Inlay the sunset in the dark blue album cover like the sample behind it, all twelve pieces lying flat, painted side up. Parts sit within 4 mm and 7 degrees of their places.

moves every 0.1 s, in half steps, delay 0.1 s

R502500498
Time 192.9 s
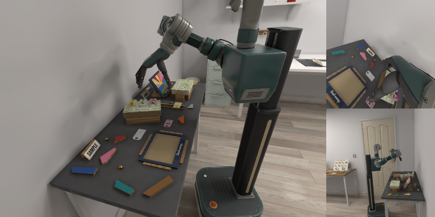C530 R488561403500600500400500498096t515488623i521606624m504606625r487607622l472604602e507516487

Rm500498500
Ri498500500m500481499r500489501l500498501
Ri496500500m500456485r500458494l502476507
Ri495500500m502444462r502436467l506446496
Rm502458456r503448447l507438468
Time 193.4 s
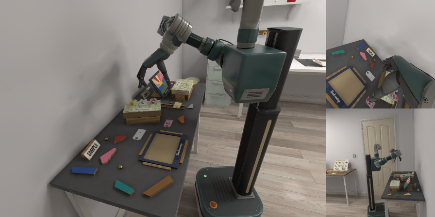C530 R488561403500600499400500498086t515488623i518605624m504573618r487578620l473590608e507517487

Ri498500500m502481468r502475456l504462454
Rl502488462
Rm500499494l500500484
Rm500500495r500501495l501500494
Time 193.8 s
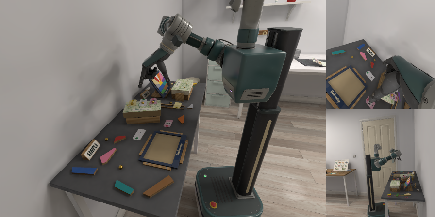C530 R488561403500600499400500498071t515488623i516605624m506543578r490539571l478539563e507517487

Rl500500498 B500496498
B499485493
B499471486
B498459481
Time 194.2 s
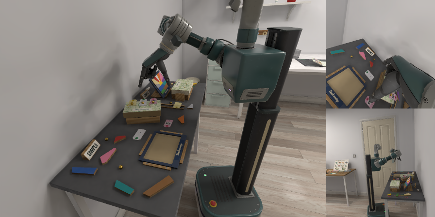C530 R487561406500600500400500499072t515488623i516605624m506543574r490540566l478539560e507517490

B498456479
B498461482
B499474488
B500489495
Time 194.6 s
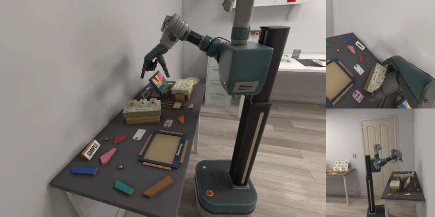C530 R487561431500600499400500504072t515488623i516605624m506543574r490540566l478539560e511517511

hold
hold
hold
hold
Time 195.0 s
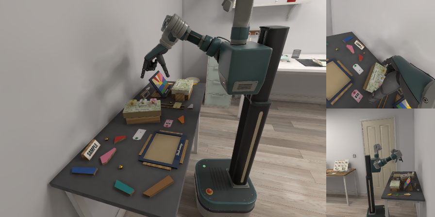C530 R487561430500600500400500504072t515488623i516605624m506543574r490540566l478539560e512516513

hold
hold
hold
hold
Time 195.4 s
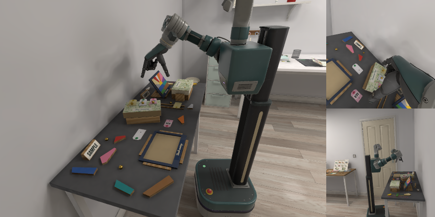C530 R487561431500600499400500505072t515488623i516605624m506543574r490540566l478539560e512517514

R505506520500494500500t500503501i500497501
R508512545500488500500t500509501i500492501
R512516571500482500500t500511501i500489501
R514518585500476500500t500512500i500488500
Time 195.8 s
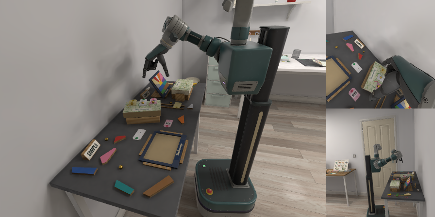C530 R488563437500600499400500499063t515494624i516599625m506543574r490540566l478539560e513518520

R516524601500472500500t500511500i500487500
R518530615500468500500t500512500i500488500e572556639
R520532624500466500500t500508500e595564644
R520532628500464500500t501522498i501480498m500500498r500500498l501501498e616568637
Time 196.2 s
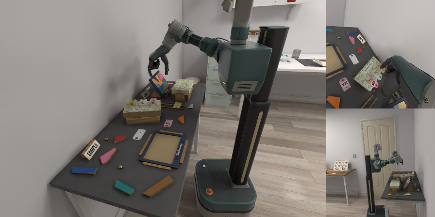C530 R490568459500600499402500479041t515508624i516584625m506543574r490540566l478539560e522527543

R520532630502464500500t500503500i500499500m500500501r500501500l501500500
R518532631502464500500t500511499i500490499m500500499r500501499l500500499
R518532631500464500500t499493501i499509501m500500501r500500501l500500501
R518532631500464500500
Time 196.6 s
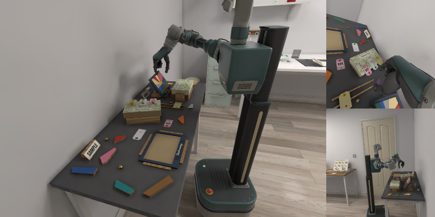C530 R494574486500600500410500456024t515519624i516574625m506543574r490541566l479539559e547541568

R518532631500464500500
R518532631502464500500
R518530631500462500500
R518530631500462500500
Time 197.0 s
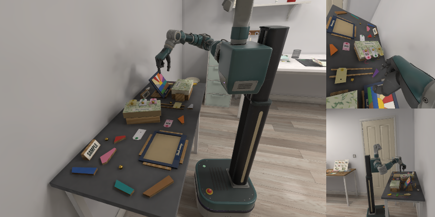C530 R497580509500600499422500438034t515513625i515581625m506543574r490540566l479539560e575550578

R518530631500462502500
R518532631502462502500
R518532631502462502500
R518532631502464500500
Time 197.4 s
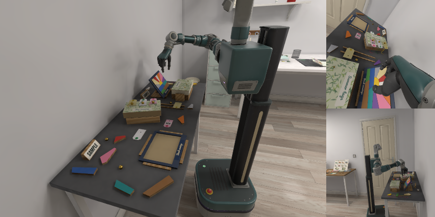C530 R501587540500600499443499418034t515513625i515582625m506543574r490540566l479539560e590552578

R518530631502464500500
R518532629502464502500
R517542623502464502500
R516556615502466502500
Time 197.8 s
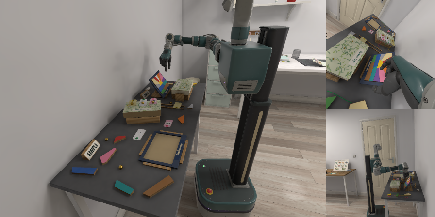C530 R504594566500600499464499407034t515513625i515582625m506543574r490540566l479539560e590552578

R511580589502474500500
R506602560502482500500
R505606534502488500500
R505596522502492500500
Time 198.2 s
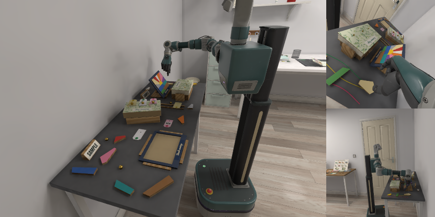C530 R506612583500600499480499402034t515513625i515582625m506543574r490540566l479539560e583554578

R504576516502494500500
R502558512e473506498
R503532506
hold
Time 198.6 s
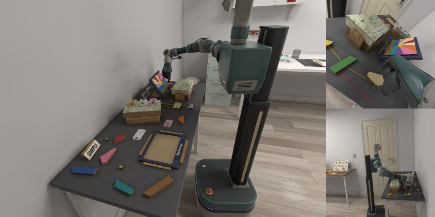C530 R507627587500600499483500401034t515513625i515582625m506543574r490540566l479539560e578556578

hold
R502498498
hold
hold
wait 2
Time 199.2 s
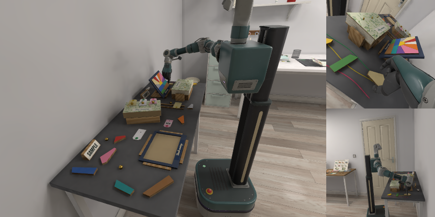C530 R507627587500600500483500401034t515513625i515582625m506543574r490540566l479539560e577556578

hold
hold
hold
R503496495
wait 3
R491512493500498502500
R485524492
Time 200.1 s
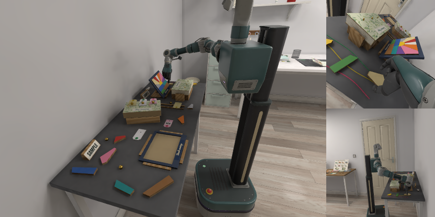C530 R507627587500600500483500401034t515513625i515582625m506543574r490540566l479539560e578556578

R487522492
R495508497
hold
hold
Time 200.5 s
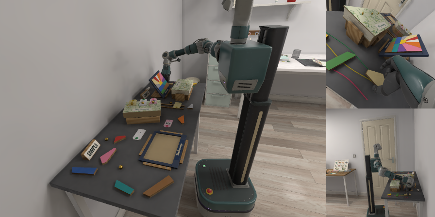C530 R504631586500600500484500401034t515513625i515582625m506543574r490540566l479539560e575557578

hold
hold
R502500498
R502504498
R502506498
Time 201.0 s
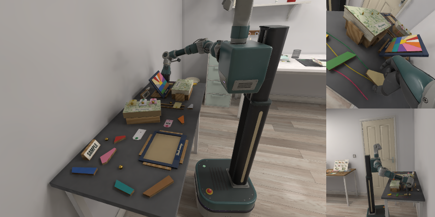C530 R504631586499600500484500401034t515513625i515582625m506543574r490540566l479539560e575557578

R502506498
R502506498
R502506498
R502506498
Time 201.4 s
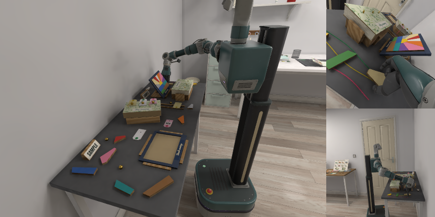C530 R504633586499600500484500401034t515513625i515582625m506543574r490540566l479539560e574558578

R502498498t500499500
hold
R502498498
hold
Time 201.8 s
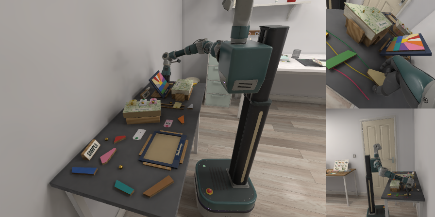C530 R504633586500600500484500401035t515512625i515582625m506543574r490540566l479539560e574558578

hold
hold
R502500498
R502502498
Rt501501499
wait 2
Rt500505500i500495500
Rt500505501
Rt500505501
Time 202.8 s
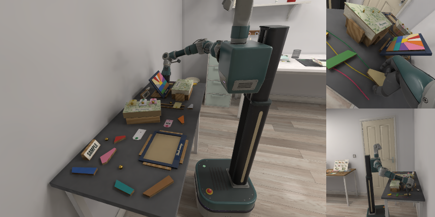C530 R504633586499600500484500401033t515513624i515580625m506543574r490540566l479539560e574558578

Rt500505500i500495500
Ri500495500
Ri500495500
Rt500505500i500495500
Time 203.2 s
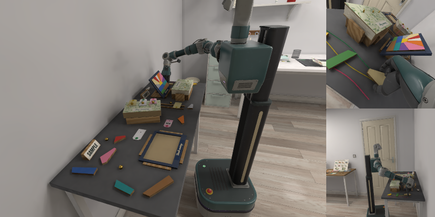C530 R504633586499600500484500401028t515516624i515575626m506543574r490540566l479539560e574558578

Ri500494500
Rt500504500i500494500
Rt500505500i500494500
Rt500501500i500497500
Rt500505499i500493498m500500499r500500499l500500499
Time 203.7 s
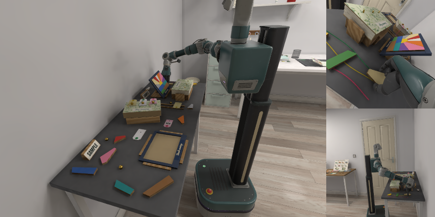C530 R504633586499600500484500401023t515519625i515571626m506543574r490540566l479539560e574558578

Rt501508499i501491498m500500497r500500497l501500497
hold
Rt501509499m500500497r500500497
Ri501492498m500500497r500500497l500500498
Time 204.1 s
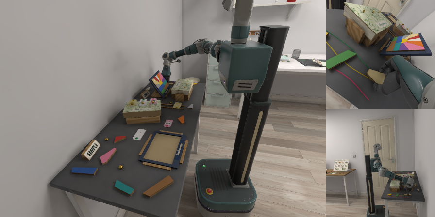C530 R504633586499600500484500401022t515519624i515569626m506543571r490540563l479539557e574558577

hold
Rm500500497r500500497l500500498
Rm500500497r500500497l501501498
R502498498
R503478495m500501498r500501498l500501498
R503454494
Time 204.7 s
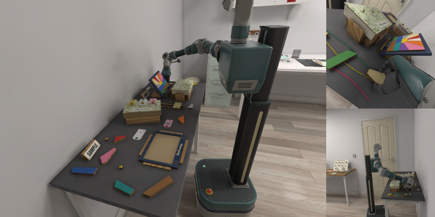C530 R504633586499600500484500401022t515519624i515569625m506543566r490540559l479540554e574558578

R502424488500498500500t500506499i500495499r500502499
R501408480t500505499m500500501r500501500l500500501
R500388470500496500500t500506499r500501501
R499376462500496500500m500500502r500500502l500500502
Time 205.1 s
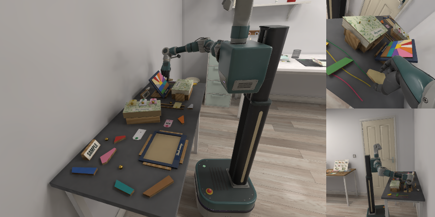C530 R504620584499600500485500401023t515519624i515569625m506544565r490541558l478541553e578555578

R498368456500496500500
R496372446500494498500
R493396422500492498500
R489428396500490498500t500507499i501494499
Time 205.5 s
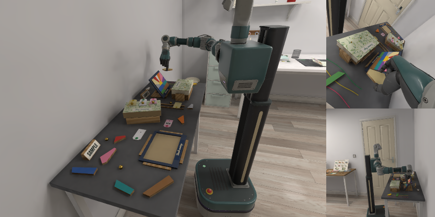C530 R503594576499600500488500401023t515519624i515569625m506544567r490541560l478541554e581552578

R488470374500488500500t500508499i501493499r500500499l501500499
R487500363500486500500t500509499i501492499m500500499
R488518356500486500500m500500498r499501498e471500498
R486522357498486500500i501491498l500500499
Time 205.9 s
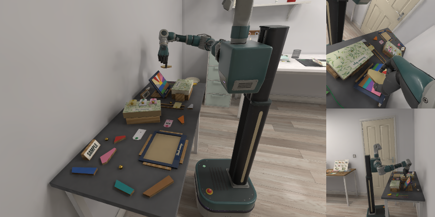C530 R501586553500600501496501400022t515519624i515569626m506544567r490541560l479541554e578552578

R486522357498486500500
R486524357498486500500m500500499r500500499
R486522357500486500500e425502484
R484522357500486500500e418498477
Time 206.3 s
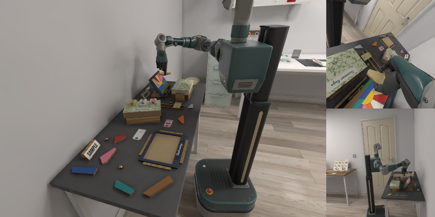C530 R498590524500600500506500400022t514519624i515569626m506544565r490542558l478541553e567553576

R484520357498486500500e409498468
R486522357498486500500
R486520359500486500500
R486522357500486500500
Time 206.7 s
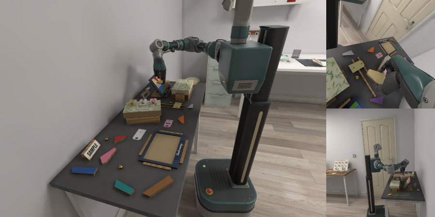C530 R494595496500600500516500401022t514519624i515569626m506544565r490542558l478541553e549553570

R484522357498486502500e399510429
R486522359498486502500e404506421
R486520359498486502500e407504410
R486524359500486500500
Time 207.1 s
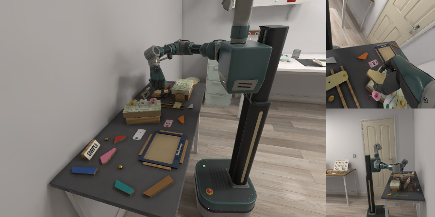C530 R491599467500600500526500403022t514519624i515569625m506544565r490542558l478541553e528555556

R484530361500486500500
R484534361500486500500
R487542363498486502500e441524381
R487546364498486502500e450520374
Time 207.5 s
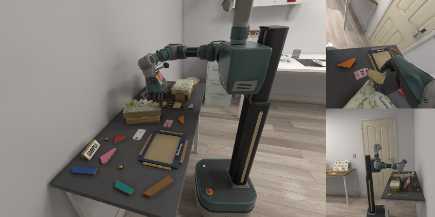C530 R488605439501600501535500406022t514519624i515569625m506544565r490542558l478541553e511558533

R485548365498488502500e461524370
R485550365500488500500e473532362
R485548367500488500500e484530359
R486546373498486502500e496528359
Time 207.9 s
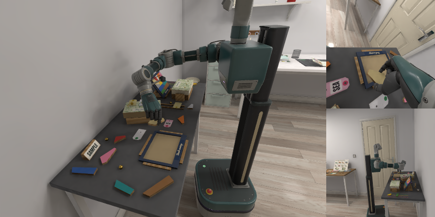C530 R485614411501600500544500410022t514519624i515569625m506544565r490542558l478541553e502563507

R486540387498488502500e508524368
R488536403498490502500e515520377
R491528421498492502500
R494522440498494502500
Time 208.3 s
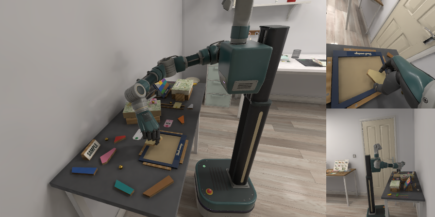C530 R483623388501600500551500414022t514519624i515569625m506544565r490542558l478541553e503567480

R498512468
R499504490t501506499i500495499
R500498500500500500500t501505499m500500502r500500501
R500498502l500500501
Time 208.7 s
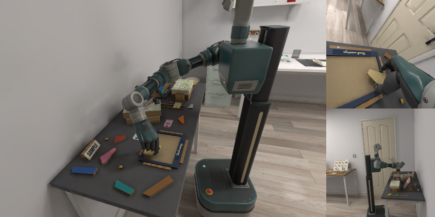C530 R482626379500600500554500416022t514519624i515569626m506544565r490542558l478541553e506569469

Ri501495499m500500502r500500502
Rm500500502l501500502
hold
hold
hold
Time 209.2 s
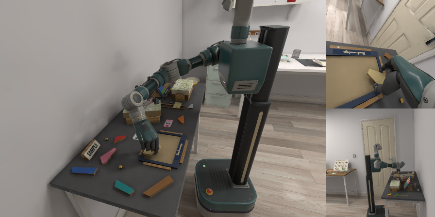C530 R482626380501600500554500416023t515519624i515569626m506544568r490542560l479541555e506569468

hold
hold
R503500504
hold
R503500504
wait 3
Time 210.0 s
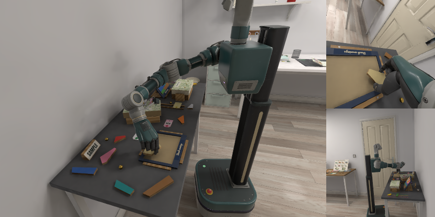C530 R482626380501600500554500416023t515519624i515569626m506544568r490542560l479541555e506569469

R504506499500498502500
R504512497
R504518497
R502518500
R502514502
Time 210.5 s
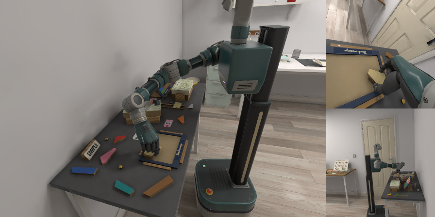C530 R482628380500600500555500416023t515519624i515569626m506544568r490542560l479541555e507570468

R502508500
R500504498
R498502498
R498500498
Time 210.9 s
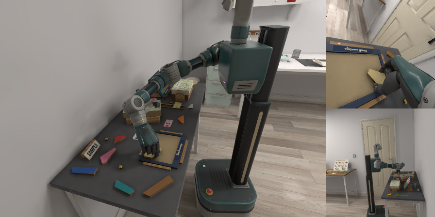C530 R482630380500600500555500416023t515519624i515569626m506544568r490542560l479541555e507572467

hold
R502498500
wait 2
Rt500503500i500497500
Rt501500500i500499500
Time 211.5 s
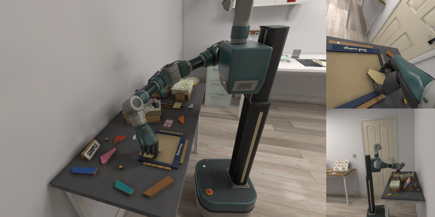C530 R481631379500600500555500416023t515519624i515569626m506544568r490542560l479541555e507572466

Rt500499500i500501500
Rt500498500i500502500
Rt500498500i500502500
Ri500503500r500500501
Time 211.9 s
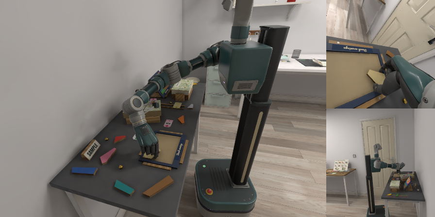C530 R481631379500600500555500416025t515517624i515571626m506544568r490542560l479541555e507572466

Rt500501500i500504500m500500502r500499503l500500502
Rt500502500m500499505r500498503
R502496502r500498503
R502492502m500500504r500500502l500500502
R502484502r500500502
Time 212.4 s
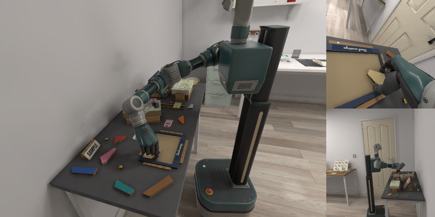C530 R481630379500600500555500416026t515518624i515575626m506543572r490540563l479541557e507571467

R502476500r500500502
R502470500498498500500m500500501l500499501
R502470502
R502476502
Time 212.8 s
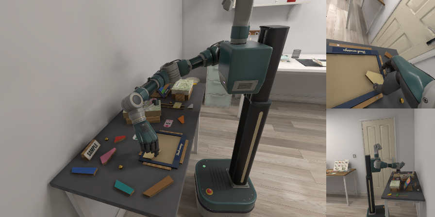C530 R481626379500600500555500416026t515518624i515576626m506544574r490540566l478540558e507570467

Rl501499501
hold
hold
R512492516500498500500t500503500i500495499e491492521
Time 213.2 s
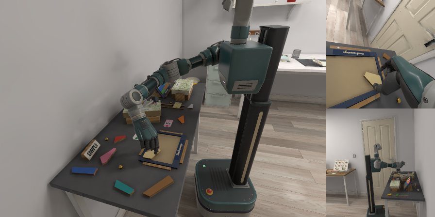C530 R481623379500600499555500417026t515518624i515576626m506543574r490540566l479539560e506568468

R523484535500496500500i500496499
R532480558500492500500t500507499i501492499m500500498r500501498l500501498
R541484573500488500500t499500500i500501500m500501500r500501500l500501500
R551484588502486500500t500503500i500497500m500500499r500500499l500500499e488498599
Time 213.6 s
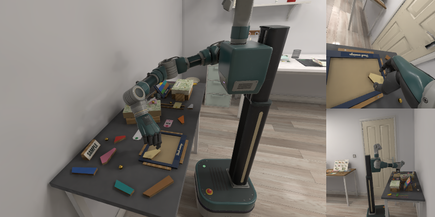C530 R485621385500600499557500418021t515521624i515571625m506543574r490540566l479539559e504567476

R558486599502484500500t500500501i500501501m500500501r500500501l500499501e493496608
R564490608502482498500t500502500i500497500e500494613
R565496614500482498500t500499500i500501500l500500501
R567498616500482498500
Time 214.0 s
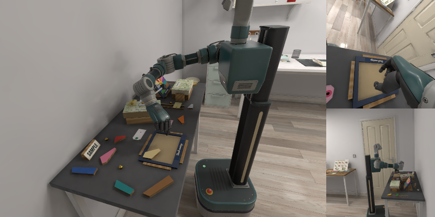C530 R495618404499600500566500425018t515523624i516570626m506543574r490540566l479539559e502566498

R569500616502480498500t500499500e524502610
R569500616502480500500e529496603
R567500614502480500500e537498604
R567500614502482498500e545500603
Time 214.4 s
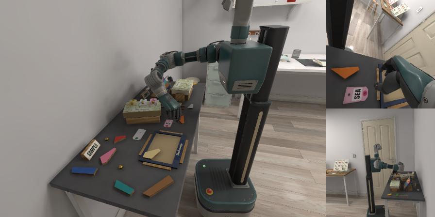C530 R508618428499600499575500434020t515522624i515571625m506543574r490540566l479539560e506566521

R567500614502482498500e553500602
R567500614502482498500e558496595
R567502614502480500500e566494594
R564510610502480500500e573498591
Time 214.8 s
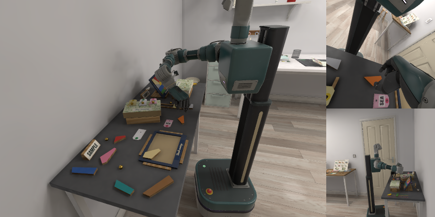C530 R522618451500600499583500444020t515522624i515571625m506543574r490540566l479539560e517566541

R561518603502482498500e576500582
R555524589502486498500e572498567
R545522576502488498500
R537520561502490500500
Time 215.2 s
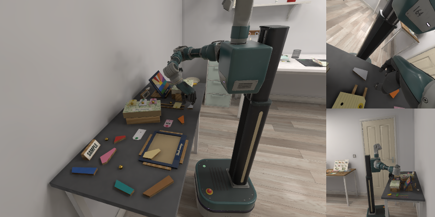C530 R533621472500600500589500454020t515522624i515571625m506543574r490540566l479539560e531565558

R529516546502492500500
R517510524500494500500
hold
R500500500
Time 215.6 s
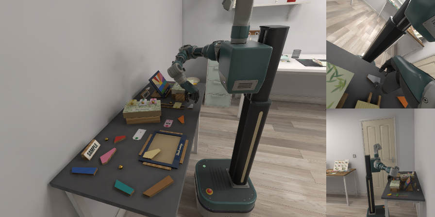C530 R539624482500600500591500459020t515522624i515571625m506543574r490540566l479539560e541565564

hold
hold
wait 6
R501500496
hold
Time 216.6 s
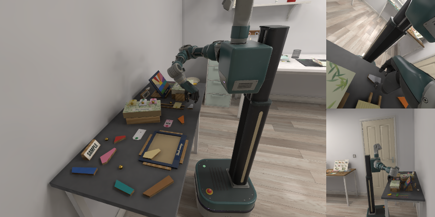C530 R539624483500600500591500460020t515522624i515571625m506543574r490540566l479539560e541565565

R501500496
hold
hold
R500514498
R498526498
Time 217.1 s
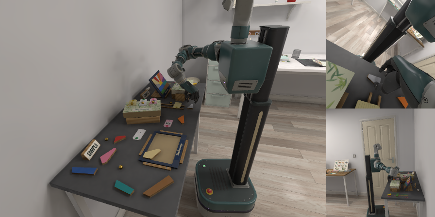C530 R539624482500600500591500460020t515522624i515571625m506543574r490540566l479539560e541565564

R498532498
R500526498
R499522496
R499516496
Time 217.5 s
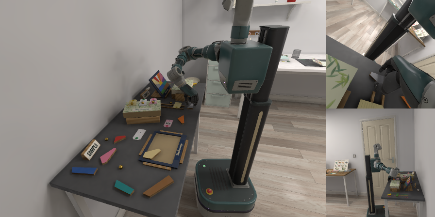C530 R539630482500600500591500460020t515522624i515571625m506543574r490540566l479539560e540568564

R502510498
hold
hold
hold
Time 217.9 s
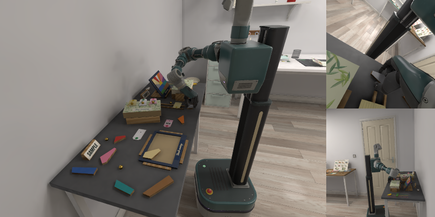C530 R538632482500600500591500460020t515522624i515571625m506543574r490540566l479539560e540569563

hold
R500500498
R500502498
R502502498
R502500498
Ri499500500
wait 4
Rt500505500i500496500
hold
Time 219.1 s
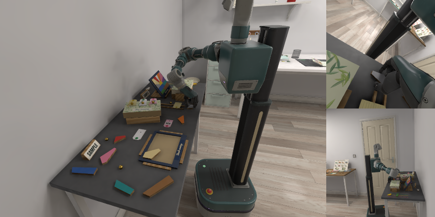C530 R538632482500600500591500460020t515523624i515571625m506543574r490540566l479539560e540569563

Ri500495500
Rt500504500i500495500
Rt500504500
R502500498502500500500t500504500i501495500
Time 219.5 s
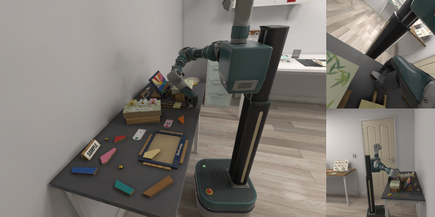C530 R538632482500600500591500460013t515528624i515567625m506543574r490540566l479539560e540569563

Rt500504500i501494500
Rt500502499i501496499
Rt500506498i501492498m500500497r500500497l500500497
Rl501500497
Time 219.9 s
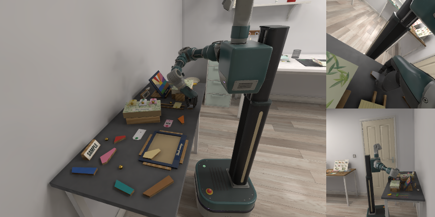C530 R538632482500600501591500460010t515529625i515565626m506543574r490540566l479539560e540569563

Rt501509498i501492498m500500497r500500497
Rm500500497r500500497l501501497
Rm500500497r500500497
Rt501507498m500500497
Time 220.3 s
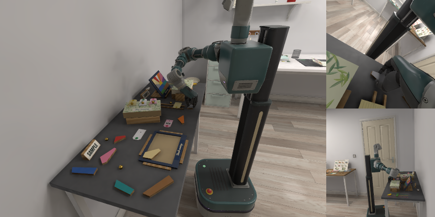C530 R538632482500600501591500460009t515530624i515564626m507544570r490540562l479540556e540569563

Rm500500497r500500497l500500498
R502496500
R502480498m500500497r500501498l500501498
R501462492
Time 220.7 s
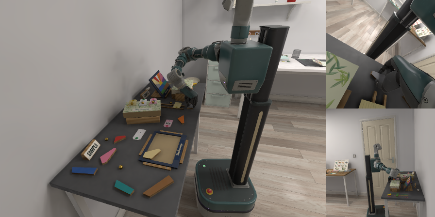C530 R538632482500600501591500460009t516530624i515564626m507544566r490540559l479540553e540569563

R494454471t500505499i500494499m500501499r499502499
R486454445i500495499m500500501r499501501l500500501
R476460418500502500500m500500502
R470468401500504500500m500500502l500499502e419500427
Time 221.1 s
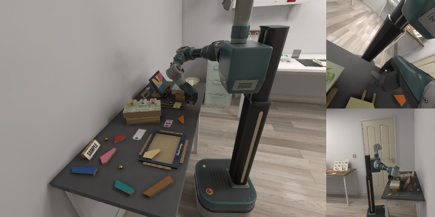C530 R536623475500600501591500460009t515530624i515565626m507544565r490542559l478541553e535567560

R468476387500506500500m500500502r500500501e415500411
R467484379e417500401
R466492375498506500500e428508393
R466498374498506500500e438508390
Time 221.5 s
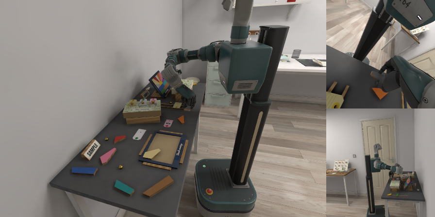C530 R530618453501600501590500457009t515530624i515565626m507544567r490542560l478540554e518567542

R466500374498506502500t501506499i501494498
R466500375498504502500t501507499i501493498m500500499l501500499
R467500379498504502500i501492498r500500499
R468504387498504500500t501508498m500501498r500500498l500501498e475500396
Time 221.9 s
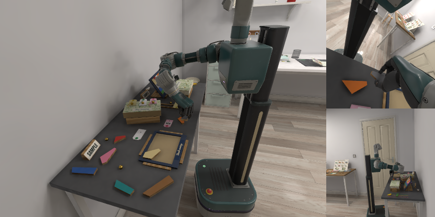C530 R523618427501600500588500453009t516530625i515564625m507544567r490542560l479540554e506569519

R472504399498504502500e483496407
R474504415498504502500r500501498
R480504432t500507498m500500499
R485504448500504500500
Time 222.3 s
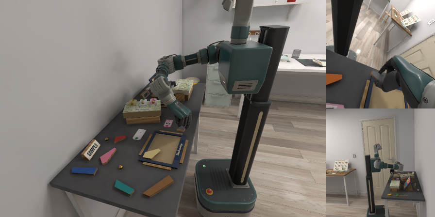C530 R517619408500600500587500451009t516530624i515564626m507545565r490542558l478541552e503569499

R494502469t500505499i501494499
R498500488i501495499m500500501r500499501l501500501
Rm500499502r500499502l501499502
R500500502498500502500t500505499
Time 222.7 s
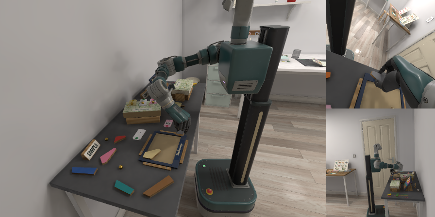C530 R515619403501600500587500450010t516530624i515564626m507544565r490542558l478541553e502569492

R502500500m499500502r500500502
hold
B502503500
B509513500
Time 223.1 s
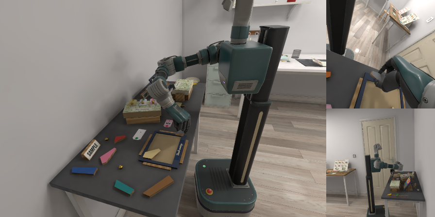C530 R515619403500600500587500450009t515530625i515564626m506544567r490542560l479540554e502569493

B519527499
B528540499
B532547499
B533548500
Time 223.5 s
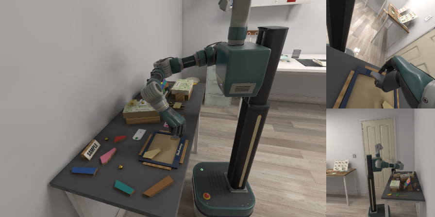C530 R507619392500600499586500450009t515530625i515564626m506544567r490542560l479540554e496569484

B530543500
R505496503500500500500 B523533500
B513519499
hold
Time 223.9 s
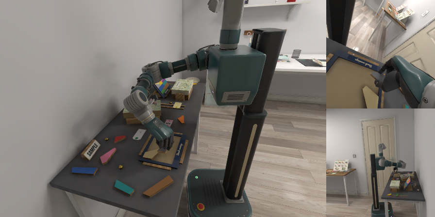C530 R494620376500600500586500450009t515530625i515564626m506544567r490542560l479540554e483569467

hold
hold
hold
hold
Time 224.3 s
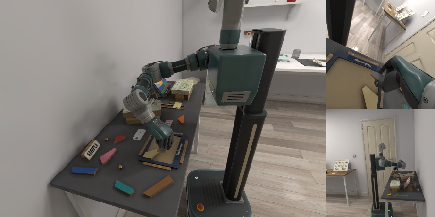C530 R495619377500600500586500450009t515530625i515564626m506544567r490542560l479540554e482569466

hold
hold
hold
hold
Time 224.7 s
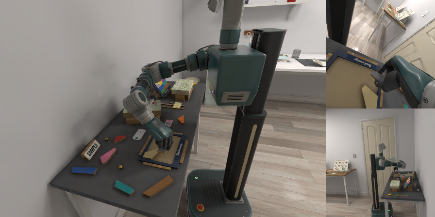C530 R494619376500600500586500450009t515530625i515564626m506544567r490542560l479540554e482569466

R500518498t501505499
R498534498
R500530498
R500512498
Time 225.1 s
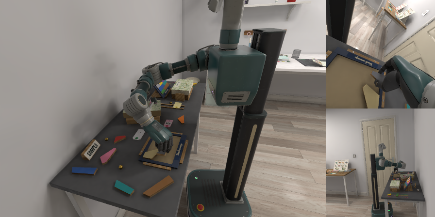C530 R494624376500600500586500450010t516530625i515564626m506544567r490542560l479540554e482571466

R502502500
hold
hold
hold
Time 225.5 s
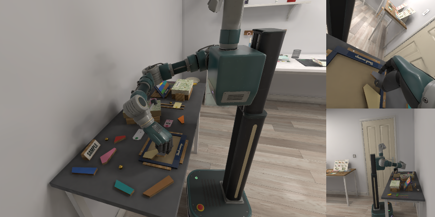C530 R494624376500600500586500450010t516530625i515564626m506544567r490542560l479540554e482572465

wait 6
R502498500
hold
hold
R502500500
hold
R502508498
R499520496500498500500
R497528494500496500500
R497526496
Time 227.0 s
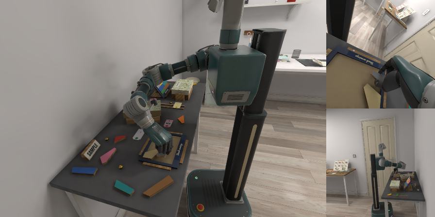C530 R494626376500600500587500450010t516530625i515564626m506544567r490542560l479540554e483573465

R502518498
R502512500
R502506498
R501504496
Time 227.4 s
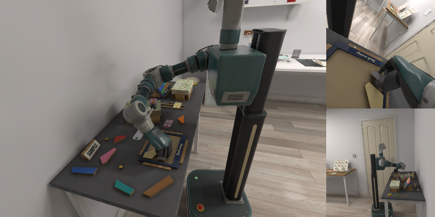C530 R493630375500600500587500451010t516530625i515564626m506544567r490542560l479540554e483576464

R501502496
hold
hold
hold
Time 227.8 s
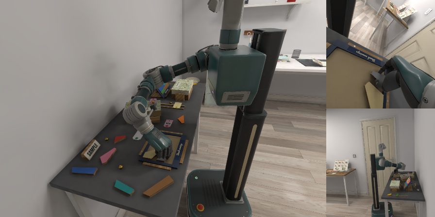C530 R493631375500600500587500451010t516530625i515564626m506544567r490542560l479540554e483576464

Rt501503499i500498499
Rt499500500i500499500
Rt500499500i500501500
Rt500498500i500501500
Rt500497500i500502500
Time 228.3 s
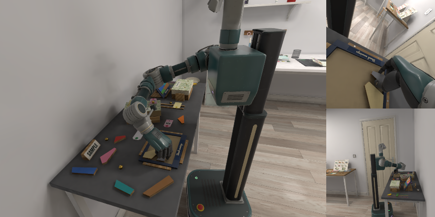C530 R493631375500600500587500451011t516528625i515566626m506544568r490542560l479540554e483576464

Ri500503500
Ri500502500m500500502r500500501l500500501
Rr500499503l500500502
Rm500500502r500498503
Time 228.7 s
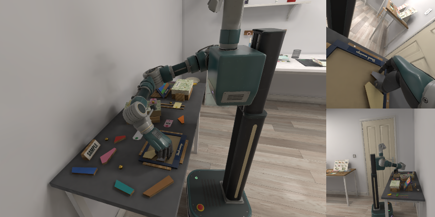C530 R493631375500600500587500451015t516526625i516568626m506544569r490542561l479540555e483576464

Ri500499500m500500502r500498503l500500502
Rm500500502r500500502l500500502
Rm500500502r500500502
Rt499500500m500500502
R502498498503500504500m500500502r500500501l500500501
R504494497508500515500m500500502
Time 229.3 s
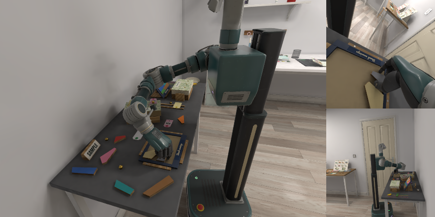C530 R493631375500600500587500451015t516526625i516568626m506544571r490540565l478540558e483576464

R507490495516500526500m500500502
R509488495519500534500l501499501e494468473
R509490495519500534500e495462466
R502496500513500522500e495464480
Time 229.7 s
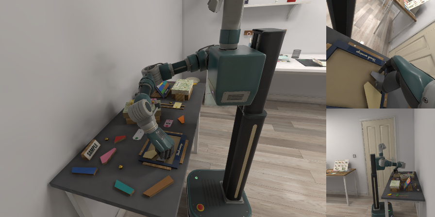C530 R493629374485599508586517452015t515526625i516568626m506544574r490540566l478540559e482570460

R492498503
R485500506
R483498506
R485500506
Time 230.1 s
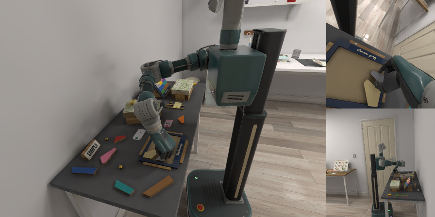C530 R492628375476596514584528453015t515526625i516568626m506544574r490540566l479539559e482566457

R488500504
R490500503
R492498503
hold
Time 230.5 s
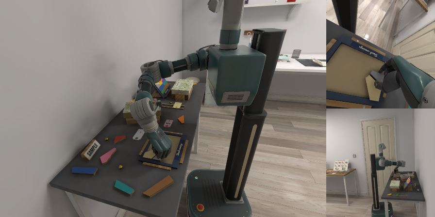C530 R489628376476596514584528453015t515526625i516568626m506544574r490540566l479539559e481566458

hold
R506496497
R508490497498500498500
R506480497492500489500
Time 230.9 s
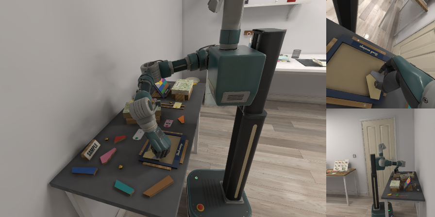C530 R488628376476596514584528453015t515526625i516568626m506544574r490540566l479539559e481566459

R500472502486500476500
R496468503481500466500
R495470505481500466500
R498482502487500478500
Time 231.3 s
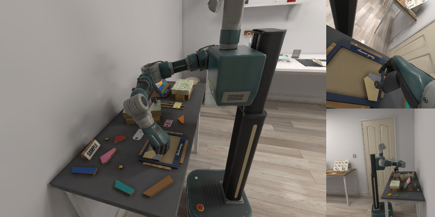C530 R489623376489599506587512452015t515526625i516568626m506544574r490540566l479539559e482569462

R500494500495500491500
hold
hold
hold
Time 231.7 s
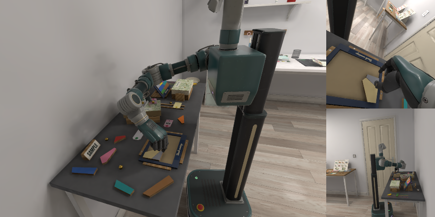C530 R489621376500600500587500451015t515526625i516568626m506544574r490540566l479539559e482572464

R487494510500506500500t500496500i499504500
R471488522500512500500t500494500i499506500
R450486535500520500500e497486539
R437490543500526500500e499486547
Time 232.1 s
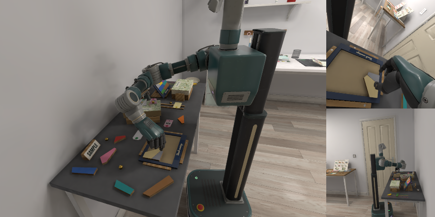C530 R485620379500600500585500447021t515522625i515572626m506544574r490540566l479539559e482572466

R423492553500530500500e501490552
R412494561500534500500e504494556
R402496566500538502500e506494554
R399500569500540502500e507494551
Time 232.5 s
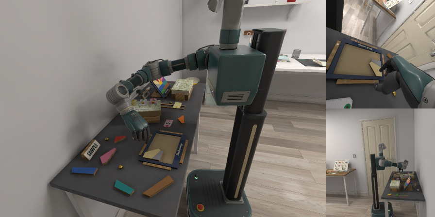C530 R468618390500600500571500430023t515520625i515574626m506544574r490540566l479539559e482569477

R400508567500538500500e508498539
R406516564500536500500
R419522554500532500500
R432522546500528502500
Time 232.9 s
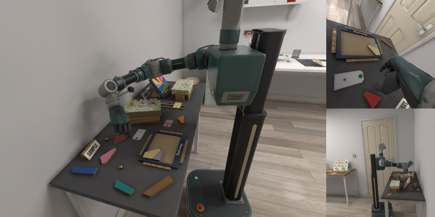C530 R448621404500600500550500413023t515520625i515574626m506544574r490540566l479539559e484569485

R446518536502522502500
R458514528502518502500
R478508513
R493504505
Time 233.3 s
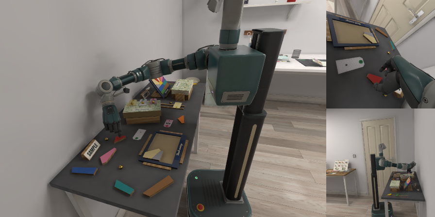C530 R437624411500600500537500407023t515520625i515574626m506544574r490540566l479539559e485570487

hold
hold
hold
R502498498
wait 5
R503498495
hold
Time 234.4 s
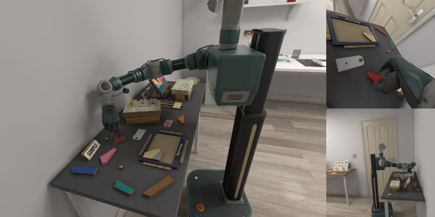C530 R437624411500600501537501407023t515520625i515574626m506544574r490540566l479539559e485571487

hold
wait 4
R502514498
R502528498498500500500
R501534496
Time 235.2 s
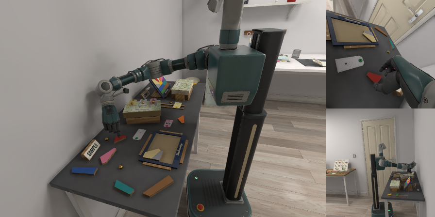C530 R437625411500600501537501407023t515520625i515574626m506544574r490540566l479539559e485571487

R500528498e501510492
R502522498e499504492
R502516498
R504510497
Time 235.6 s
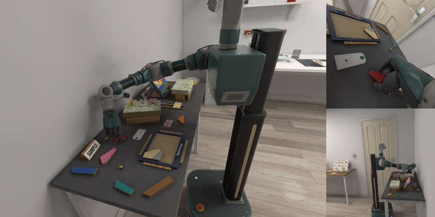C530 R437631411500600500537500407023t515520625i515574626m506544574r490540566l479539559e485573486

hold
hold
Rt500504500i500495500
Rt500507500i500493500
Ri500492500
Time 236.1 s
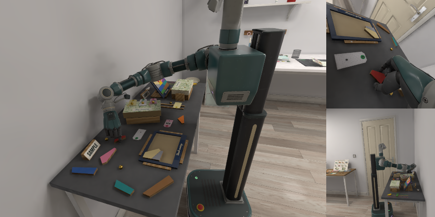C530 R437632410500600500537500407023t515521625i515573626m506544574r490540566l479539559e485574486

Rt500506500i500492500
Rt500501500i500496499
Rt501505499i501493498m500500499l500500499
Rt501508498i502491497m500500497r500500497l500500497
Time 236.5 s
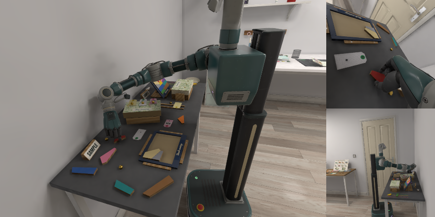C530 R437632410500600499537500407015t515526625i515567627m506544574r490540566l479539559e485574486

Rt501508498i501493498
Rt500505499i500496499m500500497r500500497
Rm500500497r500501498l500501498
Rm500500497r500501498
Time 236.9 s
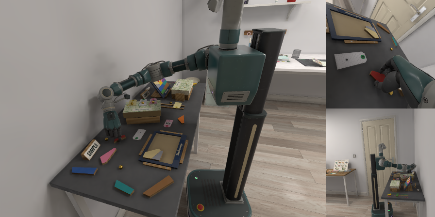C530 R437632410500600500537500407014t515526625i515566626m506544571r490540563l479539557e485574486

hold
R502488498
R504466497
R519450491500504500500
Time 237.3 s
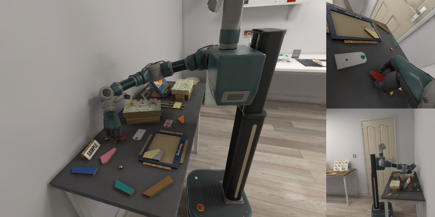C530 R437632410500600500537500407014t515526625i515566626m506544568r490541561l479540555e485574486

R548450483500510500500
R579458471502516500500
R602462463502522500500e511476551
R615474458502524500500
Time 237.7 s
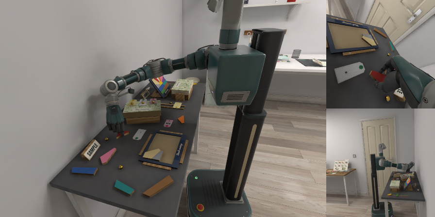C530 R445623408500600500531500405014t515526625i515566626m506544568r490541561l479540555e486570493

R621496457500526498500
R615514456500526498500t501506499i501494499
R602522461500522498500m500500499r500501499l500500499
R582522468500518500500t501507498i501493498m500500498r500501498e500500500
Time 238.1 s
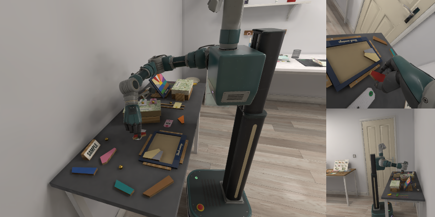C530 R468620399500600500514500401014t515526625i515566626m506544568r490541561l479540555e488567500

R567520474500514498500t501509498i501491498l500501498e497498494
R546512481500510498500t500508498i501492498m500500498r499501498e497500492
R523506491t500506499i500495499m500500499
Rm500500501r500500501l501499501
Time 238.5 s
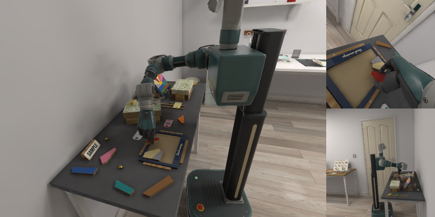C530 R482624394501600500504500400014t515526624i515566626m506544566r490542559l478541553e488567499

hold
Ri501494499
hold
hold
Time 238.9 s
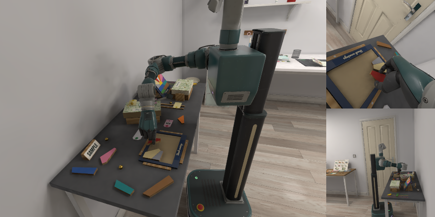C530 R482624394501600500503500400014t515526624i515566626m506544567r490542560l479540554e488567499

hold
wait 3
R504514497500500502500
R506526497
R506530497
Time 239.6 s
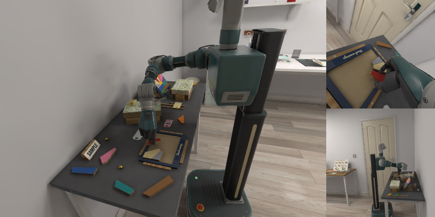C530 R482625394500600500503500400014t515526624i515566626m506544567r490542560l479540554e488568499

R502524498500500502500
R502518500
R502510500
R500504500
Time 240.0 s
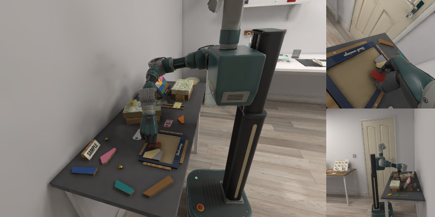C530 R483630394500600500503500400014t515526624i515566626m506544567r490542560l479540554e489571499

R496502499
hold
hold
hold
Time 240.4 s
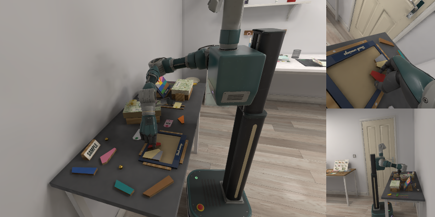C530 R482631394499600500503500400014t515526624i515566626m506544567r490542560l479540554e489571499

Rt500503499i500497499
Rt500500499i500499500
Rt500499500i500501500
Rt500499500i500502500
Rt500498500i500503500
Rt500497500i500504500
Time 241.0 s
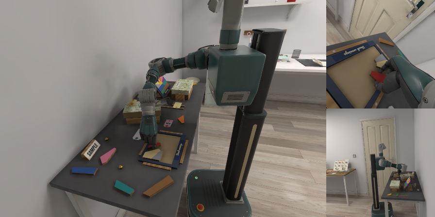C530 R482631394499600500503500400016t515524624i515567626m506544567r490542560l479540554e489571499

Ri500504500
Rt501500500i500504500
Rt500501500
hold
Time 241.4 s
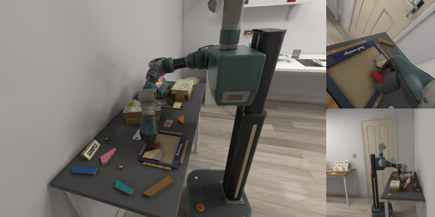C530 R482631394499600500503500400020t515522624i515571625m506544567r490542560l479540554e489571499

hold
R502494502488500500500
R503490504474500500500
R501490508465500499500m500500502r500500502l500500502
R503492506467500499500i500499500m500499504l500500503
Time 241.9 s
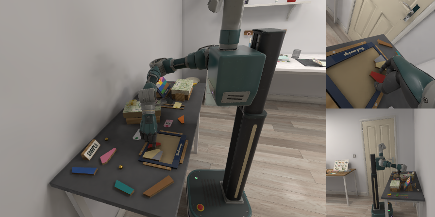C530 R482630394500600492503492400020t515523624i515572626m506544567r490542560l479540554e491573503

R506496499480500499500m500500505r500500503
R509498493i500498500m500500504
R504500483r500500502l500500502
R499500476m500500502
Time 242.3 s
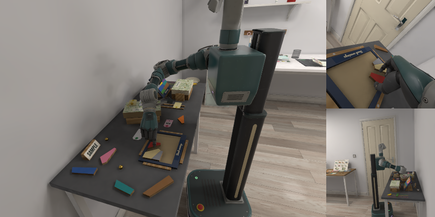C530 R483629394500597476503476403019t515523624i515571626m506544572r490542563l479540557e496578509

R496500474r500500502
R497500476r500499501l500499501
R497500480
R498500484r500499501
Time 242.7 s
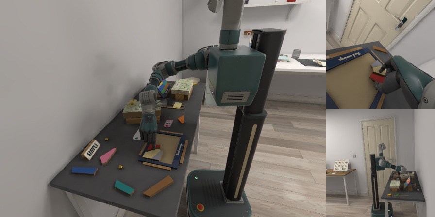C530 R482629390501597477503477403019t515523624i515570626m507543574r490541565l478540559e494579505

hold
hold
R502496502
R503490504
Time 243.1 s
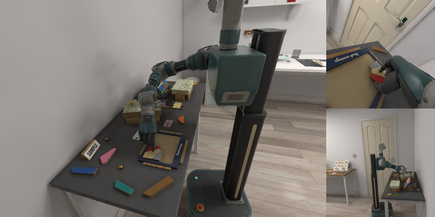C530 R482629388501597477503477403019t515523624i515570626m507543574r490540566l478539559e493579503

R502480502512500500500e487470494
R504472497524500501500e472450472
R503468492533500501500e464438457
R503470492535500503500
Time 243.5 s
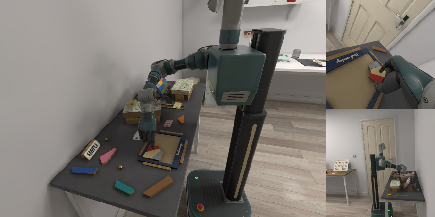C530 R482625389500599484503484401019t515523624i515570626m507543574r490540566l478539559e490574501

R501480496525500503500
hold
hold
hold
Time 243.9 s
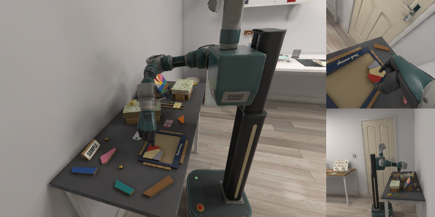C530 R482621389499600500503500400019t515523624i515570626m507543574r490540566l478539559e486566494

hold
R500488514t501495500i500506500
R499476536t501489500i500511500
R495466563500502502500t500488500i500512500
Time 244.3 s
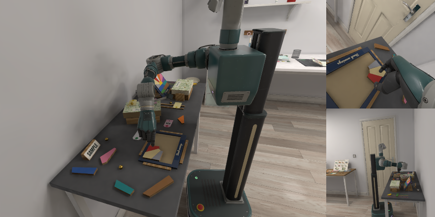C530 R482621390499600500503500400020t515522624i515571626m507543574r490540566l478539559e486565495

R493466582501502504500
R492460602501502504500
R492456616501504504500t500499500e563470604
R489452625501504504500e578472610
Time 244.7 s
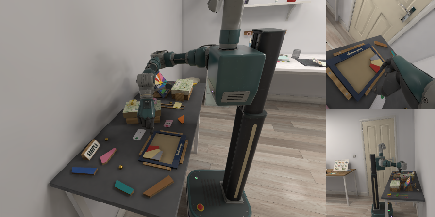C530 R480614406497600500502500400037t515511624i515583626m507544574r490540566l478539559e493561511

R490452629501504504500e587474601
R490454631501502504500e596478595
R488458631501502504500e601484585
R486460633501504504500e606488576
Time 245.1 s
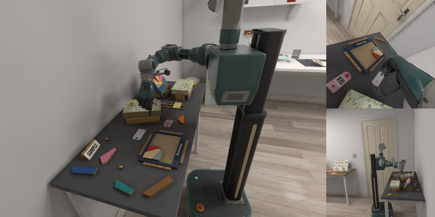C530 R477605432494600500499500400038t515510624i515583626m507544574r490540566l478539559e510556531

R489466635501504504500e604488562
R489468635501504506500
R487466635
R487466635501504504500
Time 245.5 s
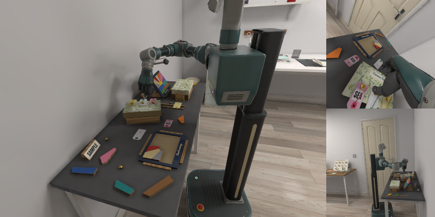C530 R474597460490599500497499400038t515510624i515583626m507544574r490540566l478539559e531554545

R486466633501504504500
R489468635503504506500
R489468635503504506500
R487470635503504506500
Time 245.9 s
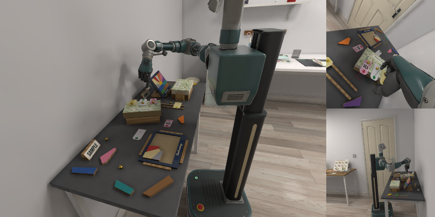C530 R471591488487599500494499400038t515510624i515583626m507544574r490540566l478539559e547553550

R487472635501504506500
R487482637
R487494637501504506500e510496501
R487512635503504506500e502496500
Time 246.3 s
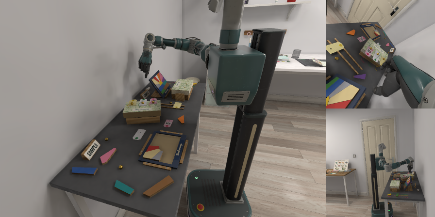C530 R468586516483599501491499400038t515510624i515583626m507544574r490540566l478539559e554552551

R488530631503504506500e494500501
R490562615503504504500e486508500
R490590598503504504500e482514499
R491608582503502504500e475518495
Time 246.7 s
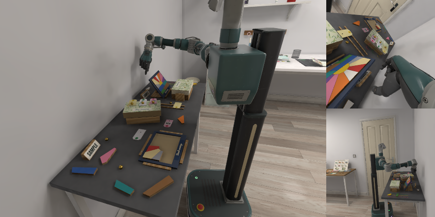C530 R465592543480598501489499401038t515510624i515583626m507544574r490540566l478539559e553552551

R492610572503502504500e467520495
R494602559
R495586551503502504500
R497568539
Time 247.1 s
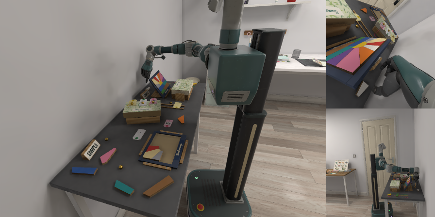C530 R464613558478598502488500401038t515510624i515583626m507544574r490540566l478539559e548556550

R498552531
R500530516
hold
hold
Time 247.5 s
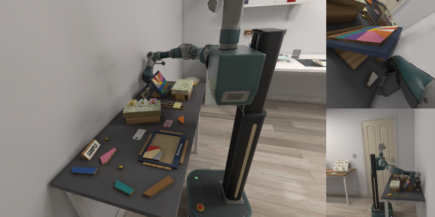C530 R463625565477597503487500401038t515510624i515583626m507544574r490540566l478539559e542560548

hold
hold
hold
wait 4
R504510499
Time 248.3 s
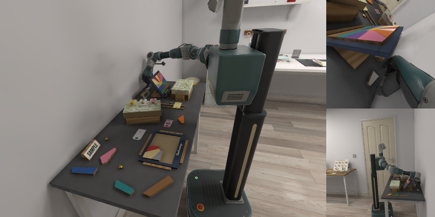C530 R463625565477597503487500401038t515510624i515583626m507544574r490540566l478539559e542560548

R506524501500502502500
R506530501
R506528501
R504520499
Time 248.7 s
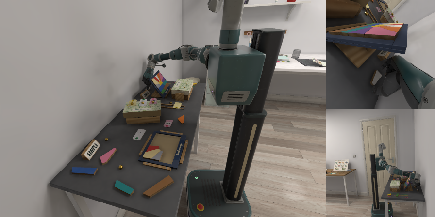C530 R464630566476597503486500401038t515510624i515583626m507544574r490540566l478539559e542562548

R504516497
R502508498
hold
hold
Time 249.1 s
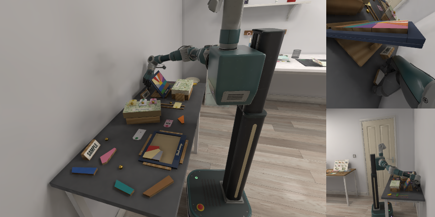C530 R464633566476597503486500401038t515511624i515583626m507544574r490540566l478539559e541563548

hold
Rt500505500i500496500
hold
Ri500496500
Rt501504500i500495500
Rt501504500i500495500
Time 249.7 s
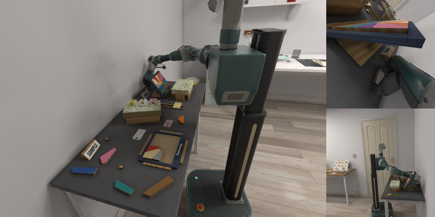C530 R464633566476597503486500401033t514514624i515580626m507544574r490540566l478539559e541563548

Ri500495500
Rt500504500i500494500
Rt500502500i500497500
Rt501506499i501493499m500500498r500500498l501500499
Rt501508499m500500497r500500497l501500497
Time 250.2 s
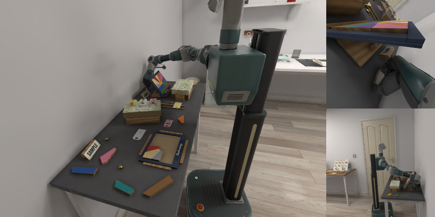C530 R464633566476597503486500401030t514515624i515576626m507544574r490540566l478539559e541563548

Rt501509499i501491498m500500497
Rm500500497r500500497l501500497
Rm500500497r500500497l500500498
hold
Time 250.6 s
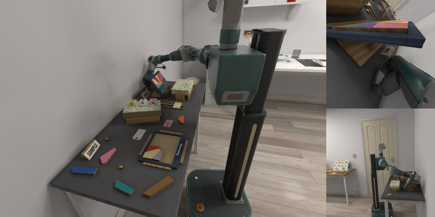C530 R464633566476597503486500401028t514516624i515574625m507544570r491540562l479539556e541563548

Ri501493499m500500497r499500497l500501498
R503496495
R503476495m500500497r500501498l500501498
R503452494
R502426488500502500500
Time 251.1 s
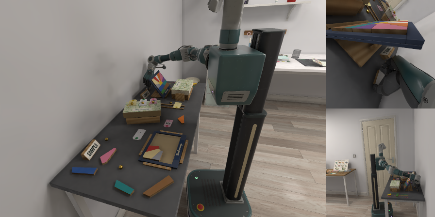C530 R464632566476597503486500401028t515516624i515575625m507544566r490540559l479540553e542563548

R503412475500506500500m500501499r499501499l500501499
R503394461500510500500
R503382453498512500500
R503374447498514500500
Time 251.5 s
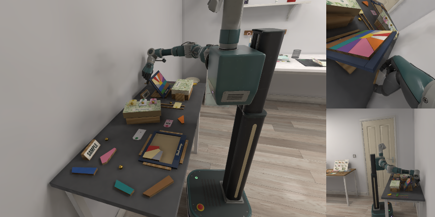C530 R464615562477597505483500402029t515516624i515575625m507544565r490542558l478541552e549557550

R502376441500516500500
R501392421500522500500
R500416397500528500500
R501446377500536498500
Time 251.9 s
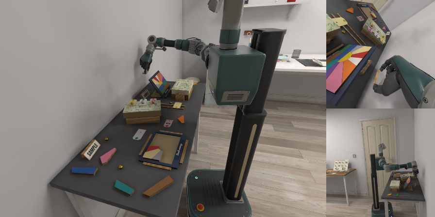C530 R464591550477597507471500404029t515516624i515575625m507545565r490542558l478541552e557553551

R501470363500540498500
R500494359498540500500
R498512357498540500500
R498524359498542498500
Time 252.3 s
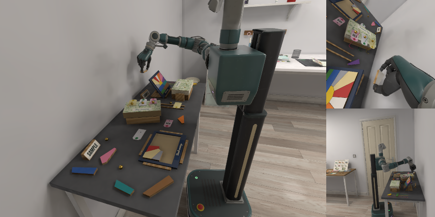C530 R463583525479597513448501415029t515516624i515575625m507545565r490542558l478541552e562552552

R498528359498542498500
R498530359500540500500
R498532359500540500500
R497530361500542500500
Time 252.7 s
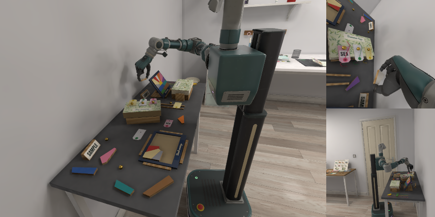C530 R463589497484597518426501432029t515516624i515575625m507545565r490542558l478541552e554553551

R497530363500542502500e372488464
R497528361500542502500e357482443
R497526363500542502500
R499530361498542500500
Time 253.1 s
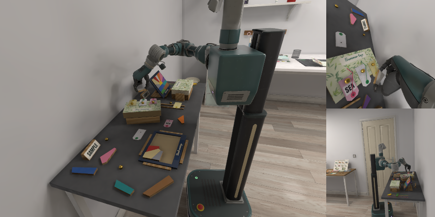C530 R462595469489597522411500455029t515516624i515575625m507545565r490542558l478541552e528553543

R497532363500540500500
R498542371500538500500e374522362
R498556383500534502500
R499568407500526502500
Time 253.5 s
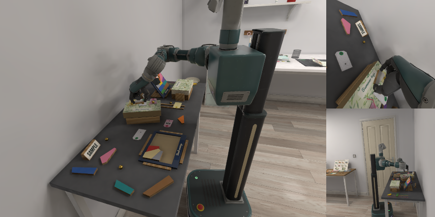C530 R462602442496597523402501481029t515516624i515575625m507545565r490542558l478541552e498557519

R500570429500520500500
R501564449500514500500
R501550462500510500500
R503528477500506500500
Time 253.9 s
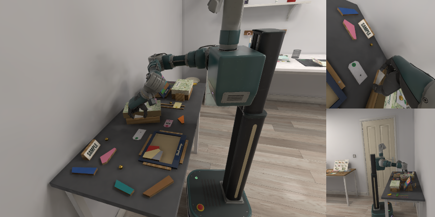C530 R462615427500597524400500497029t515516624i515575625m507545565r490542558l478541552e488566500

R503510492
hold
hold
Rt502509499i500493499
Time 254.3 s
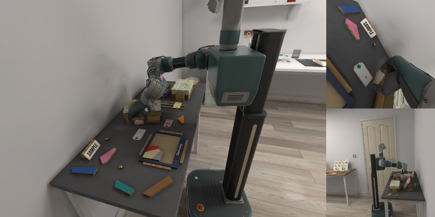C530 R462619424500597524400500500029t515516624i515575625m507545565r490542558l478541552e487568497

B498502498
B494510493
B487522486
R503498494500500502500 B480535478
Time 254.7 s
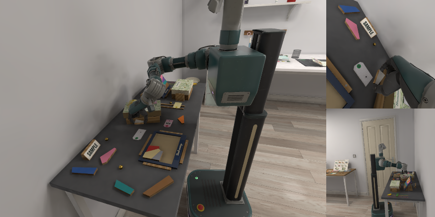C530 R462619424501597524400501500029t516516624i515575625m507545565r490542558l478541552e488568496

B474545472
B470553467
B468558464
B467560462
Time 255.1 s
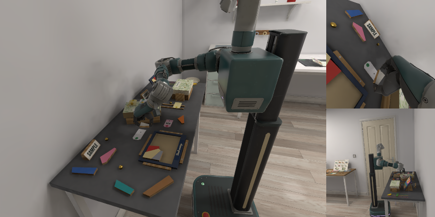C530 R471619415501597524400500508029t516516624i515575625m507545565r490542558l478541552e502568485

B467559462
Rt500508499 B469555465
B473549469
B477540474
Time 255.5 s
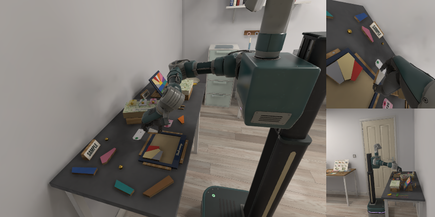C530 R482619401504597523402500518029t516516624i515575625m507545565r490542558l478541552e520568468

B483530480
B489518488
hold
hold
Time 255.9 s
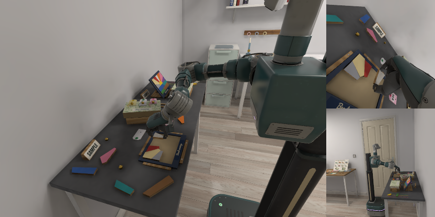C530 R487619393505597523403500524029t516516624i515575625m507545565r490542558l478541552e529569458

hold
Rt499508499
hold
hold
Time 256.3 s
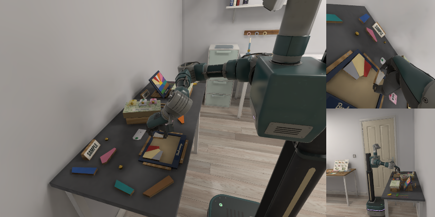C530 R487619394505597523403500524029t515516624i515575625m507545565r490542558l478541552e529569458

hold
hold
R500518500
R500536500500502500500
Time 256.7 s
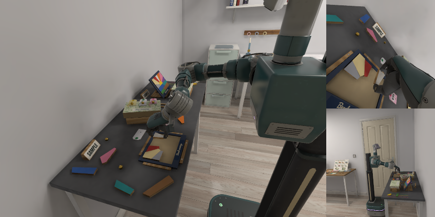C530 R487619393505597523403500524029t514516624i515575625m507545565r490542558l478541552e529568458

R502532500
R502512498
hold
hold
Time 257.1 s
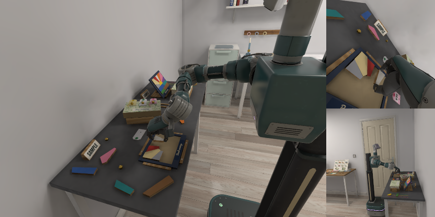C530 R487624394506597523403500525029t514516624i515575625m507545565r490542558l478541552e530571457

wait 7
R500500500
hold
hold
hold
R499512494
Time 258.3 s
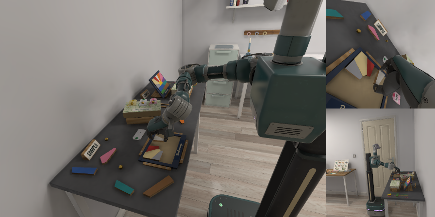C530 R487624394506597523403500525029t514516624i515575625m507545565r490542558l478541552e530571458

R499526492
R501530492502498500500
R501522496
R502514498
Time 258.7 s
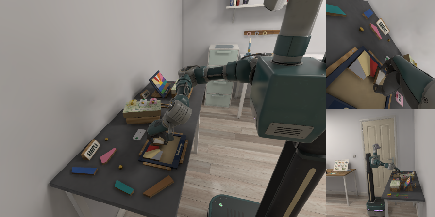C530 R487629393506597524403500524029t514516624i515575625m507545565r490542558l478541552e530574457

R502510498
R499506492
R496502486
hold
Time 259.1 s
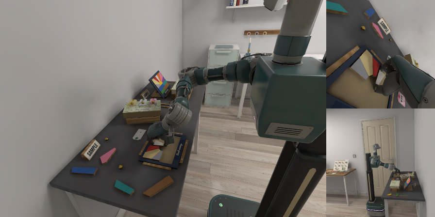C530 R487631393506597524403500524029t514516624i515575625m507545565r490542558l478541552e530575456

hold
hold
Rt501506500i501494500
Rt500502500i500498500
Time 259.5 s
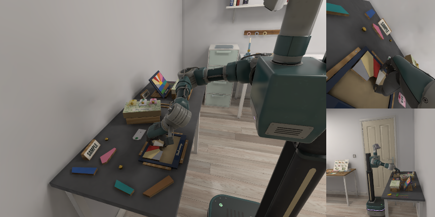C530 R486631392506597524403500524029t514516624i515575625m507545565r490542558l478541552e530575455

Rt500499500i500501500
Rt500499500
Rt500498500i500502500
Rt500498500i500502500
Rt500498500
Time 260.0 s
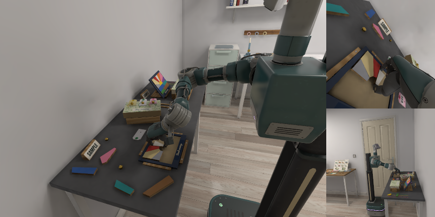C530 R486631392506597524403500524031t514514624i515577625m507545565r490542558l478541552e530575455

Rt500499500i500502500m500499503r500500502l500500502
Rt501500500i500502500m500499506r500499504l500500503
Rt501501500m500500506l501498505
Rm500500506l501498504
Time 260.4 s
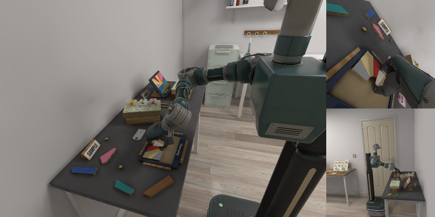C530 R486631392506597524403500524034t514513624i515579625m507544567r490541559l478541554e530575455

Rr500500502l500499502
Rm500500503r500500502l500500502
hold
R502498498501500504500r500500502
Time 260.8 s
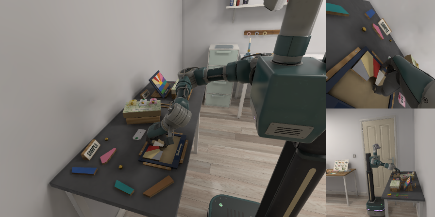C530 R486631392506597524403500524033t515513624i515580625m507544574r490541563l478539558e530575455

R503494495502498512500r500500502l501500501
R505490495505498520500e498494500
R507490495507498523500r500500502e496494499
R508492497507498519500e498496498
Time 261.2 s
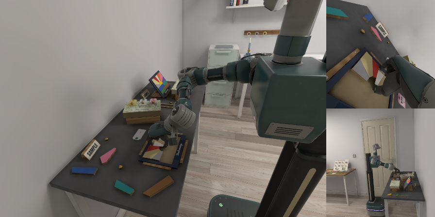C530 R487629392496597525403490523033t515513624i515580625m507544574r490541565l479539559e530575455

R508498501
R501500504
R489500506500500500500
R482498503
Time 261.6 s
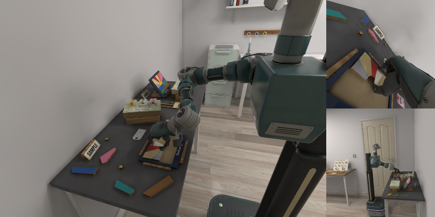C530 R487629392490596527404484522033t515513624i515580625m507544574r490541566l479539559e530574455

R482498501
R484500500
R488500500
R492500499
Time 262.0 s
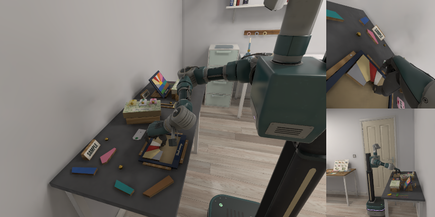C530 R483629393490596527404484522033t515513624i515580625m507544574r490541566l479539559e530574456

hold
R502496498
R508492497
R507484495499500496500
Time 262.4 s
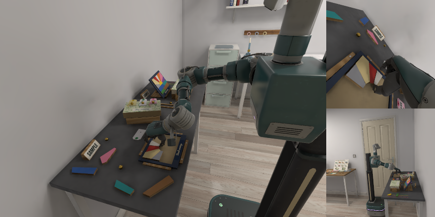C530 R482629393490596527404484522033t515513624i515580625m507544574r490541566l479539559e529574455

R503476495496502488500
R498470498495502480500
R496470501495504477500e494474503
R498476498495502480500
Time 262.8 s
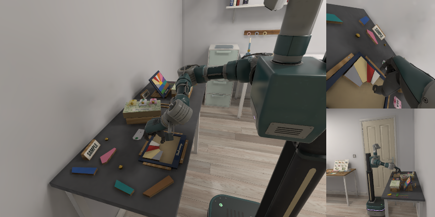C530 R483624393499597525403493523033t515513624i515580625m507544574r490541566l479539559e529572456

R499486496
R502494498499500496500
hold
R502500498
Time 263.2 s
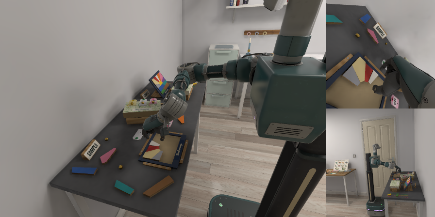C530 R483622393506597523403501524033t515513624i515580625m507544574r490541566l479539559e528569456

hold
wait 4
R512494512498496500500t500505500i500495500
R524488529496492501500
R538486551492490503500t500505500i500495500
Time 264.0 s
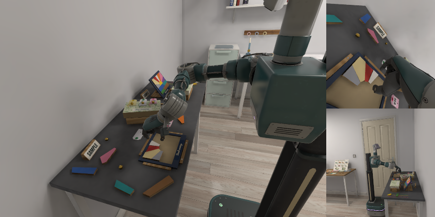C530 R484621393506597523403501523032t515514624i515579625m507544574r490541566l479539559e529569457

R547490564492486503500t500504500i500496500r500500499
R558492579490482501500t500501500i500499500r500499500e601488601
R565492590488480500500e628478607
R571494599486478500500e660476607
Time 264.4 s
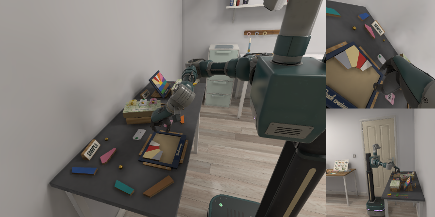C530 R492619406503598518401500514024t515520624i515574625m507544574r490540566l479539559e543567473

R575500603486478500500e685474595
R573510601486478500500
R568518593486480500500
R558522583488482500500
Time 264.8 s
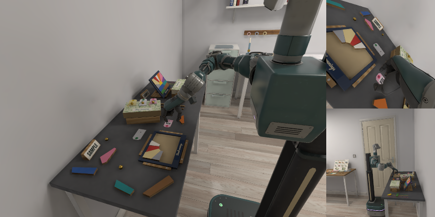C530 R506619426500600509400500498025t515519624i515574626m507544574r490540566l479539559e578562492

R549520572490484499500
R538518557492486501500
R530514544494490501500
R517508524
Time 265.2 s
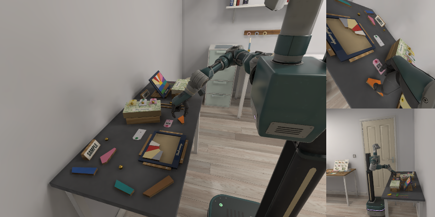C530 R517624441500600501401500486025t515519624i515574626m507544574r490540566l479539559e605558494

hold
R502500498
hold
hold
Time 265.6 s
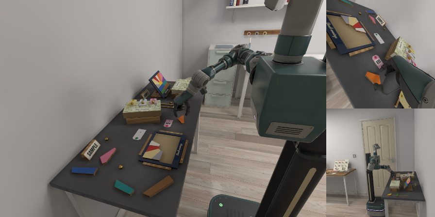C530 R519625445499600500401499484025t515519624i515574626m507544574r490540566l479539559e610557494

hold
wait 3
R499514496500498498500
R499526496500496498500
R502532498
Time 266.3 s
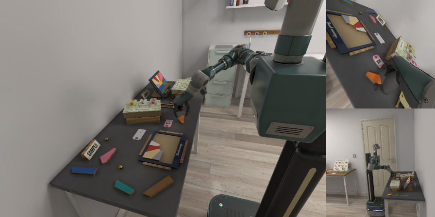C530 R519626445500600500401500484025t515519624i515574626m507544574r490540566l479539559e610557494

R502526498500498500500
R502520498500498500500
R499516496
hold
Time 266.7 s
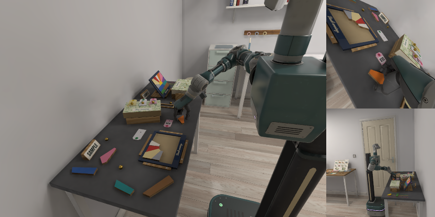C530 R519632445501600500402501482025t515519624i515574626m507544574r490540566l479539559e608559494

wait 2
Rt500505500i500495500
hold
Rt500505500
Rt500505500i501494500
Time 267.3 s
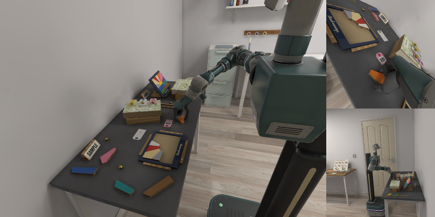C530 R518632444500600500402500482021t515522624i514572626m507544574r490540566l479539559e608559494

R504502499t500504500i501494500
Rt500504500i501494500
Rt500502500
Rt500504499i500494499r500501499
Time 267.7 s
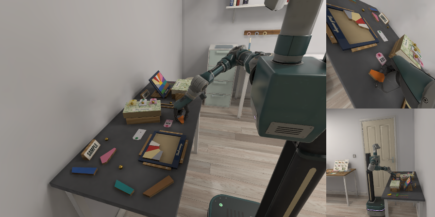C530 R518632444500600499402500482015t515526625i515569626m507544574r490540566l479539559e608559494

Rt500507498i501491497m500500497r500500497l500500497
hold
Rt500508498i501490498m500500497r500500497
Rm500500497r500500497l501501498
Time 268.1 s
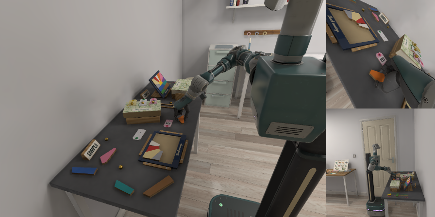C530 R519632444500600499402500482014t515527624i515567625m507544571r490540564l478539557e608559494

Ri501491499m500500497r500500497l501501498
Rm500500497r500500497l501501498
hold
R502500498m500500497r500501498l500500498
R502480498
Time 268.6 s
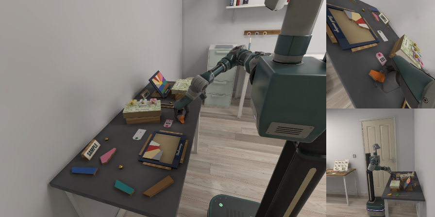C530 R519632444500600499402500482014t515527624i515567626m507544568r490540560l479541554e608559494

R497460490500498500500
R481448466500490500500t501507499i501493498m500500499r500501499l500501499
R463452439502480500500t501505499i501495498l500501500
R446460415502470500500i501495499m500500501r500501501l500500501e404506504
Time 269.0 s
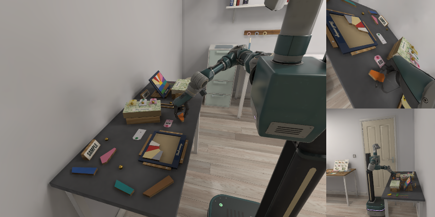C530 R517626442500600499402500480014t515527624i515567626m507544565r490541559l479541553e607558494

R435468398500464500500t501506499m500500502e380504497
R430486391500462500500l501499502e367506486
R432504390500462500500
R439516399500464500500
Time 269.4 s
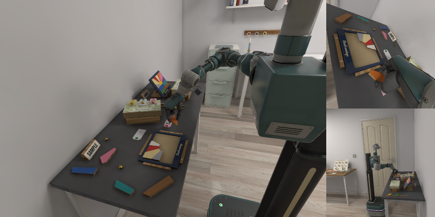C530 R505620424501600500409501458014t515527624i515568626m507544567r490542559l478541554e584560493

R447520413500470502500
R458520431500476502500
R468516448500482502500t500506499i500492498
R484508470t500505499i500494499
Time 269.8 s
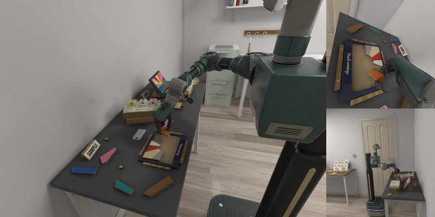C530 R494624406501600501421501439014t515527624i515568626m507544567r490542560l479540555e562563486

R496502486498496500500
Rm499500501r500500501
hold
hold
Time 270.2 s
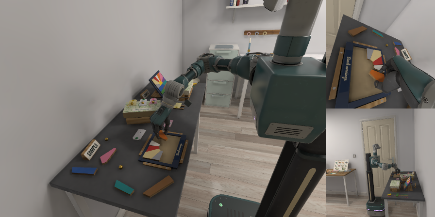C530 R491625402501600500424500435014t515527625i515568626m507544567r490542560l479540555e558564484

R500500498
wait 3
R502510500502498502500
R500520500502496502500
R500526500
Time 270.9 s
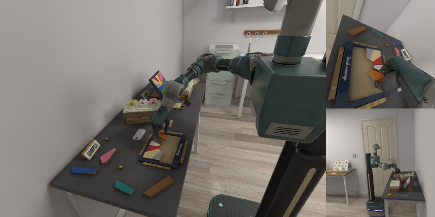C530 R491625402500600500424500435014t515527625i515568626m506544568r490542561l479540555e558565484

R500522500
R500516498
R500510498
R502504500
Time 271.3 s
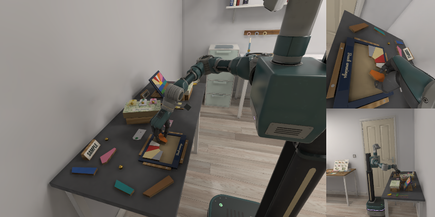C530 R491630403500600501425500434014t515527625i515568626m506544568r490542561l479540555e558567484

R504502501
R504500501
hold
hold
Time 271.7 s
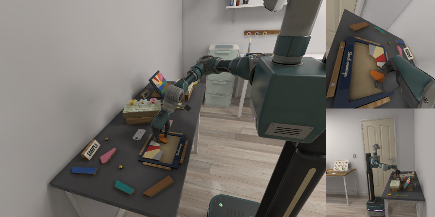C530 R491631403500600501425500434014t515527625i515568626m506544568r490542561l479540555e559567484

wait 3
R500498498
hold
hold
R502498498
hold
hold
Rt500503499i500497499
Rt500499500i500499500
Ri500501500
Rt500498500i500502500
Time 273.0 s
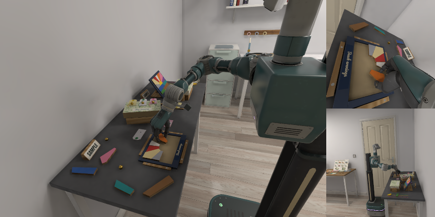C530 R491630403500600501425500434015t515526624i515568626m506544568r490542561l479540555e559567484

Rt500498500i500503500
Rt500497500i500503500
Rt500498500m500500502r500500502l500500502
Rt500499500i500500499m500499504l500499503
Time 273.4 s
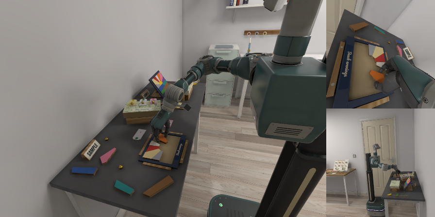C530 R491630403500600501425500434020t515523624i515572626m506544568r490542561l479540555e559567484

Rm500500505
Rm500499503r500500502l500499502
Ri500499500m500500502l500500502
Rm500500502r500500502
Rr500499501
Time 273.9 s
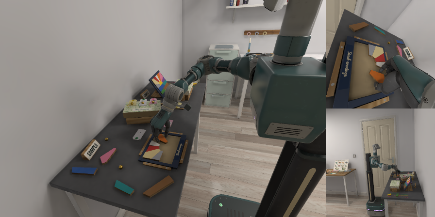C530 R491630403500600501425500434019t515523624i515571625m506543573r490542564l479539559e559567484

R502500498498500502500r500499501
R504498499491500509500e524500513
R504494501482500519500r500499501
R506492503477500525500
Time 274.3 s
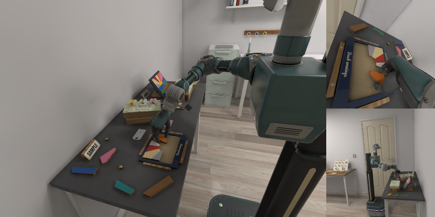C530 R491630403496600497425495434019t515523624i515571625m506543574r490541565l479539559e560567485

R506494503479500525500
R500496498486500516500
R490498489
R482498484
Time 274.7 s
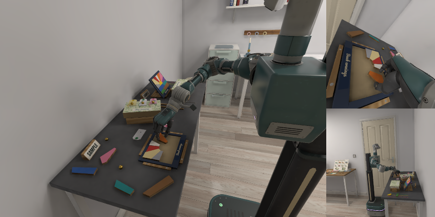C530 R491629404482597485427476436019t515523624i515571625m506543574r490540566l479539559e570570488

R478500485
R478498489
R480498489
R484498490
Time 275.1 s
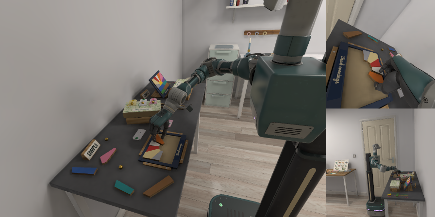C530 R487629401482597484427476436019t515523624i515571625m506543574r490540566l479539559e566571486

R489500491
hold
R500498498
R504494499
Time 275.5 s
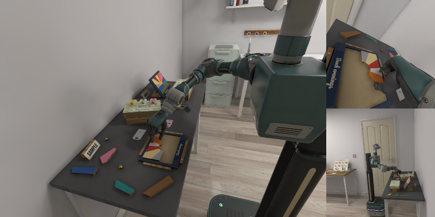C530 R485629400482597485427477436019t515523624i515571625m506543574r490540566l479539559e563572485

R506490501502500500500
R506480499509500493500
R501472496516500484500
R497468490521500475500
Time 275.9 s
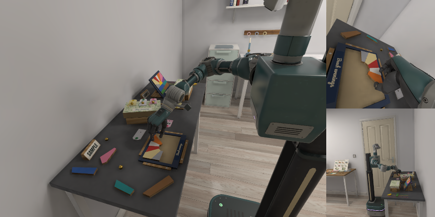C530 R485626401485598488426481435019t515523624i515571625m506543574r490540566l479539559e563570485

R497470492522500473500
R499480496516500482500
hold
hold
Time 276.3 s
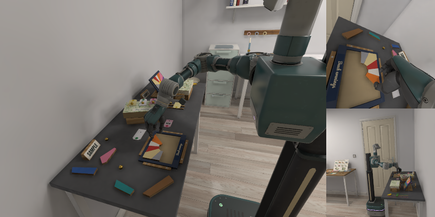C530 R485622400500600500425500434019t515523624i515571625m506543574r490540566l479539559e554563482

hold
hold
R484494490500510500500t500494500i500506500e487490494
R466488485500522500500e471494482
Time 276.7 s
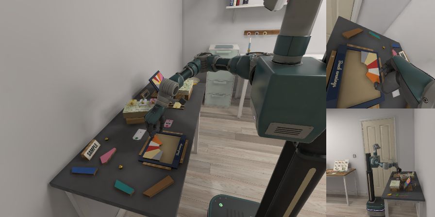C530 R485622401500600500425500434019t515522624i515571625m506543574r490540566l479539559e554563482

R445484480500534502500e455500468
R434488475500544502500e445508457
R419490469500554500500e434506445
R406492465500562500500
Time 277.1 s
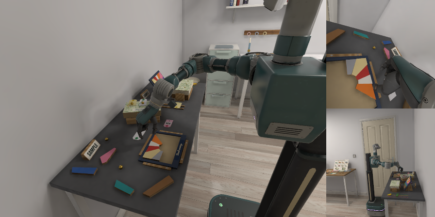C530 R474619397500600500410500456028t515517624i515577625m506543574r490540566l479539559e546562476

R396494462500568502500
R394498462502570502500
R394506462502570502500
R398516464502568502500e430508379
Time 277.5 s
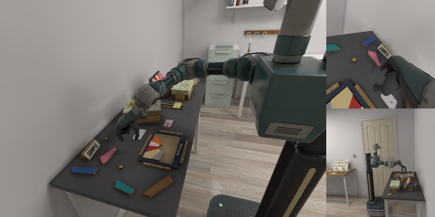C530 R453619390500600500400500500028t515517624i515577625m506543574r490540566l479539559e530564460

R410524466500560502500
R421522473500552502500
R438518478500542502500
R453514482502532502500
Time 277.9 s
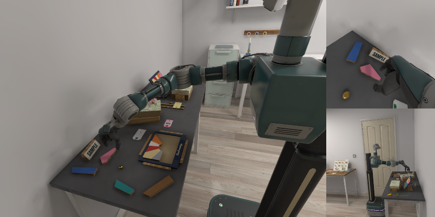C530 R435623383500600499408501540028t515517624i515577625m506543574r490540566l479539559e518566436

R474508489502518502500
hold
hold
hold
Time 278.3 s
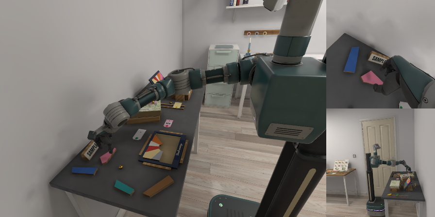C530 R430624382500600500413500550028t515517624i515577625m506543574r490540566l479539559e515567425

hold
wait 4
R503512494
R503526490498498498500
R503532490
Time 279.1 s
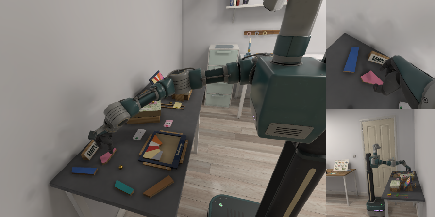C530 R430625382500600500413499549028t515517624i515577625m506543574r490540566l479539559e516567425

R503528494500498500500
R504522497
R502516500
R502508500
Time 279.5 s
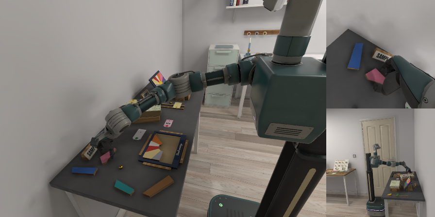C530 R430631380500600500412500548028t515517624i515577625m506543574r490540566l479539559e516571423

hold
hold
R502500500
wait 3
R502500500
hold
hold
Rt500507500i500495500
hold
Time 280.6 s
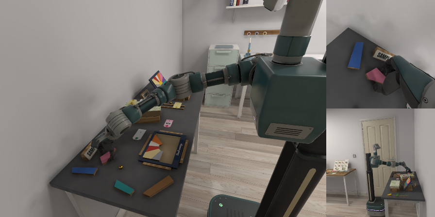C530 R430632380500600500412500548028t515517624i515577625m506543574r490540566l479539559e516571423

hold
Rt500505500i500495500
Rt500504500i500495500
Rt500504500i500495500
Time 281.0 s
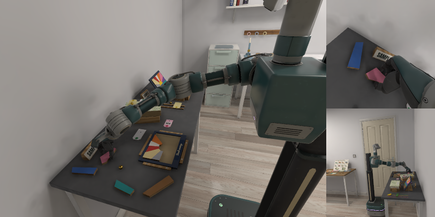C530 R430632380500600500412500548019t515524625i515573625m506543574r490540566l479539559e516571423

Rt500502499i500497499
Rt501506498i501493498m500500498r500501498l500500499
Rt501507498i501492498m500500497r500500497l501500497
Rm500500497
Rt500506499m500500497r500500497
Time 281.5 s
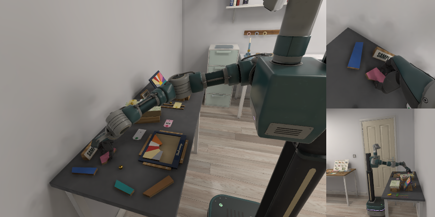C530 R430632380500600500412500548016t515526624i515571625m506543572r490540564l479539558e516571423

Rt500504500i500496500m500500497r500500497l500500498
Rt500503500m500500497l500500498
R502496500r499501498l500501498
R504478499500498500500t500504499m500501499
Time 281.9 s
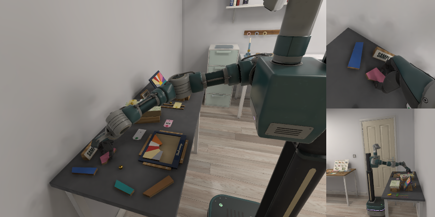C530 R430632380500600500412500548017t515525625i515571625m506543568r491540561l479540555e516571423

R506458501500494500500e498476516
R515452504500480500500e501472538
R523462509500462500500e511480563
R534476513500446500500e519490580
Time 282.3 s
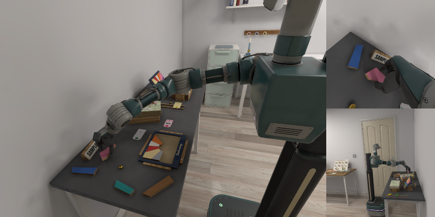C530 R432625381500600500408500540017t515525624i515571626m506544568r490541560l479541554e516568427

R538482513500438500500e528494585
R542486512500432498500e534494584
R544486512498430498500e535496578
R544484514498428500500e534494570
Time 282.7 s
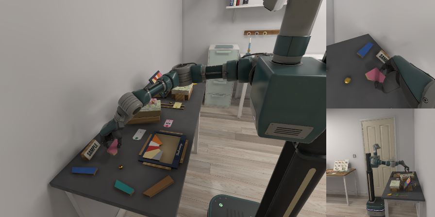C530 R440622384500600500400500497017t515525624i515571626m506544568r490541560l479541554e521566444

R544486514500428500500t500506499i501494499
R542486514500428500500t500507499i501493499m500500499
R542488512498428498500r500501499l500500499
R544492512498428498500t501508498i501492498m500500498r500501498
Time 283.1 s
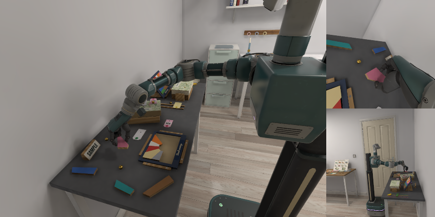C530 R448619387500600500413500450017t515526624i515571626m506544567r490541560l479541554e528565456

R544496512500428500500m500500498
R544498512500428500500l500501499
R542498512500428500500t501507499r500501499
R544500514500428500500e502514500
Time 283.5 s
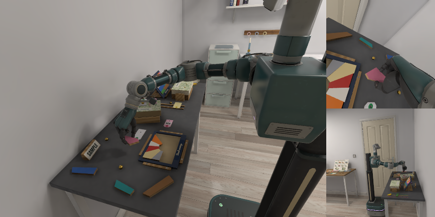C530 R457618390500600500448500415017t515526624i515571625m506544565r490542558l478541553e532568462

R544500514500428500500e497510494
R544500514500426500500e494510489
R544500512500426500500e487508482
R542498512500428500500e485502480
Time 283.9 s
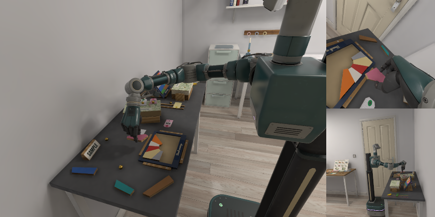C530 R465618393500600500495500400017t515525625i515570625m506544565r490543558l478542553e533570461

R542498512500428500500e485498480
R542500514500428500500
R544500514502428500500
R544502512502428500500
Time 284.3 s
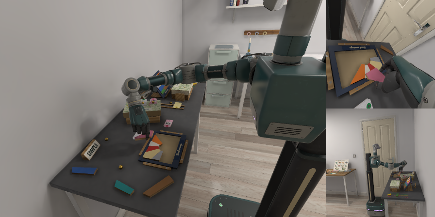C530 R474618396500600499543499410017t515525625i515570625m506544565r490543558l478542553e530570458

R542504512502428500500
R542510514502428498500e487492482
R542512514502430498500e488492484
R544512512500430500500e489474491
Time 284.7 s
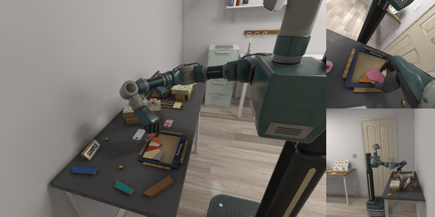C530 R482620400500600500581500442017t515525625i515570625m506544565r490543558l478542553e528570455

R544512510500430500500e487458492
R542512512500430500500e485438492
R540512513500434500500e489440493
R536510511500442500500e493460495
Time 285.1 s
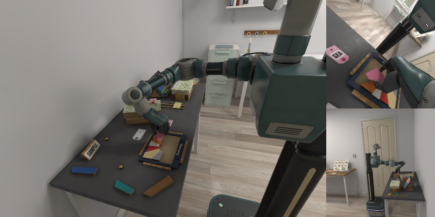C530 R491622402500600499599500487017t515525625i515570625m506544565r490543558l478542553e526562454

R532508510502450500500e495470495
R525508507502458500500i500494499e493470491
R519506505500468500500t500505499i500496500r500500501l501499500e495476495
R512502500500482500500m500500501r500499502l501499501
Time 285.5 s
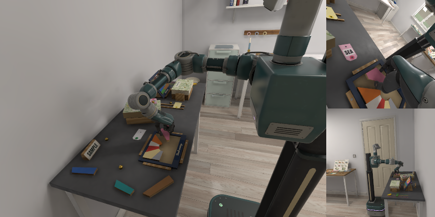C530 R496624405500600500598500521017t515525625i515571625m506544565r490543558l478542553e525554453

Rm500500502l501499502
hold
hold
hold
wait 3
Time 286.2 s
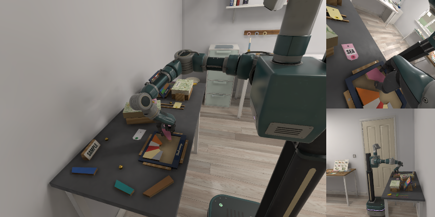C530 R497625405500600500597500526017t515526624i515571626m506544567r490542560l479540554e525553453

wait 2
R498514498
R494526497
R495530497
R499524496
R502516498
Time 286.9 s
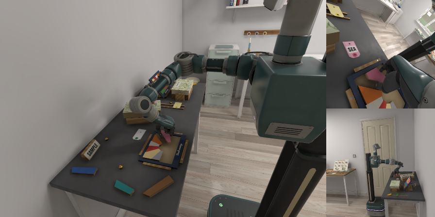C530 R496629405500600500597500526017t515526624i515571626m506544567r490542560l479540554e524555451

R502508498
R502504500
R502502502
hold
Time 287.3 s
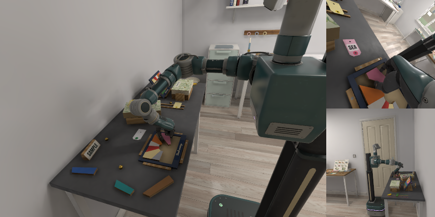C530 R496631405500600500597500526017t515526624i515571626m506544567r490542560l479540554e524557451

hold
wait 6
Rt500502500i501497500
Rt501500500i500499500
Rt500499500i500501500
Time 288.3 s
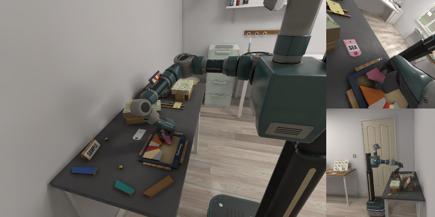C530 R496631405500600500597500526017t515525624i515571626m506544567r490542560l479540554e524557452

Rt500498500i500502500
Rt500498500i500503500
Rt500498500
Rt500497500i500500499m500500503r500500502l500500502
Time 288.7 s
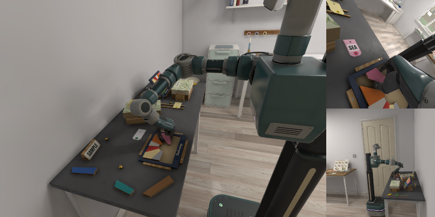C530 R496631405500600500597500526021t515523625i515574626m506544567r490542560l479540554e524557452

Rm500499505r500500503
Ri500499500m500499505l500500503
Rm500500504r500500502
Rr500500502l500500502
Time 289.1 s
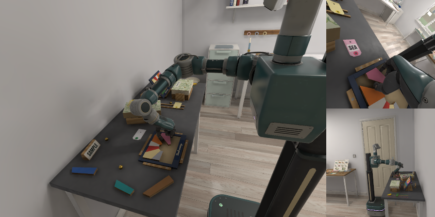C530 R496631405500600500597500526023t515521625i515574625m506543572r490542563l478540557e524557452

Ri500499500r500500502
Rm500500501
Rr500499501l500499501
Rr500499501
R502498498
R504494497497500510500l501500501
R506490499495500523500r500500501
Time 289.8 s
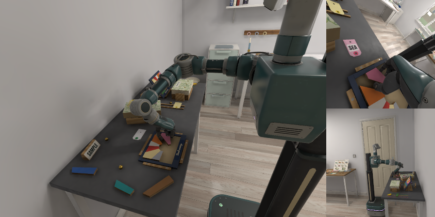C530 R496631405500600500597501526023t515521625i515573626m506543574r490541565l478539559e524557452

R508488501492500529500
R508490499492500527500e523480537
R505494493494502517500
R502498488499500508500
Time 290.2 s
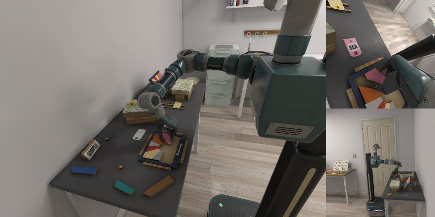C530 R497629405481598494595520525023t515521625i515573626m506543574r490541566l479539560e528553459

R492500489
R483500496
R478500503
R478500505
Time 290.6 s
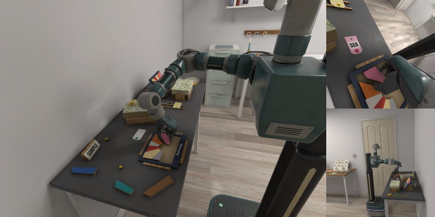C530 R495629404479598495594521525023t515521625i515573626m506543574r490541566l479539560e528553458

R480498505
R482498503
R486498502
R490500501
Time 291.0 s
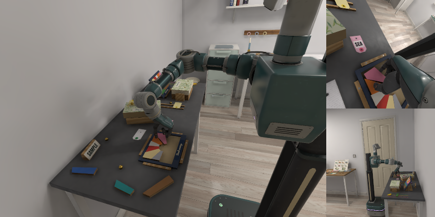C530 R491629405480598495594521525023t515521625i515573626m506543574r490541566l479539560e527553457

hold
R500498498
R504494497
R506490497502500498500
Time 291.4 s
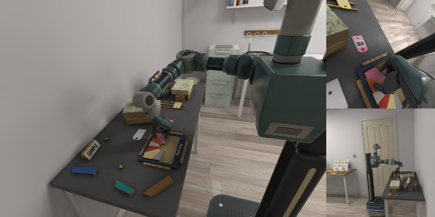C530 R490629406479598495594521525023t515521625i515574626m506543574r490541566l479539560e527553457

R504482497503500490500
R499472496505500479500
R495468497508500473500
R495470497508500471500
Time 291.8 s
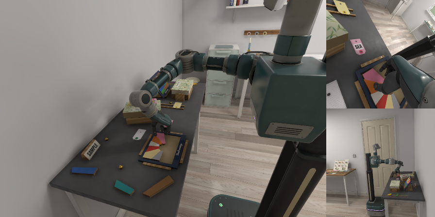C530 R490625406489599497596512525023t515521625i515573626m506543574r490541566l479539560e526553455

R497482496505500479500
R502492498
hold
hold
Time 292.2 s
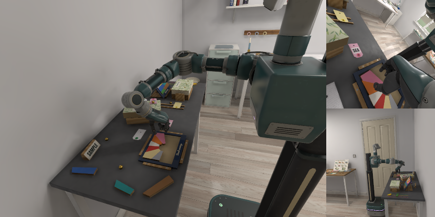C530 R490622405501600500597499526023t515521625i515573626m506543574r490541566l479539560e522553449

hold
R499492506500512500500t500503500i500497500
R496482515500524500500t501507499i501493499m500500499r500500498l500500498
R494476527500536500500t500502500i500498500m500500501r500499500l500500499
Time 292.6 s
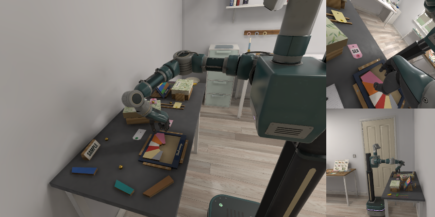C530 R490621406501600500598499521021t515522625i515572626m506543574r490541566l479539560e523553450

R494476531500544500500t500506499i500494499m500500499r500500499l500500499
R491476540498554502500t499499500i499501500m500500501r500500501l500500501
R490474546498562502500t500499500
R489470550498568500500
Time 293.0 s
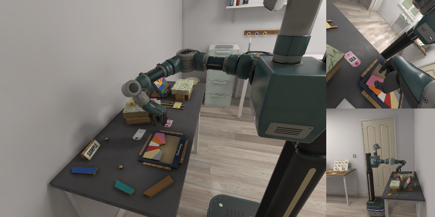C530 R488616414500600499599500488015t515526624i515568625m506543574r490540566l479539559e527552456

R489470550498570500500
R489470550498572500500
R491470552500572500500
R489470552500572500500
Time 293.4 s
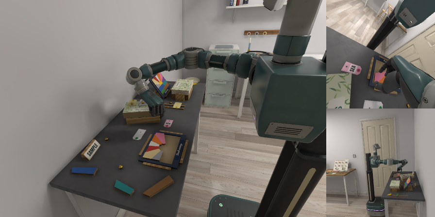C530 R485610425499600498582499442017t515524624i515570625m506543574r490540566l479539560e535552467

R489470552500570502500
R489470550498570502500
R489472550498570502500e556458539
R489480550500572502500e556460537
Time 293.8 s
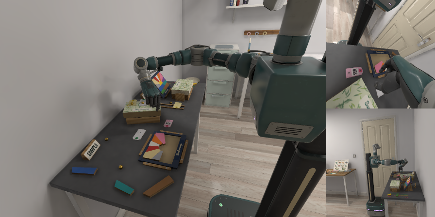C530 R483604436498600498544499410017t515524624i515570625m506543574r490540566l479539560e546551477

R487486552500572502500e557474534
R489496552500570502500e559500534
R487498552500570502500e559498530
R489498550500572502500e554496527
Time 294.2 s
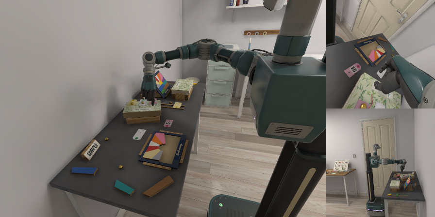C530 R480602447496600500496500400017t515524624i515570625m506543574r490540566l479539560e558545484

R489498550500572502500e552494523
R489498550500572502500e549492519
R489500550500572502500
R487502550500572500500
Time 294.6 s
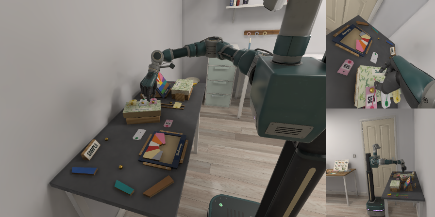C530 R477602458496600502448499415017t515524624i515570625m506543574r490540566l479539560e569544489

R487504550502572500500
R487506550502572500500
R489506550502572502500e521480503
R489506550500572502500e510472499
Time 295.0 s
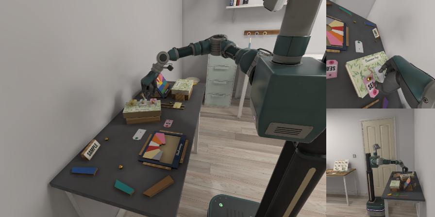C530 R474603469497600504413500450017t515524624i515570625m506543574r490540566l479539560e576542491

R487506552502572500500e502482498
R487508552502572500500e494492497
R487510552502574500500
R487514550502574500500
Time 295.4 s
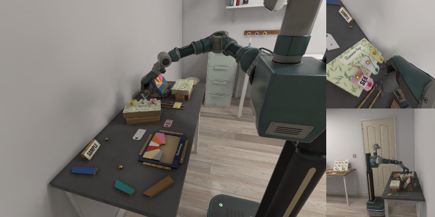C530 R472605480499600506400499497017t515524624i515570625m506543574r490540566l479539560e577538491

R487520550502574500500e467512493
R487534552502572500500
R487546554502572500500
R487550552502572500500
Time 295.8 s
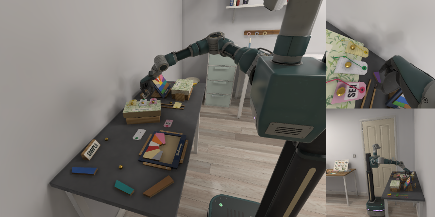C530 R469611491502600506411499545017t515524624i515570625m506543574r490540566l479539560e571539489

R487548548502568498500
R490544542500560498500
R491538536500552500500
R494530529502542500500e454516476
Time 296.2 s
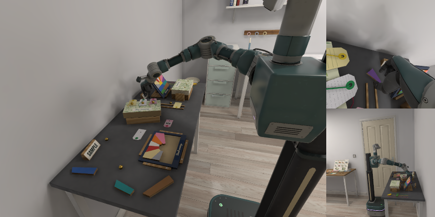C530 R466620500506600504439500579017t515524624i515570625m506543574r490540566l479539560e560543485

R495522523502532500500
R497510510502518500500
R502504502500508500500
R502498498
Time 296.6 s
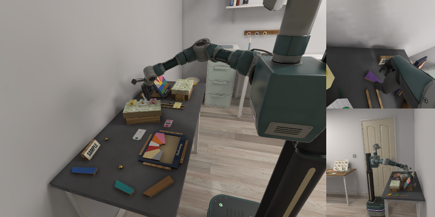C530 R465624504507600504456500590017t515524624i515570625m506543574r490540566l479539560e553546482

hold
hold
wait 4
R500512498
R499524496500502500500
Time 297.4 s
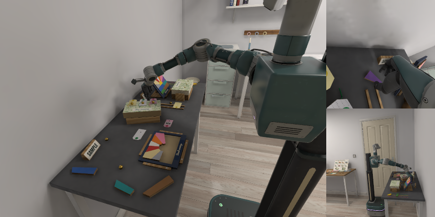C530 R465624505507600503456500590017t515524624i515570625m506543574r490540566l479539560e553546481

R499530496
R499526496502502498500
R502520498
R502516498
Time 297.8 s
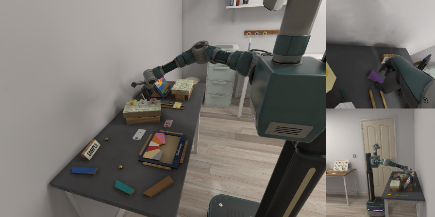C530 R465630504507600503457500590017t515524624i515570625m506543574r490540566l479539560e551549480

R502508498
R502502498
hold
hold
hold
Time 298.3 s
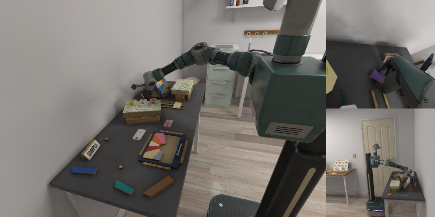C530 R465632504508600504457500590017t515524624i515570625m506543574r490540566l479539560e550550480

R502500498
hold
R502498498
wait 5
Rt500501500
Rt500505500i500496500
hold
Rt500504500i500496500
Rt500504500i500495500
hold
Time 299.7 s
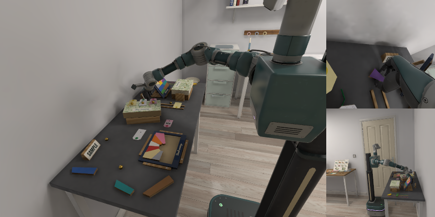C530 R465632504508600504457500590011t515529624i515567625m506543574r490540566l479539560e550550480

Rt500504500i501495500
Rt500503499i501496499m500500499r500500499l500500499
Rt500506498i501493498m500500497r500500497l500500497
Rl501500497
Rt501508498i501492498m500500497r500500497
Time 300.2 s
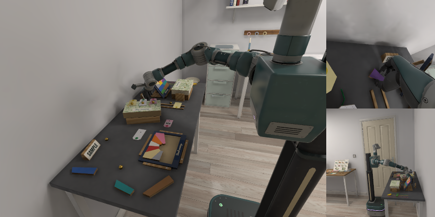C530 R465632504508600504457500590009t515530624i515564626m506543573r490540565l478540559e550550480

Rm500500497r500500497l501501498
Rm500500497l500500498
Rm500500497r500500497l500500498
Rm500500497r500500497l500500498
hold
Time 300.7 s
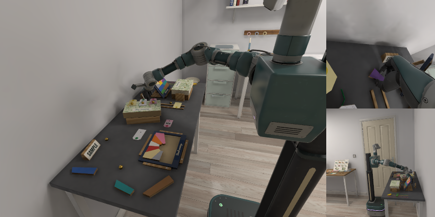C530 R465632504508600504457500590008t515530624i515564625m507544569r490540561l479540555e550550480

Rm500500497r500501498l500501498
hold
hold
R501476496m500501499r499501499
R503454494500496500500
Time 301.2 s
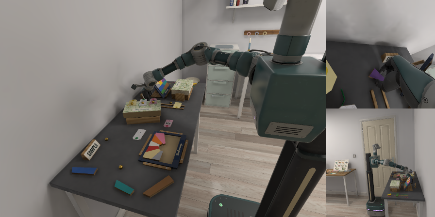C530 R465632504508600504457500590008t515530624i515564625m507544565r490541558l478541552e550550480

R507432481500482502500
R516428468500466500500
R520418455500450500500e563460530
R521416447498438500500e569462529
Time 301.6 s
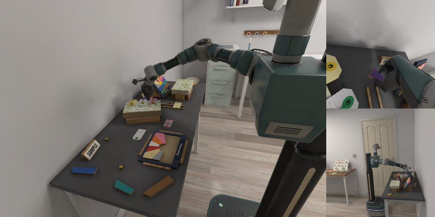C530 R466621501507600505447499585009t515530624i515564625m507545564r490542557l478541552e556545483

R524420440498432500500e570470526
R523432436500430500500e568482523
R523454436500428500500e561494520
R523476436500428500500e553504517
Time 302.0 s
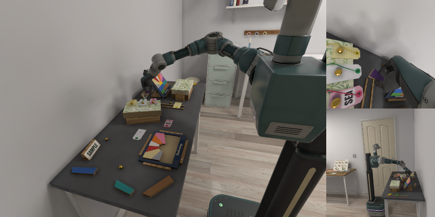C530 R470606490504600507415500553009t515530624i515564625m507545564r490542557l478541552e570538489

R526490438498428500500e544510514
R525492436498428500500e538508511
R523490436500428500500
R523490436500428500500
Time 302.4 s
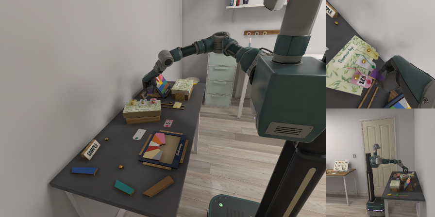C530 R475602478500600508400500506009t515530624i515564625m507545564r490542557l478541552e580539492

R526494438500428500500
R526494438498428500500
R526498438498428500500
R524500438500428500500e484512498
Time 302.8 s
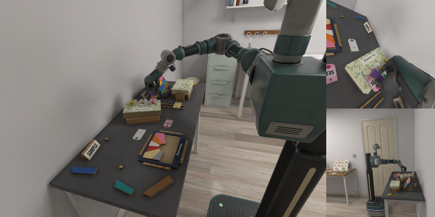C530 R480601466496600508409500458009t515530624i515564625m507545564r490542557l478541552e582542493

R524502438500428500500e479510497
R524502438500426500500e469512494
R526504438500426500500e465516493
R526504438500428500500e462514491
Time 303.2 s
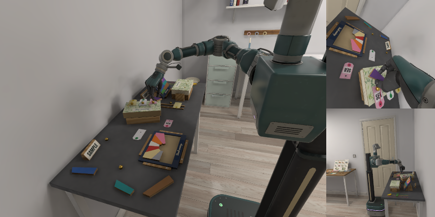C530 R484601454493600505441500420009t515530624i515564625m507545564r490542557l478541552e579544492

R524508438500428500500e456512488
R524514438500428500500e451508485
R524524438500428500500
R524528438500428500500
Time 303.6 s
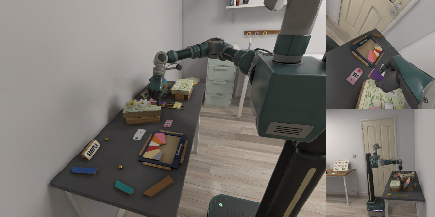C530 R489603442491600501487500401009t515530624i515564625m507545564r490542557l478541552e570546490

R524530438500428500500
R522532438500430500500e435514469
R522534440502430500500e434512465
R522534438502428500500e434514461
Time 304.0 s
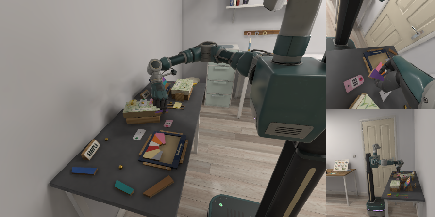C530 R493609429492600496536500407009t515530624i515564625m507545564r490542557l478541552e558549485

R524536438500428500500e438516458
R522536438500430500500e437516454
R522536442500432500500e441516452
R520532443500434500500e442514450
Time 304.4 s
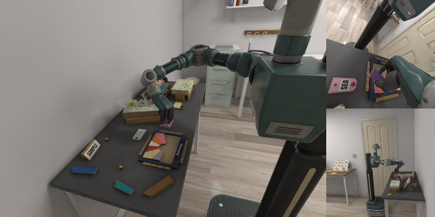C530 R498616417495600493576500435009t515530624i515564625m507545564r490542557l478541552e545552476

R519530449502440500500
R516526455502448500500
R513520464500460500500
R512516470500470500500
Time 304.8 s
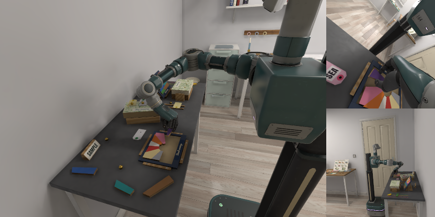C530 R501623407498600492596500473009t515530624i515564625m507545564r490542557l478541552e535555467

R508508483500482500500
hold
hold
hold
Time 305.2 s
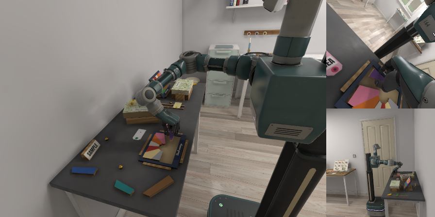C530 R503625403499600492599500487009t515530624i515564625m507545564r490542557l478541552e532556463

hold
hold
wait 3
R500512498502500502500
R498526498e495510493
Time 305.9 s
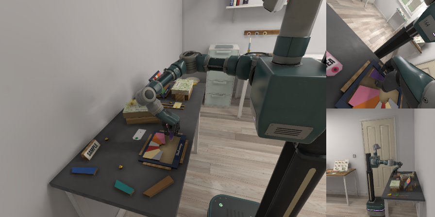C530 R503625403499600492599500487009t515530624i515564625m507545564r490542557l478541552e532556463

R498530498e495510493
R498522498
R500516498
R502510498
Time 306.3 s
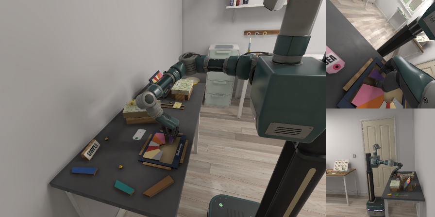C530 R502630403498600492599501487009t515530624i515564625m507545564r490542557l478541552e531558462

R502504500
R502500502
R502500502
hold
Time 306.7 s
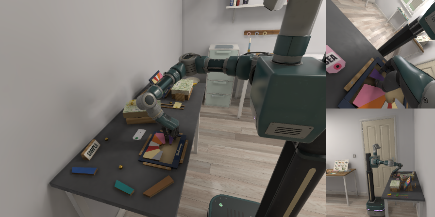C530 R502631404498600492599501487009t515530624i515564625m507545564r490542557l478541552e531559462

hold
hold
Rt501504499i500496499
Rt501500500i500499500
Rt500499500i500501500
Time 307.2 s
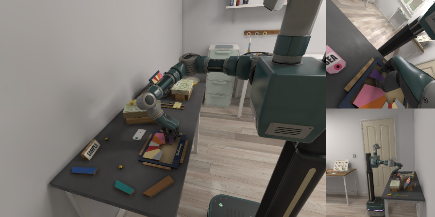C530 R502631404498600492599501487009t516530624i515564625m507545564r490542557l478541552e531559462

Rt499498500i500502500
Rt499498500i500503500
Rt500498500
Rm500500502r500500502l500500502
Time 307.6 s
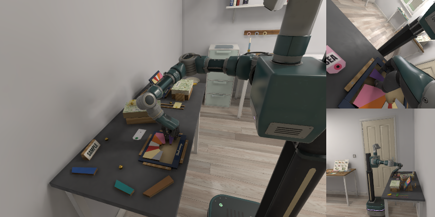C530 R502631404498600492599501487013t515528624i515567626m507545564r490542557l478541552e531559462

Rt500499500m500499504
hold
Rr500499502l500499501
Rr500499501
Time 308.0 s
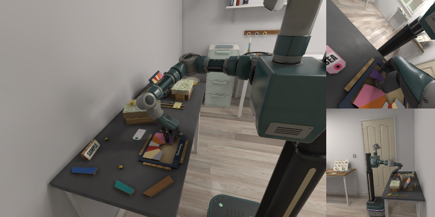C530 R502631404498600492599501487014t515527624i515568626m507543568r490541560l478540555e531559462

hold
Rl501500500
R502498498500502502500
R506494497502502514500
R508492499504502530500r500500501l500500501
R512490498505500538500m500500502r500500502l500500502
R510490497505500538500m500499503r500500504e522472525
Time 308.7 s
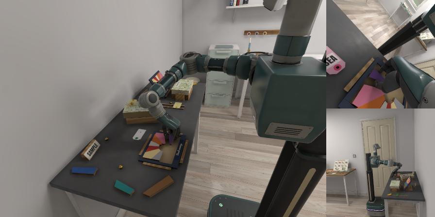C530 R502631404489599494599510486014t515527624i515568626m507543568r490541561l478540555e533557465

R501494494503500524500m500499504r500500504l500500502
R489498495r500500502
R482500501m500500502r500500502l500500502
R478498505m499501502
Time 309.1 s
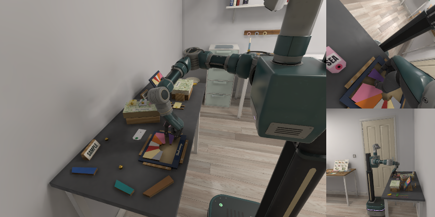C530 R502629404472596496595528486013t515527624i515568626m507542572r490541565l478540557e536553468

R480498505l501500501
R484500504
R488500502m500501501l501499501
R490500501
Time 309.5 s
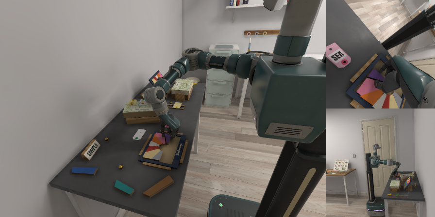C530 R498629405472596496595527486014t515527624i515568626m506543573r490541566l479540559e535554467

R494498501
hold
R504494497
R508490497500500498500
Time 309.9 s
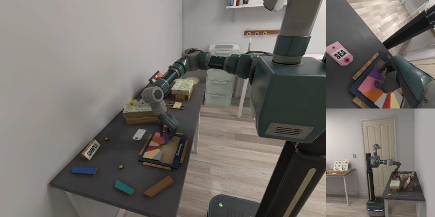C530 R496629405472596496595527486014t515527624i515568626m506544574r490540566l479539560e535554467

R504480497498500486500
R500472498498500474500
R494468497495498464500
R494470497494498460500e471504464
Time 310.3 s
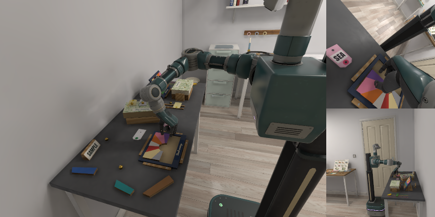C530 R497626406481598495597519486014t515527624i515568626m506544574r490540566l479539560e534553465

R497480496496500472500
hold
R504500497
hold
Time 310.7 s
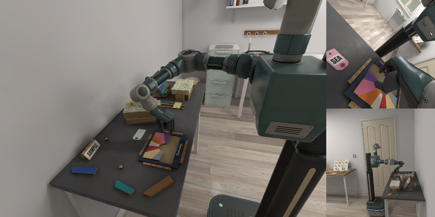C530 R497622405499600492599499487014t515527624i515568626m506544574r490540566l479539560e530554461

hold
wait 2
R500500500
hold
hold
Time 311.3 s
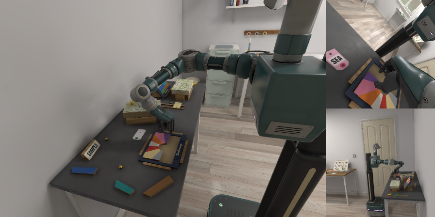C530 R497622405499600492599500486014t515527624i515568626m506544574r490540566l479539560e530554461

R502500498
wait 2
Rt500498500i500501500
Rt499490502i499511502
Rt499477502i499524501
Rt500468500i500530499
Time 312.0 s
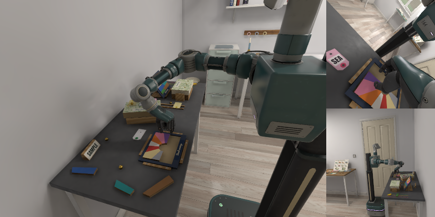C530 R497622405499600492599500486023t515521625i515575627m506544574r490540566l479539560e530554461

Rt501471497i501526496
hold
Rt500492498
hold
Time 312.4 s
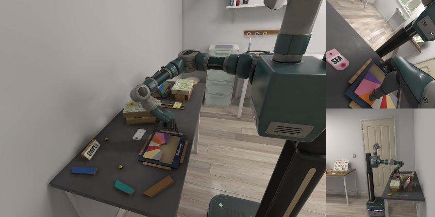C530 R497622405499600492599500486068t515490624i515602625m506544574r490540566l479539560e530554461

hold
R508490513500510500500t500506501i500495500
R514480528500522500500t500511501i500490500
R521474550500536500500t500514501i500490500
R525474561502544500500t500512496
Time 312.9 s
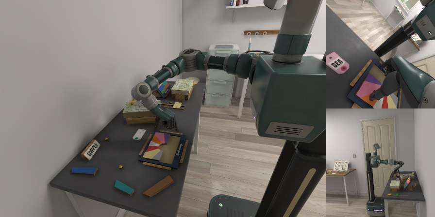C530 R498620408499600492598500480061t515494624i515595627m506544574r490540566l479539560e533553464

R529472575502554500500t500512490i500494490
R534470584502562500500t501513483i500489483e597482575
R537474592500568500500t501510486i501490483e614480577
R538480596500572500500t501510491i501491490e616488566
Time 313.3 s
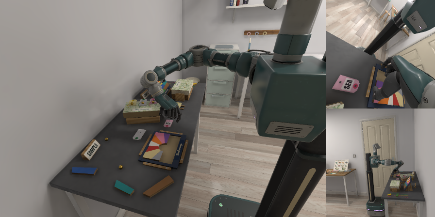C530 R503615423496600494584500446037t516511615i516583617m506544574r490540566l479539560e548551479

R538486596500572498500t499503498i499500502e621500558
R538488598502572498500t500500499i500500499e620504546
R538492596502572498500t499501500i500499499e620506536
R538494596502572498500t500503499i501494496m500500499r500500499l500500499e621502525
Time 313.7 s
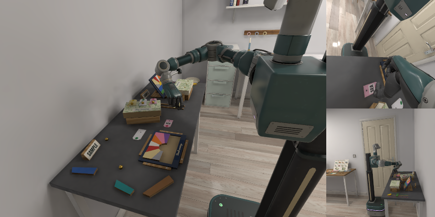C530 R510612443495600497548500412027t516518607i516577610m506544574r490540566l479539560e573549491

R538492596500570500500t500502499i500501499m500499500r500499500l501500500
R538494598500570500500t501500500i500499500m500499500r500499500l500500501
R536494598500572498500t500502500i500498500m500500499r500500499l500500499
R536492598500572498500t500501500i500498500m500501500r500501500l499500500
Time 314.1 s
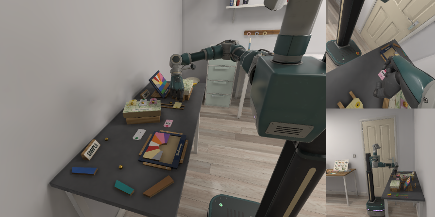C530 R518610464494600500500500400024t516520606i516575607m506543574r490540566l479539559e597551495

R536492596500572498500i500499500l500500499
R536492596502570498500t501504499i501496499m500500498r500501498l501500498
R536492596500570498500t501500500i500500501m500500501r500500501l501500501
R536492598500572500500t500499500
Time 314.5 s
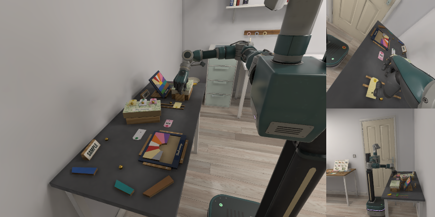C530 R525609484496600502451500413021t516522606i517572607m506544573r490541565l479539559e615553493

R538494598500572500500
R536492598500572498500i500501500
R536492598500570498500e542512482
R536494598500570498500e538512483
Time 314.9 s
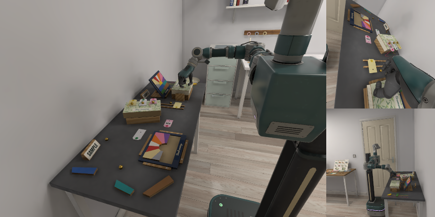C530 R532608504498600502415500447022t517521606i517573608m506544575r490540567l479539560e628554489

R536496598500572500500e532510485
R536496598500572500500
R538498598500572500500
R536498598500572500500
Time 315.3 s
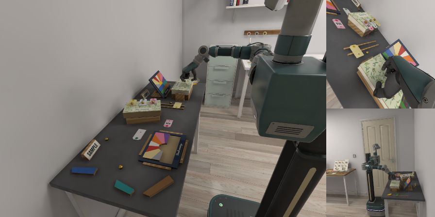C530 R539607525500600502400500494022t516521606i517573608m506544575r490540567l479539560e634556487

R536500598500572500500
R536504598500572498500
R536512598500572498500
R534522596500572500500
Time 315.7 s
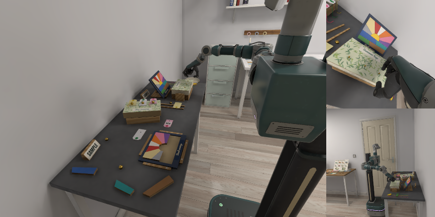C530 R547607545500600501410500543022t516521606i517573608m506544575r490540567l479539560e635555486

R533538594500570500500
R531550591500566500500
R527562579500558500500
R523564563502548500500
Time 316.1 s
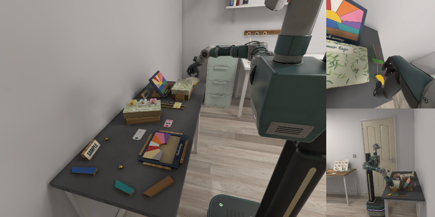C530 R554614565500600500440500580022t516521606i517573608m506544575r490540567l479539560e629553489

R519558546502538498500
R513546535502528498500
R506526517502516500500
hold
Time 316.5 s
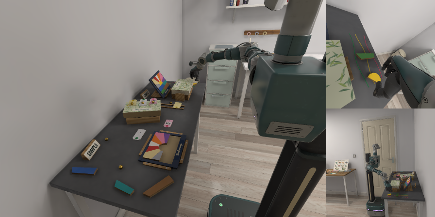C530 R558626576500600500464500593023t516521606i517573608m506544575r490540567l479539560e620554492

hold
R501498496
hold
hold
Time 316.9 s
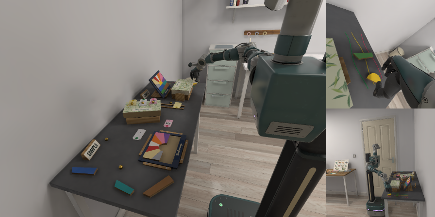C530 R558627577500600500467499594023t516521606i517573608m506544575r490540567l479539560e619555492

hold
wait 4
R501496494
hold
hold
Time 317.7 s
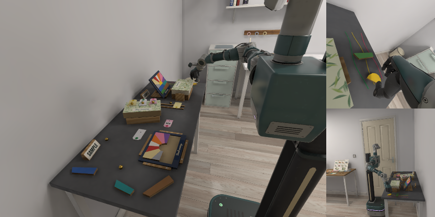C530 R558627577500600501467500594023t516521606i517573608m506544575r490540567l479539560e619555492

hold
R501512496498498500500
R501524496
R501530496
R501526496
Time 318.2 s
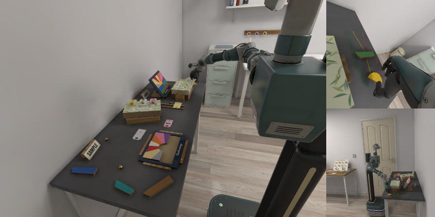C530 R558630577500600500466500594023t516521606i517573608m506544575r490540567l479539560e618555492

R501520496
R501514496
hold
R501502496
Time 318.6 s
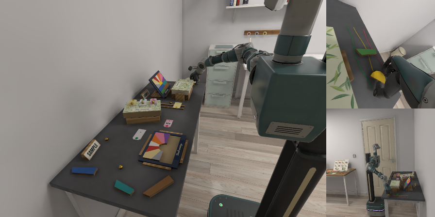C530 R558634577500600500466500594023t516521606i517573608m506544575r490540567l479539560e616556493

hold
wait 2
Rt500505500i500495500
hold
Rt501504500i501495500
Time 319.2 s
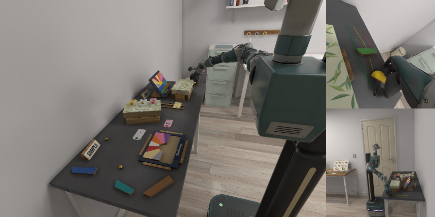C530 R558635577500600500466500594019t516523606i517571608m506544575r490540567l479539560e616556493

Rt501502500i501495500
Ri501495500
Rt500502500i500495500
Rt500503500i500495500
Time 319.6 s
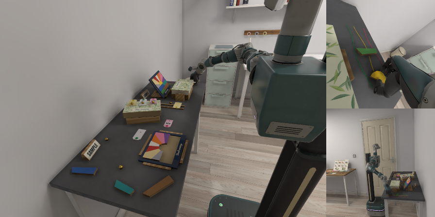C530 R558635577500600500466500594013t517526606i518565608m506544575r490540567l479539560e616556493

Rt499500500i500499499r500500499
Rt500502499i501497498m500500498r500500498l500500498
Rt500505498i501495497m500500497r500500497l500500497
Rt501506498i501494497m500500497r500500497l501500497
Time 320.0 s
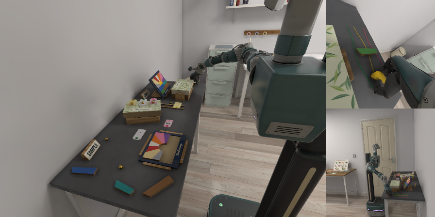C530 R558635577500600500466500594013t517526607i518564608m506544574r490540565l479539559e616556493

Rt501506497i501492497m500500497r500500497l501501497
Rm500500497r500500497
Rt500506497m500500497r500500497l500500498
Rm500500497r500500497l500500498
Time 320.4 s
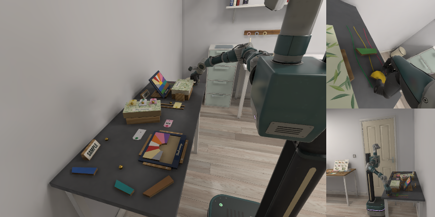C530 R558635577500600500466500594012t518527607i518565608m506544570r490540562l479540555e616556493

R499494496
R499476494m500500497r500501497l500501498
R499452490500498500500
R496432474500496500500m500500497r500501498l500501498
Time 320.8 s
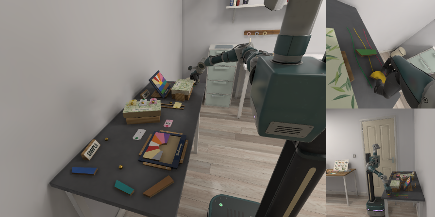C530 R558632577500600499466501594012t518527607i517565608m506544566r490541559l479540553e616556493

R488420455500494500500
R478414432500492500500m500501498r500501498
R472412413500490500500
R465422394500486500500
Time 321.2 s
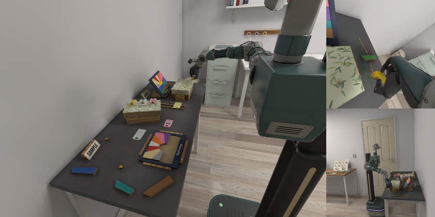C530 R555616567500600500462500592012t518527607i517565608m506545564r490542557l478541552e625553490

R461438380500484500500
R456464371498482498500
R455484365498482498500
R452498363498482500500
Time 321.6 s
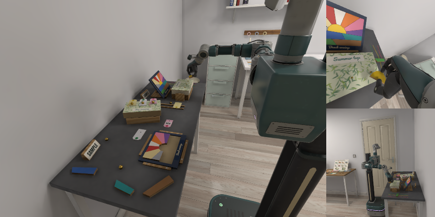C530 R547606544500600500452500588012t518527607i517565608m506545563r490542556l478541551e634552487

R452502363498482500500
R452502363498482500500
R452502363498482498500
R452510363500482500500
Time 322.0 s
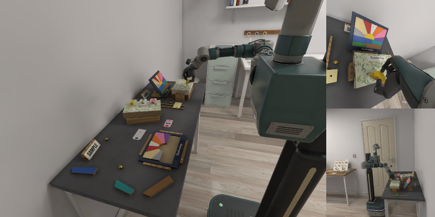C530 R537606517500600500442500581012t518527607i517565608m506545563r490542556l478541551e636551486

R453516365500482500500
R453522365500482500500
R455522367498484498500e437516523
R455524367500484500500e422514523
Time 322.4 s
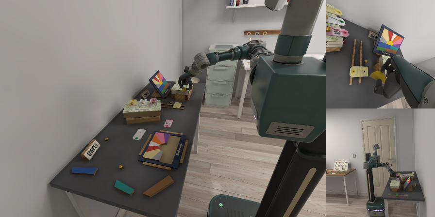C530 R528609490500600500432500574012t518527607i517565608m506545563r490542556l478541551e628552489

R455522367500482500500
R453522367500482500500
R455524367498482498500e379506515
R455524367500482500500e363490505
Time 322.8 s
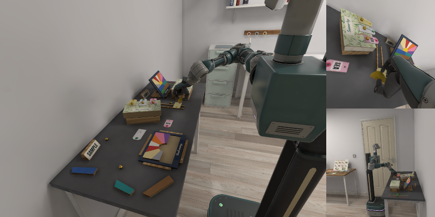C530 R518614463500600500424500565012t518527607i517565608m506545563r490542556l478541551e609556494

R453520369502484500500e352488495
R455524367500484500500e347510475
R455522367500484500500e352518464
R455522367500482500500e355522448
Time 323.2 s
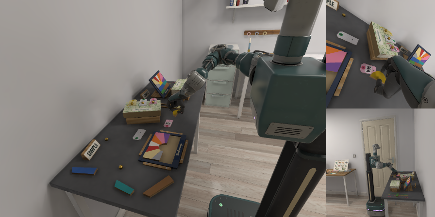C530 R509619437500600500417500556012t518527607i517565609m506545563r490542556l478541551e579555493

R455522367500482500500e362524435
R455524369500482500500e374530425
R458522375500484500500e390530421
R462520388500486500500e408524420
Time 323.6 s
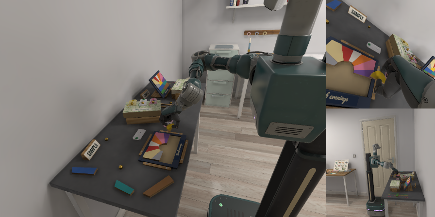C530 R500624411501600500411500545012t518527607i517565609m506545563r490542556l478541551e550560480

R468516402498488502500e427516427
R475514421498490502500
R481512440500492500500
R489506465500494500500t498506497m500500499r499501500l500501499
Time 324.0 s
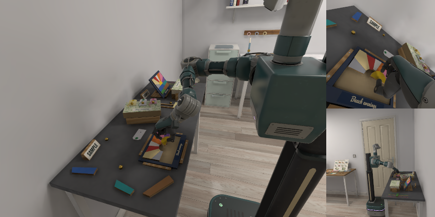C530 R494627392500600500408500538012t518527607i517565609m506545563r490542556l478541551e534564465

hold
hold
hold
hold
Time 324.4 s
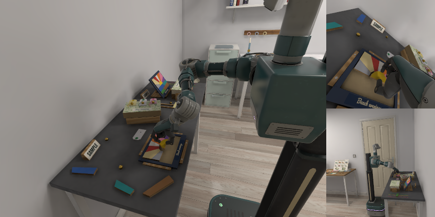C530 R493628389500600500407500536012t517527607i517565609m506545562r490543556l478542551e532565461

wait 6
R500502500
hold
hold
hold
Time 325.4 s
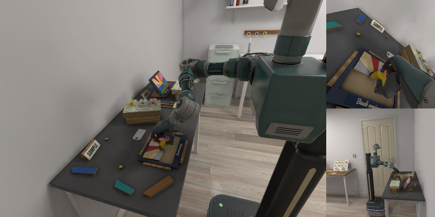C530 R493628390500600500407500536012t516527607i517565609m506545562r490543556l478542551e532565462

R504510499494502503500
R504520499489502506500
R504524499489502506500
R500520500
R496512499
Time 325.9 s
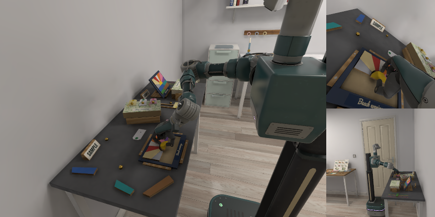C530 R493631390498600494407500538012t516527607i517565609m506545562r490543556l478542551e534568464

R490504501
R490500499
R492500501
hold
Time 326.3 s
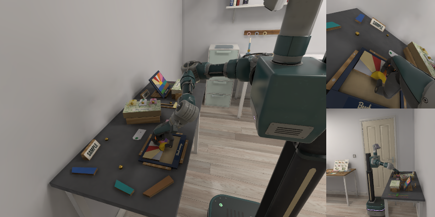C530 R492633390497600494407500538012t516527607i517565609m506545562r490543556l478542551e535569464

R500498498
hold
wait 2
Rt501503498i501496498
Rt501500500i500499500
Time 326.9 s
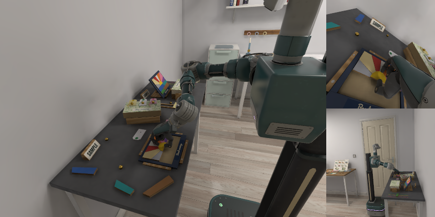C530 R491633390497600494407500538012t516527607i517565609m506545562r490543556l478542551e535569464

Rt500499500i500501500
Rt499498500i499502500
Rt499497500i499503500
Rt500497500i500505500m500499505r500499504l500499501
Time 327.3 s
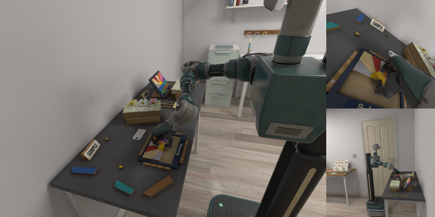C530 R491633390497600494407500538014t516526607i517566609m506545562r490543556l478542551e535569464

Ri500504499m500499506l501498505
Ri500502499m500500506r500498507l500498504
Rm500500506l501498506
Rm500500505r500501503
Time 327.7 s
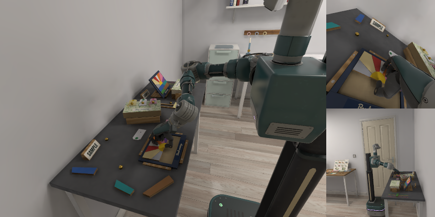C530 R491633390497600494407500538018t516524607i517570608m506544569r490541562l478540555e535569464

R502498498m500499505r500500502l501500504
R502494498t501500500r500500502l500500502
R502484498
R500476498
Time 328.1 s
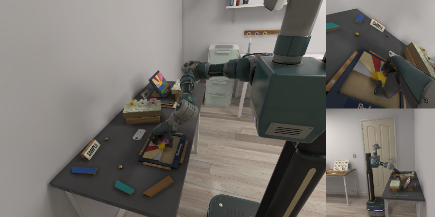C530 R491632390497600494407500538018t517524607i517570608m506543574r490541565l478539559e535569464

R502470498r500499501e498480502
R502470498e499478504
R502474498e498482502
hold
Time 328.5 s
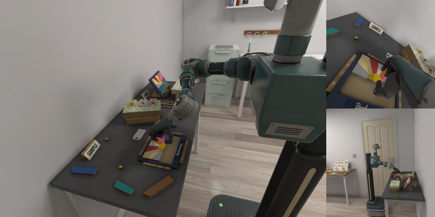C530 R491626390497600494407500538018t517524607i517570608m506543574r490540566l478539559e534566464

hold
hold
R492494487500490500500i500501500
R482490472502478500500
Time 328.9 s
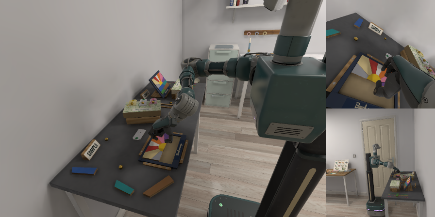C530 R491625390497600494407500537018t517524607i517570608m506543574r490540566l478539559e534565465

R470488458502466500500
R464492446502458498500
R457494437502448500500e481482478
R451496428502440500500e476478471
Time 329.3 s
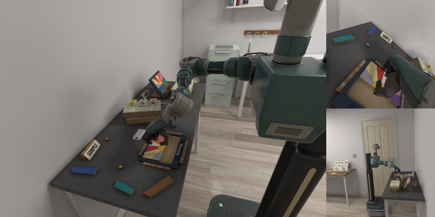C530 R485624382500600495401501513018t517524607i517571608m506543574r490540566l478539559e532563462

R446496421502434502500e473480463
R444498417502430500500e470482456
R442500417502430502500
R442504417502430502500
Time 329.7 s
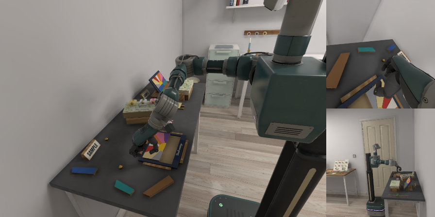C530 R474623366502600497405501468018t517524607i517571608m506543574r490540566l478539559e526558454

R444508419500432502500
R447512423500436502500
R454514432500442502500
R461512439500450502500
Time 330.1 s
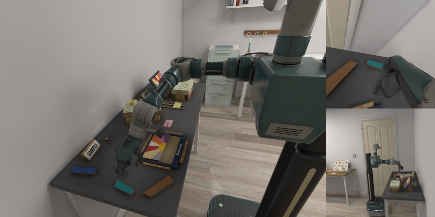C530 R462625351502600500429501429018t517524607i517571608m506543574r490540566l478539559e519558441

R471512452500458502500e486528441
R479510463500468502500e491528451
R487506480498482502500e496520472
R497502490498492502500e498508488
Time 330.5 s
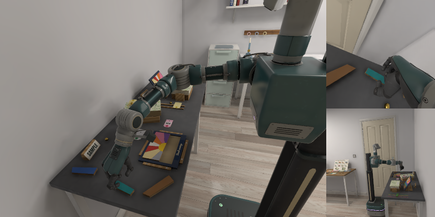C530 R456627342501600500450501413018t517524607i517571608m506543574r490540566l478539559e516563429

Re500502498
hold
hold
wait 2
R502498500
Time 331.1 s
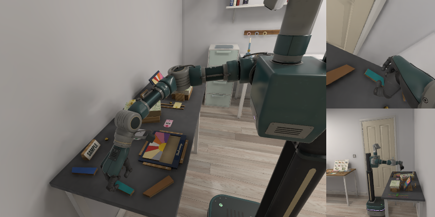C530 R456627342500600500452500412018t517524607i517571608m506543574r490540566l478539559e516564428

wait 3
R500514498502500500500e501522492
R500526498e505536493
R501532496e505542489
R501526496e505534491
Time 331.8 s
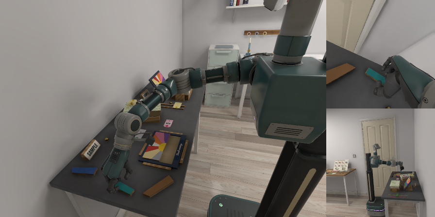C530 R456631341500600500452500412018t517524607i517571608m506543574r490540566l478539559e516567427

R502522498e505530493
R502516500e505526495
R502510500
hold
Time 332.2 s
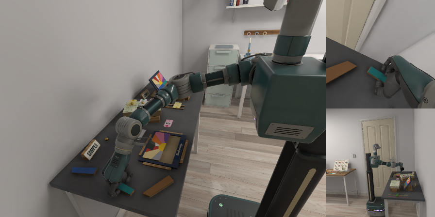C530 R456635341500600500452501412018t517524607i517571608m506543574r490540566l478539559e517573426

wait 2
Rt500505500i500495500
hold
Ri500495500
Ri501495500
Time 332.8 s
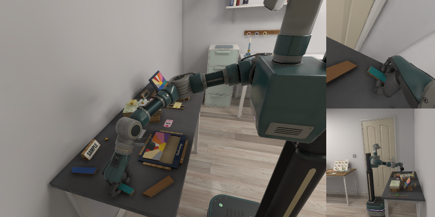C530 R456635341500600500452500412013t517527607i517568608m506543574r490540566l478539559e517574426

Ri501495500
Rt501501500i501495500
Rt500500499i500499499
Rt500501498i500498498m500500499r500500499
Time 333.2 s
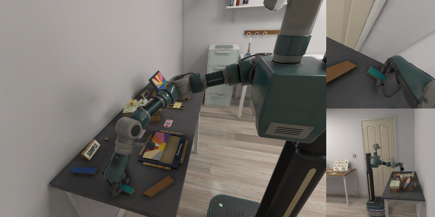C530 R456635341500600500452500412010t517528607i518563608m506543574r490540566l478539559e517574426

Rt500504497i500496497m500500497r500500497l501501498
Rt501506498i501494498
Rm500500497r500500497l501501497
Ri501492497m500500497r500500497
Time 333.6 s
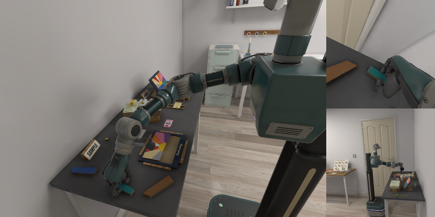C530 R456635341500600500452500412009t518529606i518563608m506543572r490540564l479540558e517574426

Ri501493497m500500497l500500498
Rt500506497m500500497r500500497l500500498
hold
R502496500m500500497r500501497l500501498
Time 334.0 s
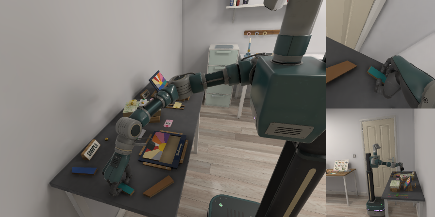C530 R456635341500600500452500412009t518529607i518563608m506543568r490540560l479540555e517574426

R504480499
R506460503500496500500m500500497r500501497l500501498
R519452518500482500500
R534460538500466500500
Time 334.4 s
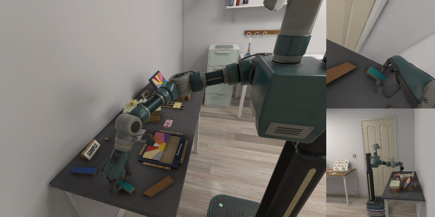C530 R456630342500600500454501411009t518529607i518563608m506543565r490541558l478541552e517572427

R546470556500450500500m500501498r500501499l500501499
R556478565500440500500
R562482570500434498500
R565486574500432498500m500501500r500502499e521508548
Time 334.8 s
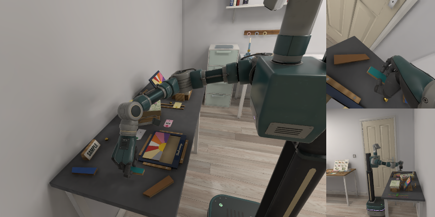C530 R465624353499600501487501401010t518529607i518563608m506544563r490542556l478542551e520572437

R565492574500430498500e518500542
R565496576500430498500
R565498576500430498500
R565500576500430498500
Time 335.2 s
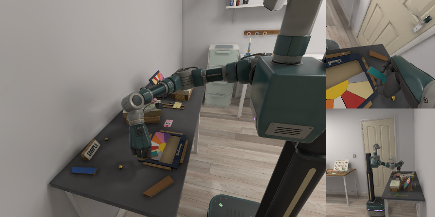C530 R478623369499600500533500406010t518529607i518563608m506545563r490543556l478542551e524573447

R565504574500430498500
R563506574502430498500e514496524
R563510572502432498500e514494524
R558512569502436498500e516494526
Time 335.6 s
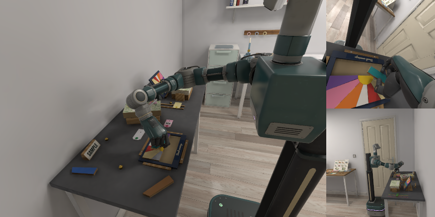C530 R491624384499600499573500432010t518529607i518563608m506545563r490543556l478542551e528574453

R553514561502442498500
R546512552502450500500
R538512541502460500500
R529510532502470498500
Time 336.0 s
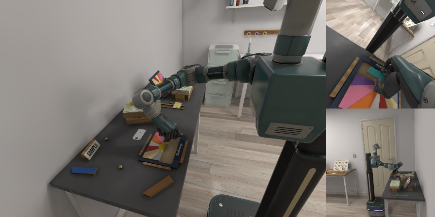C530 R501626396499600499593500464010t518529607i518563608m506545563r490543556l478542551e531573459

R517504518502482498500
Rt499505497
R502500498
hold
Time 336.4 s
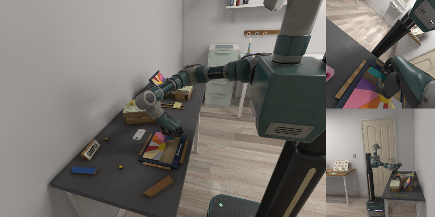C530 R504627399500600500597500475010t518529607i518563608m506545563r490543556l478542551e533573461

hold
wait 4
R498508498504500501500
R494516501506502501500
R494520501506502499500
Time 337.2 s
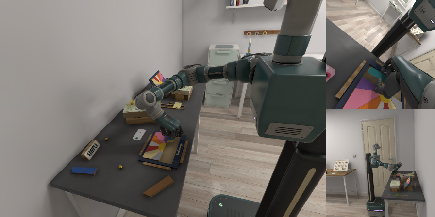C530 R503628400500600501597500475010t517529607i518563608m506545563r490543556l478542551e533573460

R496518501504502499500
R498516498
R500512498
R500506498
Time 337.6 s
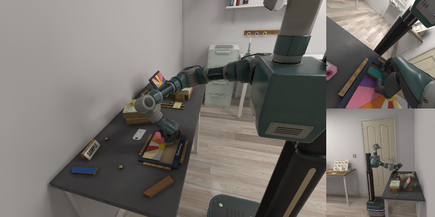C530 R502631400501600504596501473010t517529607i518563608m506545563r490543556l478542551e532575459

R498502498
R496500499
R496500499
hold
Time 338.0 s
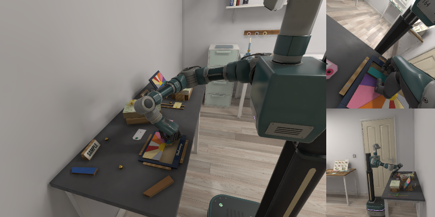C530 R501632400501600504596500473010t517529607i518563608m506545563r490543556l478542551e532575458

R500500498
hold
hold
hold
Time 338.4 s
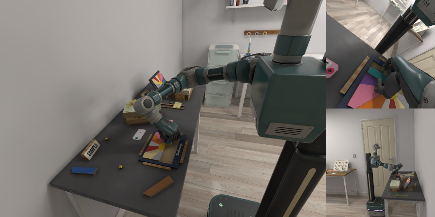C530 R501633400500600504596501473010t517529607i518563608m506545563r490543556l478542551e532575458

Rt500503498i501496498
Rt501500500i500499500
Rt500499500i500501500
Rt500498500i500502500
Rt499497500i499503500
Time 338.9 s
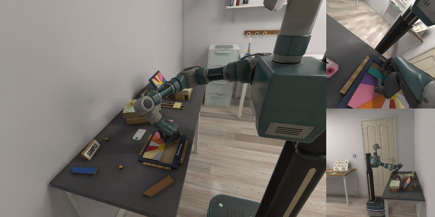C530 R501633400500600504596501473010t518529607i518563608m506545563r490543556l478542551e532575458

Ri499505500m500499505r500499502l500499501
Rm500498507r500498506l501497503
Ri500502499m500498508r500498504l501497505
R502496500t500500499m500500506r500498507l501499505
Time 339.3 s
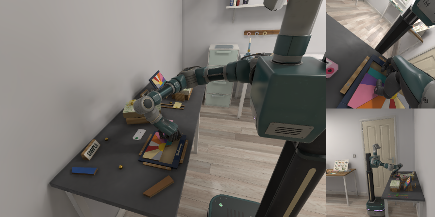C530 R501633400500600504596501473015t517526607i517568608m506544567r490542558l478541552e532575458

R502492500m500500504l500500504
R502486498r500499505l500500504
R501478496l500500502e494474503
R502470498m500500501e493462505
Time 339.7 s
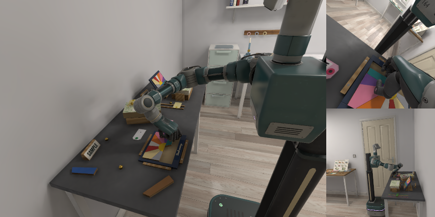C530 R501631400500600504596501474015t517526606i517568607m506543573r490540565l478539558e532575458

R500468498502500498500e495464505
R502476498e496476503
R502488498
hold
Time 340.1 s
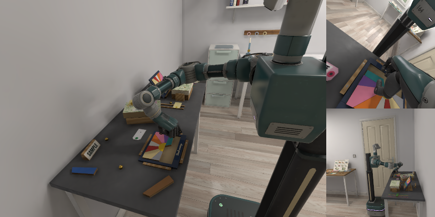C530 R501626400501600504596500474015t517526606i517568607m506543574r490540566l478539559e530568459

hold
hold
B503501505
B511505519
B522511538
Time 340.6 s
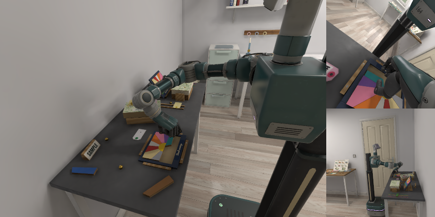C530 R501625400502600504597500474015t517526606i517568607m506543574r490540566l478539559e530568459

R495500495500500500500 B532517555
B537520563
R499500496 B536519563
B530516553
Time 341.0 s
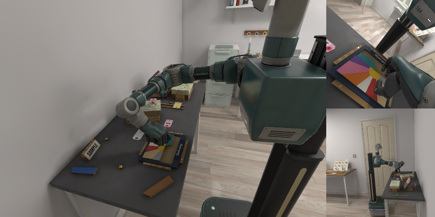C530 R485625384501600504599500487015t517526606i517568607m506543574r490540566l478539559e506568446

B519510535
B508505514
hold
hold
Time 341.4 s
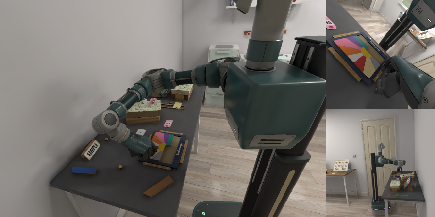C530 R473626369501600505600500498015t517526606i517568607m506543574r490540566l478539559e487567434

R500500500
hold
hold
hold
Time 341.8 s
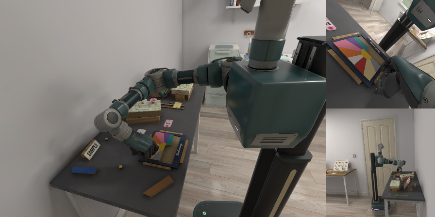C530 R474625370500600504600500497015t517526606i517568607m506543574r490540566l478539559e489568434

hold
hold
R489498495500510500500t500496500i500503500
R473496494500522500500t499494500i499505500
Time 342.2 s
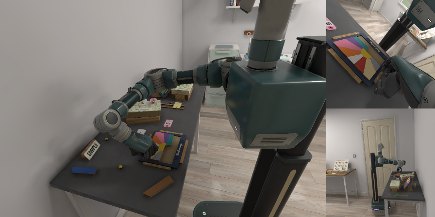C530 R474625370500600504600500497015t517526606i517568607m506543574r490540566l478539559e488568434

R458494492500534500500
R451494493498542500500
R440492490498550502500i500501500
R430490490498558502500
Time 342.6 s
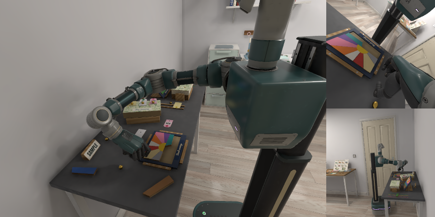C530 R465624369502600503596499473023t516520606i516573607m506543574r490540566l478539559e488568433

R423492487498564502500e495494493
R419494487498566502500
R417496487498568502500
R417498485498568502500
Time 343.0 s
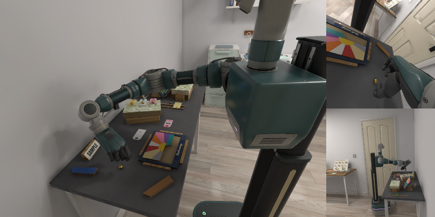C530 R449623366502600502575499434023t516520606i517573608m506543574r490540566l478539559e487567432

R419502485501568504500
R419506485501568504500e496500486
R421510487501566504500e496498486
R426512488499562504500e494500485
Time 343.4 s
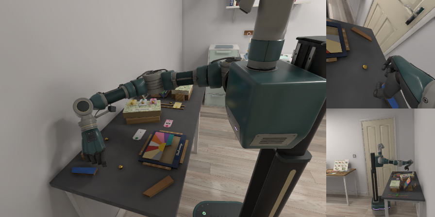C530 R432624364502600501536500407023t516520606i517573608m506543574r490540566l478539559e487568430

R434512489501556504500
R444512490500548502500
R454510490500538502500
R467508493500530502500
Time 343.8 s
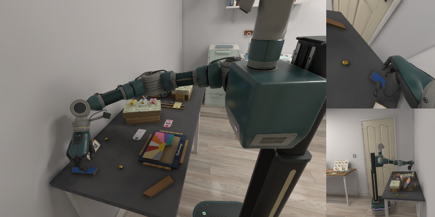C530 R419627362501600500500500400023t516520606i517573608m506543574r490540566l478539559e486568427

R481502495501518504500
hold
hold
hold
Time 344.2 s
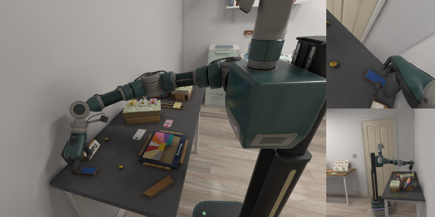C530 R415627362500600500489500401023t516520606i517573608m506543574r490540566l478539559e485568425

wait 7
R504498497
hold
hold
hold
R504514497
R506526497500498500500
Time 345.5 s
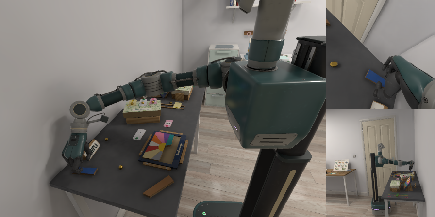C530 R415627362500600500489500401023t516520606i517573608m506543574r490540566l478539559e485568426

R506534497
R502528500
R502524500
R502516500
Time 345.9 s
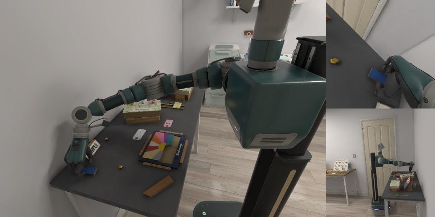C530 R416634362500600500490500400023t516520606i517573608m506543574r490540566l478539559e486572424

R504508497
hold
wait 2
Rt501504500i501495500
hold
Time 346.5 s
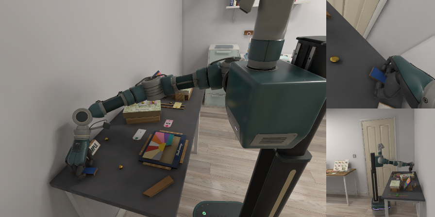C530 R416635361500600500490500400023t516520606i517573608m506543574r490540566l478539559e486573424

hold
Rt500503500i500495500
Rt500502500i500495500
Rt500502500i500495500
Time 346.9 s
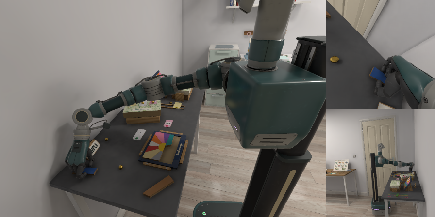C530 R416635361500600500490500400016t517524606i517568608m506543574r490540566l478539559e486573424

Rt501503500i501495500
Rt500500499i500499499
Rt500503499i500497498m500500498r500501498l501500499
Rt500505498i501494497m500500497r500500497l501500497
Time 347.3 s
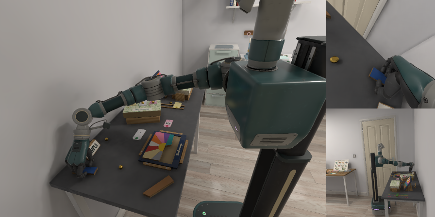C530 R416635361500600500490500400014t517525606i518565608m506543574r490540566l478539559e486573424

Rm500500497
Rt500506498i501492497m500500497r500500497
Rm500500497r500500497l500500498
Rm500500497l500500498
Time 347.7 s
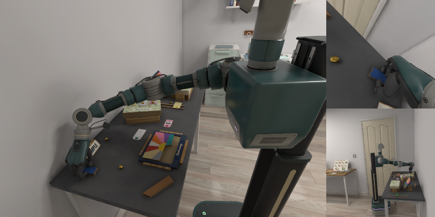C530 R416635362500600500490500400013t517526607i517566608m506543570r491540562l479539556e486573424

Rm500500497r500500497l500501498
R502498498
R504480497m500500497r500500497l500501498
R508462497500504500500e498478514
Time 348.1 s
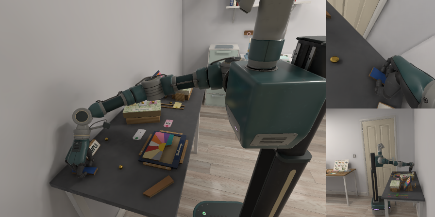C530 R416635361500600500490500400013t517526607i517566608m506543567r491540559l479540554e486573424

R527452490500516500500e506466546
R552458483502530500500m500501498r499501499l500501498e515466566
R577468473502542500500e523464576
R590474467500548500500e524452569
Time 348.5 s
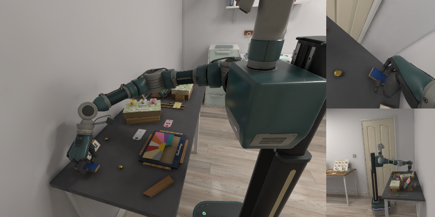C530 R422627359500600501477501403014t517526607i517566608m506544564r490540557l478541552e487567432

R594484465500552500500m500501499r500501499e519448552
R594490465500552498500e515464534
R594494465500550498500
R594498465500552498500r500502499
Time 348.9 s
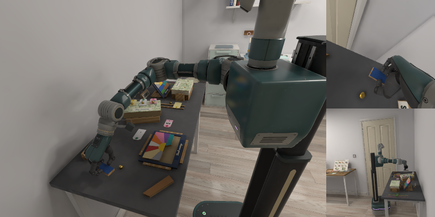C530 R440623353500600501445501416014t517526607i517566608m506545563r490541556l478542551e492558444

R594498465500554500500
R600500462500558500500
R607500459500562500500
R613502456500566500500
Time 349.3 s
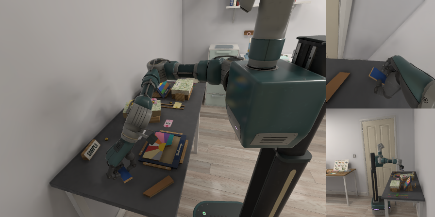C530 R460623346501600500418501442014t517526607i517566608m506545563r490543556l478542551e492559443

R611502456502564500500e466542404
R601504459502560500500e467536394
R590504465502552502500
R577506473502544500500
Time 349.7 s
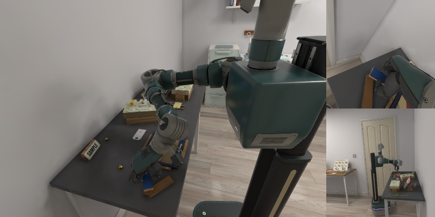C530 R481623338500600499402500481014t517526607i517566608m506545563r490543556l478542551e486567427

R561504477502534500500e493526418
R540502484502524500500e494508442
R521502491e496498470
hold
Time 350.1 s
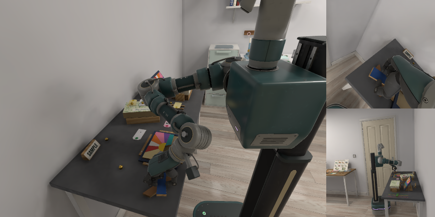C530 R492624334500600499400500503014t517526607i517566608m506545563r490543556l478542551e483572411

hold
hold
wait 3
R500502498
hold
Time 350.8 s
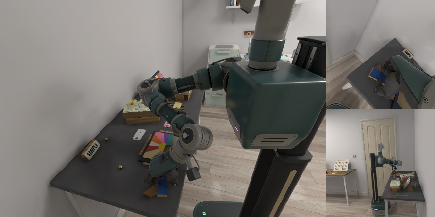C530 R492624334500600500400500503014t517526607i517566608m506545563r490543556l478542551e483572409

hold
hold
B500499499
B499494490
B497484473
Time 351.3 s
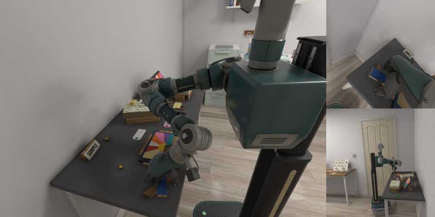C530 R492624334500600500400500503014t517526607i517566608m506545563r490543556l478542551e483572410

B494474453
B492466439
B492463435
B493465440
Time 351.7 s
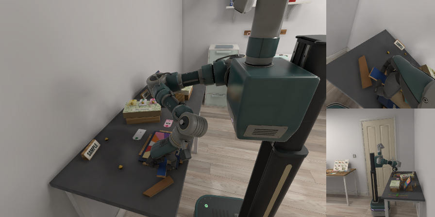C530 R492624356500600500401500516014t517526607i517566608m506545563r490543556l478542551e492572428

R502500498 B495473453
B497485472
hold
R499500492
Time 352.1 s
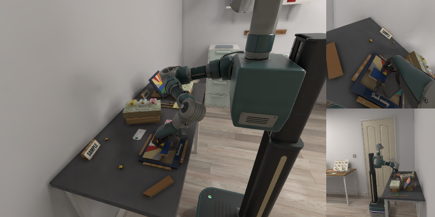C530 R496624377500600499404500528014t517526607i517566608m506545563r490543556l478542551e505572451

hold
hold
hold
hold
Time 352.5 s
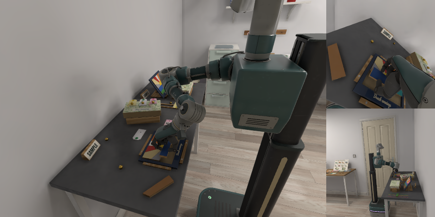C530 R495624375500600500404500527014t517526607i517566608m506545563r490543556l478542551e505572450

hold
hold
R502512498
R502522498
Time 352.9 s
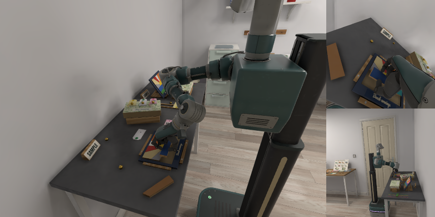C530 R495624375500600500404500527014t517526607i517566608m506545563r490543556l478542551e505572451

R502520500
hold
hold
hold
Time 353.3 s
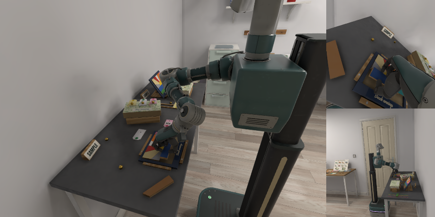C530 R495627376500600500404500527014t517526607i517566608m506545563r490543556l478542551e506574451

hold
Rt499506497
hold
hold
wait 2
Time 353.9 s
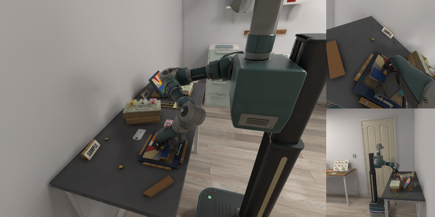C530 R495627376500600500404500527014t516526607i517566608m506545563r490543556l478542551e506574451

hold
R499500496
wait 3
R504506497502502502500
R505514495504504501500
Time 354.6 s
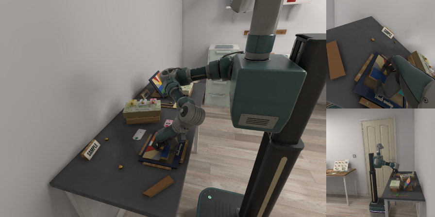C530 R495627375500600500404500527014t516526607i517566608m506545563r490543556l478542551e506574451

R505518493
R503516495502502500500
R502512498
R502510500
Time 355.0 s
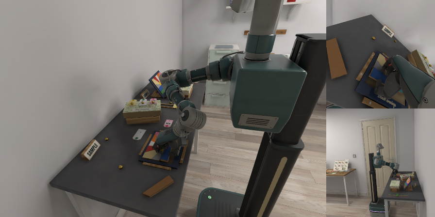C530 R496630375500600502404499529014t516526607i517566608m506545563r490543556l478542551e505576449

R498506500
R492502503
R490498503
R490498503
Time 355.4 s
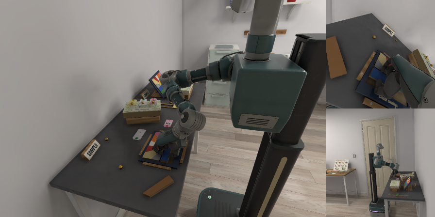C530 R495632375500600502404500529014t516526607i517566608m506545563r490543556l478542551e506576449

R494500501
R498502500
R502502498
R502504498
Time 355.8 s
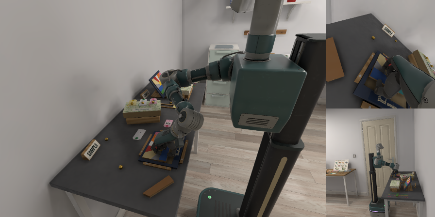C530 R494632376500600502404499529014t516526607i517566608m506545563r490543556l478542551e506576450

hold
hold
hold
Rt500503498i501496498
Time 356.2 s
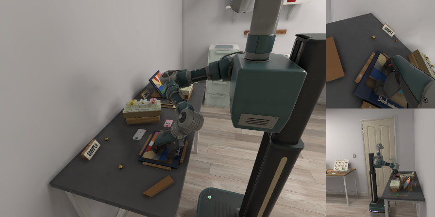C530 R494632376500600502404499529014t516526607i517566608m506545563r490543556l478542551e506576450

Rt500499500i500499500
Ri500501500
Rt500498500i500502500
Rt500497500i500504500m500500501
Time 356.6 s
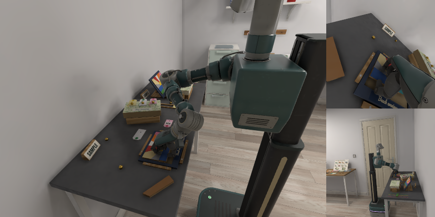C530 R494632376500600502404499529015t516526607i517566608m506545563r490543556l478542551e506576450

Ri499505500m500499505r500499502l500499501
Ri499503499m500498507r500498506l501498505
Rm500498508r500498505l500498504
R502496498t500500499m500500506r500498504l501498504
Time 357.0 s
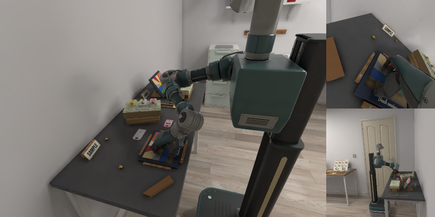C530 R494632376500600502404499529019t516523607i517571608m506544567r490542558l478541552e506576450

R502492498r500498503l501498503
R502486498m500501502r500499503e496486501
R500478498l500500502
R502472498m500500501r500500502
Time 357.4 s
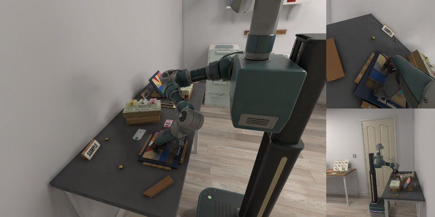C530 R494631376500600502404499529019t516523606i517571608m506544573r490540563l479538557e506575450

R502470498
R502476500500500498500r500500502l500501501
R502486500r500501501
Rl500501501
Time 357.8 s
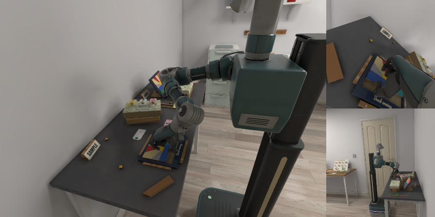C530 R494626376500600501404500529019t516523606i517571608m506544574r490539565l479538558e505573450

R502500498
hold
R501500496500498500500t500498500i500502500
R501496492500490500500
R498492486500478500500
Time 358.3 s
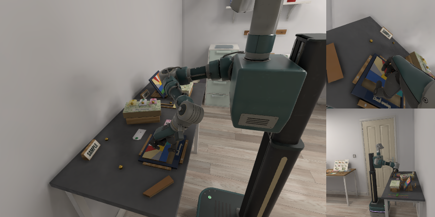C530 R494625376501600501404500529020t516522606i517571608m506544574r490540566l478539559e505572450

R497492482500466500500
R497494476500456500500e501472518
R498496470500446500500e501466522
R497498466500438500500
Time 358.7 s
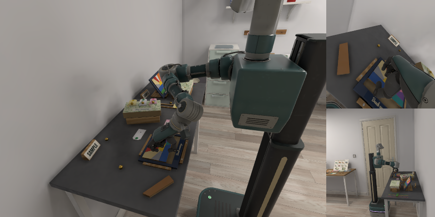C530 R493624372500600502400500503022t516521606i517573608m506544574r490540566l478539559e505569452

R497498464500434500500
R495498462498430500500
R494498460498428500500e508472525
R494498460498428498500e504464516
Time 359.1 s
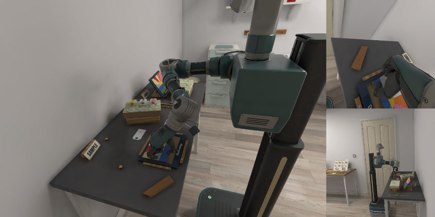C530 R492623365499600502409500458022t516521606i517573608m506544574r490540566l478539559e506563457

R494496460500430498500
R494498460500430498500
R496500460498428498500
R497504462498428498500
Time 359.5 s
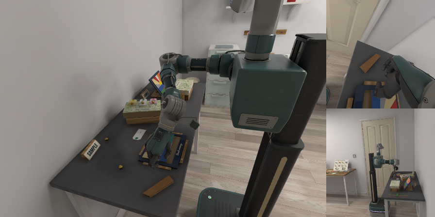C530 R491623357499600502440501420022t516521606i517573608m506544574r490540566l478539559e506556458

R497506462500430498500
R495508462500432498500
R495508462500432500500
R495508462498432500500
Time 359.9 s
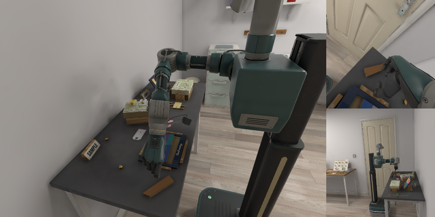C530 R490625350500600501484501401022t516521606i517573608m506544574r490540566l478539559e504550452

R499508462498430498500
R499508464498432498500
R499508468500438498500e494576444
R498508472500446500500e500578443
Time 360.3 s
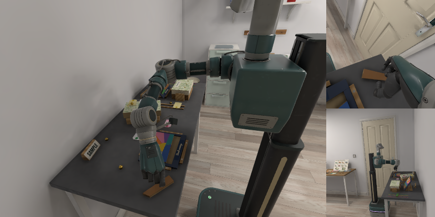C530 R489626343500600500530500405022t516521606i517573608m506544574r490540566l478539559e501560444

R499506478500456500500e501558447
R499504482500464500500
R500502488500478500500
hold
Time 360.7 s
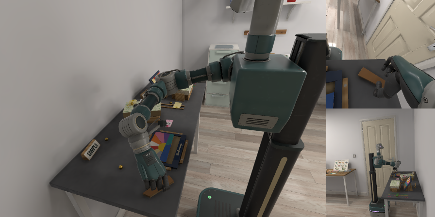C530 R488627339500600500556500417022t516521606i517573608m506544574r490540566l478539559e501572433

hold
hold
hold
hold
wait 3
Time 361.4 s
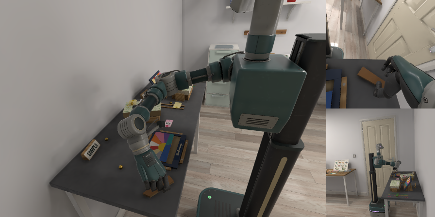C530 R488627338500600500558500418022t516521606i517573608m506544574r490540566l478539559e501572432

hold
hold
R502500502
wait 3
R503512506
R504524512e507526509
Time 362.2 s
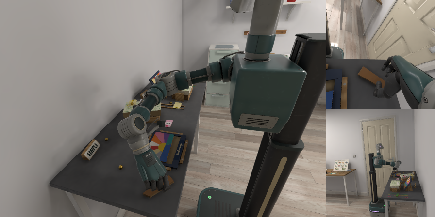C530 R488627339500600500557500418022t516521606i517573608m506544574r490540566l478539559e501572432

R504532514e512538510
R505528507e511534505
R503524504e506522501
R502518500e504512497
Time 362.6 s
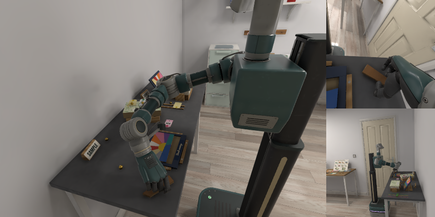C530 R489633341500600500557500418022t516521606i517573608m506544574r490540566l478539559e503578434

R500512500e502508498
hold
R502500500
hold
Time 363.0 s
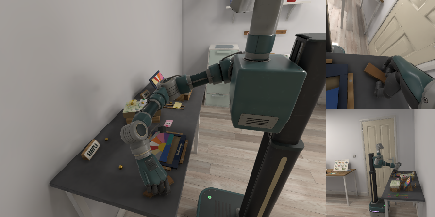C530 R489635341500600500557500418022t516521606i517573608m506544574r490540566l478539559e503579433

hold
Rt500505500i500495500
hold
Rt501504500i501495500
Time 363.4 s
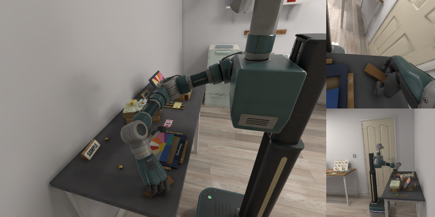C530 R489635341500600500557500418019t516523606i517570608m506544574r490540566l478539559e503579434

Rt501502500i501495500
Ri501495500
Rt500502500i500495500
Rt500501500i499500500
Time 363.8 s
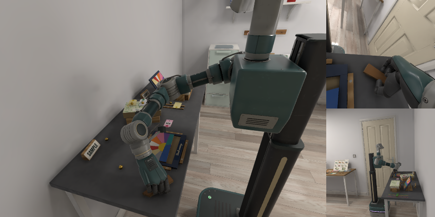C530 R489635341500600500557500418013t517526606i518564608m506544574r490540566l478539559e503579434

Ri500498499
Rt500503499i501497498m500500497r500500498l501500498
Rt500502499r500500497
Rt500503499i501495499m500500497l501500497
Rt500504498i501494498m500500497r500500497
Rm500500497r500500497l500500498
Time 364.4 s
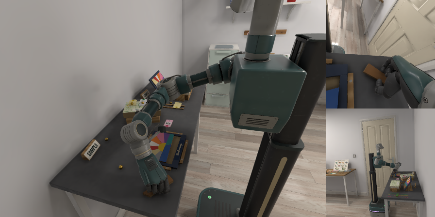C530 R489635341500600500557500418012t518527606i518565608m506544571r490540563l479539557e503579434

Rt500505498i501493497m500500497l500500498
Ri501492497m500500497r500500497l500500498
R502498500
R502480500m500500497r499501497l500501498
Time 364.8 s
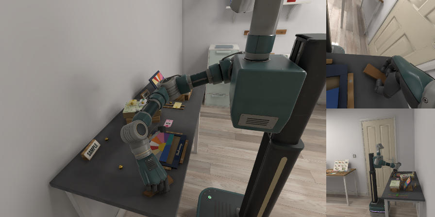C530 R489635341500600500557500418012t518527607i518565608m506544568r491540560l479540555e503579434

R505462505500498502500
R512454527500490502500
R522458555500480500500t500506497m500501498r500501499l500501498
R530464583500470498500
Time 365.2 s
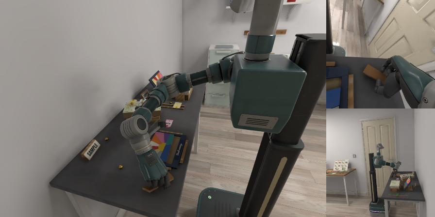C530 R489629343499600500560501420012t518527607i518564608m506544565r490541558l478541553e503576436

R538472600500464498500e515484575
R542482613500460500500r500501499e519484578
R545490619502458500500e528490585
R543502617502458500500e531496576
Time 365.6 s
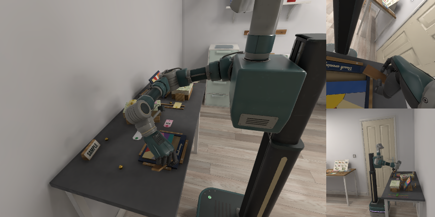C530 R496624362499600500576500435012t518527607i518564608m506545563r490542557l478541551e505573450

R542512611502460498500e534500570
R536518598502464498500e533502560
R532518584502468498500e532504552
R526516567502474500500e526502541
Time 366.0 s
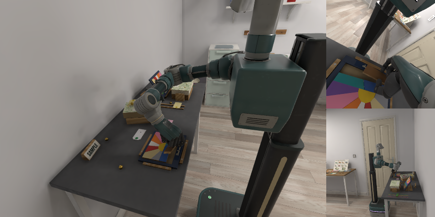C530 R504625384499600500591501458012t518527607i518564608m506545563r490542556l478541551e512573465

R521514550502482500500e520500529
R512508527502490498500
hold
hold
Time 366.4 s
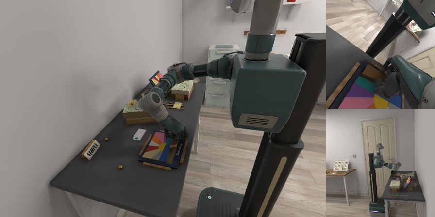C530 R508628395499600500596501471012t518527607i518564608m506545563r490542556l478541551e517573472

R502500498
hold
hold
hold
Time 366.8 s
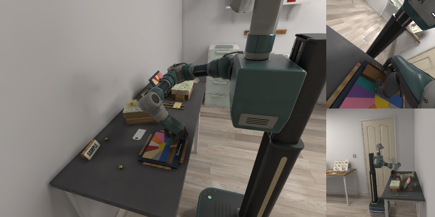C530 R508628396500600500596500472012t518527607i518564608m506545563r490542556l478541551e517573472

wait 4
R501500496
hold
hold
R500498498
hold
hold
R499506496508498499500
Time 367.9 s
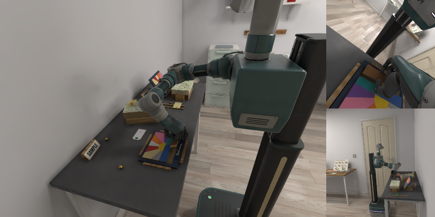C530 R508628395500600500596500472012t518527607i518564608m506545563r490542556l478541551e516573471

R497512496516498496500
R495516497518498496500
R497516496514500496500
R500514498
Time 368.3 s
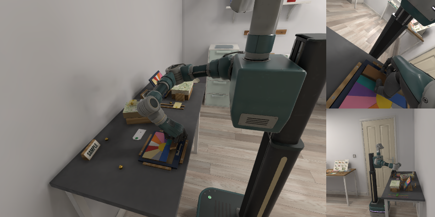C530 R507630395502600509596500473012t518527607i518564608m506545563r490542556l478541551e514573468

R502512498
R500508500
R498502498
R496500499
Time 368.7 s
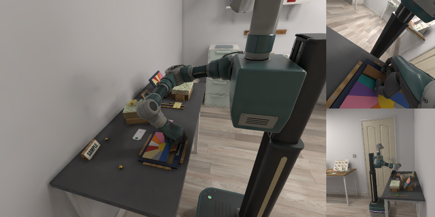C530 R507632396503599511596500472012t518527607i518564608m506545563r490542556l478541551e513574466

hold
hold
R500500498
R502500498
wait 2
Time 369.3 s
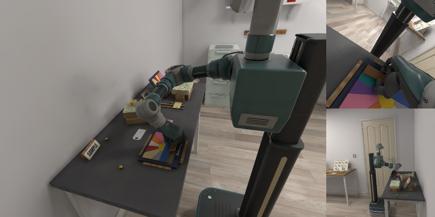C530 R506632396503599511596500472012t518527607i518565608m506545563r490542556l478541551e513574466

hold
Rt500503498i501496498
Rt500500499i500499500
Rt500499500i500501500
Rt500498500i500502500
Rt500497501i500503500
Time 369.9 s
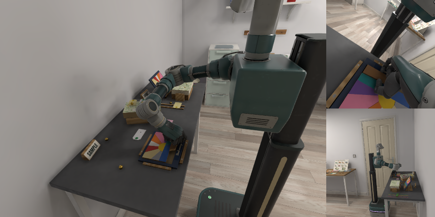C530 R506632396503599511596500472013t518527607i518565609m506545563r490542556l478541551e513575466

Rt499497500i499505500m500499504r500498503l501498502
Ri499504499m500500506r500498506l501498505
Ri499502499m500500506r500500505l500499504
Rt500500499m500500506r500500503l500499503
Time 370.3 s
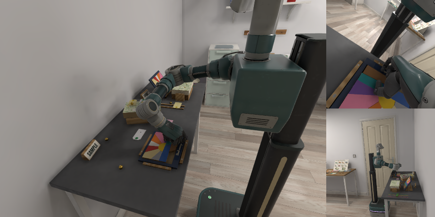C530 R506632396503599511596500472018t517524607i517569608m506544566r490540559l479540553e513575466

Rm500499505r500500502l500500502
R502498498m500499504r500500502
R502494498r500500502l500500502
R502486498r500500502
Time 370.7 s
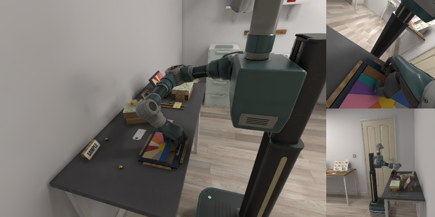C530 R506632396503599511596500472018t517524606i517570608m506543573r490541563l478539557e513574466

R502476498r500500502l500500502
R502470498r500500502
R502470498l501500502
R500476498
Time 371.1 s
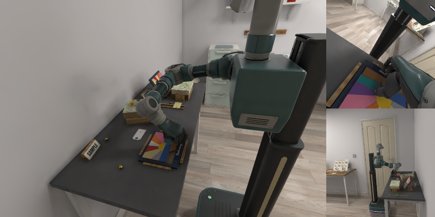C530 R507628396503599511596500473018t517524606i517570608m506543574r490541565l478539559e513573467

hold
R502496498
hold
hold
R504492518500510500500e511486523
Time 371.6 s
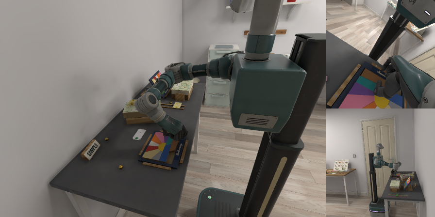C530 R506625396503599511596500472018t517524606i517570608m506543574r490541566l479539560e513571467

R508484541500520500500e529484548
R511480567500534500500e556484581
R514482585498542500500e578490594
R517482605498554502500e606486608
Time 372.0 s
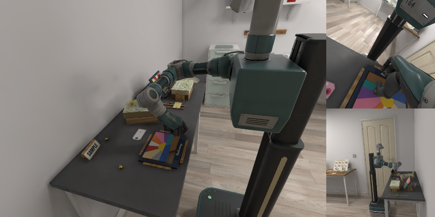C530 R508623403504599510592500461018t517524606i517570608m506543574r490541566l479539560e518569476

R519480619498560502500e628480609
R522480628500566502500e648476602
R522478630498568502500e657474585
R523478632498568502500e661470566
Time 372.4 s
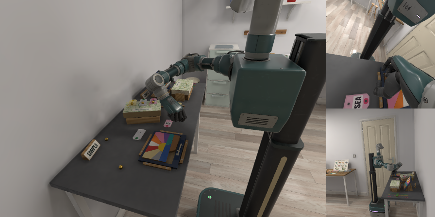C530 R511619426507600507569500428018t517524606i517570608m506543574r490541566l479539560e543565497

R521476634500568502500
R521478634500568502500
R521478634500570502500
R523478634500568502500
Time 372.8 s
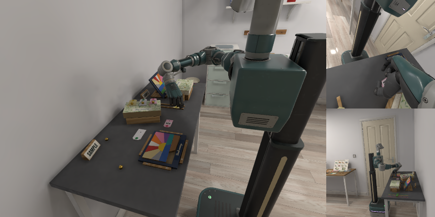C530 R515615454507600502528500404018t517524606i517570608m506543574r490541566l479539560e575559508

R523476634500568502500
R523478634500568502500
R521478634502568502500
R521478634502568502500
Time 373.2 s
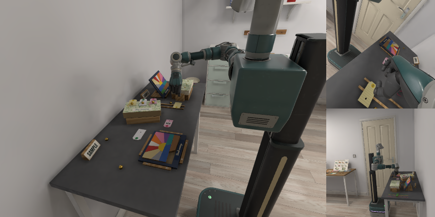C530 R519610482506600498480500402018t517524606i517570608m506543574r490541566l479539560e599555507

R521480632503568504500
R521486634503570504500
R523494634502570502500
R521498634502568502500e523498495
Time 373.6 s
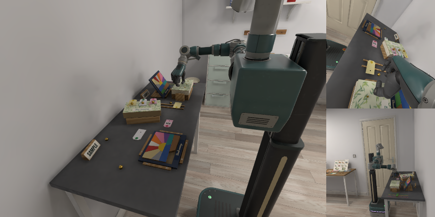C530 R523607509503600497436500423018t517524606i517570608m506543574r490541566l479539560e611552504

R521498634504568501500e514502496
R521498634504570501500e504504499
R521500634504570499500
R519510633504568499500
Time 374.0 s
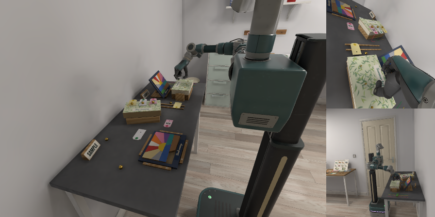C530 R528606537501600497408500461018t517524606i517570608m506543574r490541566l479539560e614551503

R518524631504566499500
R517544621504562499500
R515560609504556499500
R511566591504548499500
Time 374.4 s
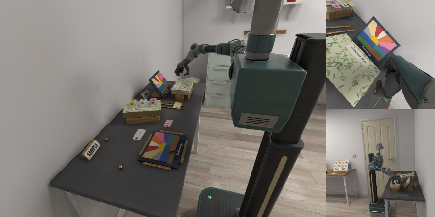C530 R532611564500600498400500507018t517524606i517570608m506543574r490541566l479539560e609552504

R508564574504540499500
R506552556504532499500
R504542542504524499500
R501522522
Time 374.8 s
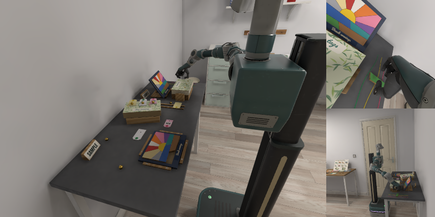C530 R535623581500600499407500535018t517524606i517570608m506543574r490541566l479539560e601556507

R499508504502504500500
hold
hold
hold
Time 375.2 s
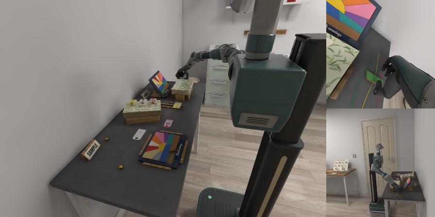C530 R535627584500600501409500541018t517524606i517570608m506543574r490541566l479539560e598558507

hold
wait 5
R501496494
hold
hold
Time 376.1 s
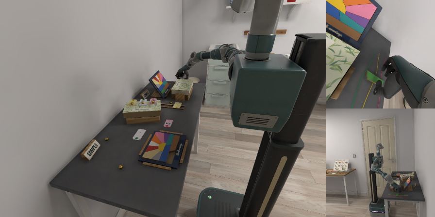C530 R535627584500600501409500541018t517524606i517570608m506543574r490541566l479539560e598558507

hold
R503510495
R505524495498500500500
R508532497
R506530497
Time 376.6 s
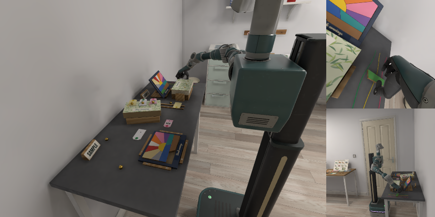C530 R535629584500600500409500541018t517524606i517570608m506543574r490541566l479539560e597558507

R503522495
R501516496
R501508496
hold
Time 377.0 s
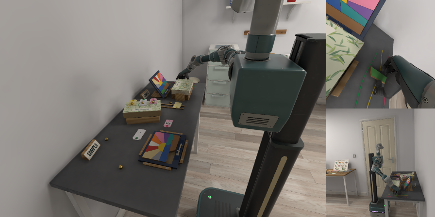C530 R536634584500600500409500541018t517524606i517570608m506543574r490541566l479539560e596560507

hold
hold
Rt501505500i501495500
hold
Rt500504500i500495500
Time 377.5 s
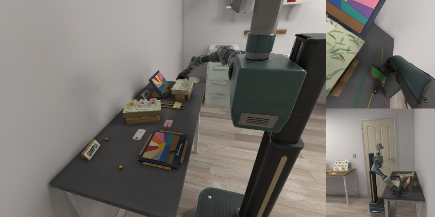C530 R536635584500600500409500541015t517526606i517568608m506543574r490541566l479539560e595560507

Rt500502500i500495500
Ri501495500
Rt500502500i501495500
Rt500503500i501495500
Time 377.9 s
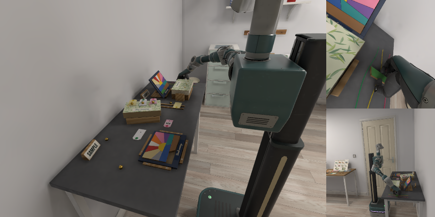C530 R536635584500600500409500541009t518529606i518562608m506543574r490541566l479539560e595560507

Rt500501499i500498499l500500499
Rt500504498i500496497m500500498r500500498l500500498
Rt501506497i501494496m500500497r500500497l500500497
Rm500500497l501500497
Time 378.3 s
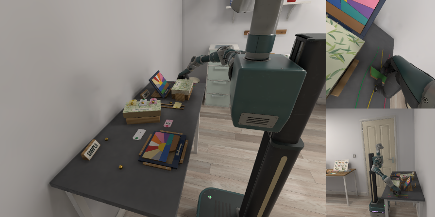C530 R536635584500600500409500541008t518529607i518562608m506543573r490541565l479539559e595560507

Rt500506497i501492496m500500497r500500497
Rm500500497r500500497l501501497
Rm500500497
Rm500500497r500500497l500500498
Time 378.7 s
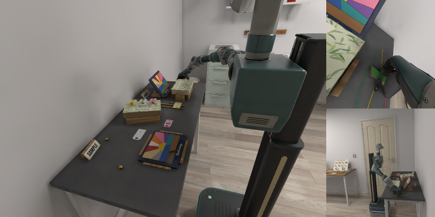C530 R536635584500600500409500541008t518530607i518562608m507543569r490541561l479540555e595560507

R499494496m500500497l500500498
R499474494m500500497r500501497l500500498
R501452490500498500500
R500430474500490500500m500501498r499501498l500501499
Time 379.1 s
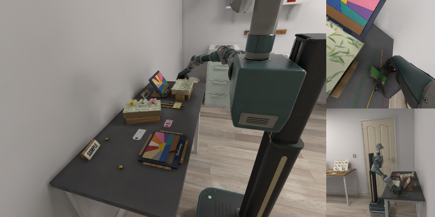C530 R535632584500600500409500541008t518530607i518562608m507543565r491541558l479540553e596560507

R496418454500482500500
R491406433500472500500
R488404415500464500500m500501499r500501499l500501499
R485422393500452500500
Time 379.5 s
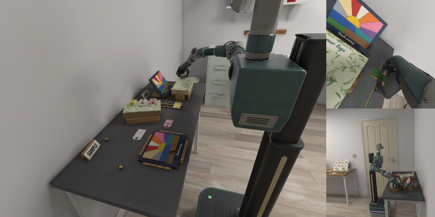C530 R534616574500600500404500527008t518530607i518562608m507544564r490542557l479541552e605554506

R482446373500444500500
R478470360498438500500e537498489
R476484356498436500500e525504492
R475494354498434500500
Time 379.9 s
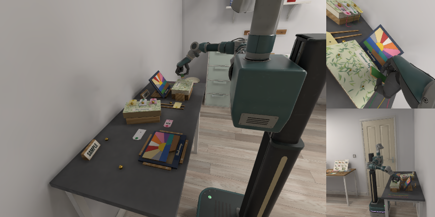C530 R530606550501600501401501489009t518530607i518562608m506545563r490542556l478542551e615550502

R475498354498434500500
R477504354498434500500
R478504356498436500500
R478510356498436500500
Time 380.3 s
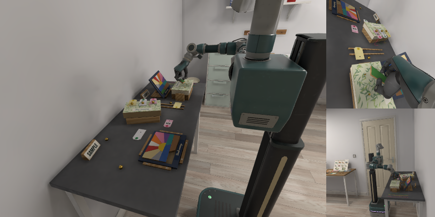C530 R526606521500600501415501447009t518530607i518562608m506545563r490542556l478542551e618551501

R475516354498434500500
R475520354498434500500
R476520358498436500500
R478520358498436498500
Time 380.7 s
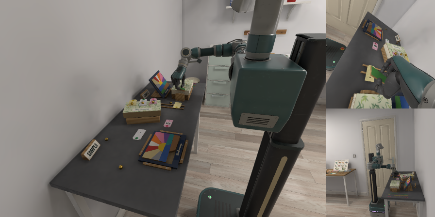C530 R521609493500600501447501415009t518530607i518562608m506545563r490542556l478542551e612552503

R478520358500436500500
R478520358500438500500
R478520360500438500500e393518515
R476518360498438500500
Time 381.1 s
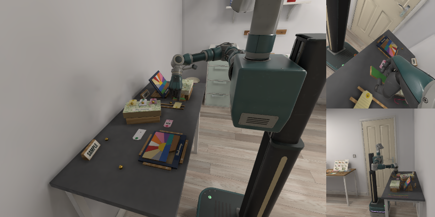C530 R516613464500600501488501401009t518530607i518562608m506545563r490542556l478542551e596556507

R476518360500436500500
R478520360500436498500
R478520360500438500500
R478520360498438500500e341530446
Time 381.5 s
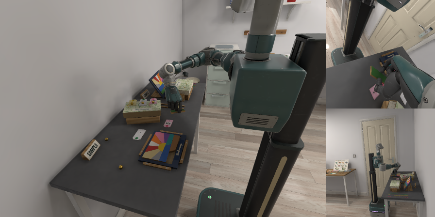C530 R511617436501600501532501405009t518530607i518562608m506545563r490542556l478542551e568561507

R478520360498438500500e340524428
R478520360500436500500e341520407
R478520360500438500500
R478520362500438500500
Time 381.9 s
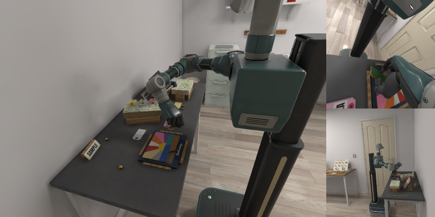C530 R507621408500600501570500428009t518530607i518562608m506545563r490542556l478542551e536566493

R479520368498442500500e386522363
R483520379498446502500e409514367
R485518397498454502500e433510380
R488516417500464500500
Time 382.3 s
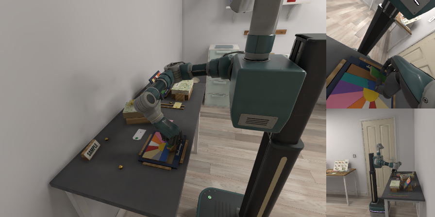C530 R503625383500600500592500461009t518530607i518562608m506545563r490542556l478542551e512570466

R491510437500472500500
R495506462
R500502486500494502500
hold
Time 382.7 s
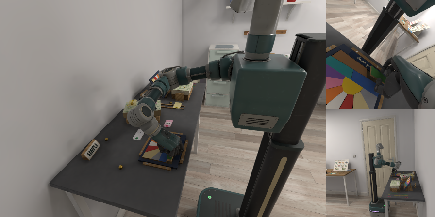C530 R501627372500600501597500476009t518530607i518562608m506545563r490542556l478542551e505572449

hold
Rt499506496r500501499
hold
hold
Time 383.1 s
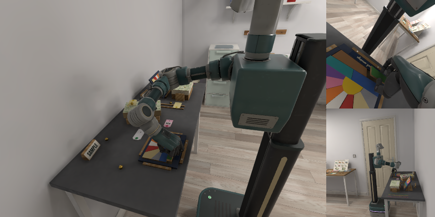C530 R501627372500600501597500477009t518530607i518562608m506545563r490543556l478542551e505572449

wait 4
R500502500
R500502502
hold
hold
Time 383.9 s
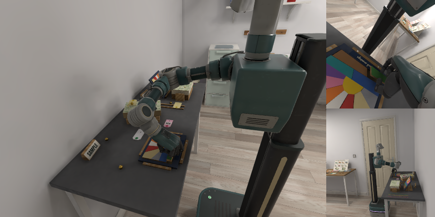C530 R501628372500600500597500477009t518530607i518562608m506545563r490543556l478542551e505572449

R502500498
hold
R502504498
R504512499
R506516501500500498500
R504516501
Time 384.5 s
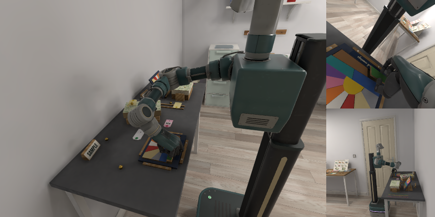C530 R501629373500600500597500477009t518530607i518562608m506545563r490543556l478542551e505573449

R502514500
R502512500
R502508500
R498504502
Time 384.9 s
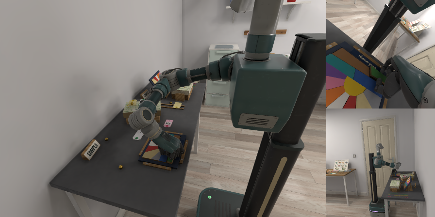C530 R502632373501600500597499477009t518530607i518562608m506545563r490543556l478542551e505575449

R497500505
R497500506
R499500504
hold
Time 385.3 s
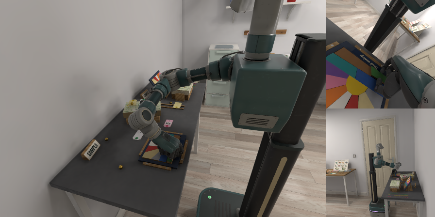C530 R501632374501600500597499477009t518530607i518562608m506545563r490543556l478542551e506575450

hold
R502502498
hold
R502502498
hold
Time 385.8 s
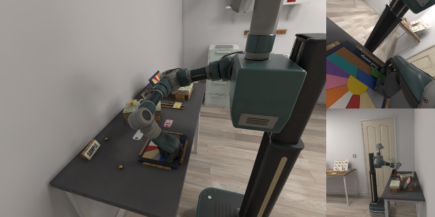C530 R501633374501600500597499477009t518530607i518562608m506545563r490543556l478542551e506575450

hold
Rt499503498i501496498
Rt500499500i500499500
Ri500501500
Rt500498500i500502500
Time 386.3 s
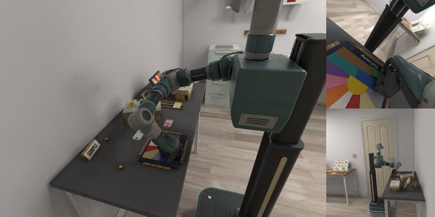C530 R501633374501600500597499477009t518529607i518562609m506545563r490543556l478542551e506575450

Rt500497500i500503500
Ri500505500m500499505r500498504l500500503
Rm500500506l500499503
Rm500500506r500498507l501498506
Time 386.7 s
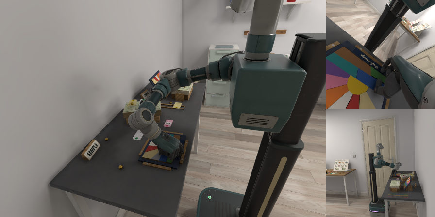C530 R501633374501600500597499477014t518526607i518566608m507544566r490542558l478541552e506575450

R502498498i500500499m500500506r500500504l500499504
R502494498m500499505r500500502l500500503
R502486498r500500502l500500502
R502476500m500499502e494480499
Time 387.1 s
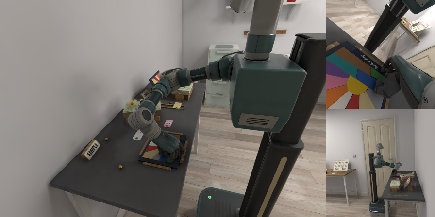C530 R501632374501600500597499477014t518526607i518567608m506544573r490541563l478540557e506575450

R502470500502500502500r500500502e494478501
R502470500r500500502l500500501e496482503
R502476498e498490500
Re498492498
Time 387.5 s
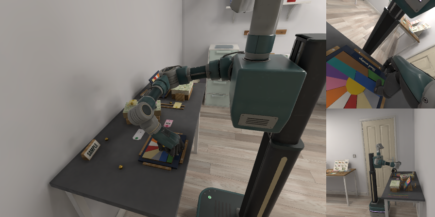C530 R501626374500600501597500476014t518526607i518567608m506543574r490541565l478540559e505571451

R502496498l501499501
hold
hold
R502480498t499495500i499506500
R504460497t497489502i498511500
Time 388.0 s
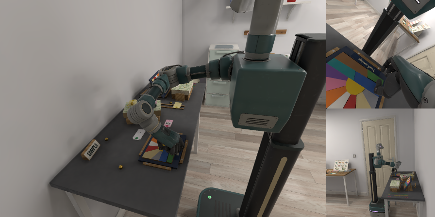C530 R501625374500600501597500477014t518526607i518567608m507543574r490541566l479539560e505570451

R512440496t497485507i498516508
R519432493t498485513i498517516
R529420490t499483515i499516516e494458501
R537418487t501482510i500513509
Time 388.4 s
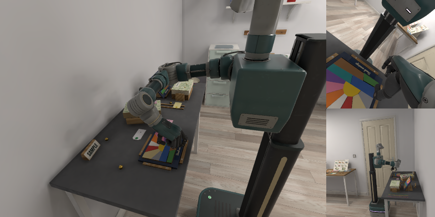C530 R503615374500600501597500476037t515512614i515584617m506543574r490541566l479539560e504566451

R540420486t503482503i501512502
R537428487t500488499i500511498
R531442490i500507498
R525456490
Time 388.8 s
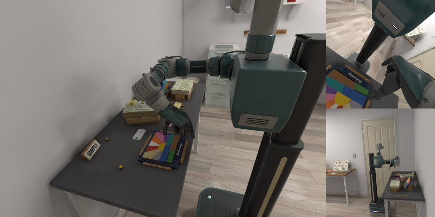C530 R510599372500600501597501477067t517490624i515602625m506543574r490541566l479539560e503558451

R515474494t500499500e498480498
Re500488500
hold
hold
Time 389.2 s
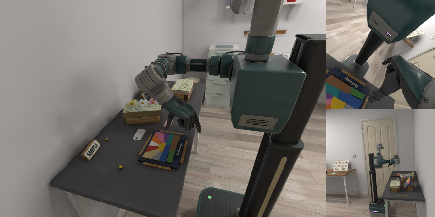C530 R513593370500600501597500476072t515488623i515605624m507543574r490541566l479539560e503554451

hold
hold
hold
hold
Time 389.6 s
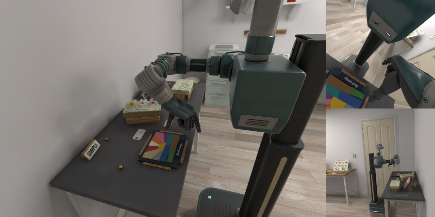C530 R513593371500600501597500476071t515488623i515605624m506543574r490541566l479539560e503554451

hold
hold
hold
hold
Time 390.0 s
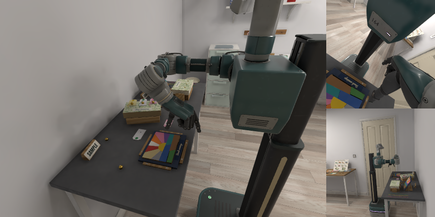C530 R513593371500600501597500476071t515488623i515605624m506543574r490541566l479539560e503554451

hold
hold
hold
hold
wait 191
done
